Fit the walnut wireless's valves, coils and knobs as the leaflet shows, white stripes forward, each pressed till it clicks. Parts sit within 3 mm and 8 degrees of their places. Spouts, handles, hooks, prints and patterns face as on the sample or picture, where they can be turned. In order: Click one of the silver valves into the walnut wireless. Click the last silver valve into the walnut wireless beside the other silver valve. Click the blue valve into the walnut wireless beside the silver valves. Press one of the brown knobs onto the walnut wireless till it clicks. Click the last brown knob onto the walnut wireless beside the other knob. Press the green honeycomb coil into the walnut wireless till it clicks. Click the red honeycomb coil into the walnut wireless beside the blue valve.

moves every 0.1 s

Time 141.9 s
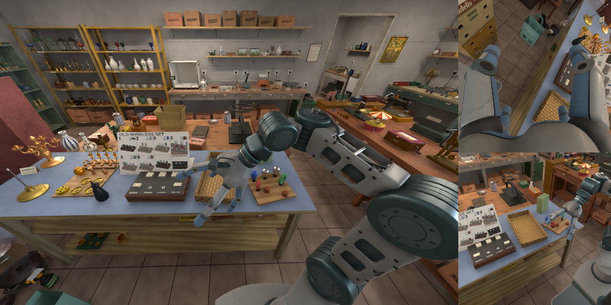C536 R483590323435576497509512599160t500407658i593500658m500593658r407500658e571553282

hold
R500497500
R500491500e500491500
R500483500e500482500
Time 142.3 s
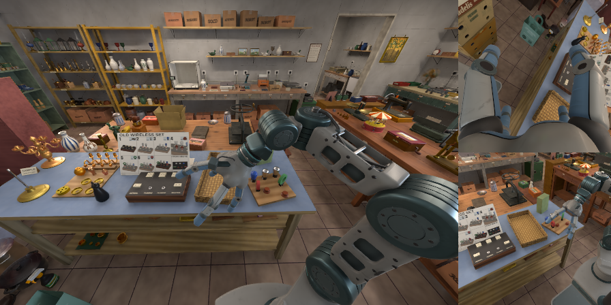C536 R483589323435576497509512599160t500407658i593500658m500593658r407500658e571555282

R500476500e499477501
R500473500e498478503
R500475500e499479502
R500479500e500479500
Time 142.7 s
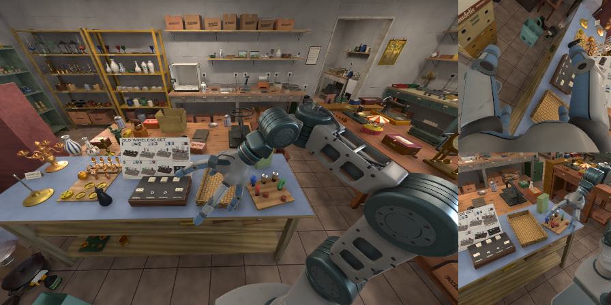C536 R483588322435576497509511599160t500407658i593500658m500593658r407500658e571555283

R500481500e501479499
R500485500e502479497
R500492500e502486497
hold
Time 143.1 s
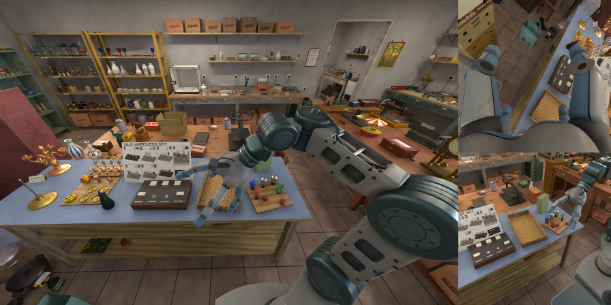C536 R483590323435576497509512599160t500407658i593500658m500593658r407500658e571554282

R500500500
hold
hold
hold
B500500502
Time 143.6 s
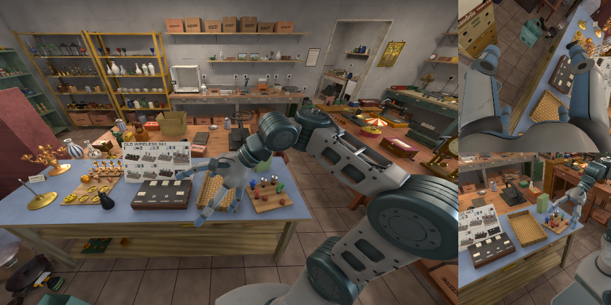C536 R483590323435576497509512599160t500407658i593500658m500593658r407500658e571553282

B501500511
B502500524
R499500500 B504500538
B505500549
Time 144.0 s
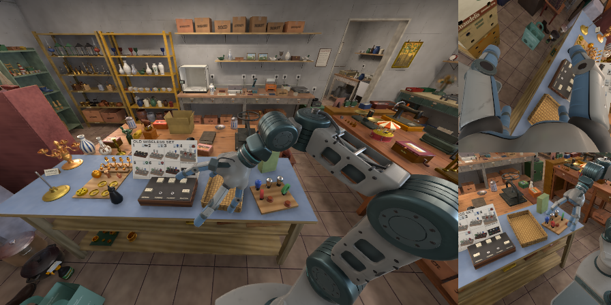C536 R483590323435576497509512599160t500407658i593500658m500593658r407500658e571553282

B505500558
B506500565
B507500570
R499500500 B507500573
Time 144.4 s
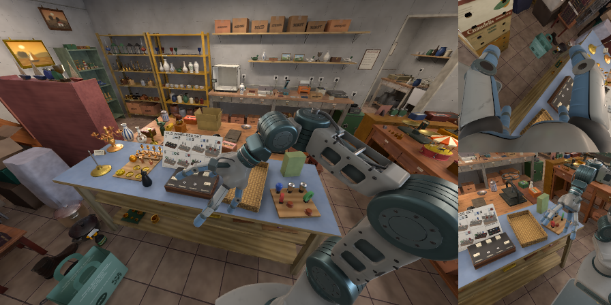C536 R483590322435576497509512599160t500407658i593500658m500593658r407500658e571553282

B507501574
B507501573
B506501568
B506500561
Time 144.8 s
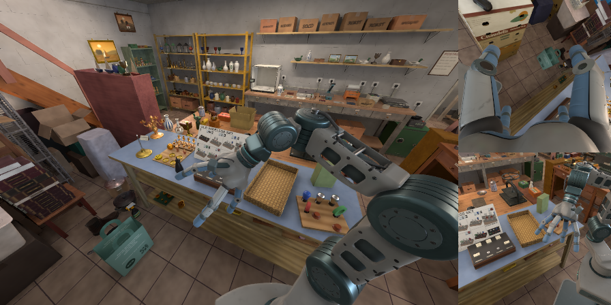C536 R483590322435576497509512599160t500407658i593500658m500593658r407500658e571553282

B505500553
B504500544
R501500500 B503500532
B502500519
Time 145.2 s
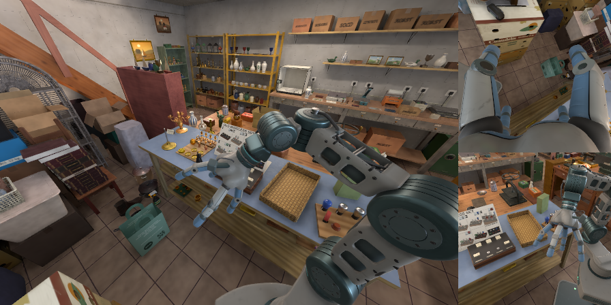C536 R483590322435576497509511599160t500407658i593500658m500593658r407500658e571553282

R501499501 B502500506
R501499501 B506500491
B516500476
B526499460
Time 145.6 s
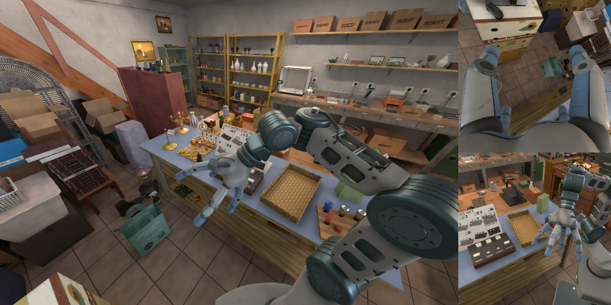C536 R483590323435576497509511599160t500407658i593500658m500593658r407500658e571553283

R501501503 B535498448
B542498439
B547497435
B549497430
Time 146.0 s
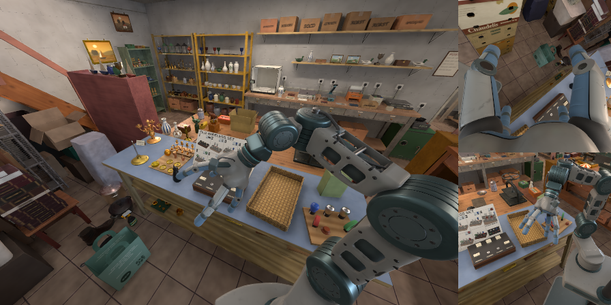C536 R484590323435576497509511599160t500407658i593500658m500593658r407500658e572553284

B548497431
B546497436
B541498443
B534498453
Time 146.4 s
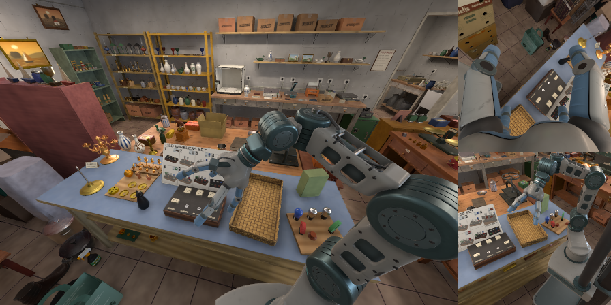C536 R484590323435576497509512599160t500407658i593500658m500593658r407500658e571553282

B525499465
B515499480
B505500494
R499500498
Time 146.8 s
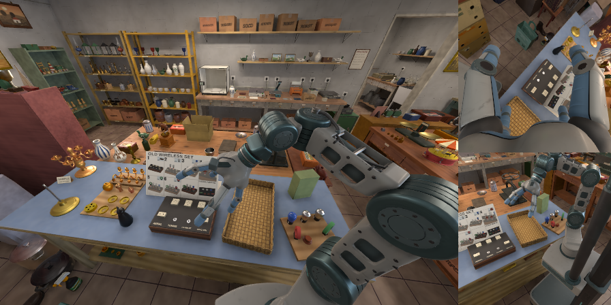C536 R484590323435576497509512599160t500407658i593500658m500593658r407500658e571553282

hold
hold
hold
R501501501500501500500
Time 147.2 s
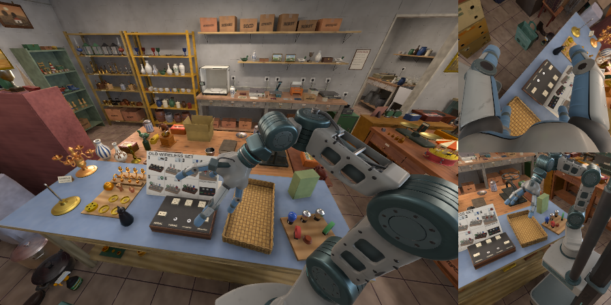C536 R483590323435576497509512599160t500407658i593500658m500593658r407500658e571553282

R505503506500503500500
R512508515500507500500
R521515524500511500500
R531521531500516500500
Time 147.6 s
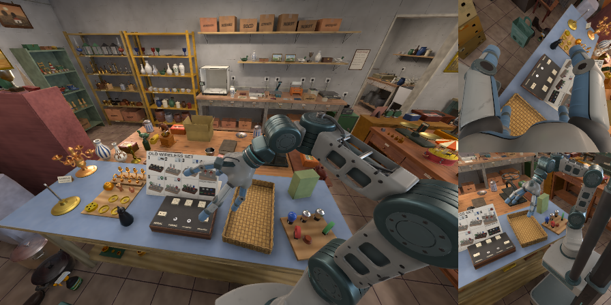C536 R488594329435576503518512598160t500407658i593500658m500593658r407500658e573554279

R543528536501520499500
R557535538502523497500e513499471
R571541535502525494500e512499468
R583546526502526492500e509500464
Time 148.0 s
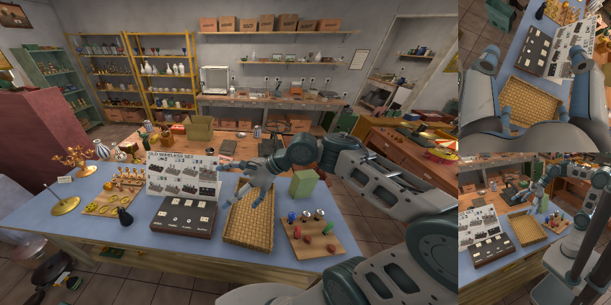C536 R511608344442578524548509587160t500407658i593500658m500593658r407500658e578554267

R591550515502526489500e506501462
R596552501501525487500e502500462
R596550487499523486500
R589546476498521485500
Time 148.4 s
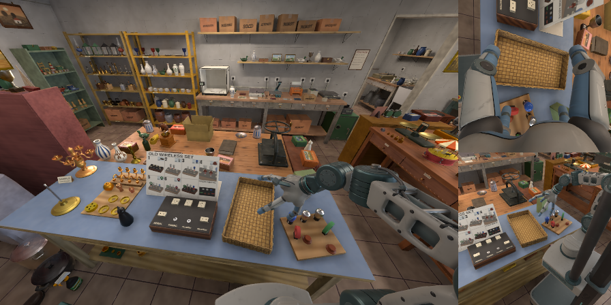C536 R551630346467585541576498565160t500407658i593500658m500593658r407500658e578554252

R577539469497518486500
R562531467496514488500
R545523471496510490500
R527514480497506493500
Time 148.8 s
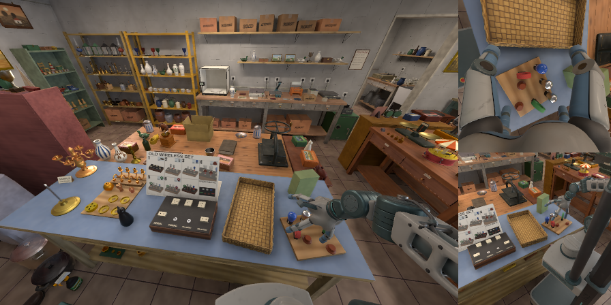C536 R579644333490591541587487548160t500407658i593500658m500593658r407500658e576554242

R512506491498503497500
hold
hold
hold
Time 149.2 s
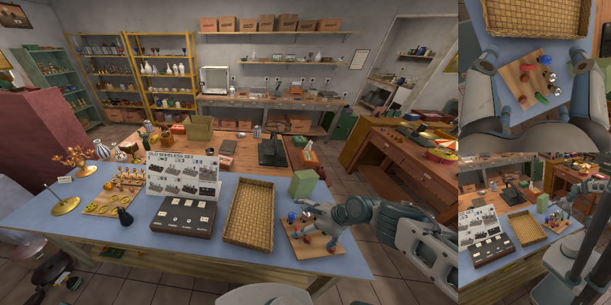C536 R582645331493591540588486546160t500407658i593500658m500593658r407500658e576555241

hold
R500500500
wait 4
R501500503499499499500t500508500i492500500m500492500r508500500
R503501507497498498500t500512500i488500500m500488500r512500500
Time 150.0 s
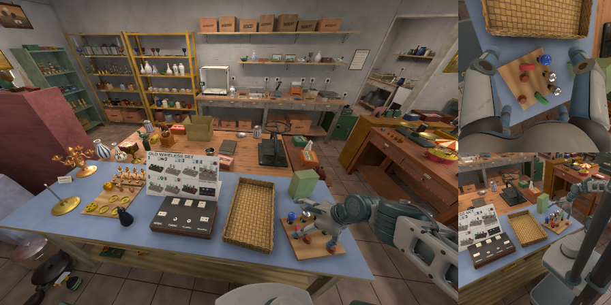C536 R582645332494592539587486547159t500411658i589500658m500589658r411500658e576555241

R506503513495495497500t500511500i489500500m500489500r511500500
R510505519493493496500t500511499i490500499m500490499r510500499
R514506526490491495500t500511500i489500500m500489500r511500500
R516507532488489494500t500511500i489500500m500489500r511500500
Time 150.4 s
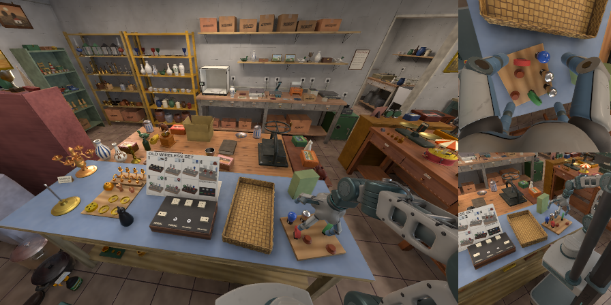C536 R587647340496596527580487559130t500426658i575500658m500575658r425500658e578553256

R517508535487487494500t500512500i489500500m500489500r511500500
R518509535487486495500t500511500i489500500m500489500r511500500
R517509533487487496500t500512500i489500500m500489500r511500500
R515510530489489496500t500512500i489500500m500489500r511500500
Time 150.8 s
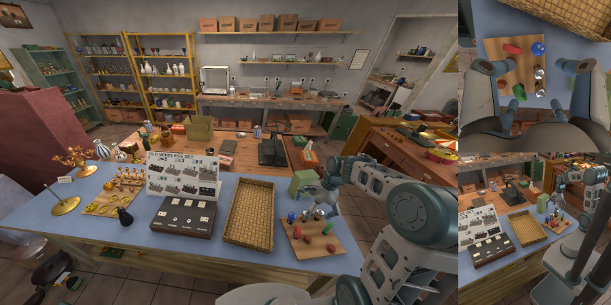C536 R595651354498600507566496575102t500441658i562500658m500562658r438500658e582556282

R511511522492492497500t500512500i489500500m500489500r511500500
R507512514495495498500t500512500i488500500m500488500r512500500
R504509507497497499500t500512500i488500500m500488500r512500500
R501505503499499499500t500512500i488500500m500488500r512500500
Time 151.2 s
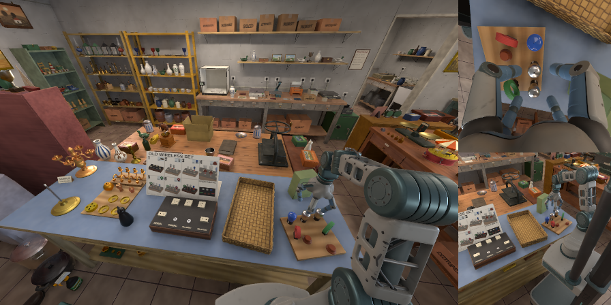C536 R597655359500600499560501580074t500456658i549500658m500549658r451500658e584559295

Rt500506500i487500500m500487500r513500500
Rt500505500i493500500m500493500r507500500
Rt500511497i485500496m500485496r515500496
Rt500502500i496500500m500496500r504500500
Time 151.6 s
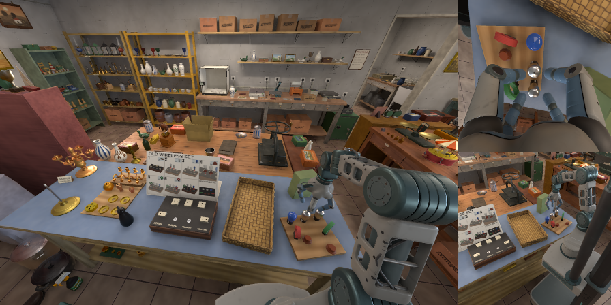C536 R597656359500600500561500579049t500467656i535500656m500535656r465500656e583559295

Rt500510497i483500495m500483495r517500495
Rt500496501i503500501m500503501r497500501
Ri504500501m500504501r496500501
hold
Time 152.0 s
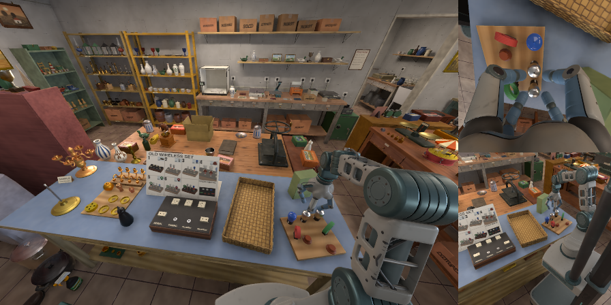C536 R597656359501600500561500579050t500465657i534500657m500534657r466500657e583559295

hold
R499504499
R498509499
R498517498
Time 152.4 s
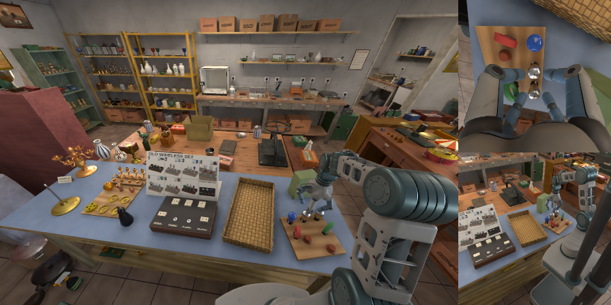C536 R597658359501600500561500579053t500464657i536500657m500536657r464500657e583560296

R498523498e503507505
R499526499
R500526499
R499522500
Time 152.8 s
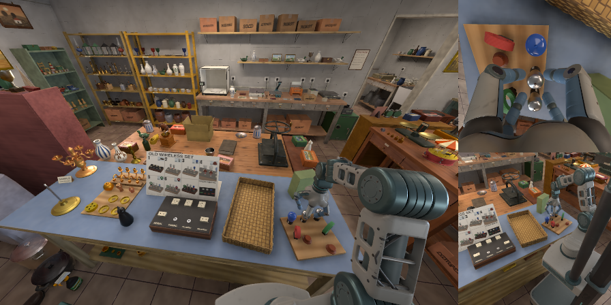C536 R597669358500600499561500579053t500464657i536500657m500536657r464500657e585563299

R499516500
R500510500
R500507500t500504500i496500500m500496500r504500500
R500505500
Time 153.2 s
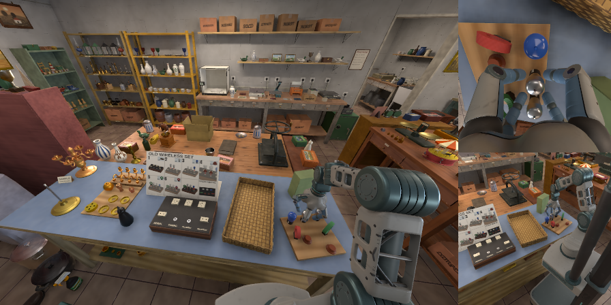C536 R597673358500600499561500579050t500465657i535500657m500535657r465500657e585564302

Rt500504500i496500500m500496500r504500500
Rt500504500i496500500m500496500r504500500
Rt500504500i496500500m500496500r504500500
R500500500t500504500i496500500m500496500r504500500
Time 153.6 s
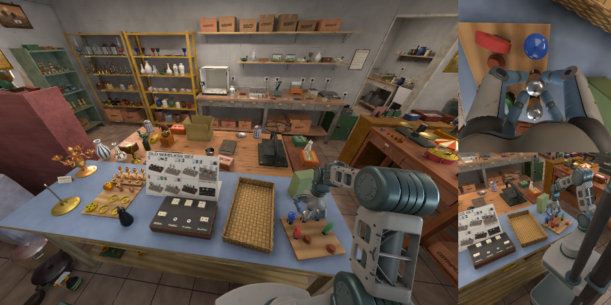C536 R597674358500600500561500579040t500471657i530500657m500530657r470500657e585564302

Rt500504500i496500500m500496500r504500500
Rt500504500i496500500m500496500r504500500
Rt500504500i496500500m500496500r504500500
Rt500501500i499500500m500499500r501500500
Rt500514493i478500489m500478489r521500489
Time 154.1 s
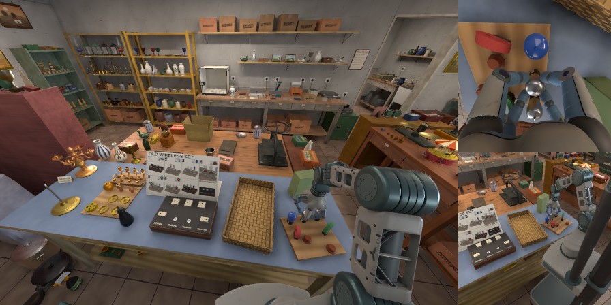C536 R597674358501600500561500579035t500474658i527500658m500528658r473500658e585564302

Rt500527484i460500474m500459474r540500474
R500498500t500535476i450500459m500450459r550500459
R500493500r548500461
R500486500t500533478
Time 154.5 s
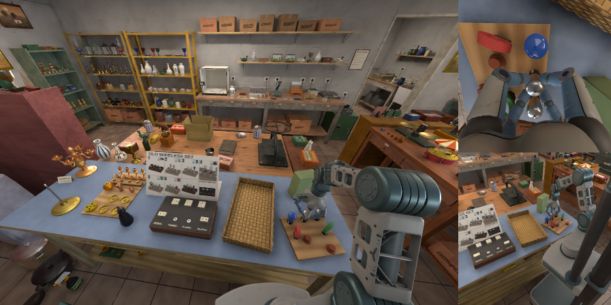C536 R597671358500600500561500579030t500476656i525500656m500525657r476500656e585563301

R500478500
R499471500
R498466501
R491466502500498500500
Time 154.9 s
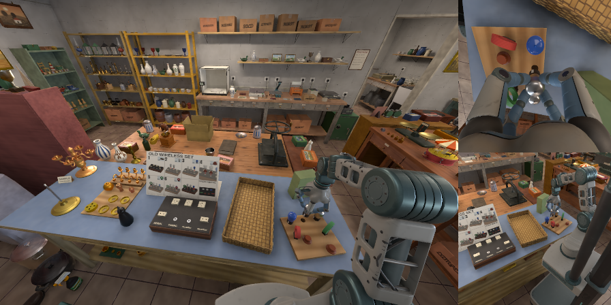C536 R596659358501600500561500579030t500476656i525500656m500525657r476500656e584561297

R479469503500496500500
R464473505500494500500
R450477508500493500500
R441482509500491500500
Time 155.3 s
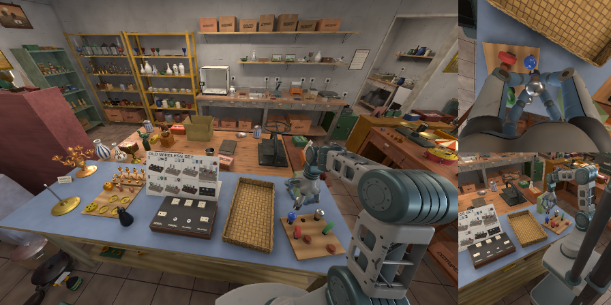C536 R579649361501600501553499585030t500476656i525500656m500525657r476500656e578557293

R437487509500490500500
R436490509500490500500
R436491509501490500500
R436493509501490500500e480504515
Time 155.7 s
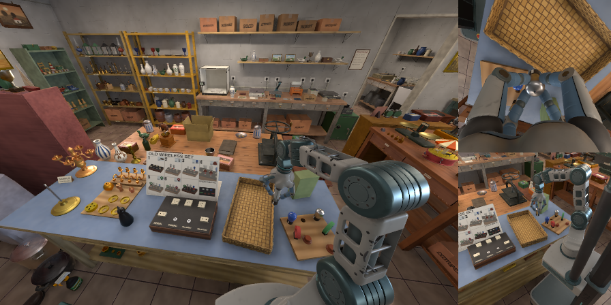C536 R552644365501600502540498592030t500476656i525500656m500525657r476500656e570556297

R436495508500490500500
R436496507500489500500
R434497508500489500500
R434498507500490500500
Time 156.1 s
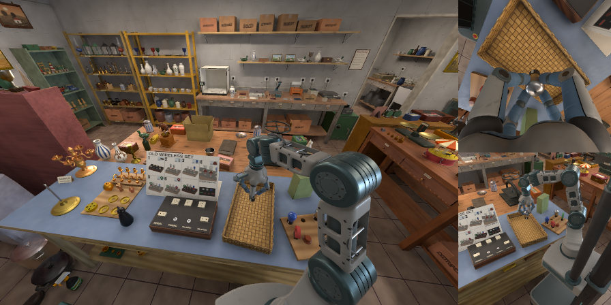C536 R525643368502600501525498597030t500476656i525500656m500525657r476500656e559558305

R435499507500490500500
R436499507500490501500
R436500507500490501500
R436501507500490500500e460515522
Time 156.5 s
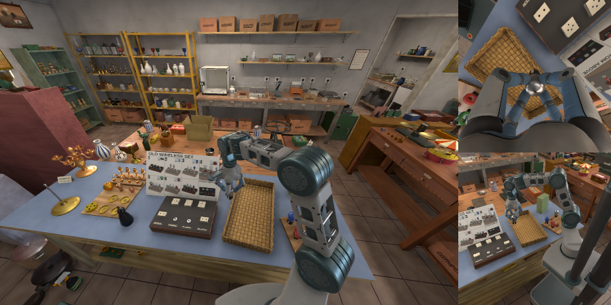C536 R497643372501600501511499599030t500476656i525500656m500525657r476500656e544561315

R435501506500490500500
R435502506500490501500
R435502506500490501500
R435503506500490501500
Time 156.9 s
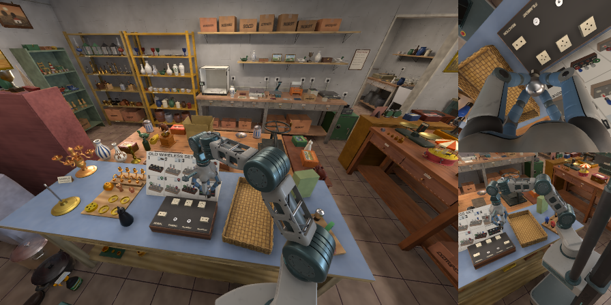C536 R470644374501600500496500600030t500476656i525500656m500525657r476500656e524569325

R435504506500490501500
R435505506500490500500
R435507505500490500500t500532479m500451459r548501461
R439509504501491501500
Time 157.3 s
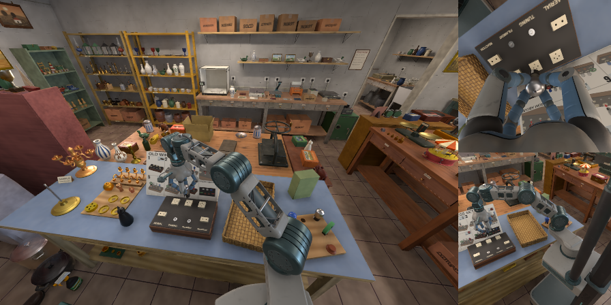C536 R442646377501600500482501598030t500476656i525500656m500525657r476500656e501578332

R447512504501492501500e452529507
R459514504500493501500e464527507
R472516503500495501500
R484513502
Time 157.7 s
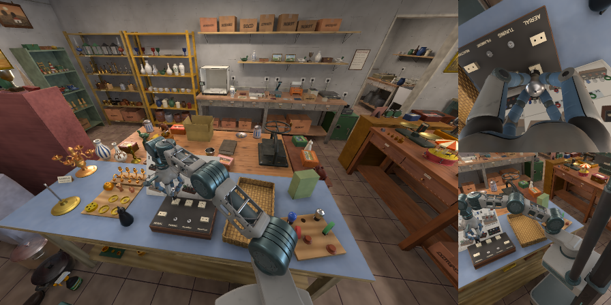C536 R426652378501600499473501596030t500476656i525500656m500525657r476500656e485589335

R494507501
R499503501
hold
hold
hold
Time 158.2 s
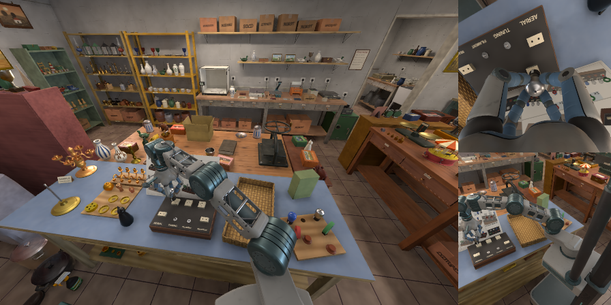C536 R425654379500600500473500596030t500476656i525500656m500525657r476500656e483590336

hold
hold
R502502501500499500500
R504504502500498500500
R504507503
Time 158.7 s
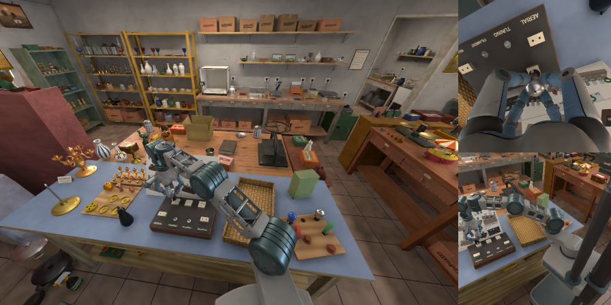C536 R426655379500600500472500596030t500476656i525500656m500525657r476500656e484590336

R503509502
R501508500
R500506499
R500505500
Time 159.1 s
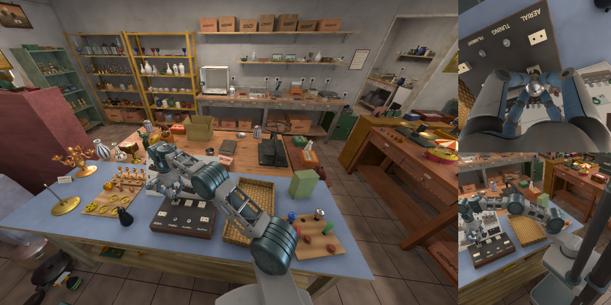C536 R427658379500600500472500596030t500476656i525500656m500525657r476500656e484591336

R500504500
R500503500
hold
hold
R500505500
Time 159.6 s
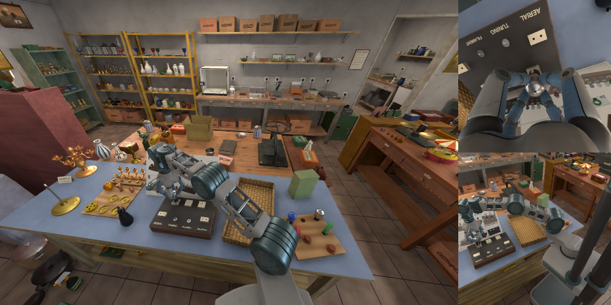C536 R427659380500600500472500596030t500476656i525500656m500525657r476500656e484591336

R500508500
R500510500
R500512500
R500513500
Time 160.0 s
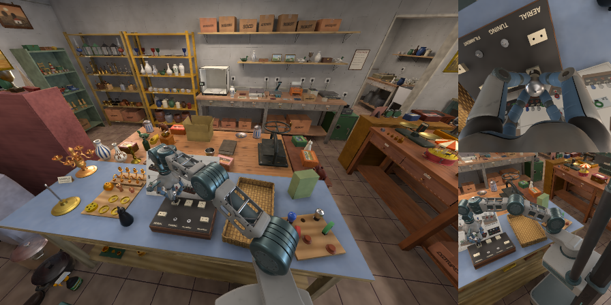C536 R426661380500600500472500596030t500476656i525500656m500525656r476500656e484592337

R500514500t500533478m500451461
hold
hold
R500509500
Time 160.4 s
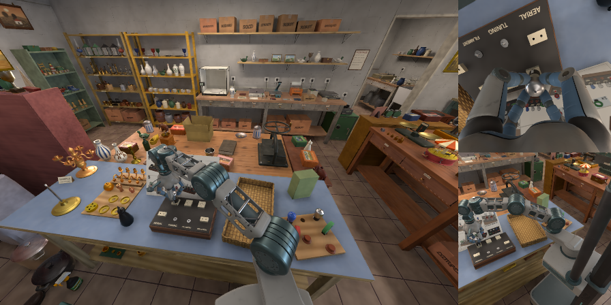C536 R426661380499600501472499596030t500476656i525500656m500525656r476500656e484592337

R500505500
R500503500
R500501500t500526485i461500473m500460473r539500473
Rt500509496i485500493m500485493r515500493
Rt500499500i501500500m500501500r499500500
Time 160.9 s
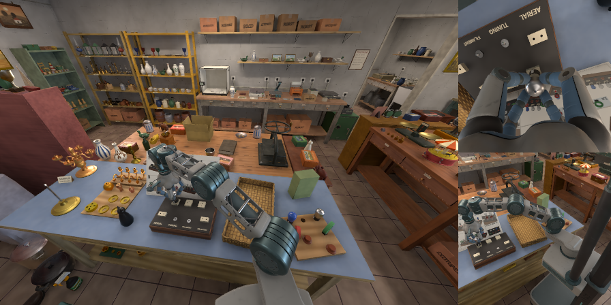C536 R427660380500600500472500596032t500475656i526500657m500526657r475500656e484591336

Rt500497500i503500500m500503500r497500500
Rt500495500i505500500m500505500r495500500
Rt500493500i507500500m500507500r493500500
Rt500493501i507500500m500507500r493500500
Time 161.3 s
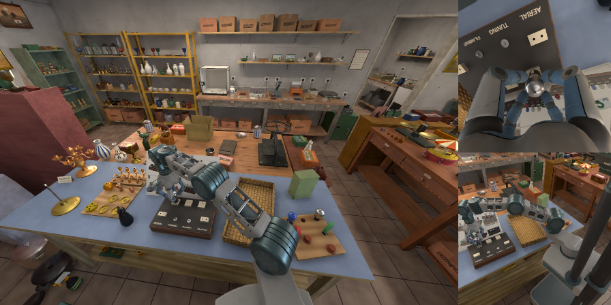C536 R427661379500600500472500596045t500468656i532500657m500532657r469500657e484592336

Ri504500501m500504501r495500501
R500499500r498500501
R500494501
R500489500t500500501
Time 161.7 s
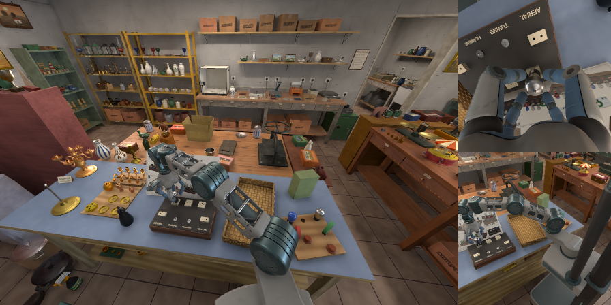C536 R427659380500600500472500596051t500465657i535500658m500535658r465500657e484591336

R501483500
R503480499t500499500i501500500m500501500r499500500
R510481499500501500500
R522485498500503500500e521488498
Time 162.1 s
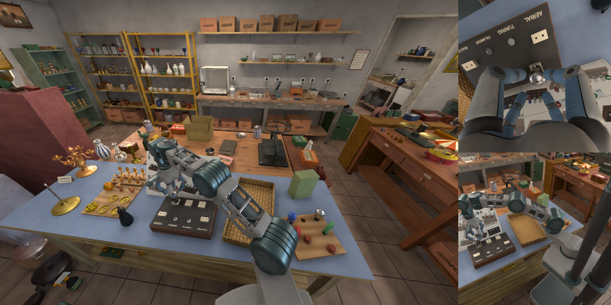C536 R430652379500600500473500596052t500465657i535500658m500536658r465500657e486588335

R537488497500505500500t500499500r499500500e536483496
R550491496500506500500
R560493494500508500500
R565495493499509500500
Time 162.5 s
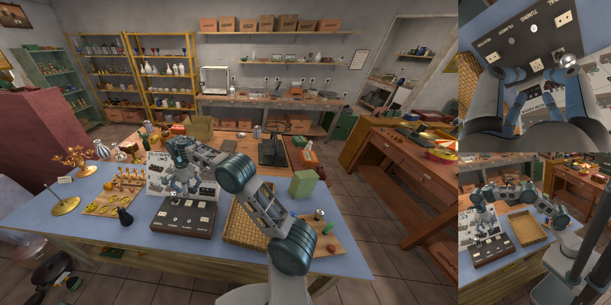C536 R451648377500600501482499598053t500464657i536500658m500536658r464500658e504579332

R567497493499509500500
R568498494499508500500
R568499494499508500500
R567500494499509500500e550487482
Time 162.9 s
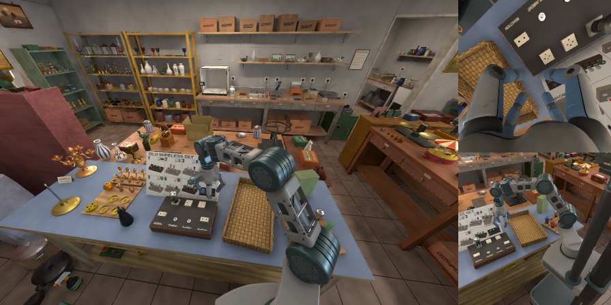C536 R480648374499600501495499600053t500464657i536500658m500536658r464500658e528569325

R567500493499509499500
R567500493499509499500
R567501494499509500500
R568502495499509500500
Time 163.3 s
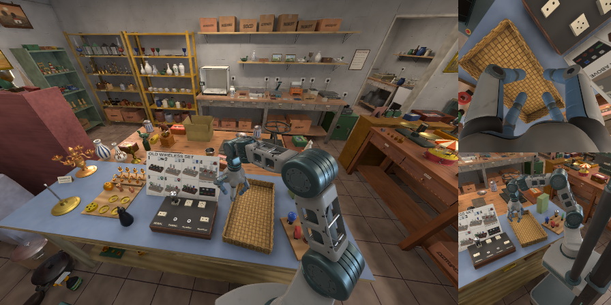C536 R508648371499600500508500600053t500464657i536500658m500536658r464500658e547563316

R568502494500509499500
R567503494500509499500
R566503494500509499500
R567503495500509500500
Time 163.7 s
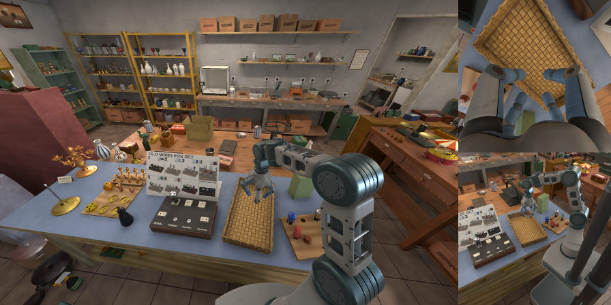C536 R537649368500600501521499598053t500464657i536500658m500536658r464500658e561560306

R567503494499509500500
R567504494499509499500
R567505494500509499500e524502486
R567505494500509499500
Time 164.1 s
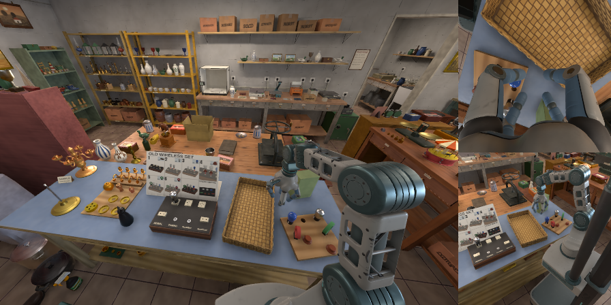C536 R566651365500600500534500594053t500464657i536500658m500536658r464500658e572559300

R567505493500509500500
R566506495500509500500
R566507495500509499500
R566508494500508499500
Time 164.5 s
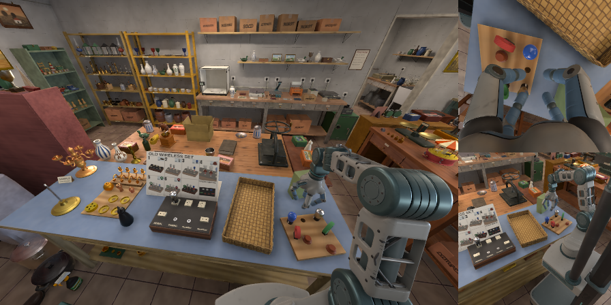C536 R597654363500600500547500588053t500464657i536500658m500536658r464500658e584561298

R560510495500508499500
R552513495500507499500
R537515497500505499500e517512504
R524515498500503499500e512510503
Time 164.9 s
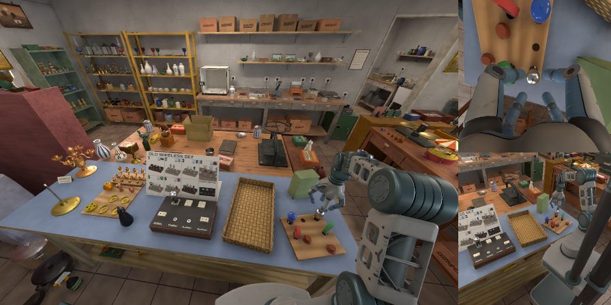C536 R614660361500600500554500584053t500464657i536500658m500536658r464500658e591565300

R512511499501502500500
R504506500
hold
hold
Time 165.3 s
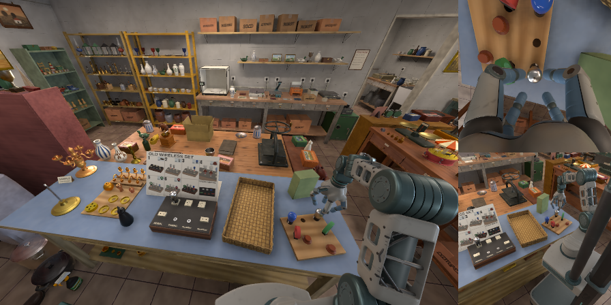C536 R615662361500600500554500584053t500464657i536500658m500536658r464500658e592565300

hold
hold
hold
R499504500
R499509500
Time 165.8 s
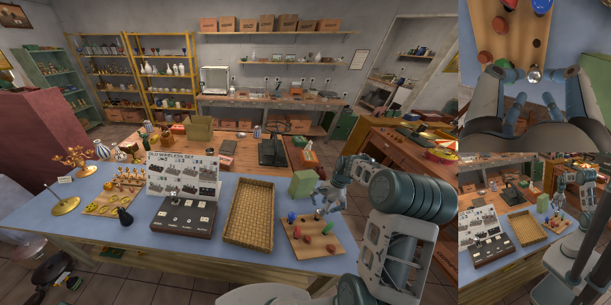C536 R615663361500600500554500584053t500464657i536500658m500536658r464500658e592566300

R499516500
R500521500
R500520501
R500515500
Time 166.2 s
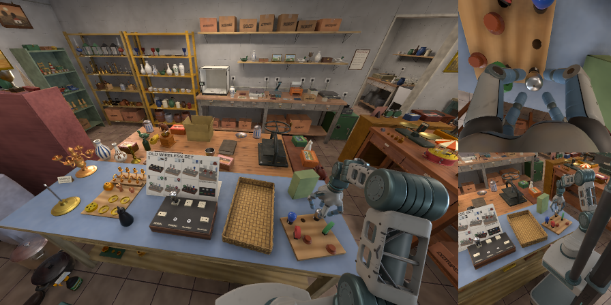C536 R615671361500600500554500584053t500464657i536500658m500536658r464500658e593568303

R500510500
R500508500t500504500i495500500m500494500r505500500
R500505500
R500503500t500504500i495500500m500494500r505500500
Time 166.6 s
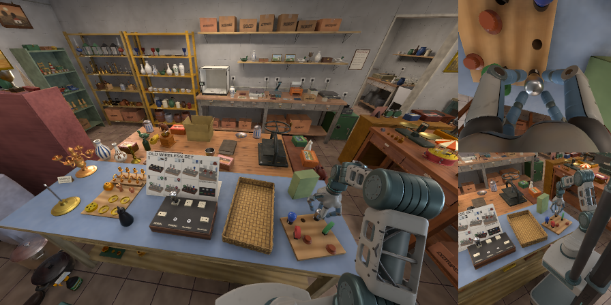C536 R615674361500600500554500584045t500467657i532500658m500531658r468500658e594569304

Rt500504500i495500500m500494500r505500500
R500500500t500504500i495500500m500494500r505500500
Rt500504500i495500500m500494500r505500500
Rt500504500i495500500m500494500r505500500
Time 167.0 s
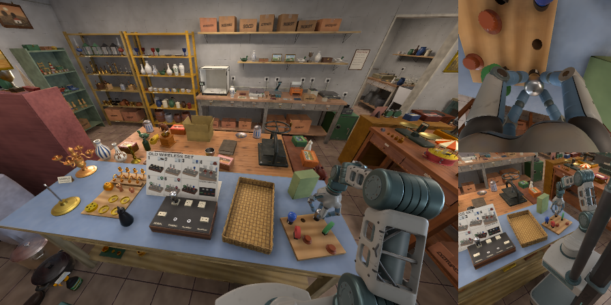C536 R615674361500600500554500584035t500471658i527500658m500526658r472500658e594569304

Rt500501500i498500499m500497499r502500499
Rt500514494i477500489m500477488r523500489
Rt500527484i459500472m500459471r541500472
Rt500536476i449500458m500449456r551500458
Rm500450458r550500459
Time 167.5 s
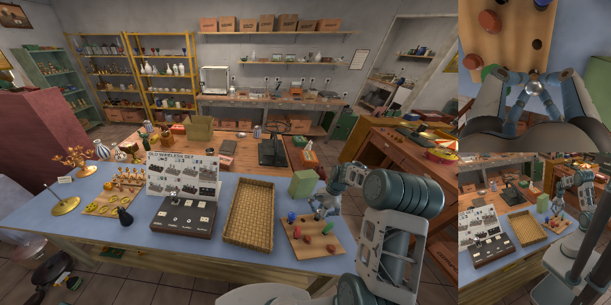C536 R615674361500600500554500584030t500474656i525500657m500524657r475500657e594569304

R500497500t500533479
R500493500i451500460r549500460
R500487500
R500480500
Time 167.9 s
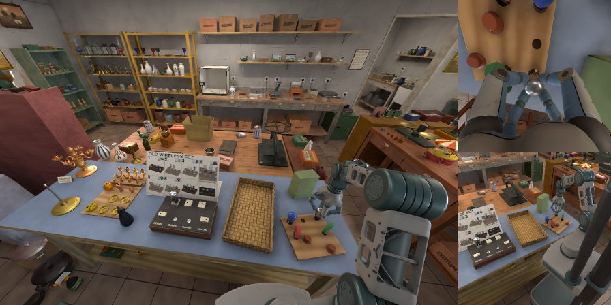C536 R615670361500600501554500584030t500474656i525500657m500524657r475500657e593568303

R498477500499499500500
R494478500
R485480502500496499500
R473481503500493499500
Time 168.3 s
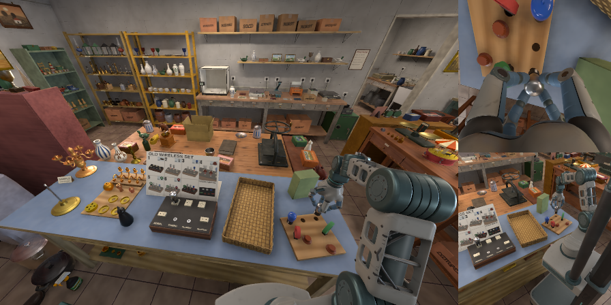C536 R611661361501600500551499586030t500474656i525500657m500524657r475500657e590565300

R460482505500489500500
R450484506500486500500
R443486507500484500500
R439487507501483500500
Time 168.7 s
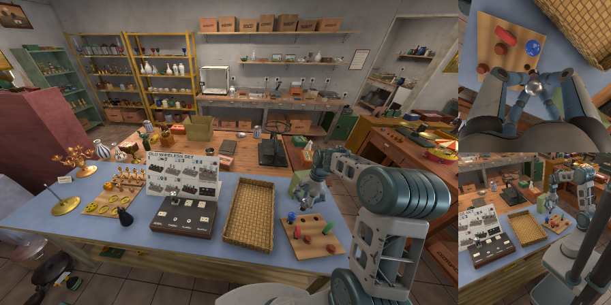C536 R589655364501600501532499595030t500474656i525500657m500524657r475500657e582560298

R437488507501483500500e480497499
R437490507500483500500
R437492506500483500500
R437494507500483500500
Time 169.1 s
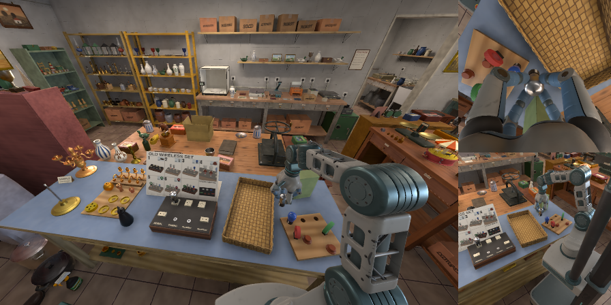C536 R562651367501600502507498600030t500474656i525500657m500524657r475500657e573559299

R437494506500483500500
R437495506500482500500
R437497505500482500500
R437498505500483500500
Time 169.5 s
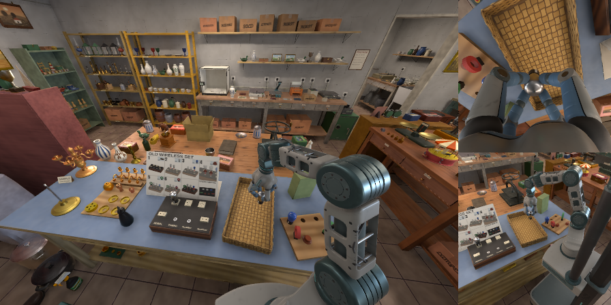C536 R536649370501600502482498598030t500474656i525500657m500524657r475500657e563559305

R437498505499483500500
R436498505499482500500e469509520
R436499505500482500500e468511518
R437500504500482500500
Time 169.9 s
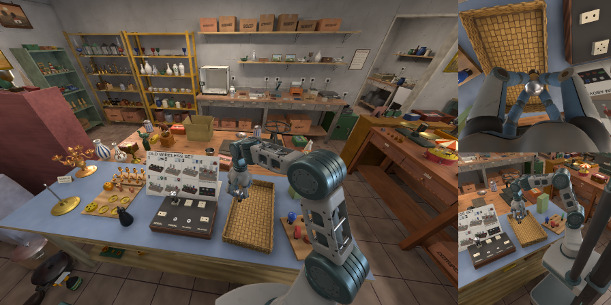C536 R509649372502600502457499590030t500474656i525500657m500524657r475500657e550563314

R437500505500483501500
R436501505499483501500
R437500504500483500500
R437501504500482500500
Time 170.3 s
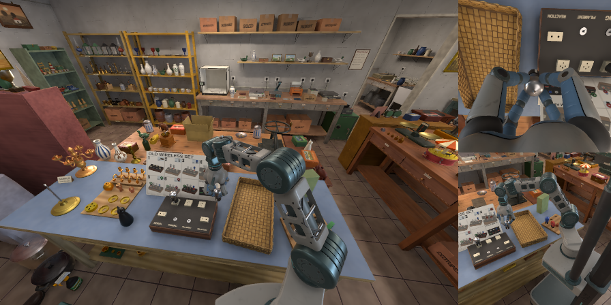C536 R482649374501600501435500576030t500474656i525500657m500524657r475500657e533567322

R437502504500482501500
R438503505500483501500e454520517
R442503504500484501500e456521515
R449505503500486500500e460521511
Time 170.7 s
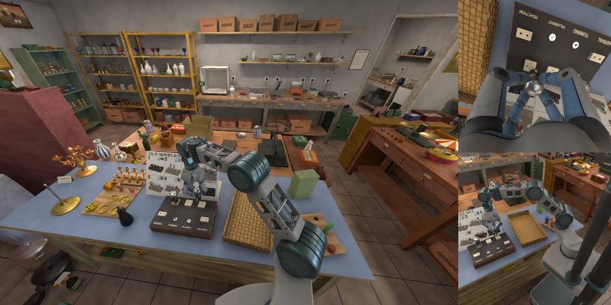C536 R456650376501600500419501558030t500474656i525500657m500524657r475500657e514576330

R460506502500489500500
R471508502500492501500
R482507501500495501500
R493505501
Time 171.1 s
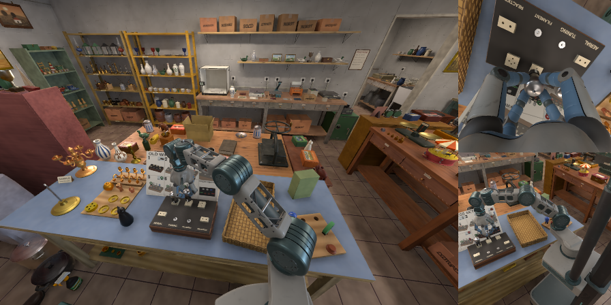C536 R445653377501600499413501549030t500474656i525500657m500524657r475500657e502582333

R498503500
R500501500501500501500
hold
hold
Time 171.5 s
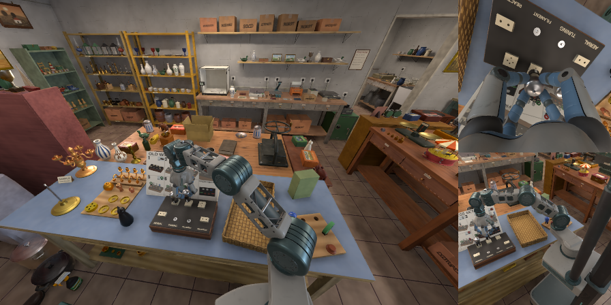C536 R445654377500600500413500549030t500474656i525500657m500524657r475500657e502582333

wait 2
R500502500500502500500t500533480i451500459m500450457
R499504501500504501500
R499507501500504501500
R500508500
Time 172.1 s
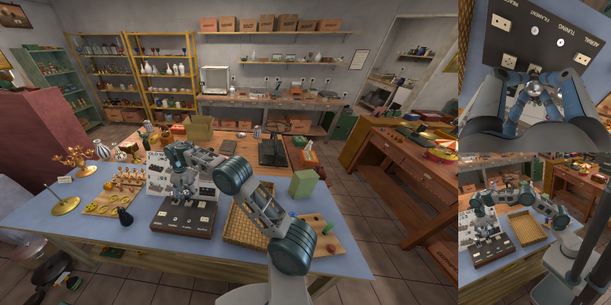C536 R445656377499600500415499553030t500474656i525500657m500523657r475500657e502582333

R500508499500501500500
R500506500
R500505500
R500504500
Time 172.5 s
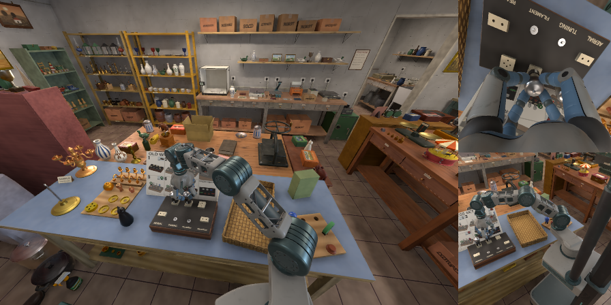C536 R445659377499600500416499554030t500474656i524500657m500523657r475500657e502583333

R500504500
hold
hold
hold
R500504500
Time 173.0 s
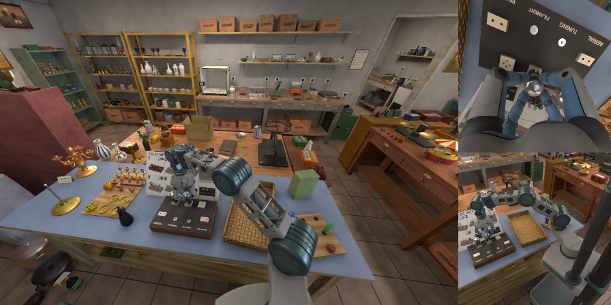C536 R444659377499600500416499554030t500474656i524500657m500523657r475500657e502583334

R500507500
R501510500
R501513500
R500515500
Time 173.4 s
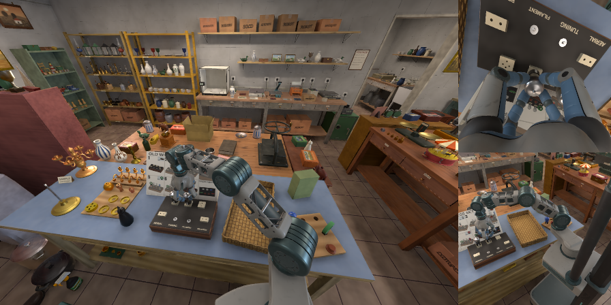C536 R444661377499600501416499554030t500474656i524500657m500523657r475500657e502584334

R500514500t500533479m500451458
hold
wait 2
R500510500
R500505500
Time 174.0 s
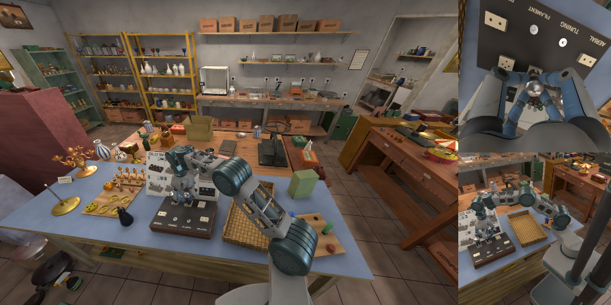C536 R444661377499600501416498554030t500474656i524500657m500523657r475500657e501584334

R500503500
R500502500t500526485i460500472m500460471r540500472
R500501500t500509496i485500493m500485493r515500493
Rt500499500i501500500m500501500r499500500
Rt500497500i503500500m500503500r497500500
Rt500496500i505500500m500505500r495500500
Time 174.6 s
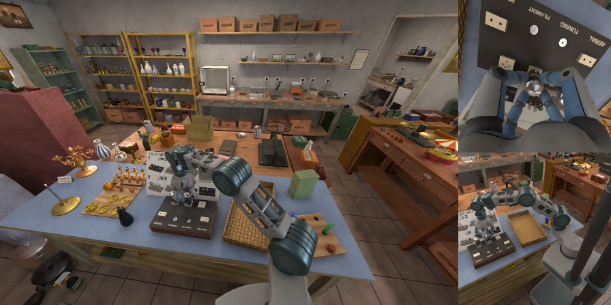C536 R444661377499600500416499554037t500471656i527500657m500526657r472500657e502583334

Rt500493501i508500500m500510500r493500500
Rt500493501r494500500
Rt500498501m500505500
R500499500
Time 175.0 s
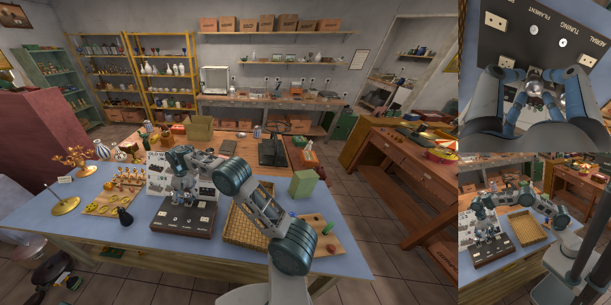C536 R444661377499600500416499554051t500465657i534500657m500535657r465500657e502584334

R500495500
R501490500
R501485500
R502481500500501500500t500498500i501500500m500501500r499500500
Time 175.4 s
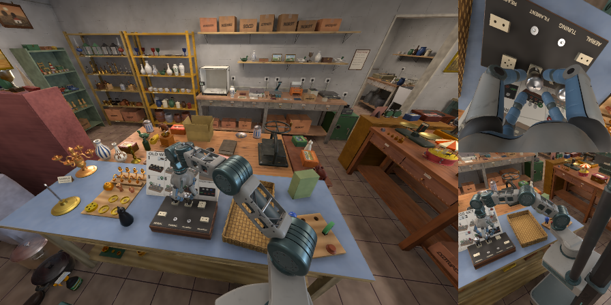C536 R445656377499600500416499554049t500466657i535500657m500535657r465500657e502582333

R508482499500503500500
R519486497500505500500
R532489496500509500500m500501500
R542491494500512500500e536485489
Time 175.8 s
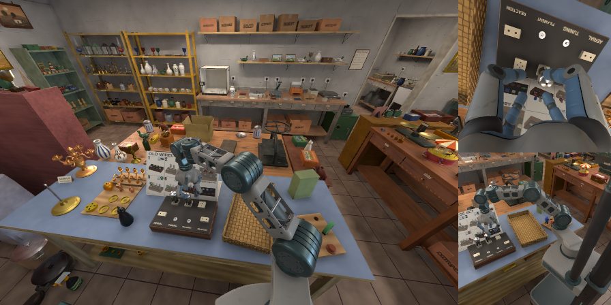C536 R454650376499600501421499562052t500464657i536500657m500536658r464500657e509577331

R553494493500515500500e544484486
R560496492500518500500
R564497491499519500500
R563499490499518500500
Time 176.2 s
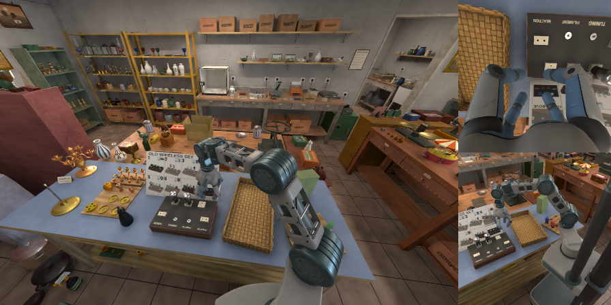C536 R480649372499600501440498580053t500464657i536500657m500536658r464500657e529569323

R563500491499518499500
R564500491499519499500
R563501491499519500500
R564502490499518500500
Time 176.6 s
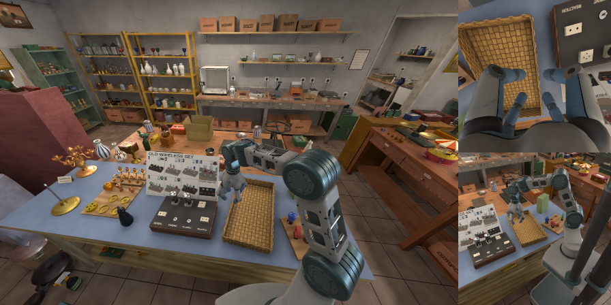C536 R506649368499600501464498593053t500464657i536500657m500536658r464500657e547562314

R563503490499518499500
R563504491499518499500
R563504491499519499500
R564504491499519500500e530497478
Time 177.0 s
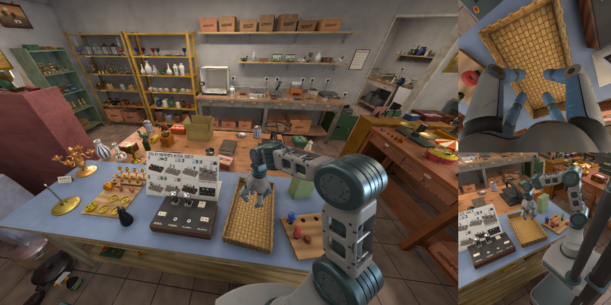C536 R533651363499600500490500600053t500464657i536500657m500536658r464500657e561559304

R563505491499518500500e528499478
R563506490500518499500
R562508491500518499500
R560509491499518499500
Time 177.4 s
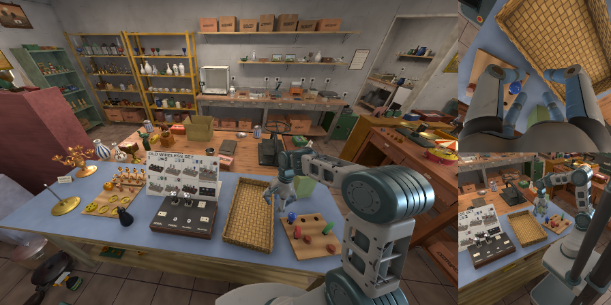C536 R560654359500600500517500599053t500464657i536500657m500536658r464500657e571558295

R554510492499516499500
R545512494500513499500
R532515496500509500500
R521515497500506500500
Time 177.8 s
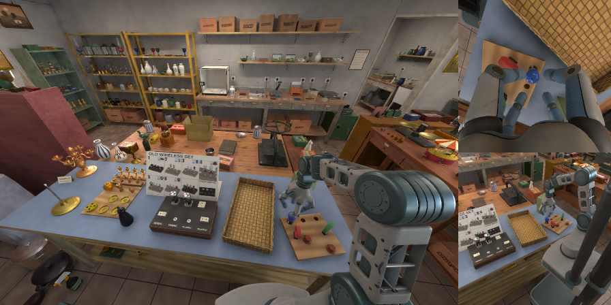C536 R577660357500600500534501594053t500464657i536500657m500536658r464500657e577559294

R510511498
R502506499
hold
hold
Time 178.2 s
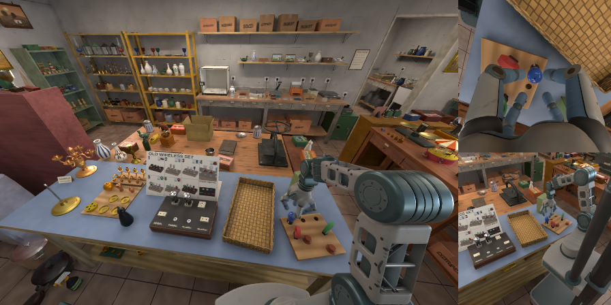C536 R578662356500600500535500594053t500464657i536500657m500536658r464500657e578559295

hold
R500500500
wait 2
R500504500
R500508500
R500515500
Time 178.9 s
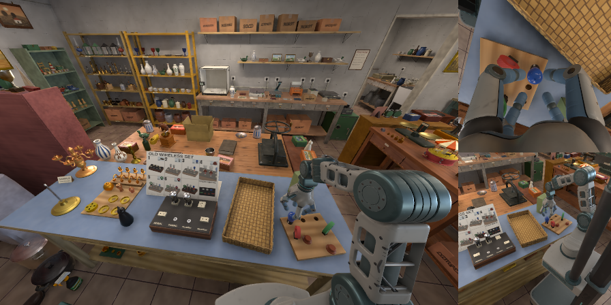C536 R578664356500600500535500594053t500464657i536500657m500536658r464500657e578560295

R500520500
R500519500
R500515500
R500511500
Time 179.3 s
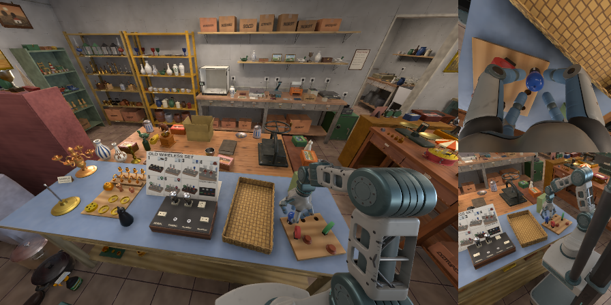C536 R579671356500600500535500594053t500464657i536500657m500536658r464500657e578562299

R500508500t500504500i496500500m500495500r504500500
R500505500
Rt500504500i496500500m500495500r504500500
R500501500t500504500i496500500m500495500r504500500
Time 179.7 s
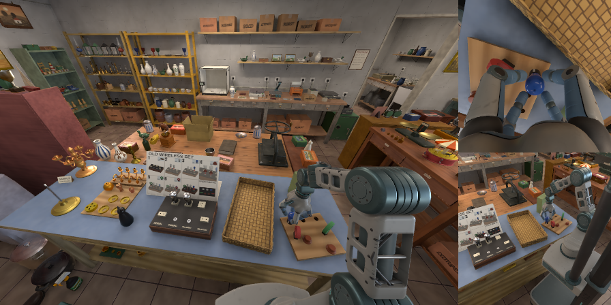C536 R579674356500600500535500594045t500468657i532500657m500532658r468500657e578562301

Rt500504500i496500500m500495500r504500500
Rt500504500i496500500m500495500r504500500
Rt500504500i496500500m500495500r504500500
Rt500504500i496500500m500495500r504500500
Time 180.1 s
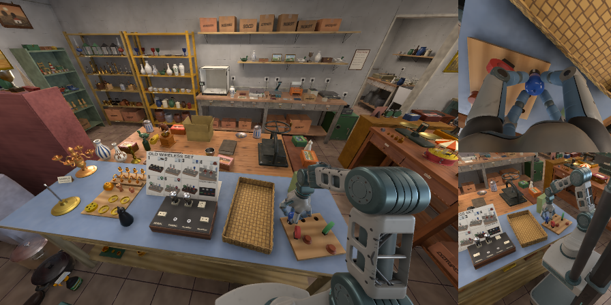C536 R579674356500600500535500594035t500472657i528500657m500527658r473500657e578562301

Rt500499500i501500500m500500499r504500500
Rt500506497i491500496m500489495r509500496
Rt500521489i469500483m500468482r529500484
Rt500528485i460500475m500459474r538500476
R499497500t500526486
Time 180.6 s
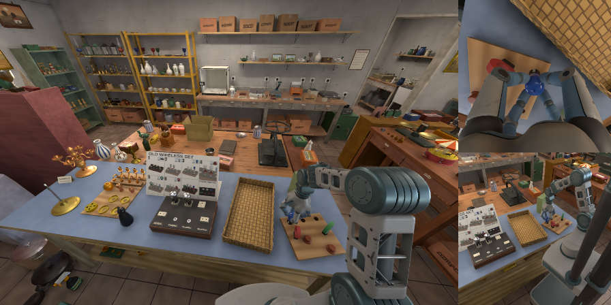C536 R579674356500600500535500594031t500474656i526500657m500525657r476500656e578562301

R499493500r536500477
R500487500
R500479500
R499473500t500527485i460500473m500459472r538500474
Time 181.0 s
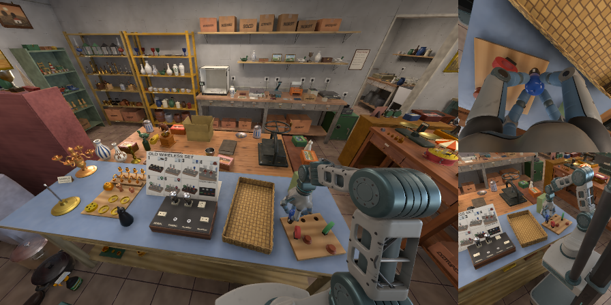C536 R578667356500600500535500594031t500474656i526500657m500524657r476500656e578561298

R497469501t500530482i456500468m500455467r542500469
R489468502500498500500t500533479i452500463m500452461r546500464
R476470504500495500500t500534478i451500460m500450458r547500461
R461474506500491499500
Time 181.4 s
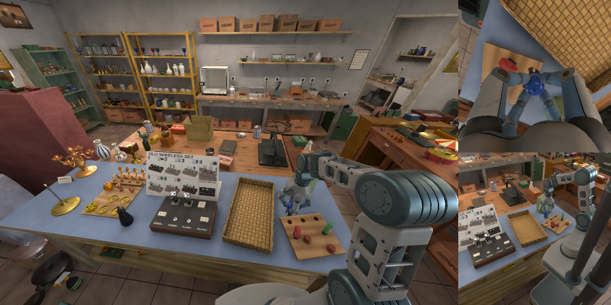C536 R571654357500600500530500595030t500475656i526500656m500524657r476500656e576557293

R449479508499489499500
R441483509499487500500e483502511
R438487509500486500500e481504514
R438490508500486500500
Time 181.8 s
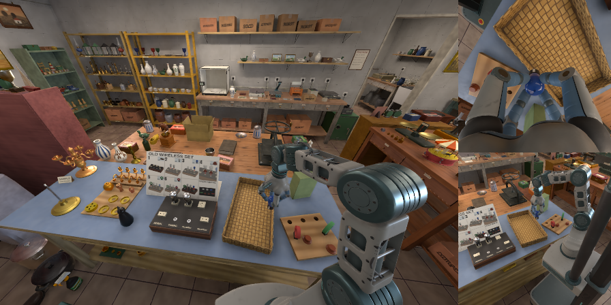C536 R547647361501600500511500599030t500475656i526500656m500524657r476500656e569557296

R437493510500486500500
R436496511500486501500
R437498509499486501500
R437498509500486501500
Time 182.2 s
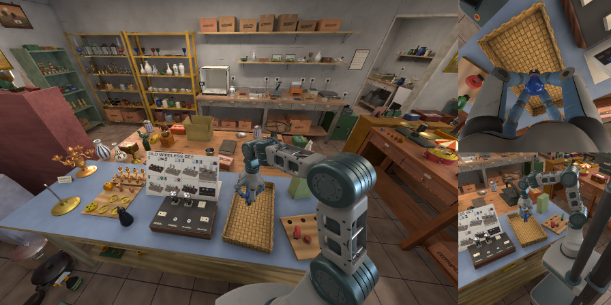C536 R520645365501600499491501600030t500475656i526500656m500524657r476500656e558559306

R436500510500486500500
R436501510500486500500
R437502509500486501500e462515524
R438503509501486501500
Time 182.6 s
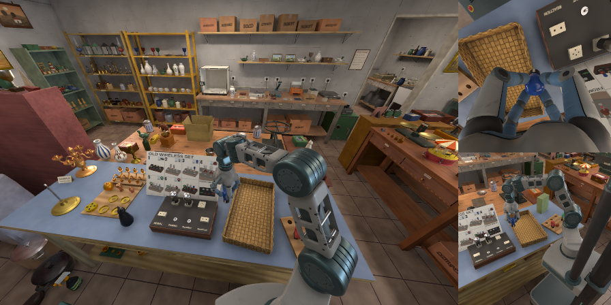C536 R493646370501600499471501596030t500475656i526500656m500524657r476500656e542564317

R438505509501487501500
R440507509500488501500
R448509508500489501500
R461510506501491501500
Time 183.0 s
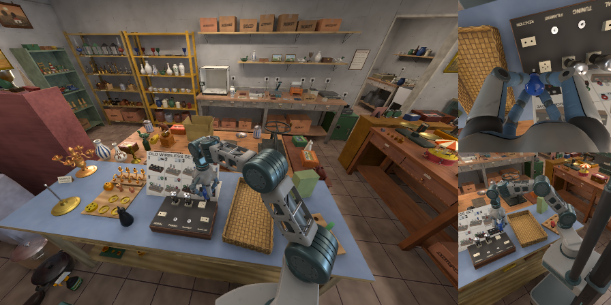C536 R469650373501600499455501589030t500475656i526500656m500524657r476500656e524571326

R473512504501494500500
R484512503501496500500
R493507501
R499503500
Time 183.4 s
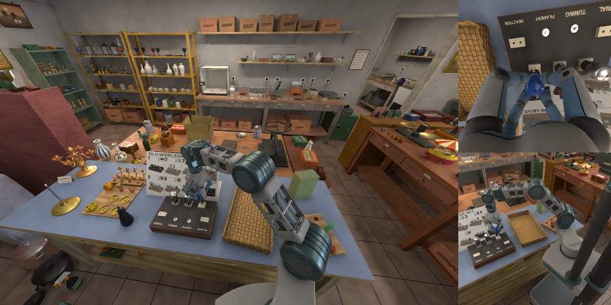C536 R463654374501600500450500587030t500475656i526500656m500524657r476500656e517575328

hold
hold
hold
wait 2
R500502500500499501500
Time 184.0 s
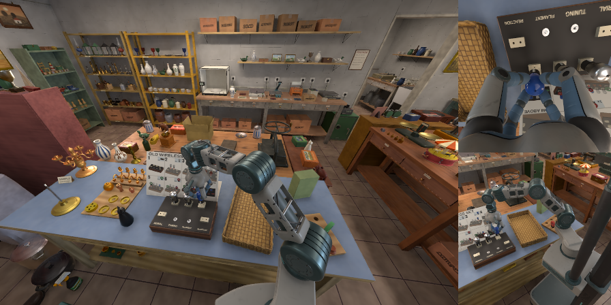C536 R463654374501600500450500587030t500475656i526500656m500524657r476500656e517575328

R500505501500497501500
R500508501t500533479i451500459m501450458
R500509500m501450458
R500508500m501450458
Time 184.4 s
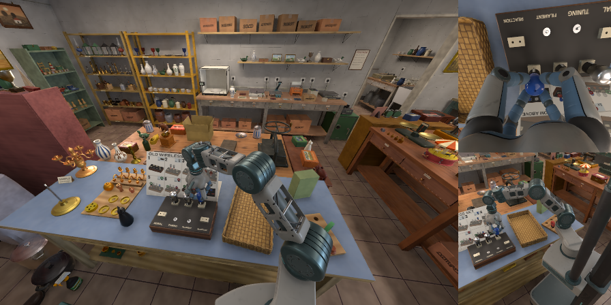C536 R463657375500600500448500585030t500475656i526500656m500524657r476500656e517576329

R500506500m501450459
R500505500m501450459
R500504500m501450459
Rm501450459
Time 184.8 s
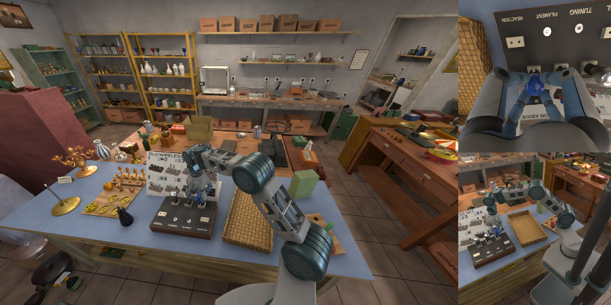C536 R463659375500600500448500585030t500475656i526500656m500524657r476500656e517576329

Rm501450459
R500502500t500533480m502450459
Rm502450459
Rm502450459
R501502500m502450459
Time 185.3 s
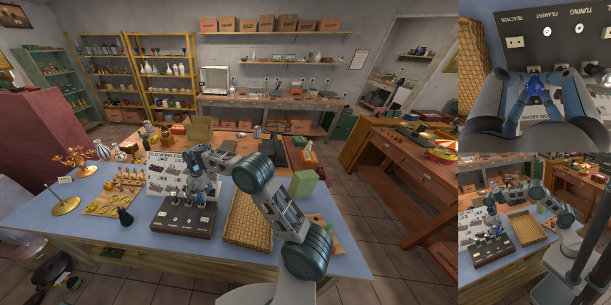C536 R463659375500600500448500585030t500475656i526500656m500524657r476500656e517576329

R501505500m502450459
R500508500m502450459
R500511500m502450459
R500512500m502450459
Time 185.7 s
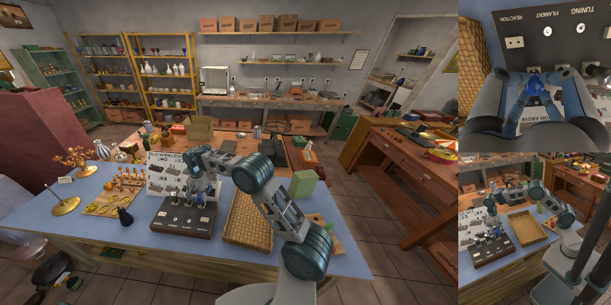C536 R463661375499600500448499585030t500475656i526500656m500524657r476500656e516577330

R501512500t500534478i451500460m500450458e500507501
R500514501
hold
hold
R500509501
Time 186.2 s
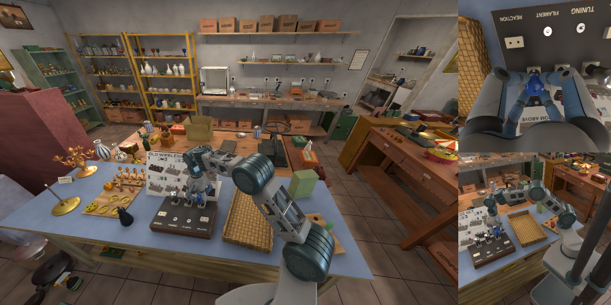C536 R463661375499600501448499585030t500475656i526500656m500524657r476500656e516577330

R500505501
R500503501
R500501500t500527485i460500473m500459472r538500474
Rt500510496i485500493m500484493r515500493
Rt500499500i501500500m500501500r499500500
Rt500497500i503500500m500503500r497500500
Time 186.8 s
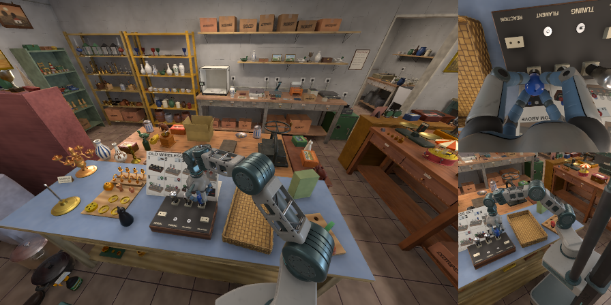C536 R463660375499600500448499585033t500474656i527500657m500525657r475500656e517577329

Rt500495500i505500500m500505500r495500500
Rt500493500i506500500m500508499r492500500
Rt500493501i506500501m500508500r492500501
Rt500497501i503500501m500505500r495500501
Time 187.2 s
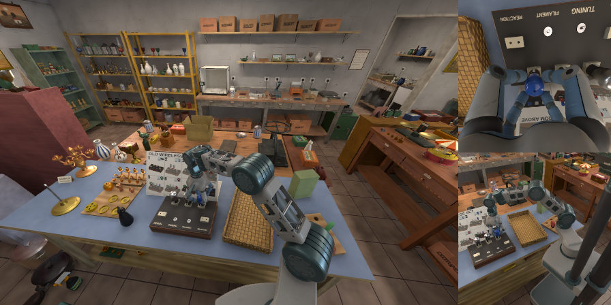C536 R463661375500600500448500585047t500466656i533500657m500533657r468500657e517577329

R500499500
R500494500
R500489500
R501485500
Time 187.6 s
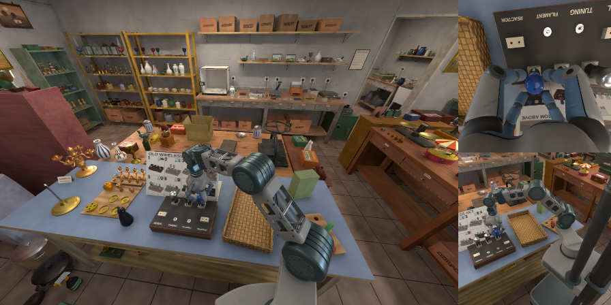C536 R463658374500600500448500585050t500466657i534500658m500535657r466500657e517576329

R503483500t500504500i495500500m500496500r505500500
R512484497500499500500
R523488493t500504500i495500500
R537491488500499500500t500500501i498500499m500499500r501500500
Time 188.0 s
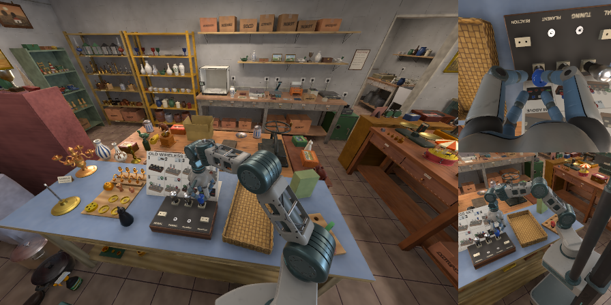C536 R468652373500600500447499585043t500470657i530500658m500531657r470500657e522572326

R548493484500499500500t500507498i488500496m500489497r511500496
R557495481500498500500t500502500i499500500m500498500r501500500
R561497480t500507498i490500497m500491497r510500497
R562499480499498499500t500498501i505500502m500503502r496500502
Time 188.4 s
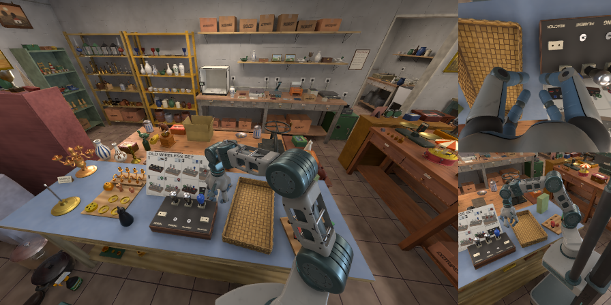C536 R491650366499600501445498584033t500474656i524500656m500526656r475500656e540564315

R563499480499498499500
R563500479499498499500
R563501479499498500500
R563502479499498500500m500501500
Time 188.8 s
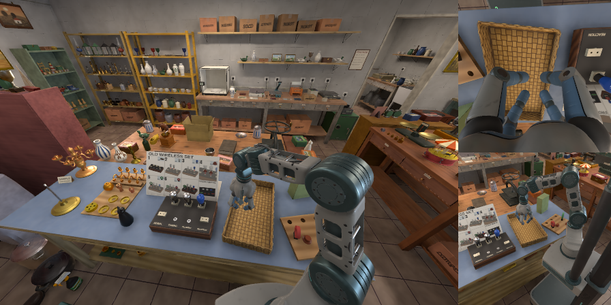C536 R517650357499600501443499582037t500472657i528500657m500528658r472500657e557558302

R563502479499498499500
R563502479500498499500
R562502480500498499500
R563503479
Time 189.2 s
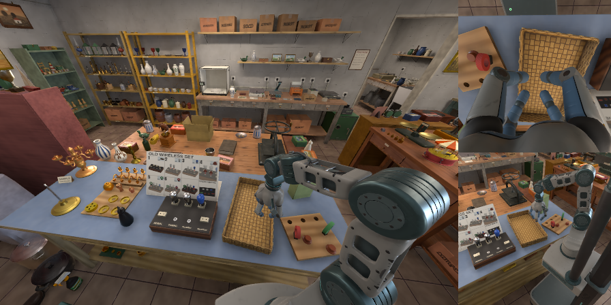C536 R544651347499600501440499580038t500472657i528500658m500529657r472500657e570555287

R563503479499498499500
R562504479
R562504480499498500500
R562505480
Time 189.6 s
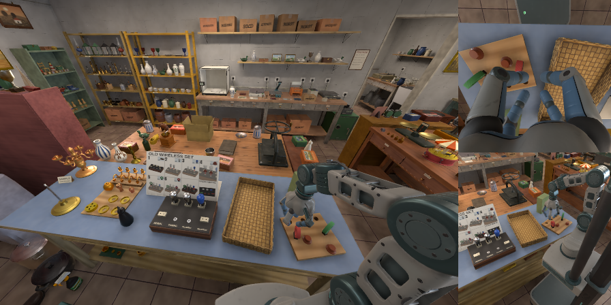C536 R574653337499600500438499578038t500472657i528500658m500529657r472500657e578554272

R563505479500498499500
R563506479500498499500e511503485
R561507479500498499500e512504490
R556509480e512504495
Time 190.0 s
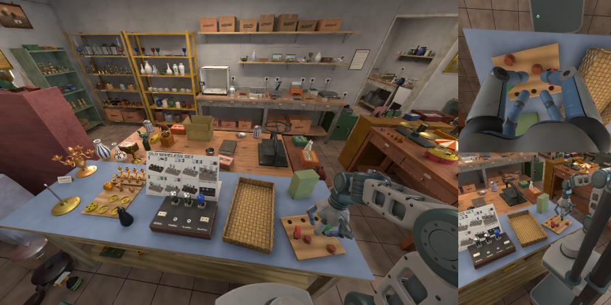C536 R600656328499600500436499577038t500472657i528500658m500529657r472500657e583555268

R548511485500499499500
R536514489500499499500
R524514492500499499500
R512510496
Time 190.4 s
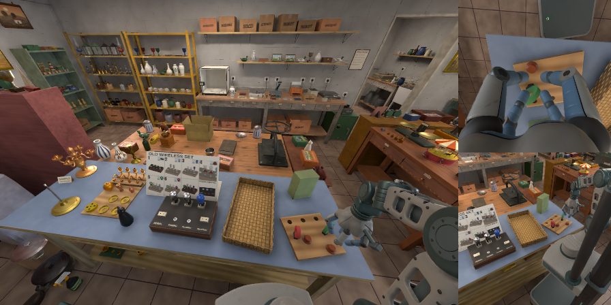C536 R613661323499600500435500576038t500472657i528500658m500529657r472500657e587556269

R503505499
R500502500
hold
hold
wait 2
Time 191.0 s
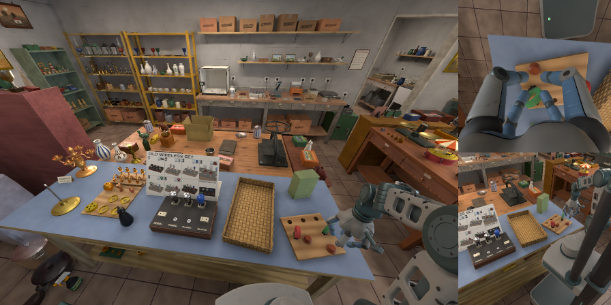C536 R614662323500600500435500576038t500472657i528500658m500529657r472500657e587556270

R500505501
R500511501
R500520500
R500527500
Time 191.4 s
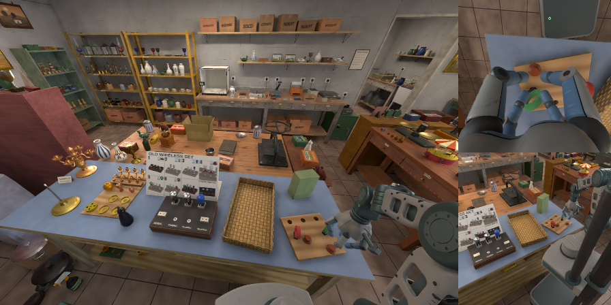C536 R614667323500600500435500576038t500472657i528500658m500529657r472500657e588557272

R500533500
R500533500
R500527500
R499519499
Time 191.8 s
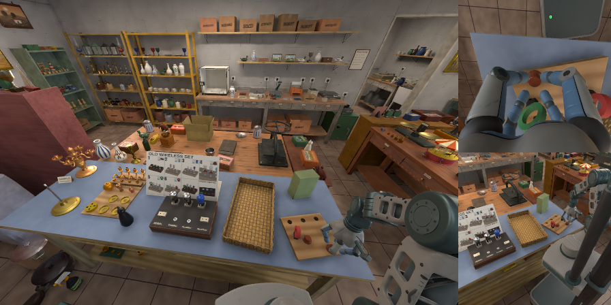C536 R614680323500600500435500576038t500472657i528500658m500529657r472500657e592561280

R500512499
R500509500t500504500i495500500m500495500r505500500
R500505500
R500503500t500505500i495500500m500495500r505500500
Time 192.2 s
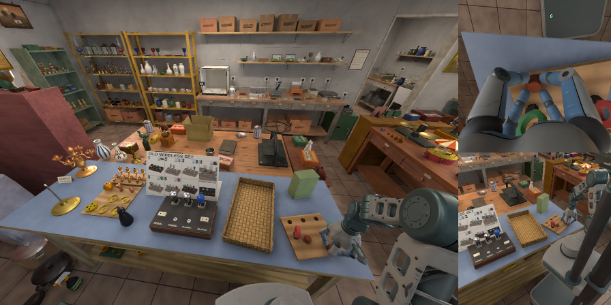C536 R614684323500600500435500576031t500475657i525500658m500525657r475500657e594563283

Rt500505500i495500500m500495500r505500500
Rt500505500i495500500m500495500r505500500
Rt500501500i499500500m500499500r501500500
Rt500513493i479500489m500479489r521500489
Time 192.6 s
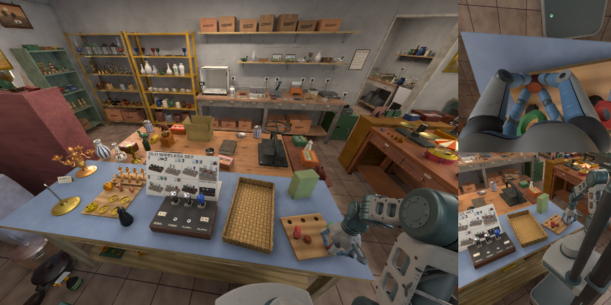C536 R614684323500600500435500576026t500478658i523500658m500523658r477500658e594563283

Rt500526484i460500472m500460472r540500472
Rt500535475i450500456m500450456r550500456
Rt500533476
hold
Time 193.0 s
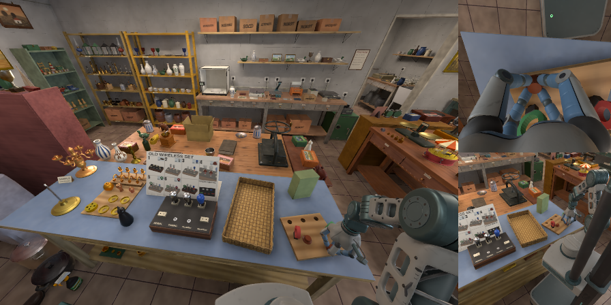C536 R614684323500600500435500576021t500480656i520500657m500521657r480500657e594563283

Rt500532477
R500497500
R500493500
R500487500
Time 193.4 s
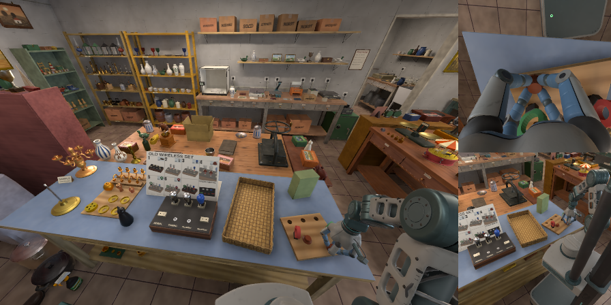C536 R614683323500600500435500576021t500480656i520500657m500521657r480500657e593562282

R499480500
R497476501
R492478501
R481481503
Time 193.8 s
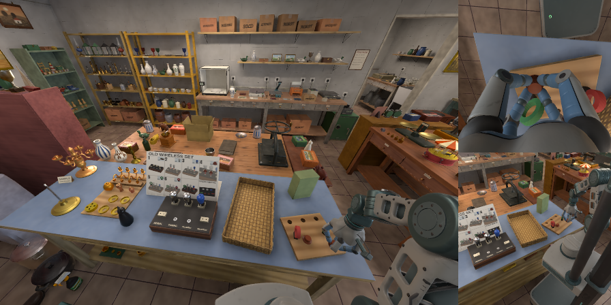C536 R613674323500600500435500576021t500480656i520500657m500521657r480500657e590559277

R466482505
R452484507
R443486509
R437489509
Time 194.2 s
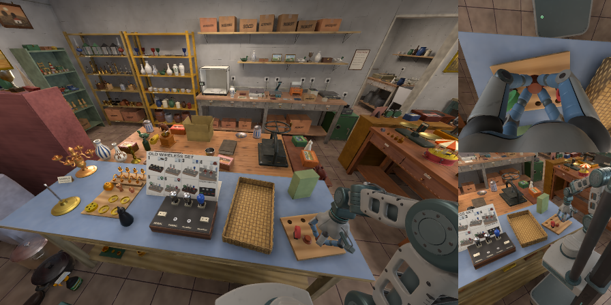C536 R594667326500600500435500576021t500480656i520500657m500521657r480500657e582555273

R435491510
R435492510
R435493510t500531478
R434494510500501501500e487503514
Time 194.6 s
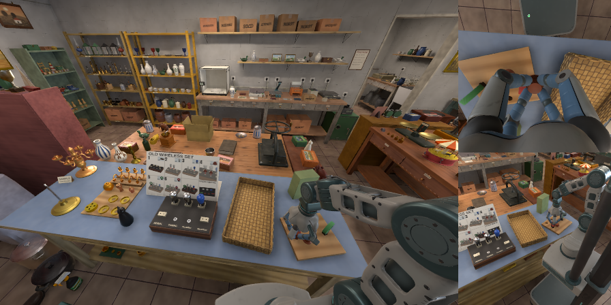C536 R567664331501600500435500576021t500480656i520500657m500521657r480500657e576554275

R434494510
R434495510
R434497512
R434498512
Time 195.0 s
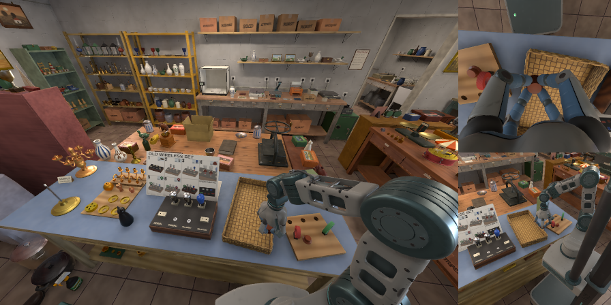C536 R539662335501600500435500576021t500480655i520500657m500521657r480500657e569555284

R434498510
R434498511
R435499512
R435499511500501501500e462513526
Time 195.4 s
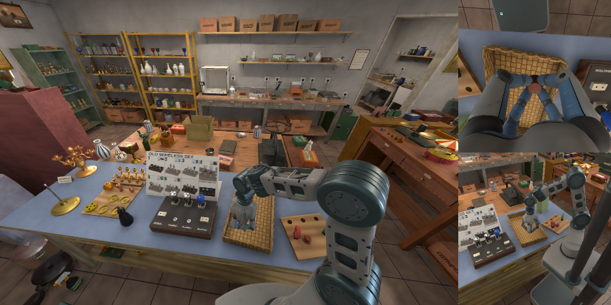C536 R511661340500600500435500576021t500480655i520500657m500521657r480500657e555558298

R435499511
R435500511
R434501512
R434501512
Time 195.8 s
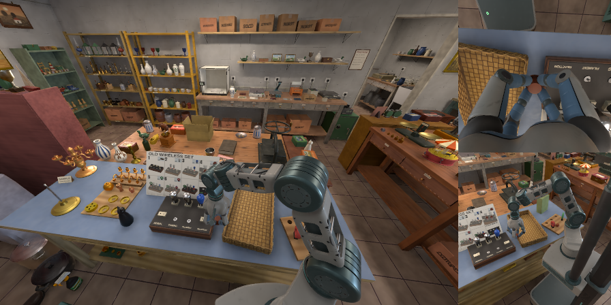C536 R483661345500600500436501577021t500480655i520500657m500521657r480500657e537565309

R435501511
R435502511
R435502512t500531479i452501457m500451456r548501457e449526520
R438503511500501500500
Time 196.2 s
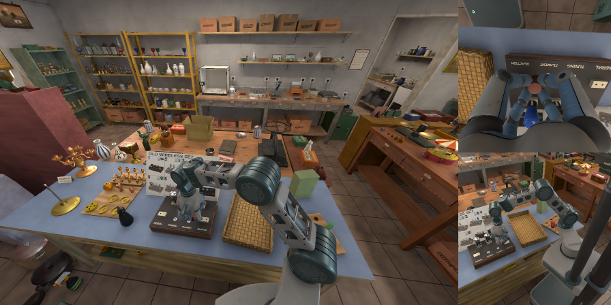C536 R455661350500600499436501577021t500480656i520500657m500521657r480500657e515573318

R444504510
R453506508501500501500
R465507506
R479506504
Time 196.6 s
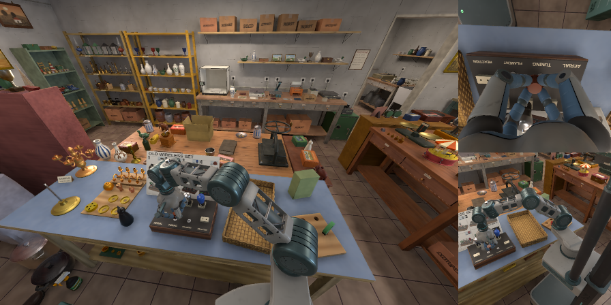C536 R435664354501600499437501577021t500480656i520500657m500521657r480500657e498582324

R491504502
R498502501
hold
hold
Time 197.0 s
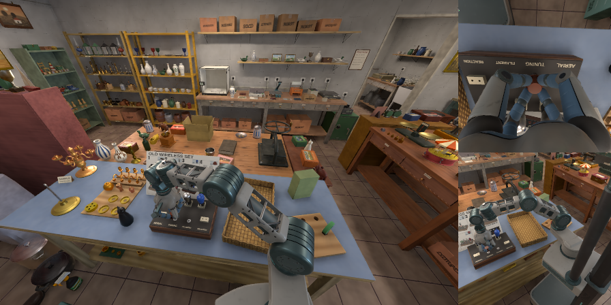C536 R433665355500600500437500577021t500480656i520500657m500521657r480500657e496583324

hold
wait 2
R500504500
R501508500
R501511500t500530480i452501457r548501457
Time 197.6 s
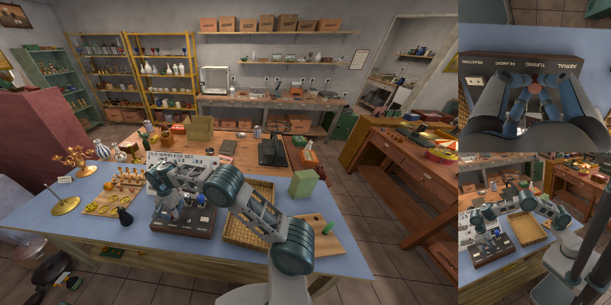C536 R433667355500600500437500577021t500480656i520500657m500521657r480500657e496584324

R501512500
R500510500
R500506500
R500505500
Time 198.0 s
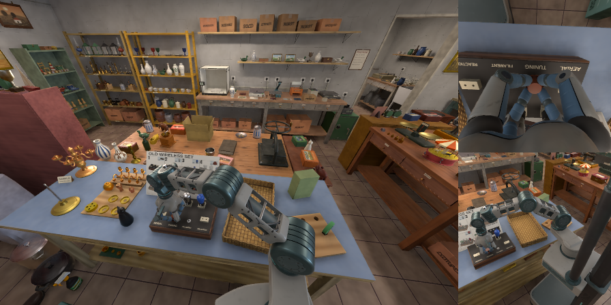C536 R433671355500600500437500577021t500480656i520500657m500521657r480500657e495585324

R500504500i452501456m500451455r548501457
R500503500i452501456r548501457
Ri452501457r548501457
Ri452501457r548501457
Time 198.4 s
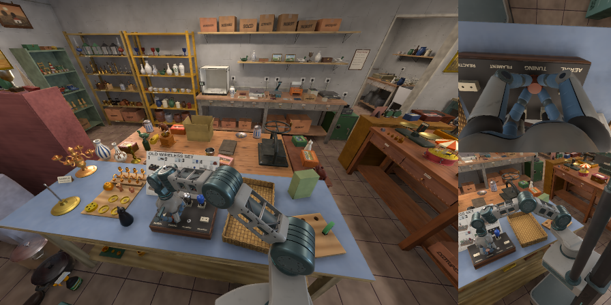C536 R433672355500600500437500577021t500480656i520500657m500521657r480500657e495586325

Ri452501457r548501457
Ri452501457r548501457
R500501500i452501457r548501457
R500504500i452501457r548501457
R500507500t500530481i452501457r548501457
R500508500i452501457r548501457
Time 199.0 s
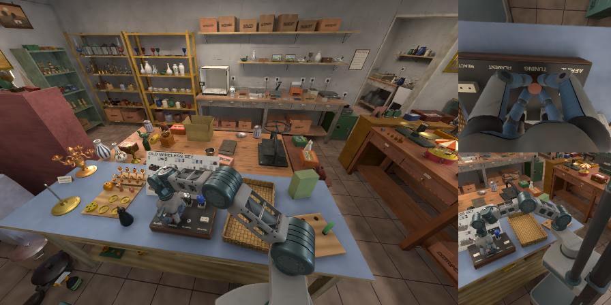C536 R432673355500600500437500577021t500480656i520500657m500521657r480500657e494586325

R501510500i452501457r548501457
R501513500i452501457r548501457
R501514500t500533477i452500458m500452459r548500458
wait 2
R500509500
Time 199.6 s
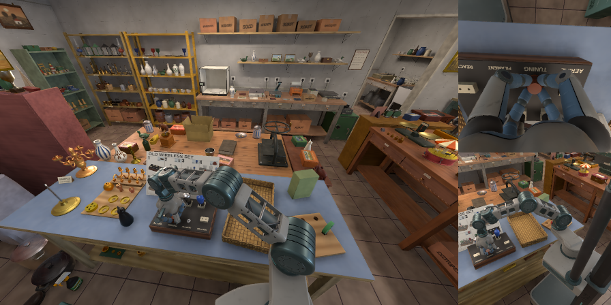C536 R432673355499600501437499577021t500480656i520500657m500521656r480500656e494586325

R500505500
R500503500
R500501500t500526484i461500471m500461471r539500471
Rt500509496i485500493m500485493r515500493
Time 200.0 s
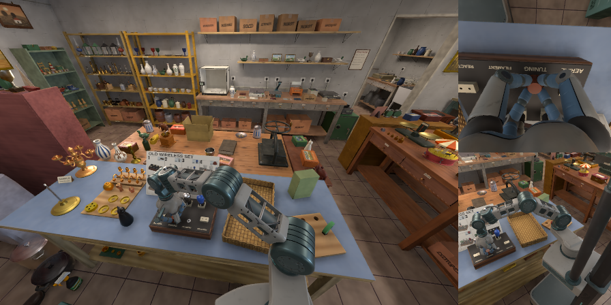C536 R433673355500600500437500577023t500479656i521500657m500521657r479500657e495586325

Rt500499500i501500500m500501500r499500500
Rt500497500i503500500m500503500r497500500
hold
hold
R501499500t500499500
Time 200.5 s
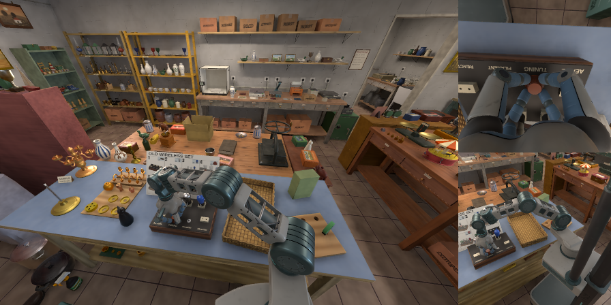C536 R433673355500600500437500577028t500477656i524500657m500524657r476500657e495586325

R501495500
R501490500t500501500
R501486500t500501500
R503484500
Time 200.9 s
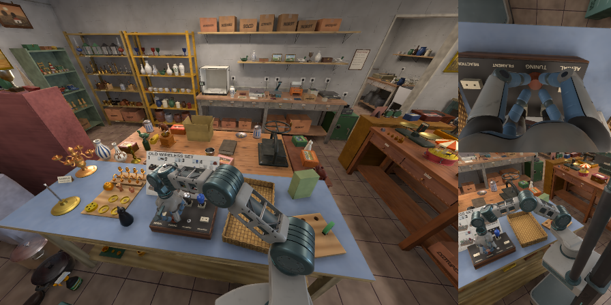C536 R433669355500600500437500577028t500477656i524500657m500524657r476500657e496584324

R513486499500501500500t500499500i502500500m500501500r498500500e514493497
R525489497t500496501i504500500m500503500r496500500e523490495
R540491496500502500500t500495501m500504500e534483492
R551492494500502500500t500496501e543480489
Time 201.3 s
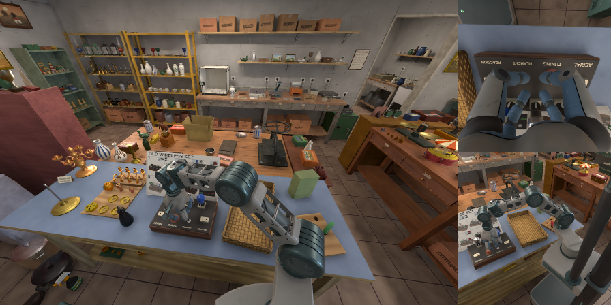C536 R446664353500600500438500579035t500473657i527500657m500527657r473500657e505579322

R559493492500502500500m500502501r498500501
R563493491499503500500
R565494492
R565495492499502499500
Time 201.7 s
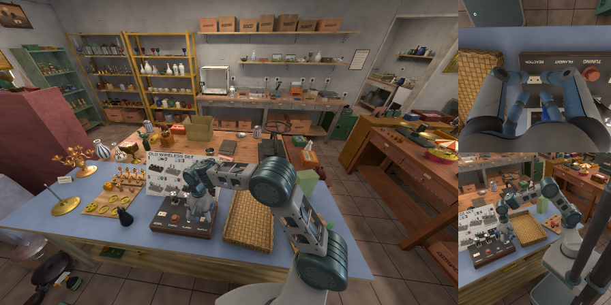C536 R472662349499600500441499581038t500472657i528500657m500529658r471500658e526570314

R566496492500503499500i501500501
R566496492500503499500
R566496492499503499500
R565496492499503499500
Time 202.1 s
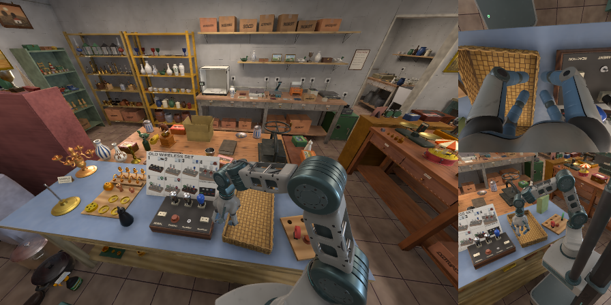C536 R500660346499600500445499583038t500472657i529500658m500529658r471500658e546562305

R565497492
R565497492499502500500
R565498492499503500500e535494471
R566498492500503499500
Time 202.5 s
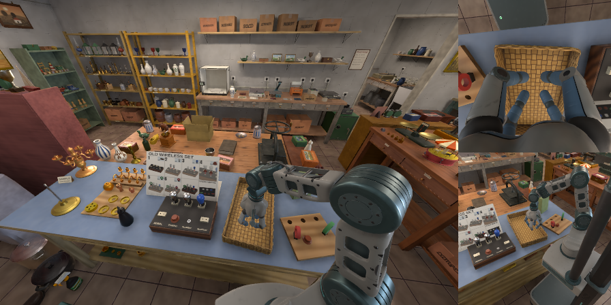C536 R528659342499600500447499585038t500472657i529500658m500529658r471500658e562557293

R566498491500503499500
R565498492500503499500
R565499493499503499500
R565499492499503499500
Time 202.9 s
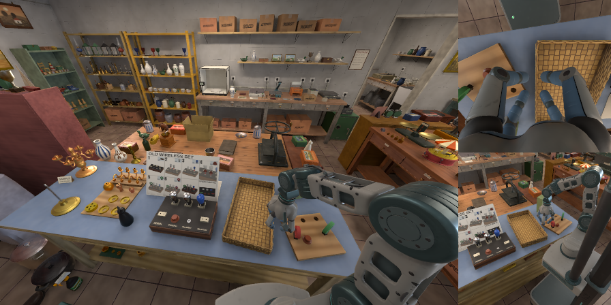C536 R556659338499600500451500587038t500472657i529500658m500529658r471500658e573555281

R565499492500503499500
R564500492
R559502493500502499500
R552505494500503499500
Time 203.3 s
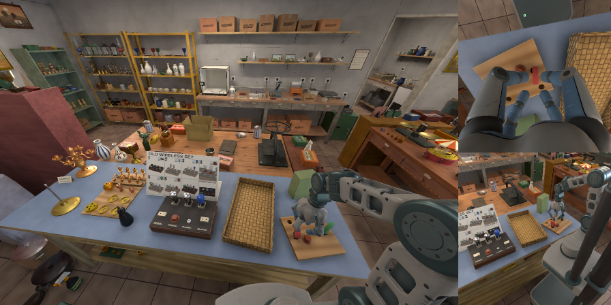C536 R582659335499600500454500589038t500472657i529500658m500529658r471500658e579555274

R540507496
R527509497
R514507499
R505504500
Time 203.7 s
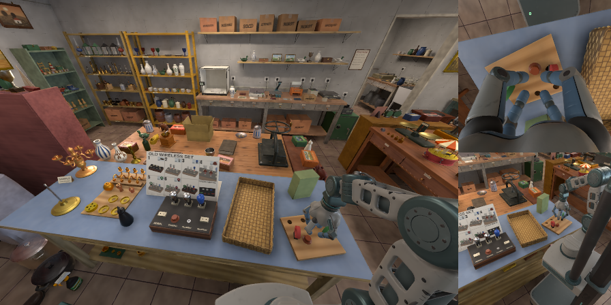C536 R592662333500600500455500589038t500472657i529500658m500529658r471500658e582555275

R501502500500501500500
hold
hold
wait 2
R499500500500496500500
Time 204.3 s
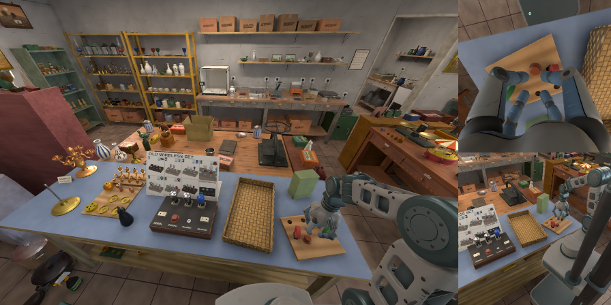C536 R592663333500600500456500590038t500472657i529500658m500529658r471500658e582556275

R500500500500492500500
R500499500500484500500
R500499500500477500500
R500499500500470500500
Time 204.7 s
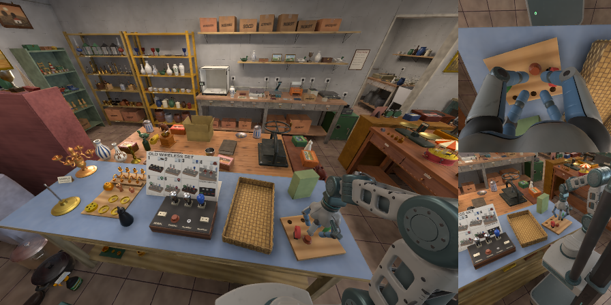C536 R592662333500600500437500578038t500472657i529500658m500529658r471500658e582556275

R500499500500466500500
R500498500500464500500e501503497
R500499500500463500500
R500500499501462501500
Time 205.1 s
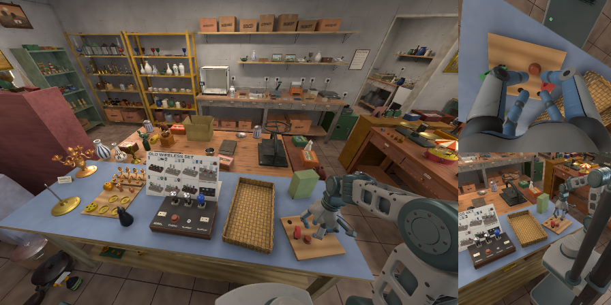C536 R592662333500600500407500536038t500472657i529500658m500529658r471500658e582556275

R500500501501462501500
R500500501501463500500
R499501500500464500500
R500502500500468500500
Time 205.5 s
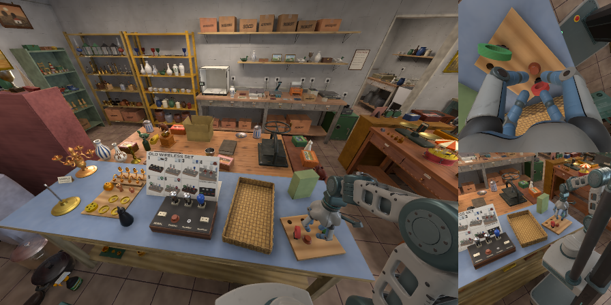C536 R592662334499600500402499483038t500472657i529500658m500529658r471500658e582556275

R500503500501474500500
R500505500501482500500
R500508500500490500500
R500515500500496500500
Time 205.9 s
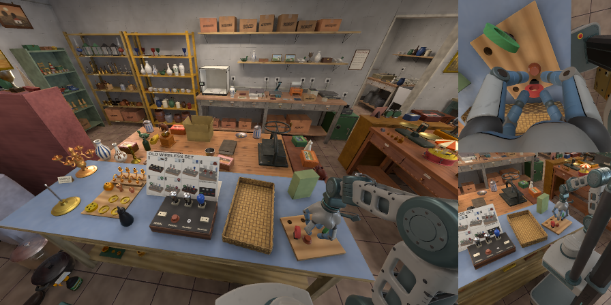C536 R592664334498600500410499456038t500472657i529500658m500529658r471500658e582557276

R500523499
R500531500500500500500
R500534500
R500530500
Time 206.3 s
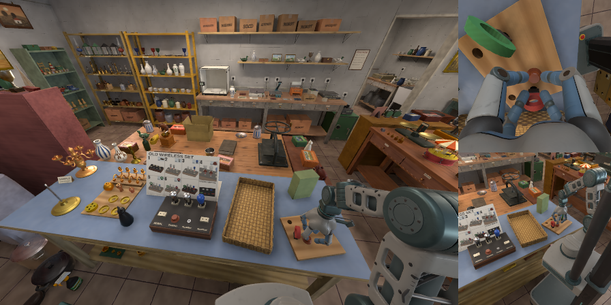C536 R592676333498600500411498455038t500472657i529500658m500529658r471500658e584560284

R500523500e502509511
R500516500
R500510500t500504501i494500500m500494500r506500500
R500505500
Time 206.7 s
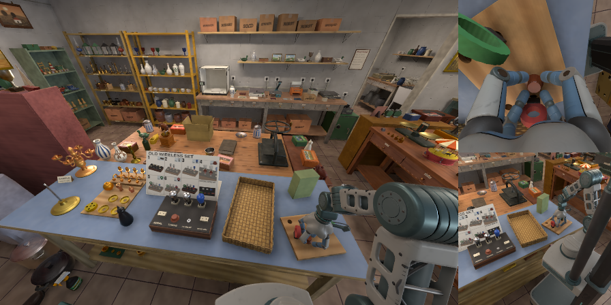C536 R592683334498600500411499455036t500473657i528500658m500528658r472500658e585562288

Rt500505500i494500500m500494500r506500500
R500501500t500506500i494500500m500494500r506500500
Rt500506500i494500500m500494500r506500500
Rt500507497i489500495m500489495r511500495
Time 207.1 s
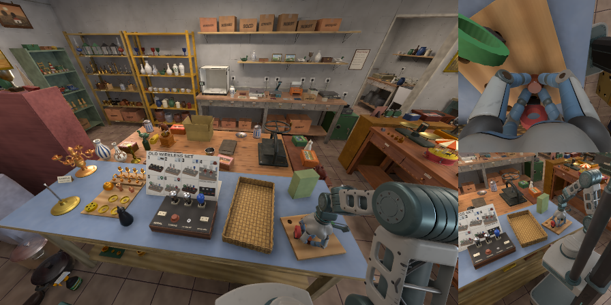C536 R592684334498600500411499455025t500478659i523500659m500522659r478500659e585562289

Rt500520488i468500480m500469480r531500480
Rt500532477i453500461m500453461r546500461
Rt500535474i450500455m500451455r550500455
Rt500534475m500451456r549500456
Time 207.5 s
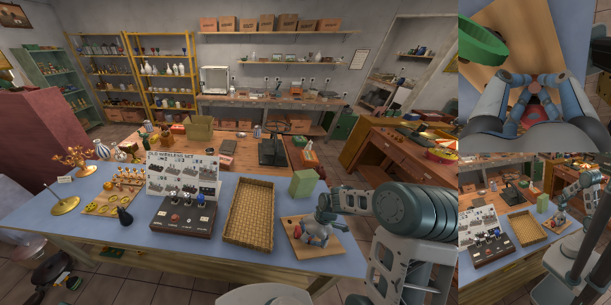C536 R592684334498600500411499455021t500480656i520500657m500520657r480500657e585562289

Rt500533476i451500456
hold
R500498500t500533477
R500494500
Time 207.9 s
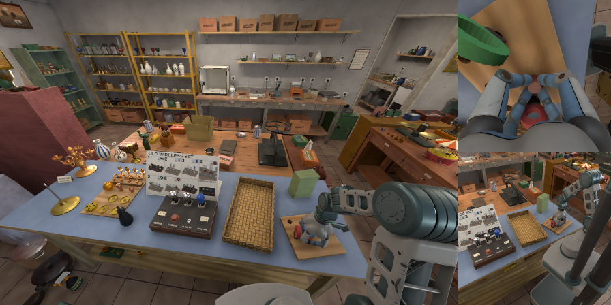C536 R592683334498600500411499455021t500480656i520500657m500520657r480500657e585562289

R500487500
R500480500
R499474500
R497469500
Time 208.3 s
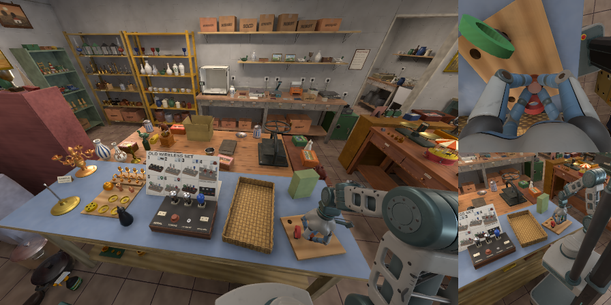C536 R592674333498600501411499455021t500480656i520500657m500520657r480500657e584559283

R490469501500501500500
R478471503500503500500
R464476505499504500500
R450480507499505500500
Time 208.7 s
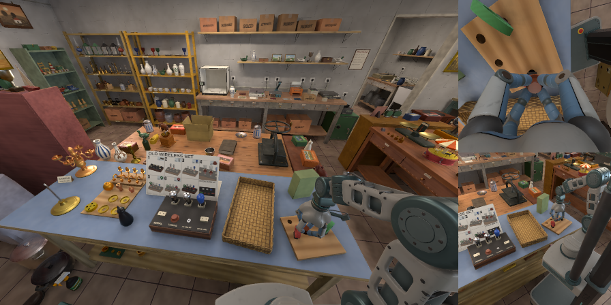C536 R580663335499600501409499459021t500480656i520500657m500520657r480500657e580556276

R442485507500506500500
R438489507500507500500
R437492507499507500500
R437493509499507501500
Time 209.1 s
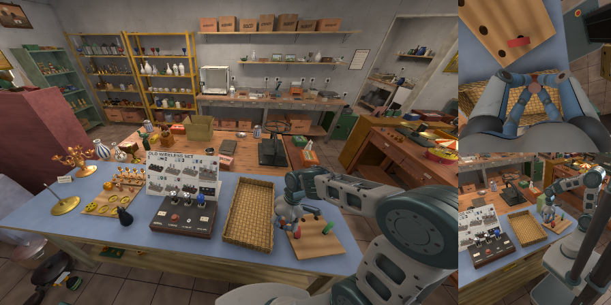C536 R554658338500600500405500468021t500480656i520500657m500520657r480500657e575555279

R437495508500508501500
R437496508500508501500e478504522
R437498507500507500500e474506524
R437499507500507500500e471507526
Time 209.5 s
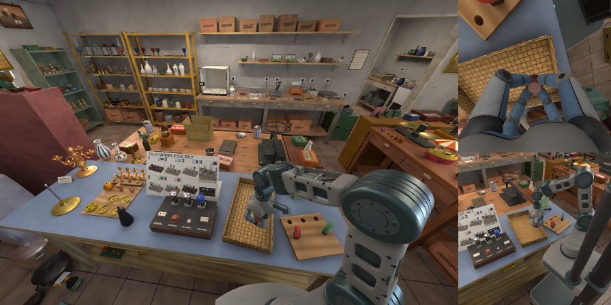C536 R527657342500600500402500479021t500480656i520500657m500520657r480500657e565557289

R437500509500507501500e469509527
R437501508500508501500
R437501507500508501500t500532478m500451455
R437501508500507500500
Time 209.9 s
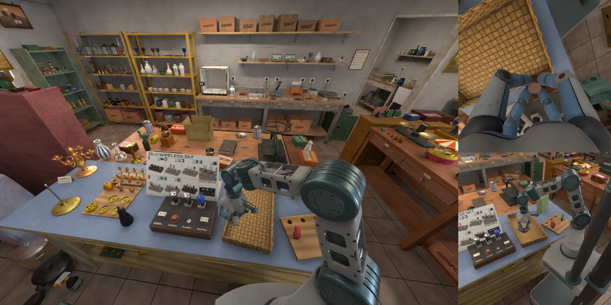C536 R500657345500600500401500490021t500480656i520500657m500520657r480500657e551561300

R437502509500507500500
R437503508500507501500
R437504508500507501500
R437505508500507500500e455522520
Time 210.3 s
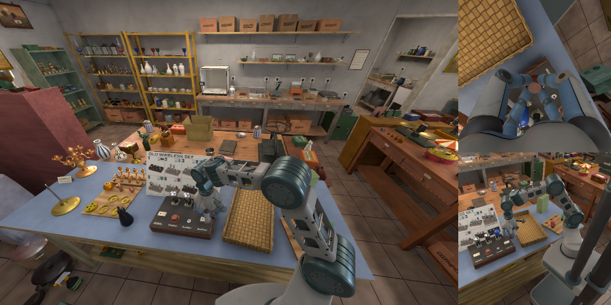C536 R474659349500600499400500500021t500480656i520500657m500520657r480500657e533567311

R441507507501507500500
R448509506501506501500
R458510505501505501500
R471512504500503501500
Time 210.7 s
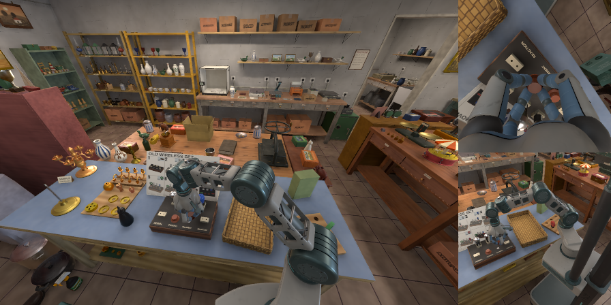C536 R453663351501600500400501509021t500480656i520500657m500520657r480500657e515576318

R483511502500502501500
R494507501
hold
R500501500t500532479i451501455r549501456
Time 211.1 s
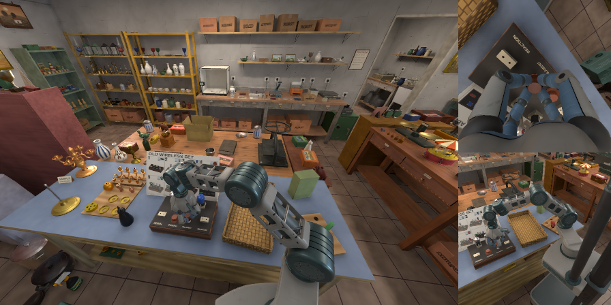C536 R450665352500600500400500510021t500480656i520500657m500520657r480500657e511578320

hold
hold
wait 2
R500503501501500500500
R499507501
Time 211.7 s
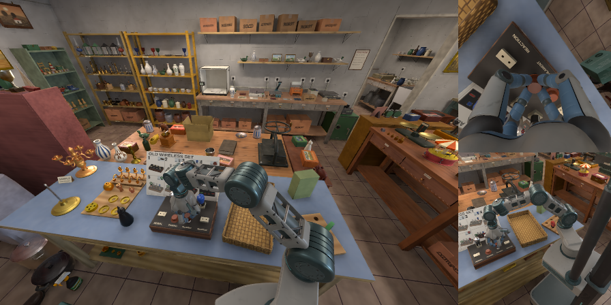C536 R450666352500600500400500510021t500480656i520500657m500520657r480500657e511578320

R500510500
R500511500
R500510500500500501500
R500507500
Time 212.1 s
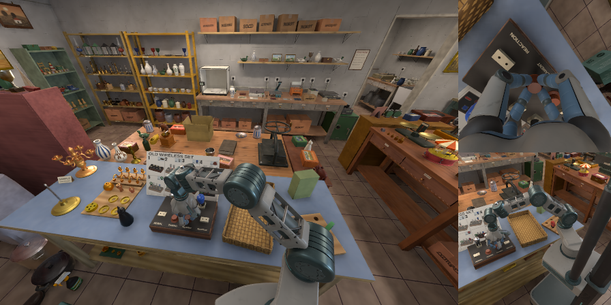C536 R450670352499600501400499510021t500480656i520500657m500520657r480500657e510580320

R500505500
R500504500
R500503500
hold
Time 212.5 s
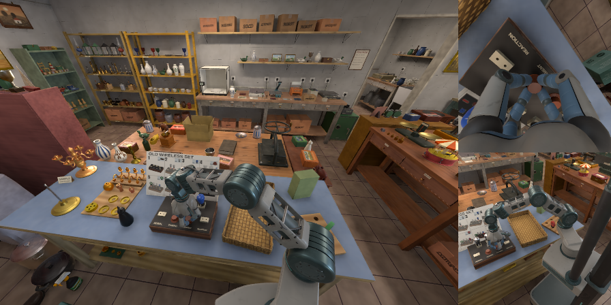C536 R450672352499600500400499510021t500480656i520500657m500520657r480500657e510580320

hold
hold
R500503501
R500506501
R499508501
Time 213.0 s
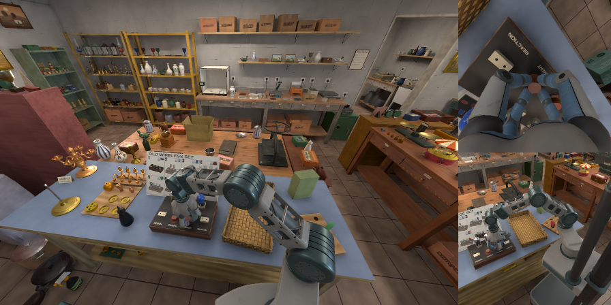C536 R450673352499600501400499510021t500480656i520500657m500520657r480500657e510581321

R499510500
R499512501
R499514501t500534476i451500456m500452457r548500457
hold
hold
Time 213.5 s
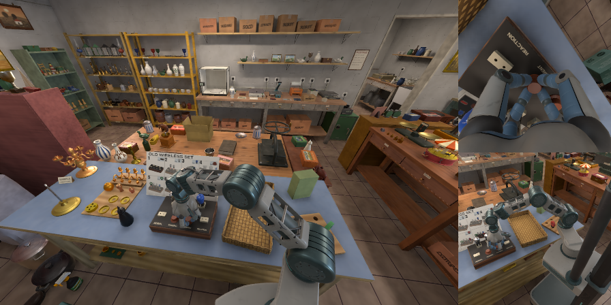C536 R449674353498600501401498510021t500479656i520500657m500520657r480500657e509581321

R499509501
R499505501
R499503501
R499501501t500527484i460500470m500461471r540500471
Rt500510495i485500492m500485492r515500492
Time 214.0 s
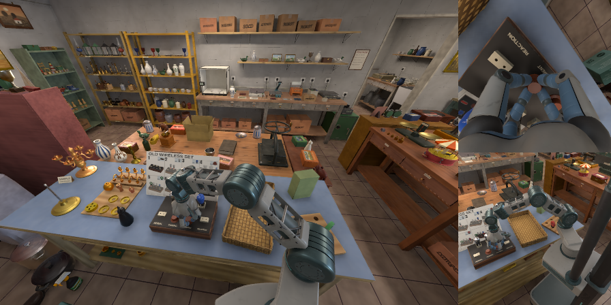C536 R450673352499600500400499510022t500479656i521500657m500520657r480500657e510581321

Rt500499500i501500500m500501500r499500500
Rt500497500i503500500m500503500r497500500
Rt500497500i503500500m500503500r497500500
hold
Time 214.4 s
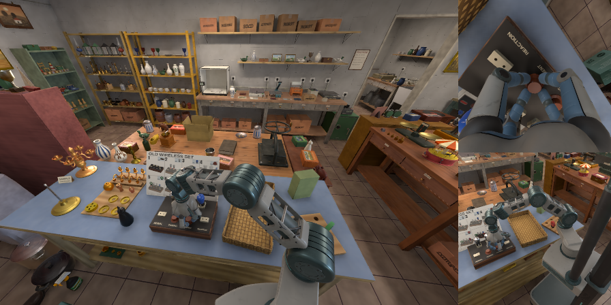C536 R450673352499600500400499510029t500475657i524500658m500523657r476500657e510581321

R501500500
hold
R500499500
R500495500t500501500
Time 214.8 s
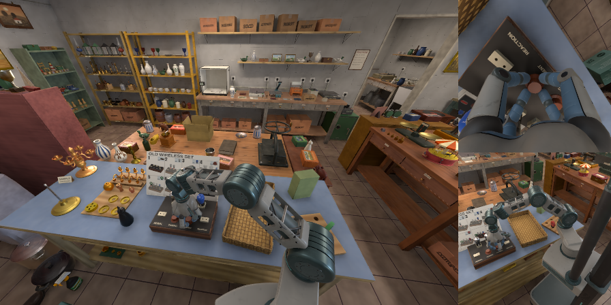C536 R450673352499600500400499510030t500475656i525500658m500524657r476500657e510581321

R500490500i502500500m500502500r498500500
R501486500
R502484500t500495500i506500500m500506500r494500500e505496498
R510485499t500492501i508500500m500508500r492500500e510495496
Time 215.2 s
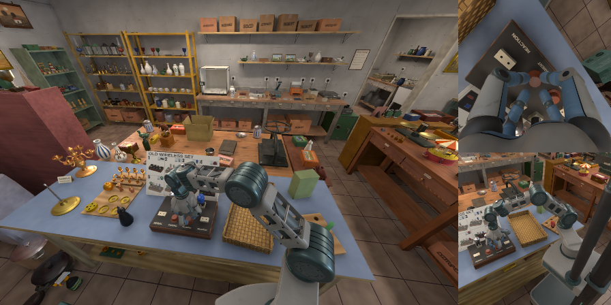C536 R451667352499600501400499510035t500473657i528500658m500528657r472500657e511578320

R521487498t500492501
R535489498500501500500
R546492497m500502500
R555493497500502499500t500499500r499500500
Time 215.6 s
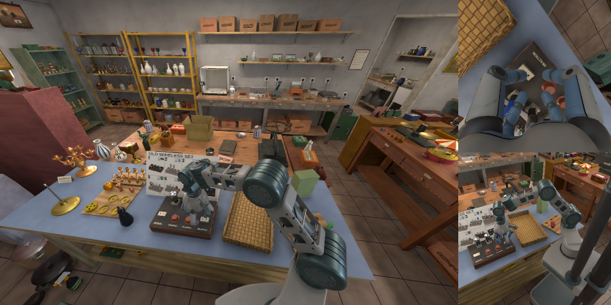C536 R467663351499600501401499511047t500467657i534500658m500533657r467500657e523573316

R561494496
R564495496500502500500
R564496496
R564496496499502499500e542487478
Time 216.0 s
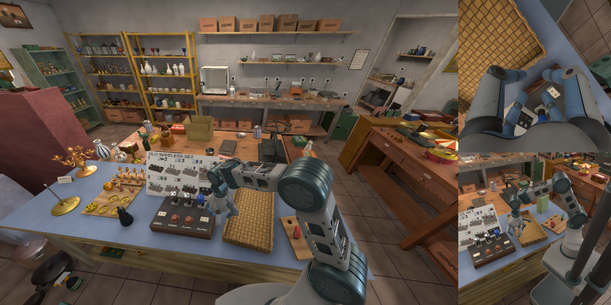C536 R493661349498600502401498513048t500467657i534500658m500533657r466500657e542564308

R563497496e539490477
R564497496500502499500
R564497497500502499500
R564498497499502499500
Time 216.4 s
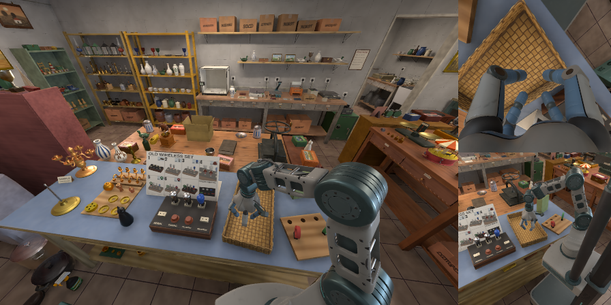C536 R521659347499600501401499516048t500467657i534500658m500533657r466500657e558560297

R563499497499502499500
R563499497
R564499497500502499500
R564499498
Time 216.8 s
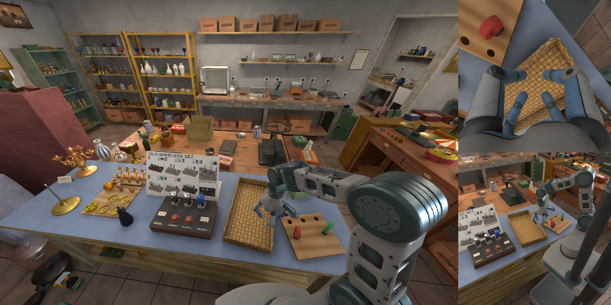C536 R548659346499600501402499519048t500467657i534500658m500533657r466500657e569557288

R564499498500502499500
R564499498
R564500497499502500500
R564500497499502500500
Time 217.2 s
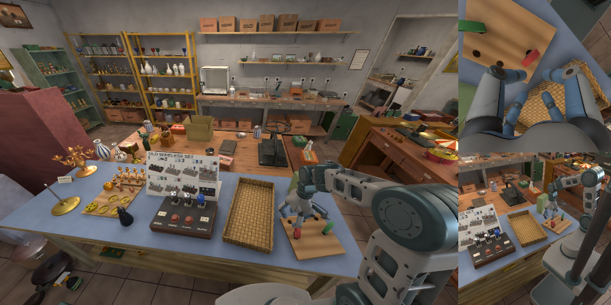C536 R578659344499600500402499521048t500467657i534500658m500533657r466500657e579556282

R563501497500502499500e516505494
R563501497500502499500e517506497
R562501497500502499500e518506501
R557502499500502499500e518507504
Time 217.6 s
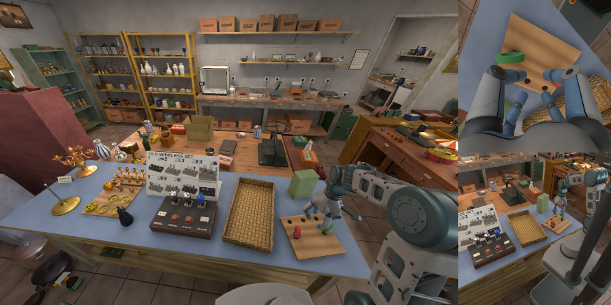C536 R601659343499600500403499523048t500467657i534500658m500533657r466500657e585559282

R550504498
R539505498500501499500
R527505499
R514505500
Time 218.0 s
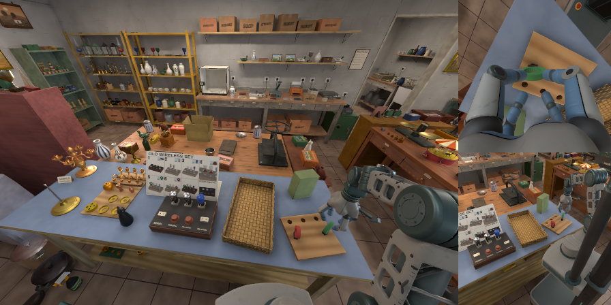C536 R616661342500600500403500524048t500467657i534500658m500533657r466500657e591561284

R506503500
hold
hold
hold
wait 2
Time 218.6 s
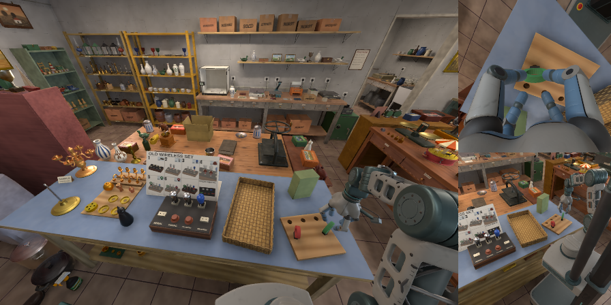C536 R617662342500600500403500524048t500467657i534500658m500533657r466500657e592562285

R500506500
R500511500
R500516500
R500517500
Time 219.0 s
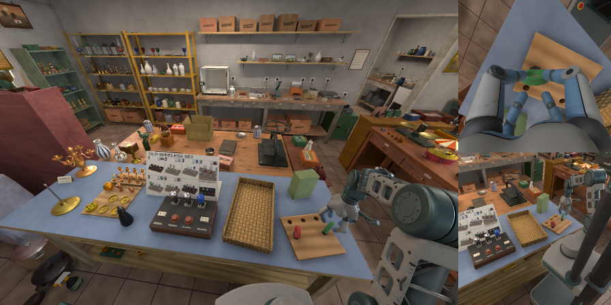C536 R617667342500600500403500524048t500467657i534500658m500533657r466500657e593563287

R500515500
R499511500t500505500i494500500m500495500r505500500
R499506500
R500502500t500505500i494500500
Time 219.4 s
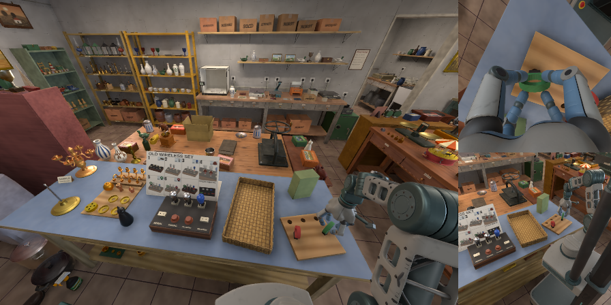C536 R617671342500600500403500524041t500470657i530500658m500530657r469500657e593564288

Rt500505500i494500500m500495500r505500500
Rt500505500i494500500m500496500r505500500
R500500500t500505500i494500500m500496500r505500500
Rt500505500i494500500m500495500r505500500
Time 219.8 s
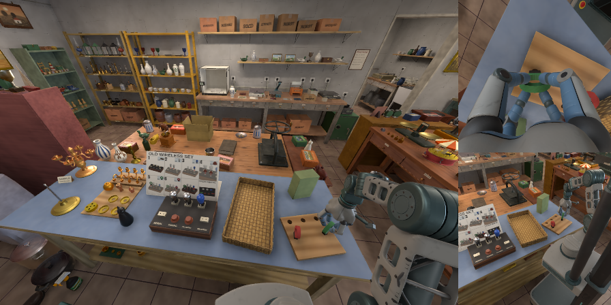C536 R617671342500600500403500524030t500476657i524500658m500526657r475500657e593564288

Rt500505500i494500500r505500500
Rt500501500i498500499m500499500r501500500
Rt500513493i478500488m500479489r521500489
Rt500526483i460500471m500461473r539500472
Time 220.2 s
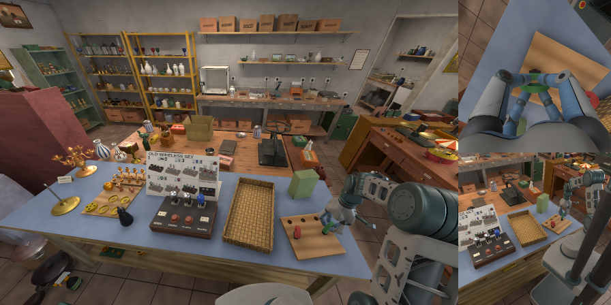C536 R617671342500600500403500524024t500479657i520500657m500523657r478500657e593564288

Rt500534475i451500456m500451458r549500457
R500498500t500532477i453500457r547500459
R500493500t500531478i453500458m500453460
R500487500
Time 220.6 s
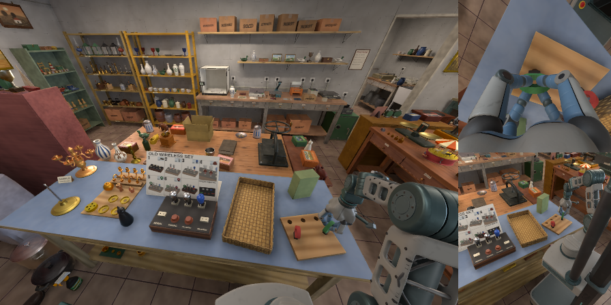C536 R617670342500600500403500524020t500482655i518500656m500521656r480500656e593564288

R500480500
R498477500500501500500
R494477501
R484480502500501500500
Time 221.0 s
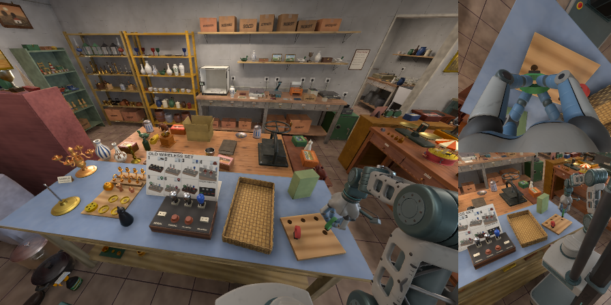C536 R616661342500600500403500525020t500482655i518500656m500521656r480500656e591561284

R470482504500503500500
R457483505500505500500
R446484507500505501500
R440486508501506501500
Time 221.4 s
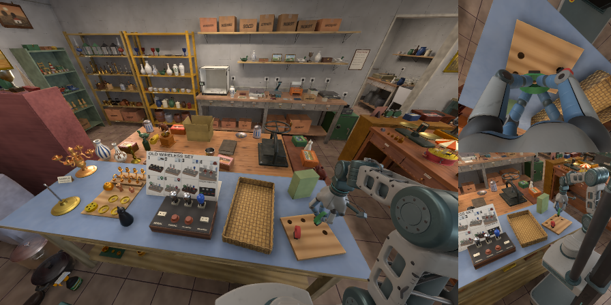C536 R599654345500600501405500531020t500482655i518500656m500521656r480500656e584557281

R437488508501506501500
R436490507500506501500
R436491507500506501500
R436492508500507500500
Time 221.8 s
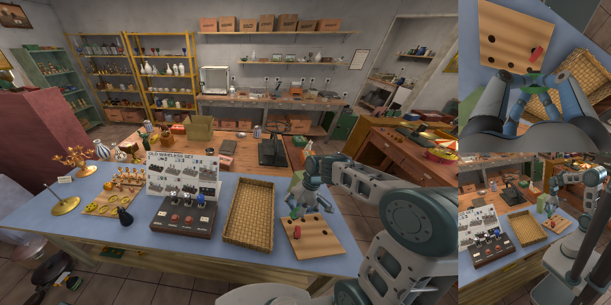C536 R573649348500600502408499540019t500482655i518500656m500521656r480500656e577555281

R436493507500507500500
R436494506500506501500
R436495506500506501500t500530479m500453459e483505515
R436496506500506501500
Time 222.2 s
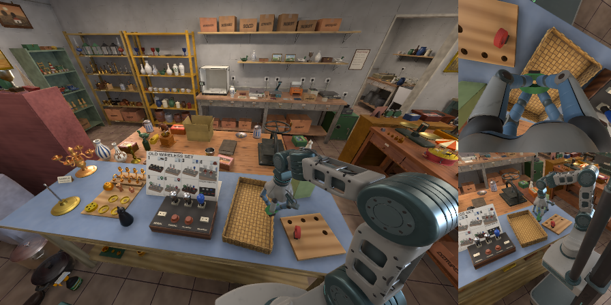C536 R545646351501600502412499548019t500482655i518500656m500521656r480500656e570556287

R436497505500507501500
R435497507500507501500
R435498506500506501500
R436498504500506501500
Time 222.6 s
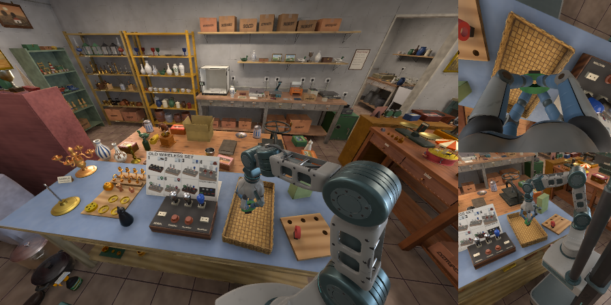C536 R518645354501600502417499556019t500482655i518500656m500521656r480500656e559558297

R436499504500506501500
R436499505500507501500
R435499505500507501500e460515523
R436499505500506501500
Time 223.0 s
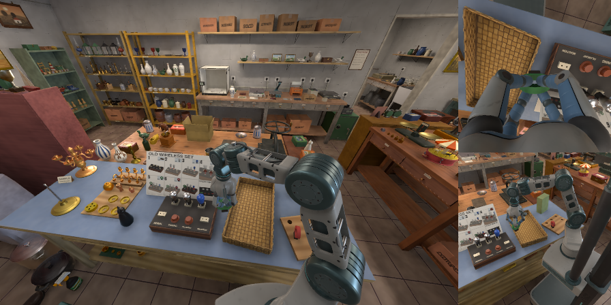C536 R491645356500600502424499565019t500482655i518500656m500521656r480500656e543563308

R436500504500506500500
R435501505500506500500
R435501504500506501500
R436501504500506501500
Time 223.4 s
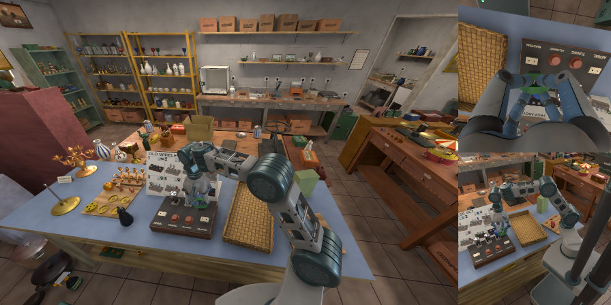C536 R463645358501600501430500571019t500482655i518500656m500521656r480500656e523570318

R436501504500506501500
R435503504500506501500e446525515
R435503504500507501500e444527513
R440505503500506501500e445526510
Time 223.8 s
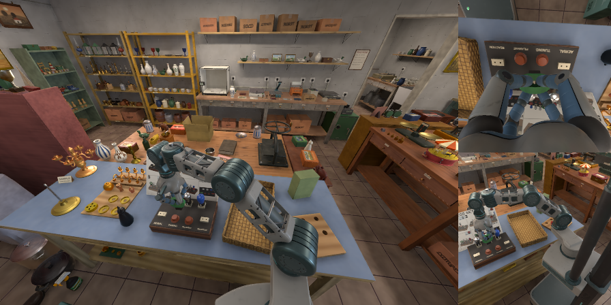C536 R436645360500600500437500578019t500482655i518500656m500521656r480500656e499580325

R445507503501505500500e448522505
R455508502501504500500t500529480i454501458m499453458r547501459e455515501
R468509501501503501500e468507499
R481510501500502501500
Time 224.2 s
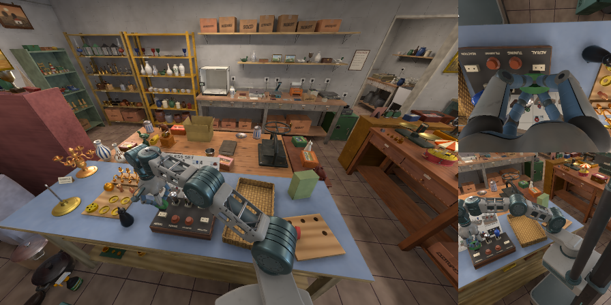C536 R417650361501600500442500581019t500482655i518500656m500521656r480500656e480588327

R491505501
R498502501
hold
hold
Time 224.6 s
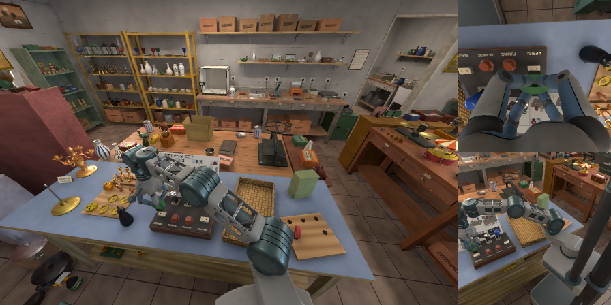C536 R414651361500600500443500582019t500482655i518500656m500521656r480500656e478589328

hold
hold
hold
R501502499500498500500
R502505499500497500500
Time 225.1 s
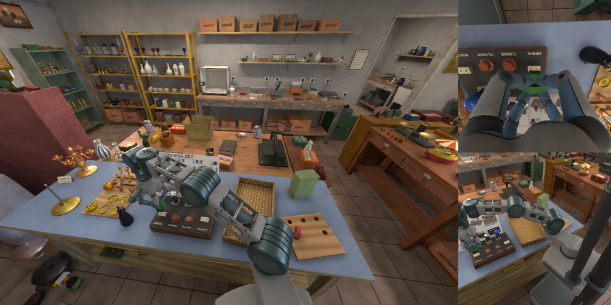C536 R415651361500600500441500581019t500482655i518500656m500521656r480500656e478589327

R502509499
R501511500500499500500
R500509499
R500506500t500529481i454501459m499453458r547501459
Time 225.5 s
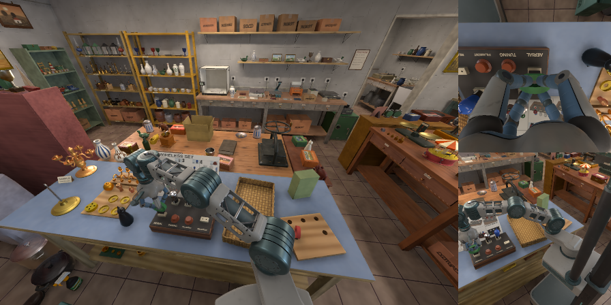C536 R415655361500600500440500580019t500482655i518500656m500521656r480500656e479589327

R500505500i454501459m499453458r547501459
R500504500i454501459m499453458r547501459
R500502500i454501459m499453458r547501459
Ri454501459m499453458r547501459
Ri454501459m499453458r547501459
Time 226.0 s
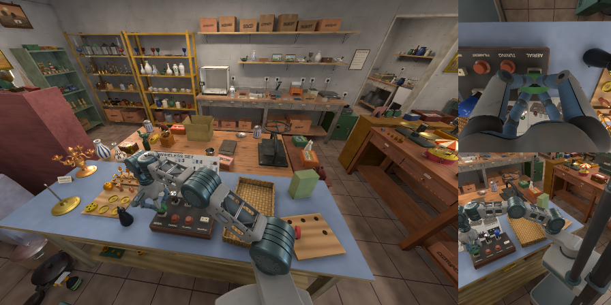C536 R415657361500600500440500580019t500482655i518500656m500521656r480500656e479590328

Ri454501459m499453458r547501459
Ri454501459m499453458r547501459
R500501500i454501459m499453458r547501459
R500504500i454501459m499453458r547501459
R501507500i454501458m499453457r547501458
R501508500i454501458m499453457r547501458
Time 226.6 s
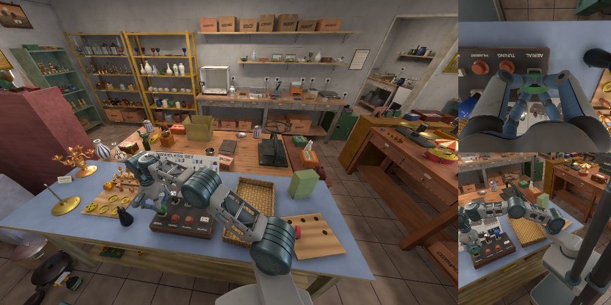C536 R415658361500600500440500580019t500482655i518500656m500520656r480500656e479590328

R501509500i454501459m499453458r547501459
R500512501i454501459m499453458r547501459
R500513501i454501458m499453458r547501459
Rt500531478m500454461r546500460
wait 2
R500508501
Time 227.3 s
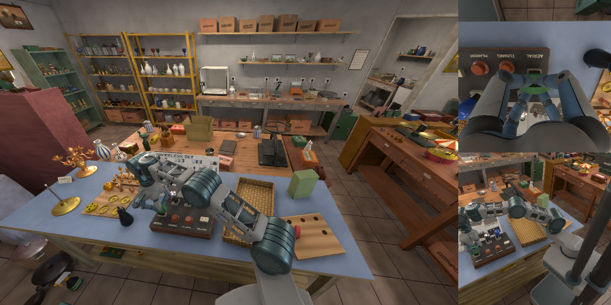C536 R414658361499600501440499580019t500482655i518500656m500520656r480500656e478590328

R500504501
R500502501
R500501501t500524485i462500472m500462473r538500473
Rt500509496i485500493m500486493r514500493
R500501501t500499500i501500500m500501500r499500500
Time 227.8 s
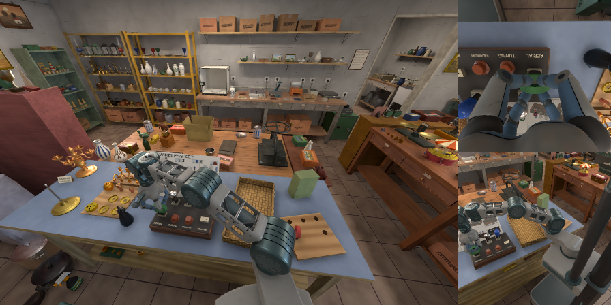C536 R415658361500600500440500580021t500481656i519500657m500521656r479500656e479590328

R500501501t500497500i503500500m500503500r497500500
Rt500496499i504500499m500504499r496500499
Rt500491501i511500500m500508501r492500501
Rt500490501i512500500m500510501r490500501
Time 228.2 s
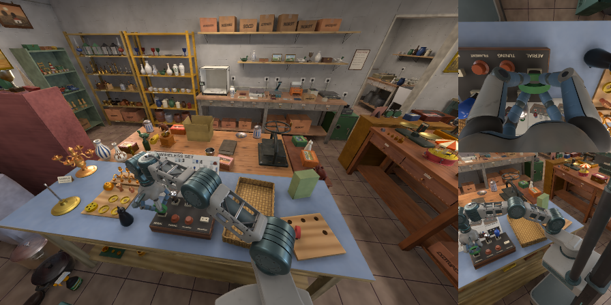C536 R415658361500600500440500580035t500473656i526500657m500528656r473500656e479590328

Rt500492502m500506502r494500502
R500499500t500497501i503500501m500502501r498500501
R500495499t500500501
R500490499
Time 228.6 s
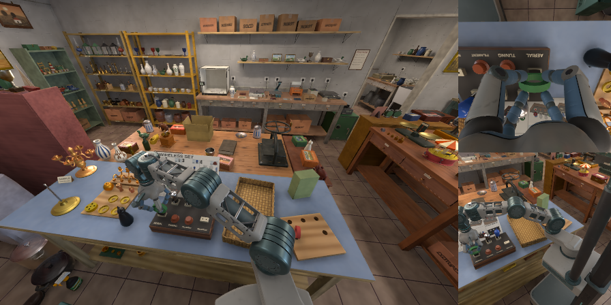C536 R415657361500600500440500580044t500469657i532500657m500532658r469500658e479590328

R501485500i499500500
R502483500
R510485499500498500500
R520488497500495500500t500497500i502500500m500502500r497500500
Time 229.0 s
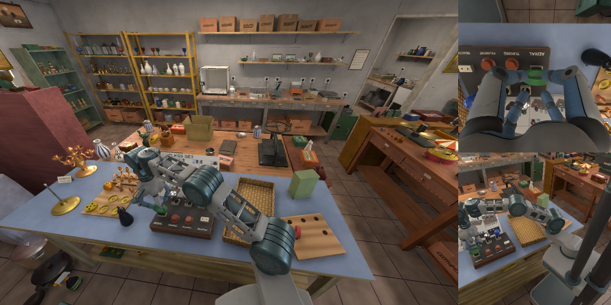C536 R418651361500600500438500579043t500469658i532500657m500531658r469500658e481587327

R534492496500491500500
R545494495500489500500t500498500m500502500e544482495
R555496493500487500500
R562497492500485500500
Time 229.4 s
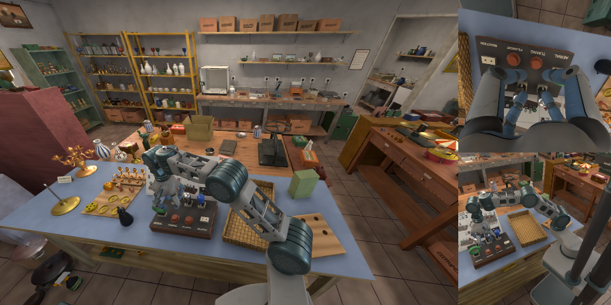C536 R437648358499600501426499567048t500466658i534500658m500533658r466500658e498579324

R564498492499484499500
R564499492499484499500
R564500492499484499500
R565500491499484500500
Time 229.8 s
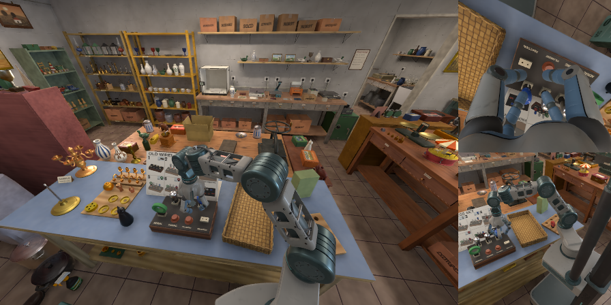C536 R465648354499600501412499548048t500466658i534500658m500533658r466500658e522568317

R565501492500484500500
R565502492500484499500
R564502492499484499500
R564502492499484499500e543491476
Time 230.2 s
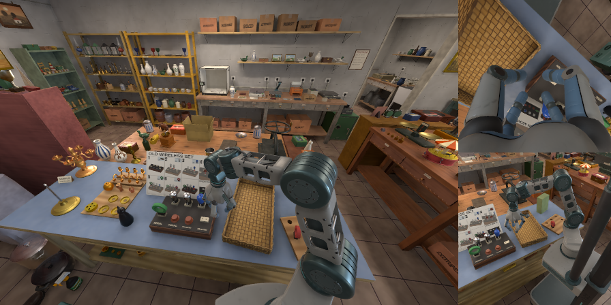C536 R492649350499600501403499525048t500466658i534500658m500533658r466500658e543561308

R564503492500484499500
R565503491500484499500
R564504492499484499500
R564504492499484499500
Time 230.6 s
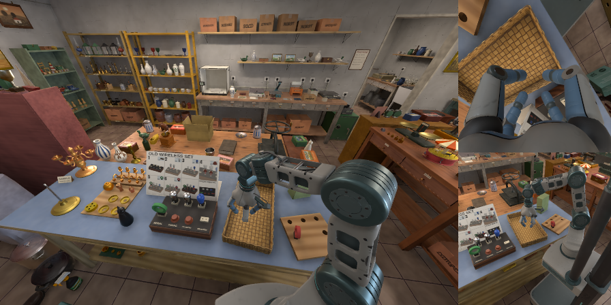C536 R519651347499600500400499502048t500466658i534500658m500533658r466500658e559557296

R564504492500484499500
R564504492500484499500
R564505492500484499500
R564506492500484499500
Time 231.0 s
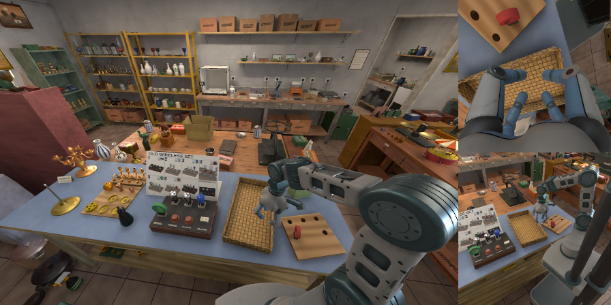C536 R546653343499600501402500479048t500466658i534500658m500533658r466500658e571555285

R563507491500484499500
R561508492500484500500
R555511493500486500500
R547513494500488499500
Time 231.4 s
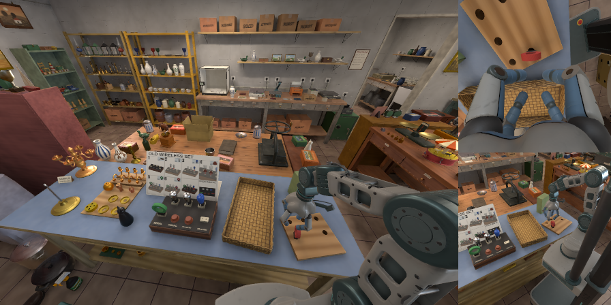C536 R571657339499600500409499458048t500466658i534500658m500533658r466500658e577554278

R534514496500491499500
R522514497500494499500
R510511499
R503506500
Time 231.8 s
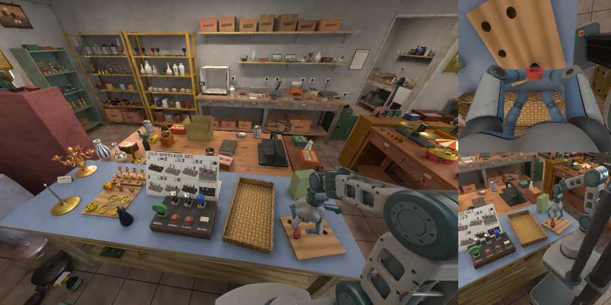C536 R579662338499600500413500451048t500466658i534500658m500533658r466500658e579555279

R500502500
hold
hold
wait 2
R500504500
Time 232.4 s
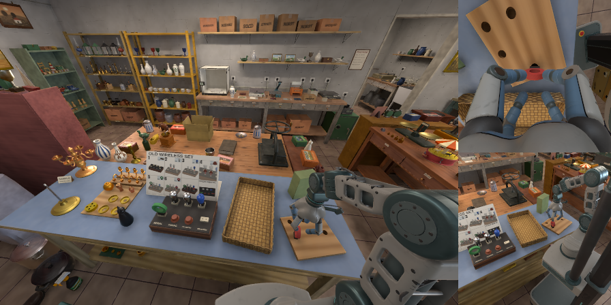C536 R579662338500600500413500452048t500466658i534500658m500533658r466500658e579555279

R500509500
R500517500
R500522500
R500521500e501507512
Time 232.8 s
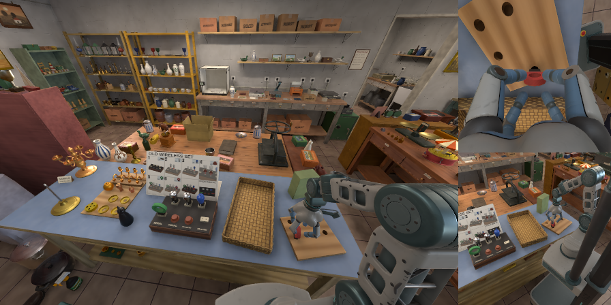C536 R579670338500600500413500452048t500466658i534500658m500533658r466500658e579556283

R500516500
R500512499
R500509500t500505500i495500500m500495500r505500500
R500505500
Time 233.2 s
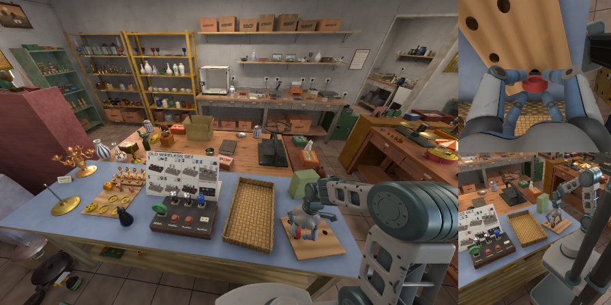C536 R579675338500600500413500452044t500469658i532500658m500531658r468500658e579559287

R500502500t500506500i495500500m500495500r505500500
Rt500506500i495500500m500495500r505500500
Rt500506500i495500500m500495500r505500500
Rt500506500i495500500m500495500r505500500
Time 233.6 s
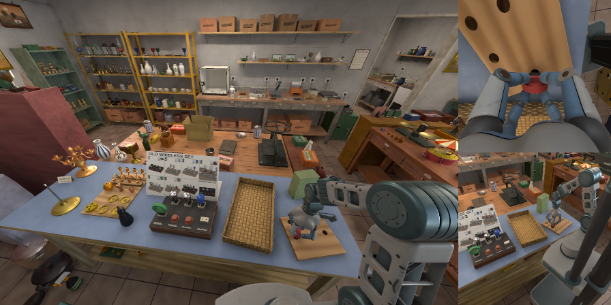C536 R579675338500600500412500452030t500476658i526500658m500526658r474500658e579559287

Rt500506500i495500500m500495500r505500500
Rt500506500i495500500m500495500r505500500
Rt500500499i495500500m500499500r501500500
Rt500508496i489500495m500489495r512500495
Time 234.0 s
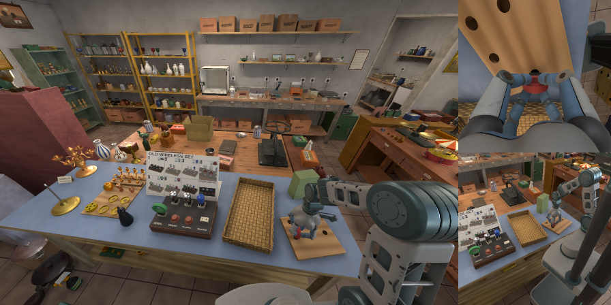C536 R579675338500600500412500452025t500479658i522500658m500523658r476500658e579559287

Rt500522487i470500481m500468480r532500480
Rt500534477i455500463m500453462r547500462
R500498500t500535474i453500458m500451456r550500456
R500494500t500534476i454500460m500452458r549500458
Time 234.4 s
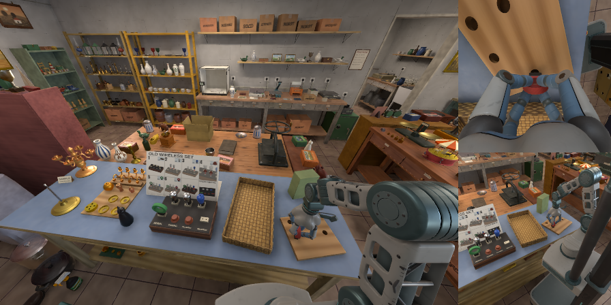C536 R579674338500600500412500452019t500482656i518500656m500520656r479500657e579559287

R500487500r548500458
R500480500
R499475500
R497473500500501500500
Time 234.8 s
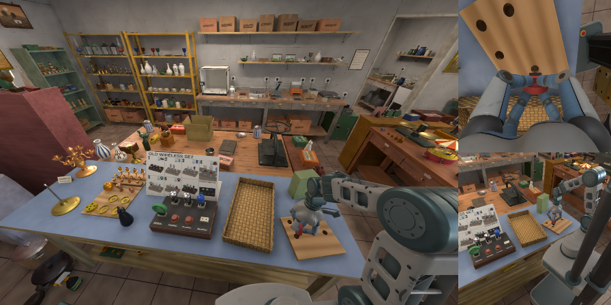C536 R579666338500600501412500452019t500482656i518500656m500520656r479500657e579557282

R489473501499504500500
R478474503499508500500
R465477505500513500500
R453480506500518500500
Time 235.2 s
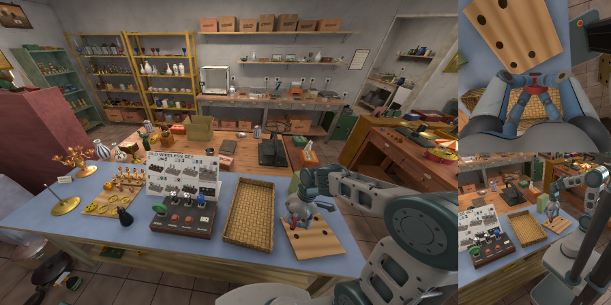C536 R568655340500600501406500465019t500482656i518500656m500520656r479500656e577555277

R445483507499521500500
R441486508499522500500
R439489508500523500500
R439492508500523501500
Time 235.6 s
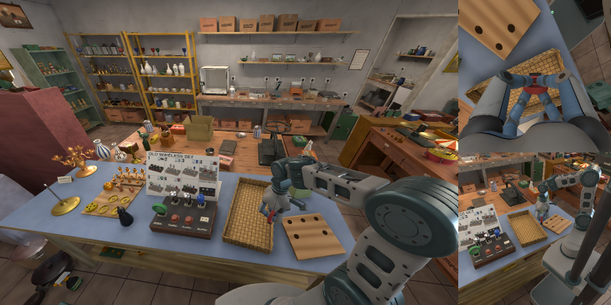C536 R543649343501600500400501497019t500482656i518500656m500520656r479500656e572554283

R438494508500523501500
R438496508500524501500e475506526
R438498508500524501500e471509526
R439499507500524501500
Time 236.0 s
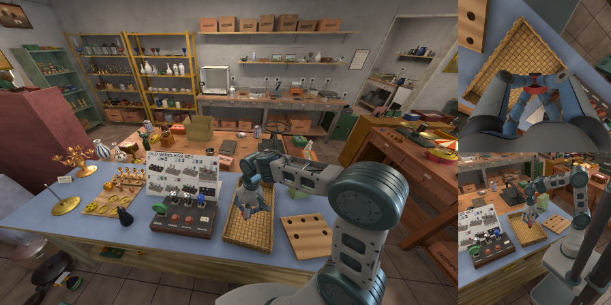C536 R517648347501600500405501531019t500482656i518500656m500520656r479500656e562557294

R438500508500524501500
R438502508500524501500
R439503508500523501500
R440504508500523500500
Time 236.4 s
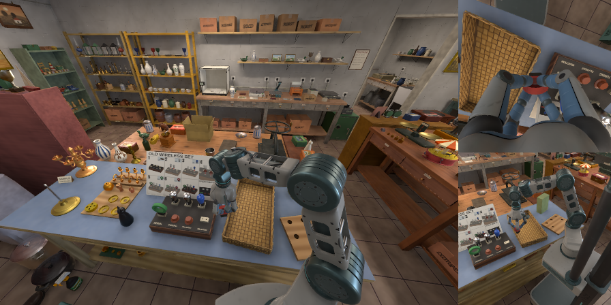C536 R491649350500600499421501561019t500482656i518500656m500520656r479500656e546561306

R445505507500521500500t500533477m499452457r548500457
R453507506501518501500
R465509505501514501500
R475511504501510501500m499452458
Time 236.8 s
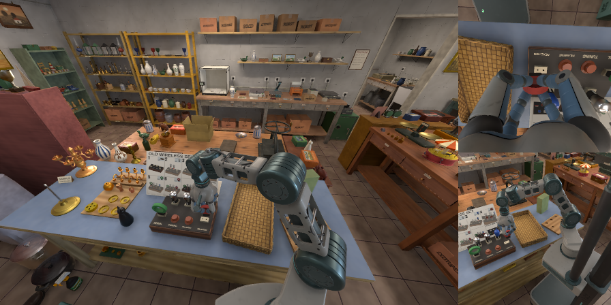C536 R472652353501600500438501578019t500482656i518500656m500520656r479500656e530566314

R485510502501506501500e488510504
R494506501
R500502500m499452458
R500501500t500532478m499452458
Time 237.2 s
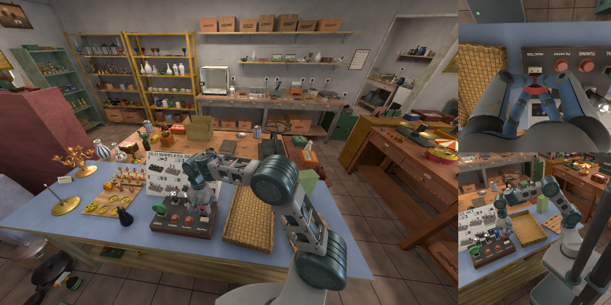C536 R469655353500600500441500581019t500482656i518500656m500520656r479500656e527569315

Rm499452457
Rm499452457
Rm499452457
Rm499452457
Rm498452457
Rm498452457
Rm498452457
R500500500m498452457
R500503499501500499500m498452457
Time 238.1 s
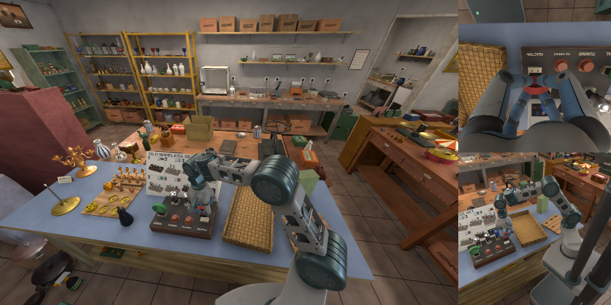C536 R470655353500600500441499581019t500482656i518500656m500520656r479500656e527568315

R500506499502500499500m498452457
R500509498502500499500m498452457
R501510499t499532478m498452457
R500509500t499532478m498452457
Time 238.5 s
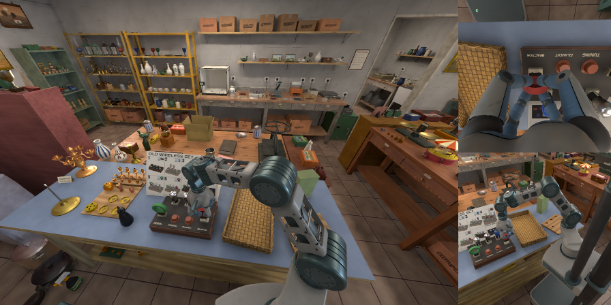C536 R470658353501600503441499581019t500482656i518500656m500520656r479500656e526569314

R500506500t499532478m498452457
R500505500t499532478m498452457
R500504500t499532478m498452457
R500503500t499532478m498452457
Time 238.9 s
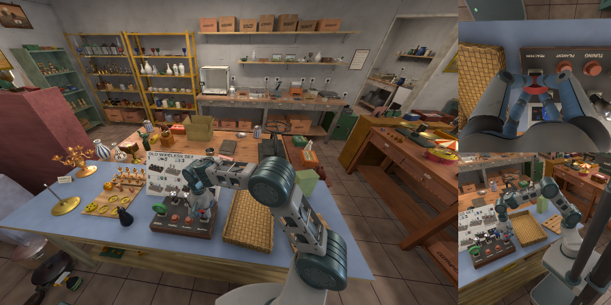C536 R470660353501600503441499581019t500482656i518500656m500520656r479500656e526570315

Rt499532478m498452457
Rt499532478m498452457
Rt499532478m498452457
Rm498452457
R500501500m498452457
R500504500m498452457
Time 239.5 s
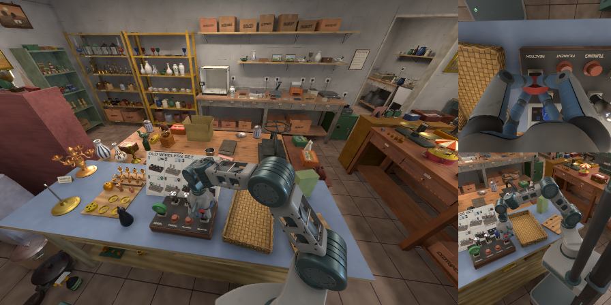C536 R469661353501600503441498581019t500482656i518500656m500520656r479500656e526570315

R500507500i455500461m498452457
R500508500t499532479m498452457
R501510500t499532479m498452457
R500512500t499532479m498452457
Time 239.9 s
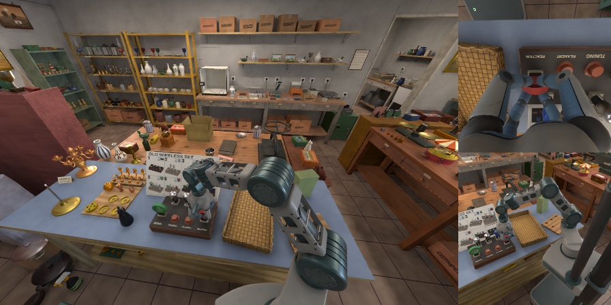C536 R469662353501600503441498581018t500482656i518500656m500520656r480500656e525570315

R500513500t500533476i454500460m500453459r548500459
hold
R500513500
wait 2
R500509500
R500505500
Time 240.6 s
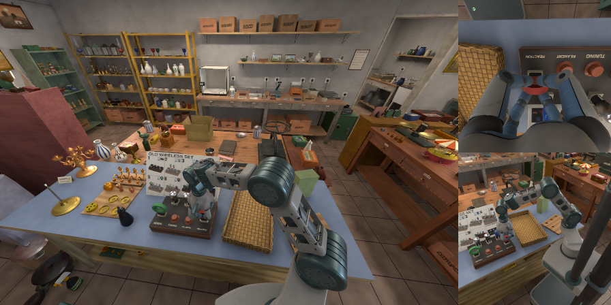C536 R469662353501600503441498581018t500482655i518500656m500520656r480500656e525570315

R500502500
R500501500t500526483i463500472m500461471r539500471
Rt500509496i486500493m500485493r515500493
Rt500499500i501500500m500501500r499500500
R500501500t500497500i503500500m500503500r497500500
Rt500496500i504500500m500504500r496500500
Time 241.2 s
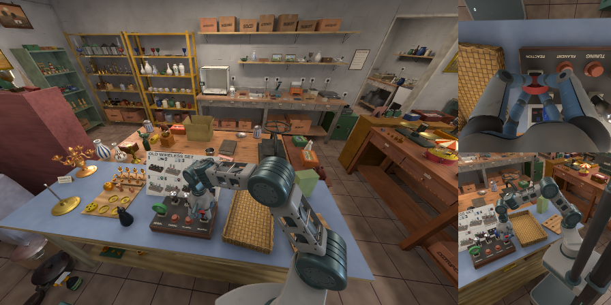C536 R470662353501600503441498581024t500480656i521500656m500523657r477500657e525570315

Rt500490500i509500500m500509500r491500500
Rt500489501i511500501m500510500r491500500
Rt500492501i508500501m500507500r494500500
R500499500t500498501i503500501m500502501r499500501
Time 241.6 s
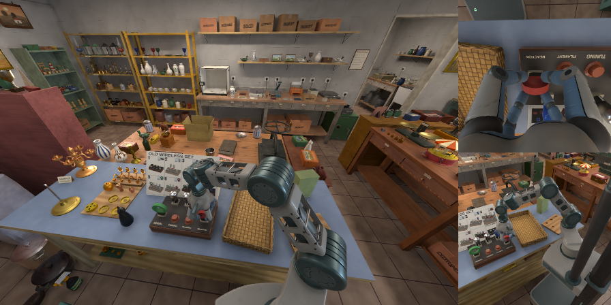C536 R470662353501600503441499581044t500469657i531500657m500532657r468500657e525570315

R500495500
R500490500r501500500
R500482500m500499500
R500474500501500500500t500494500i506500500m500505500r494500500
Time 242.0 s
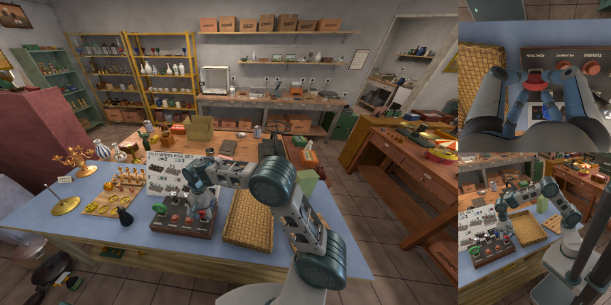C536 R470658353501600503441498581043t500469657i531500657m500532658r469500657e526569314

R501466499504500502500t500482500i518500500m500517500r482500500
R502462497507500505500t500477500i523500500m500522500r477500500
R503465495511500508500t500483500
R503471495514500509500
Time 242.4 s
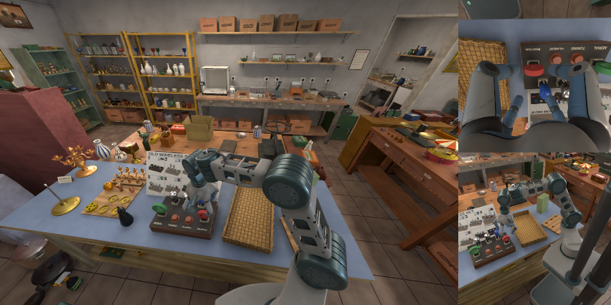C536 R470643352494599513441486580084t500448658i551500658m500550658r449500658e534562307

R503476495514500510500
R503478496514500510500i501500500r499500500
R503480496514500510500
R503482495515500509500
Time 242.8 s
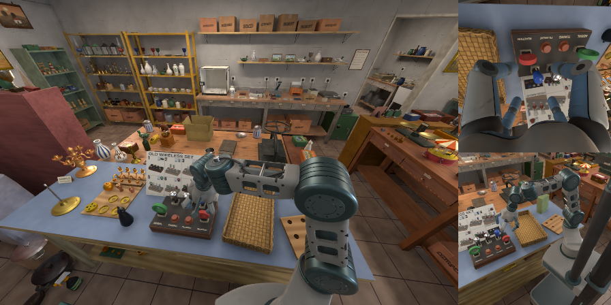C536 R471634351480592533445462574089t500446658i554500657m500554658r446500657e545557297

R503484495515500509500
R503486495514500509500
R503491496512499508500
R502497497509499507500e514496496
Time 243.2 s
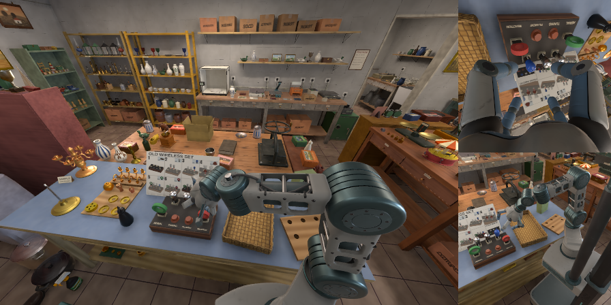C536 R472627349468579552452439563089t500445658i554500657m500554658r446500657e556555290

R501501498505500504500
R500503500
Re500499504
hold
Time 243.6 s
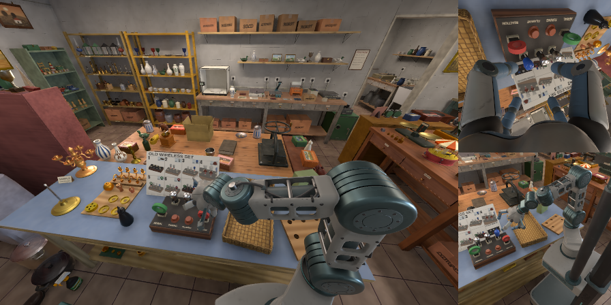C536 R472628349466577554453436561089t500445658i554500657m500554658r446500657e556554291

hold
hold
hold
hold
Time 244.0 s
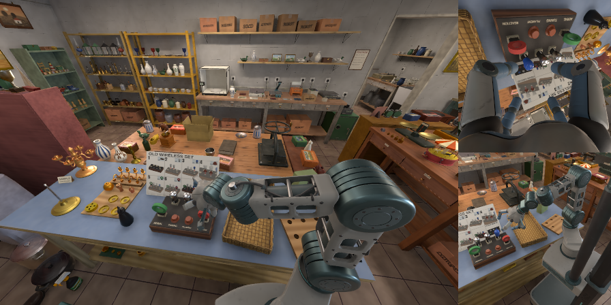C536 R472628349466577554453436561089t500445658i554500657m500554658r446500657e556554291

hold
hold
hold
hold
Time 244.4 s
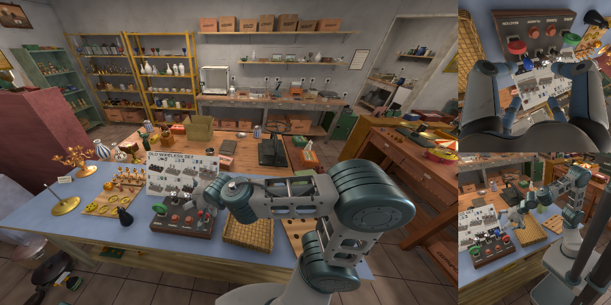C536 R472628349466577554453436561089t500445658i554500657m500554658r446500657e556554291

hold
hold
hold
hold
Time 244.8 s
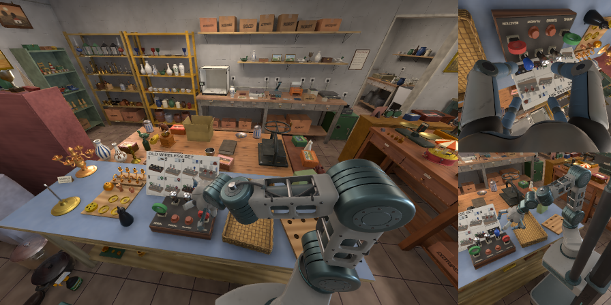C536 R472628349466577554453436561089t500445658i554500657m500554658r446500657e556554291

done
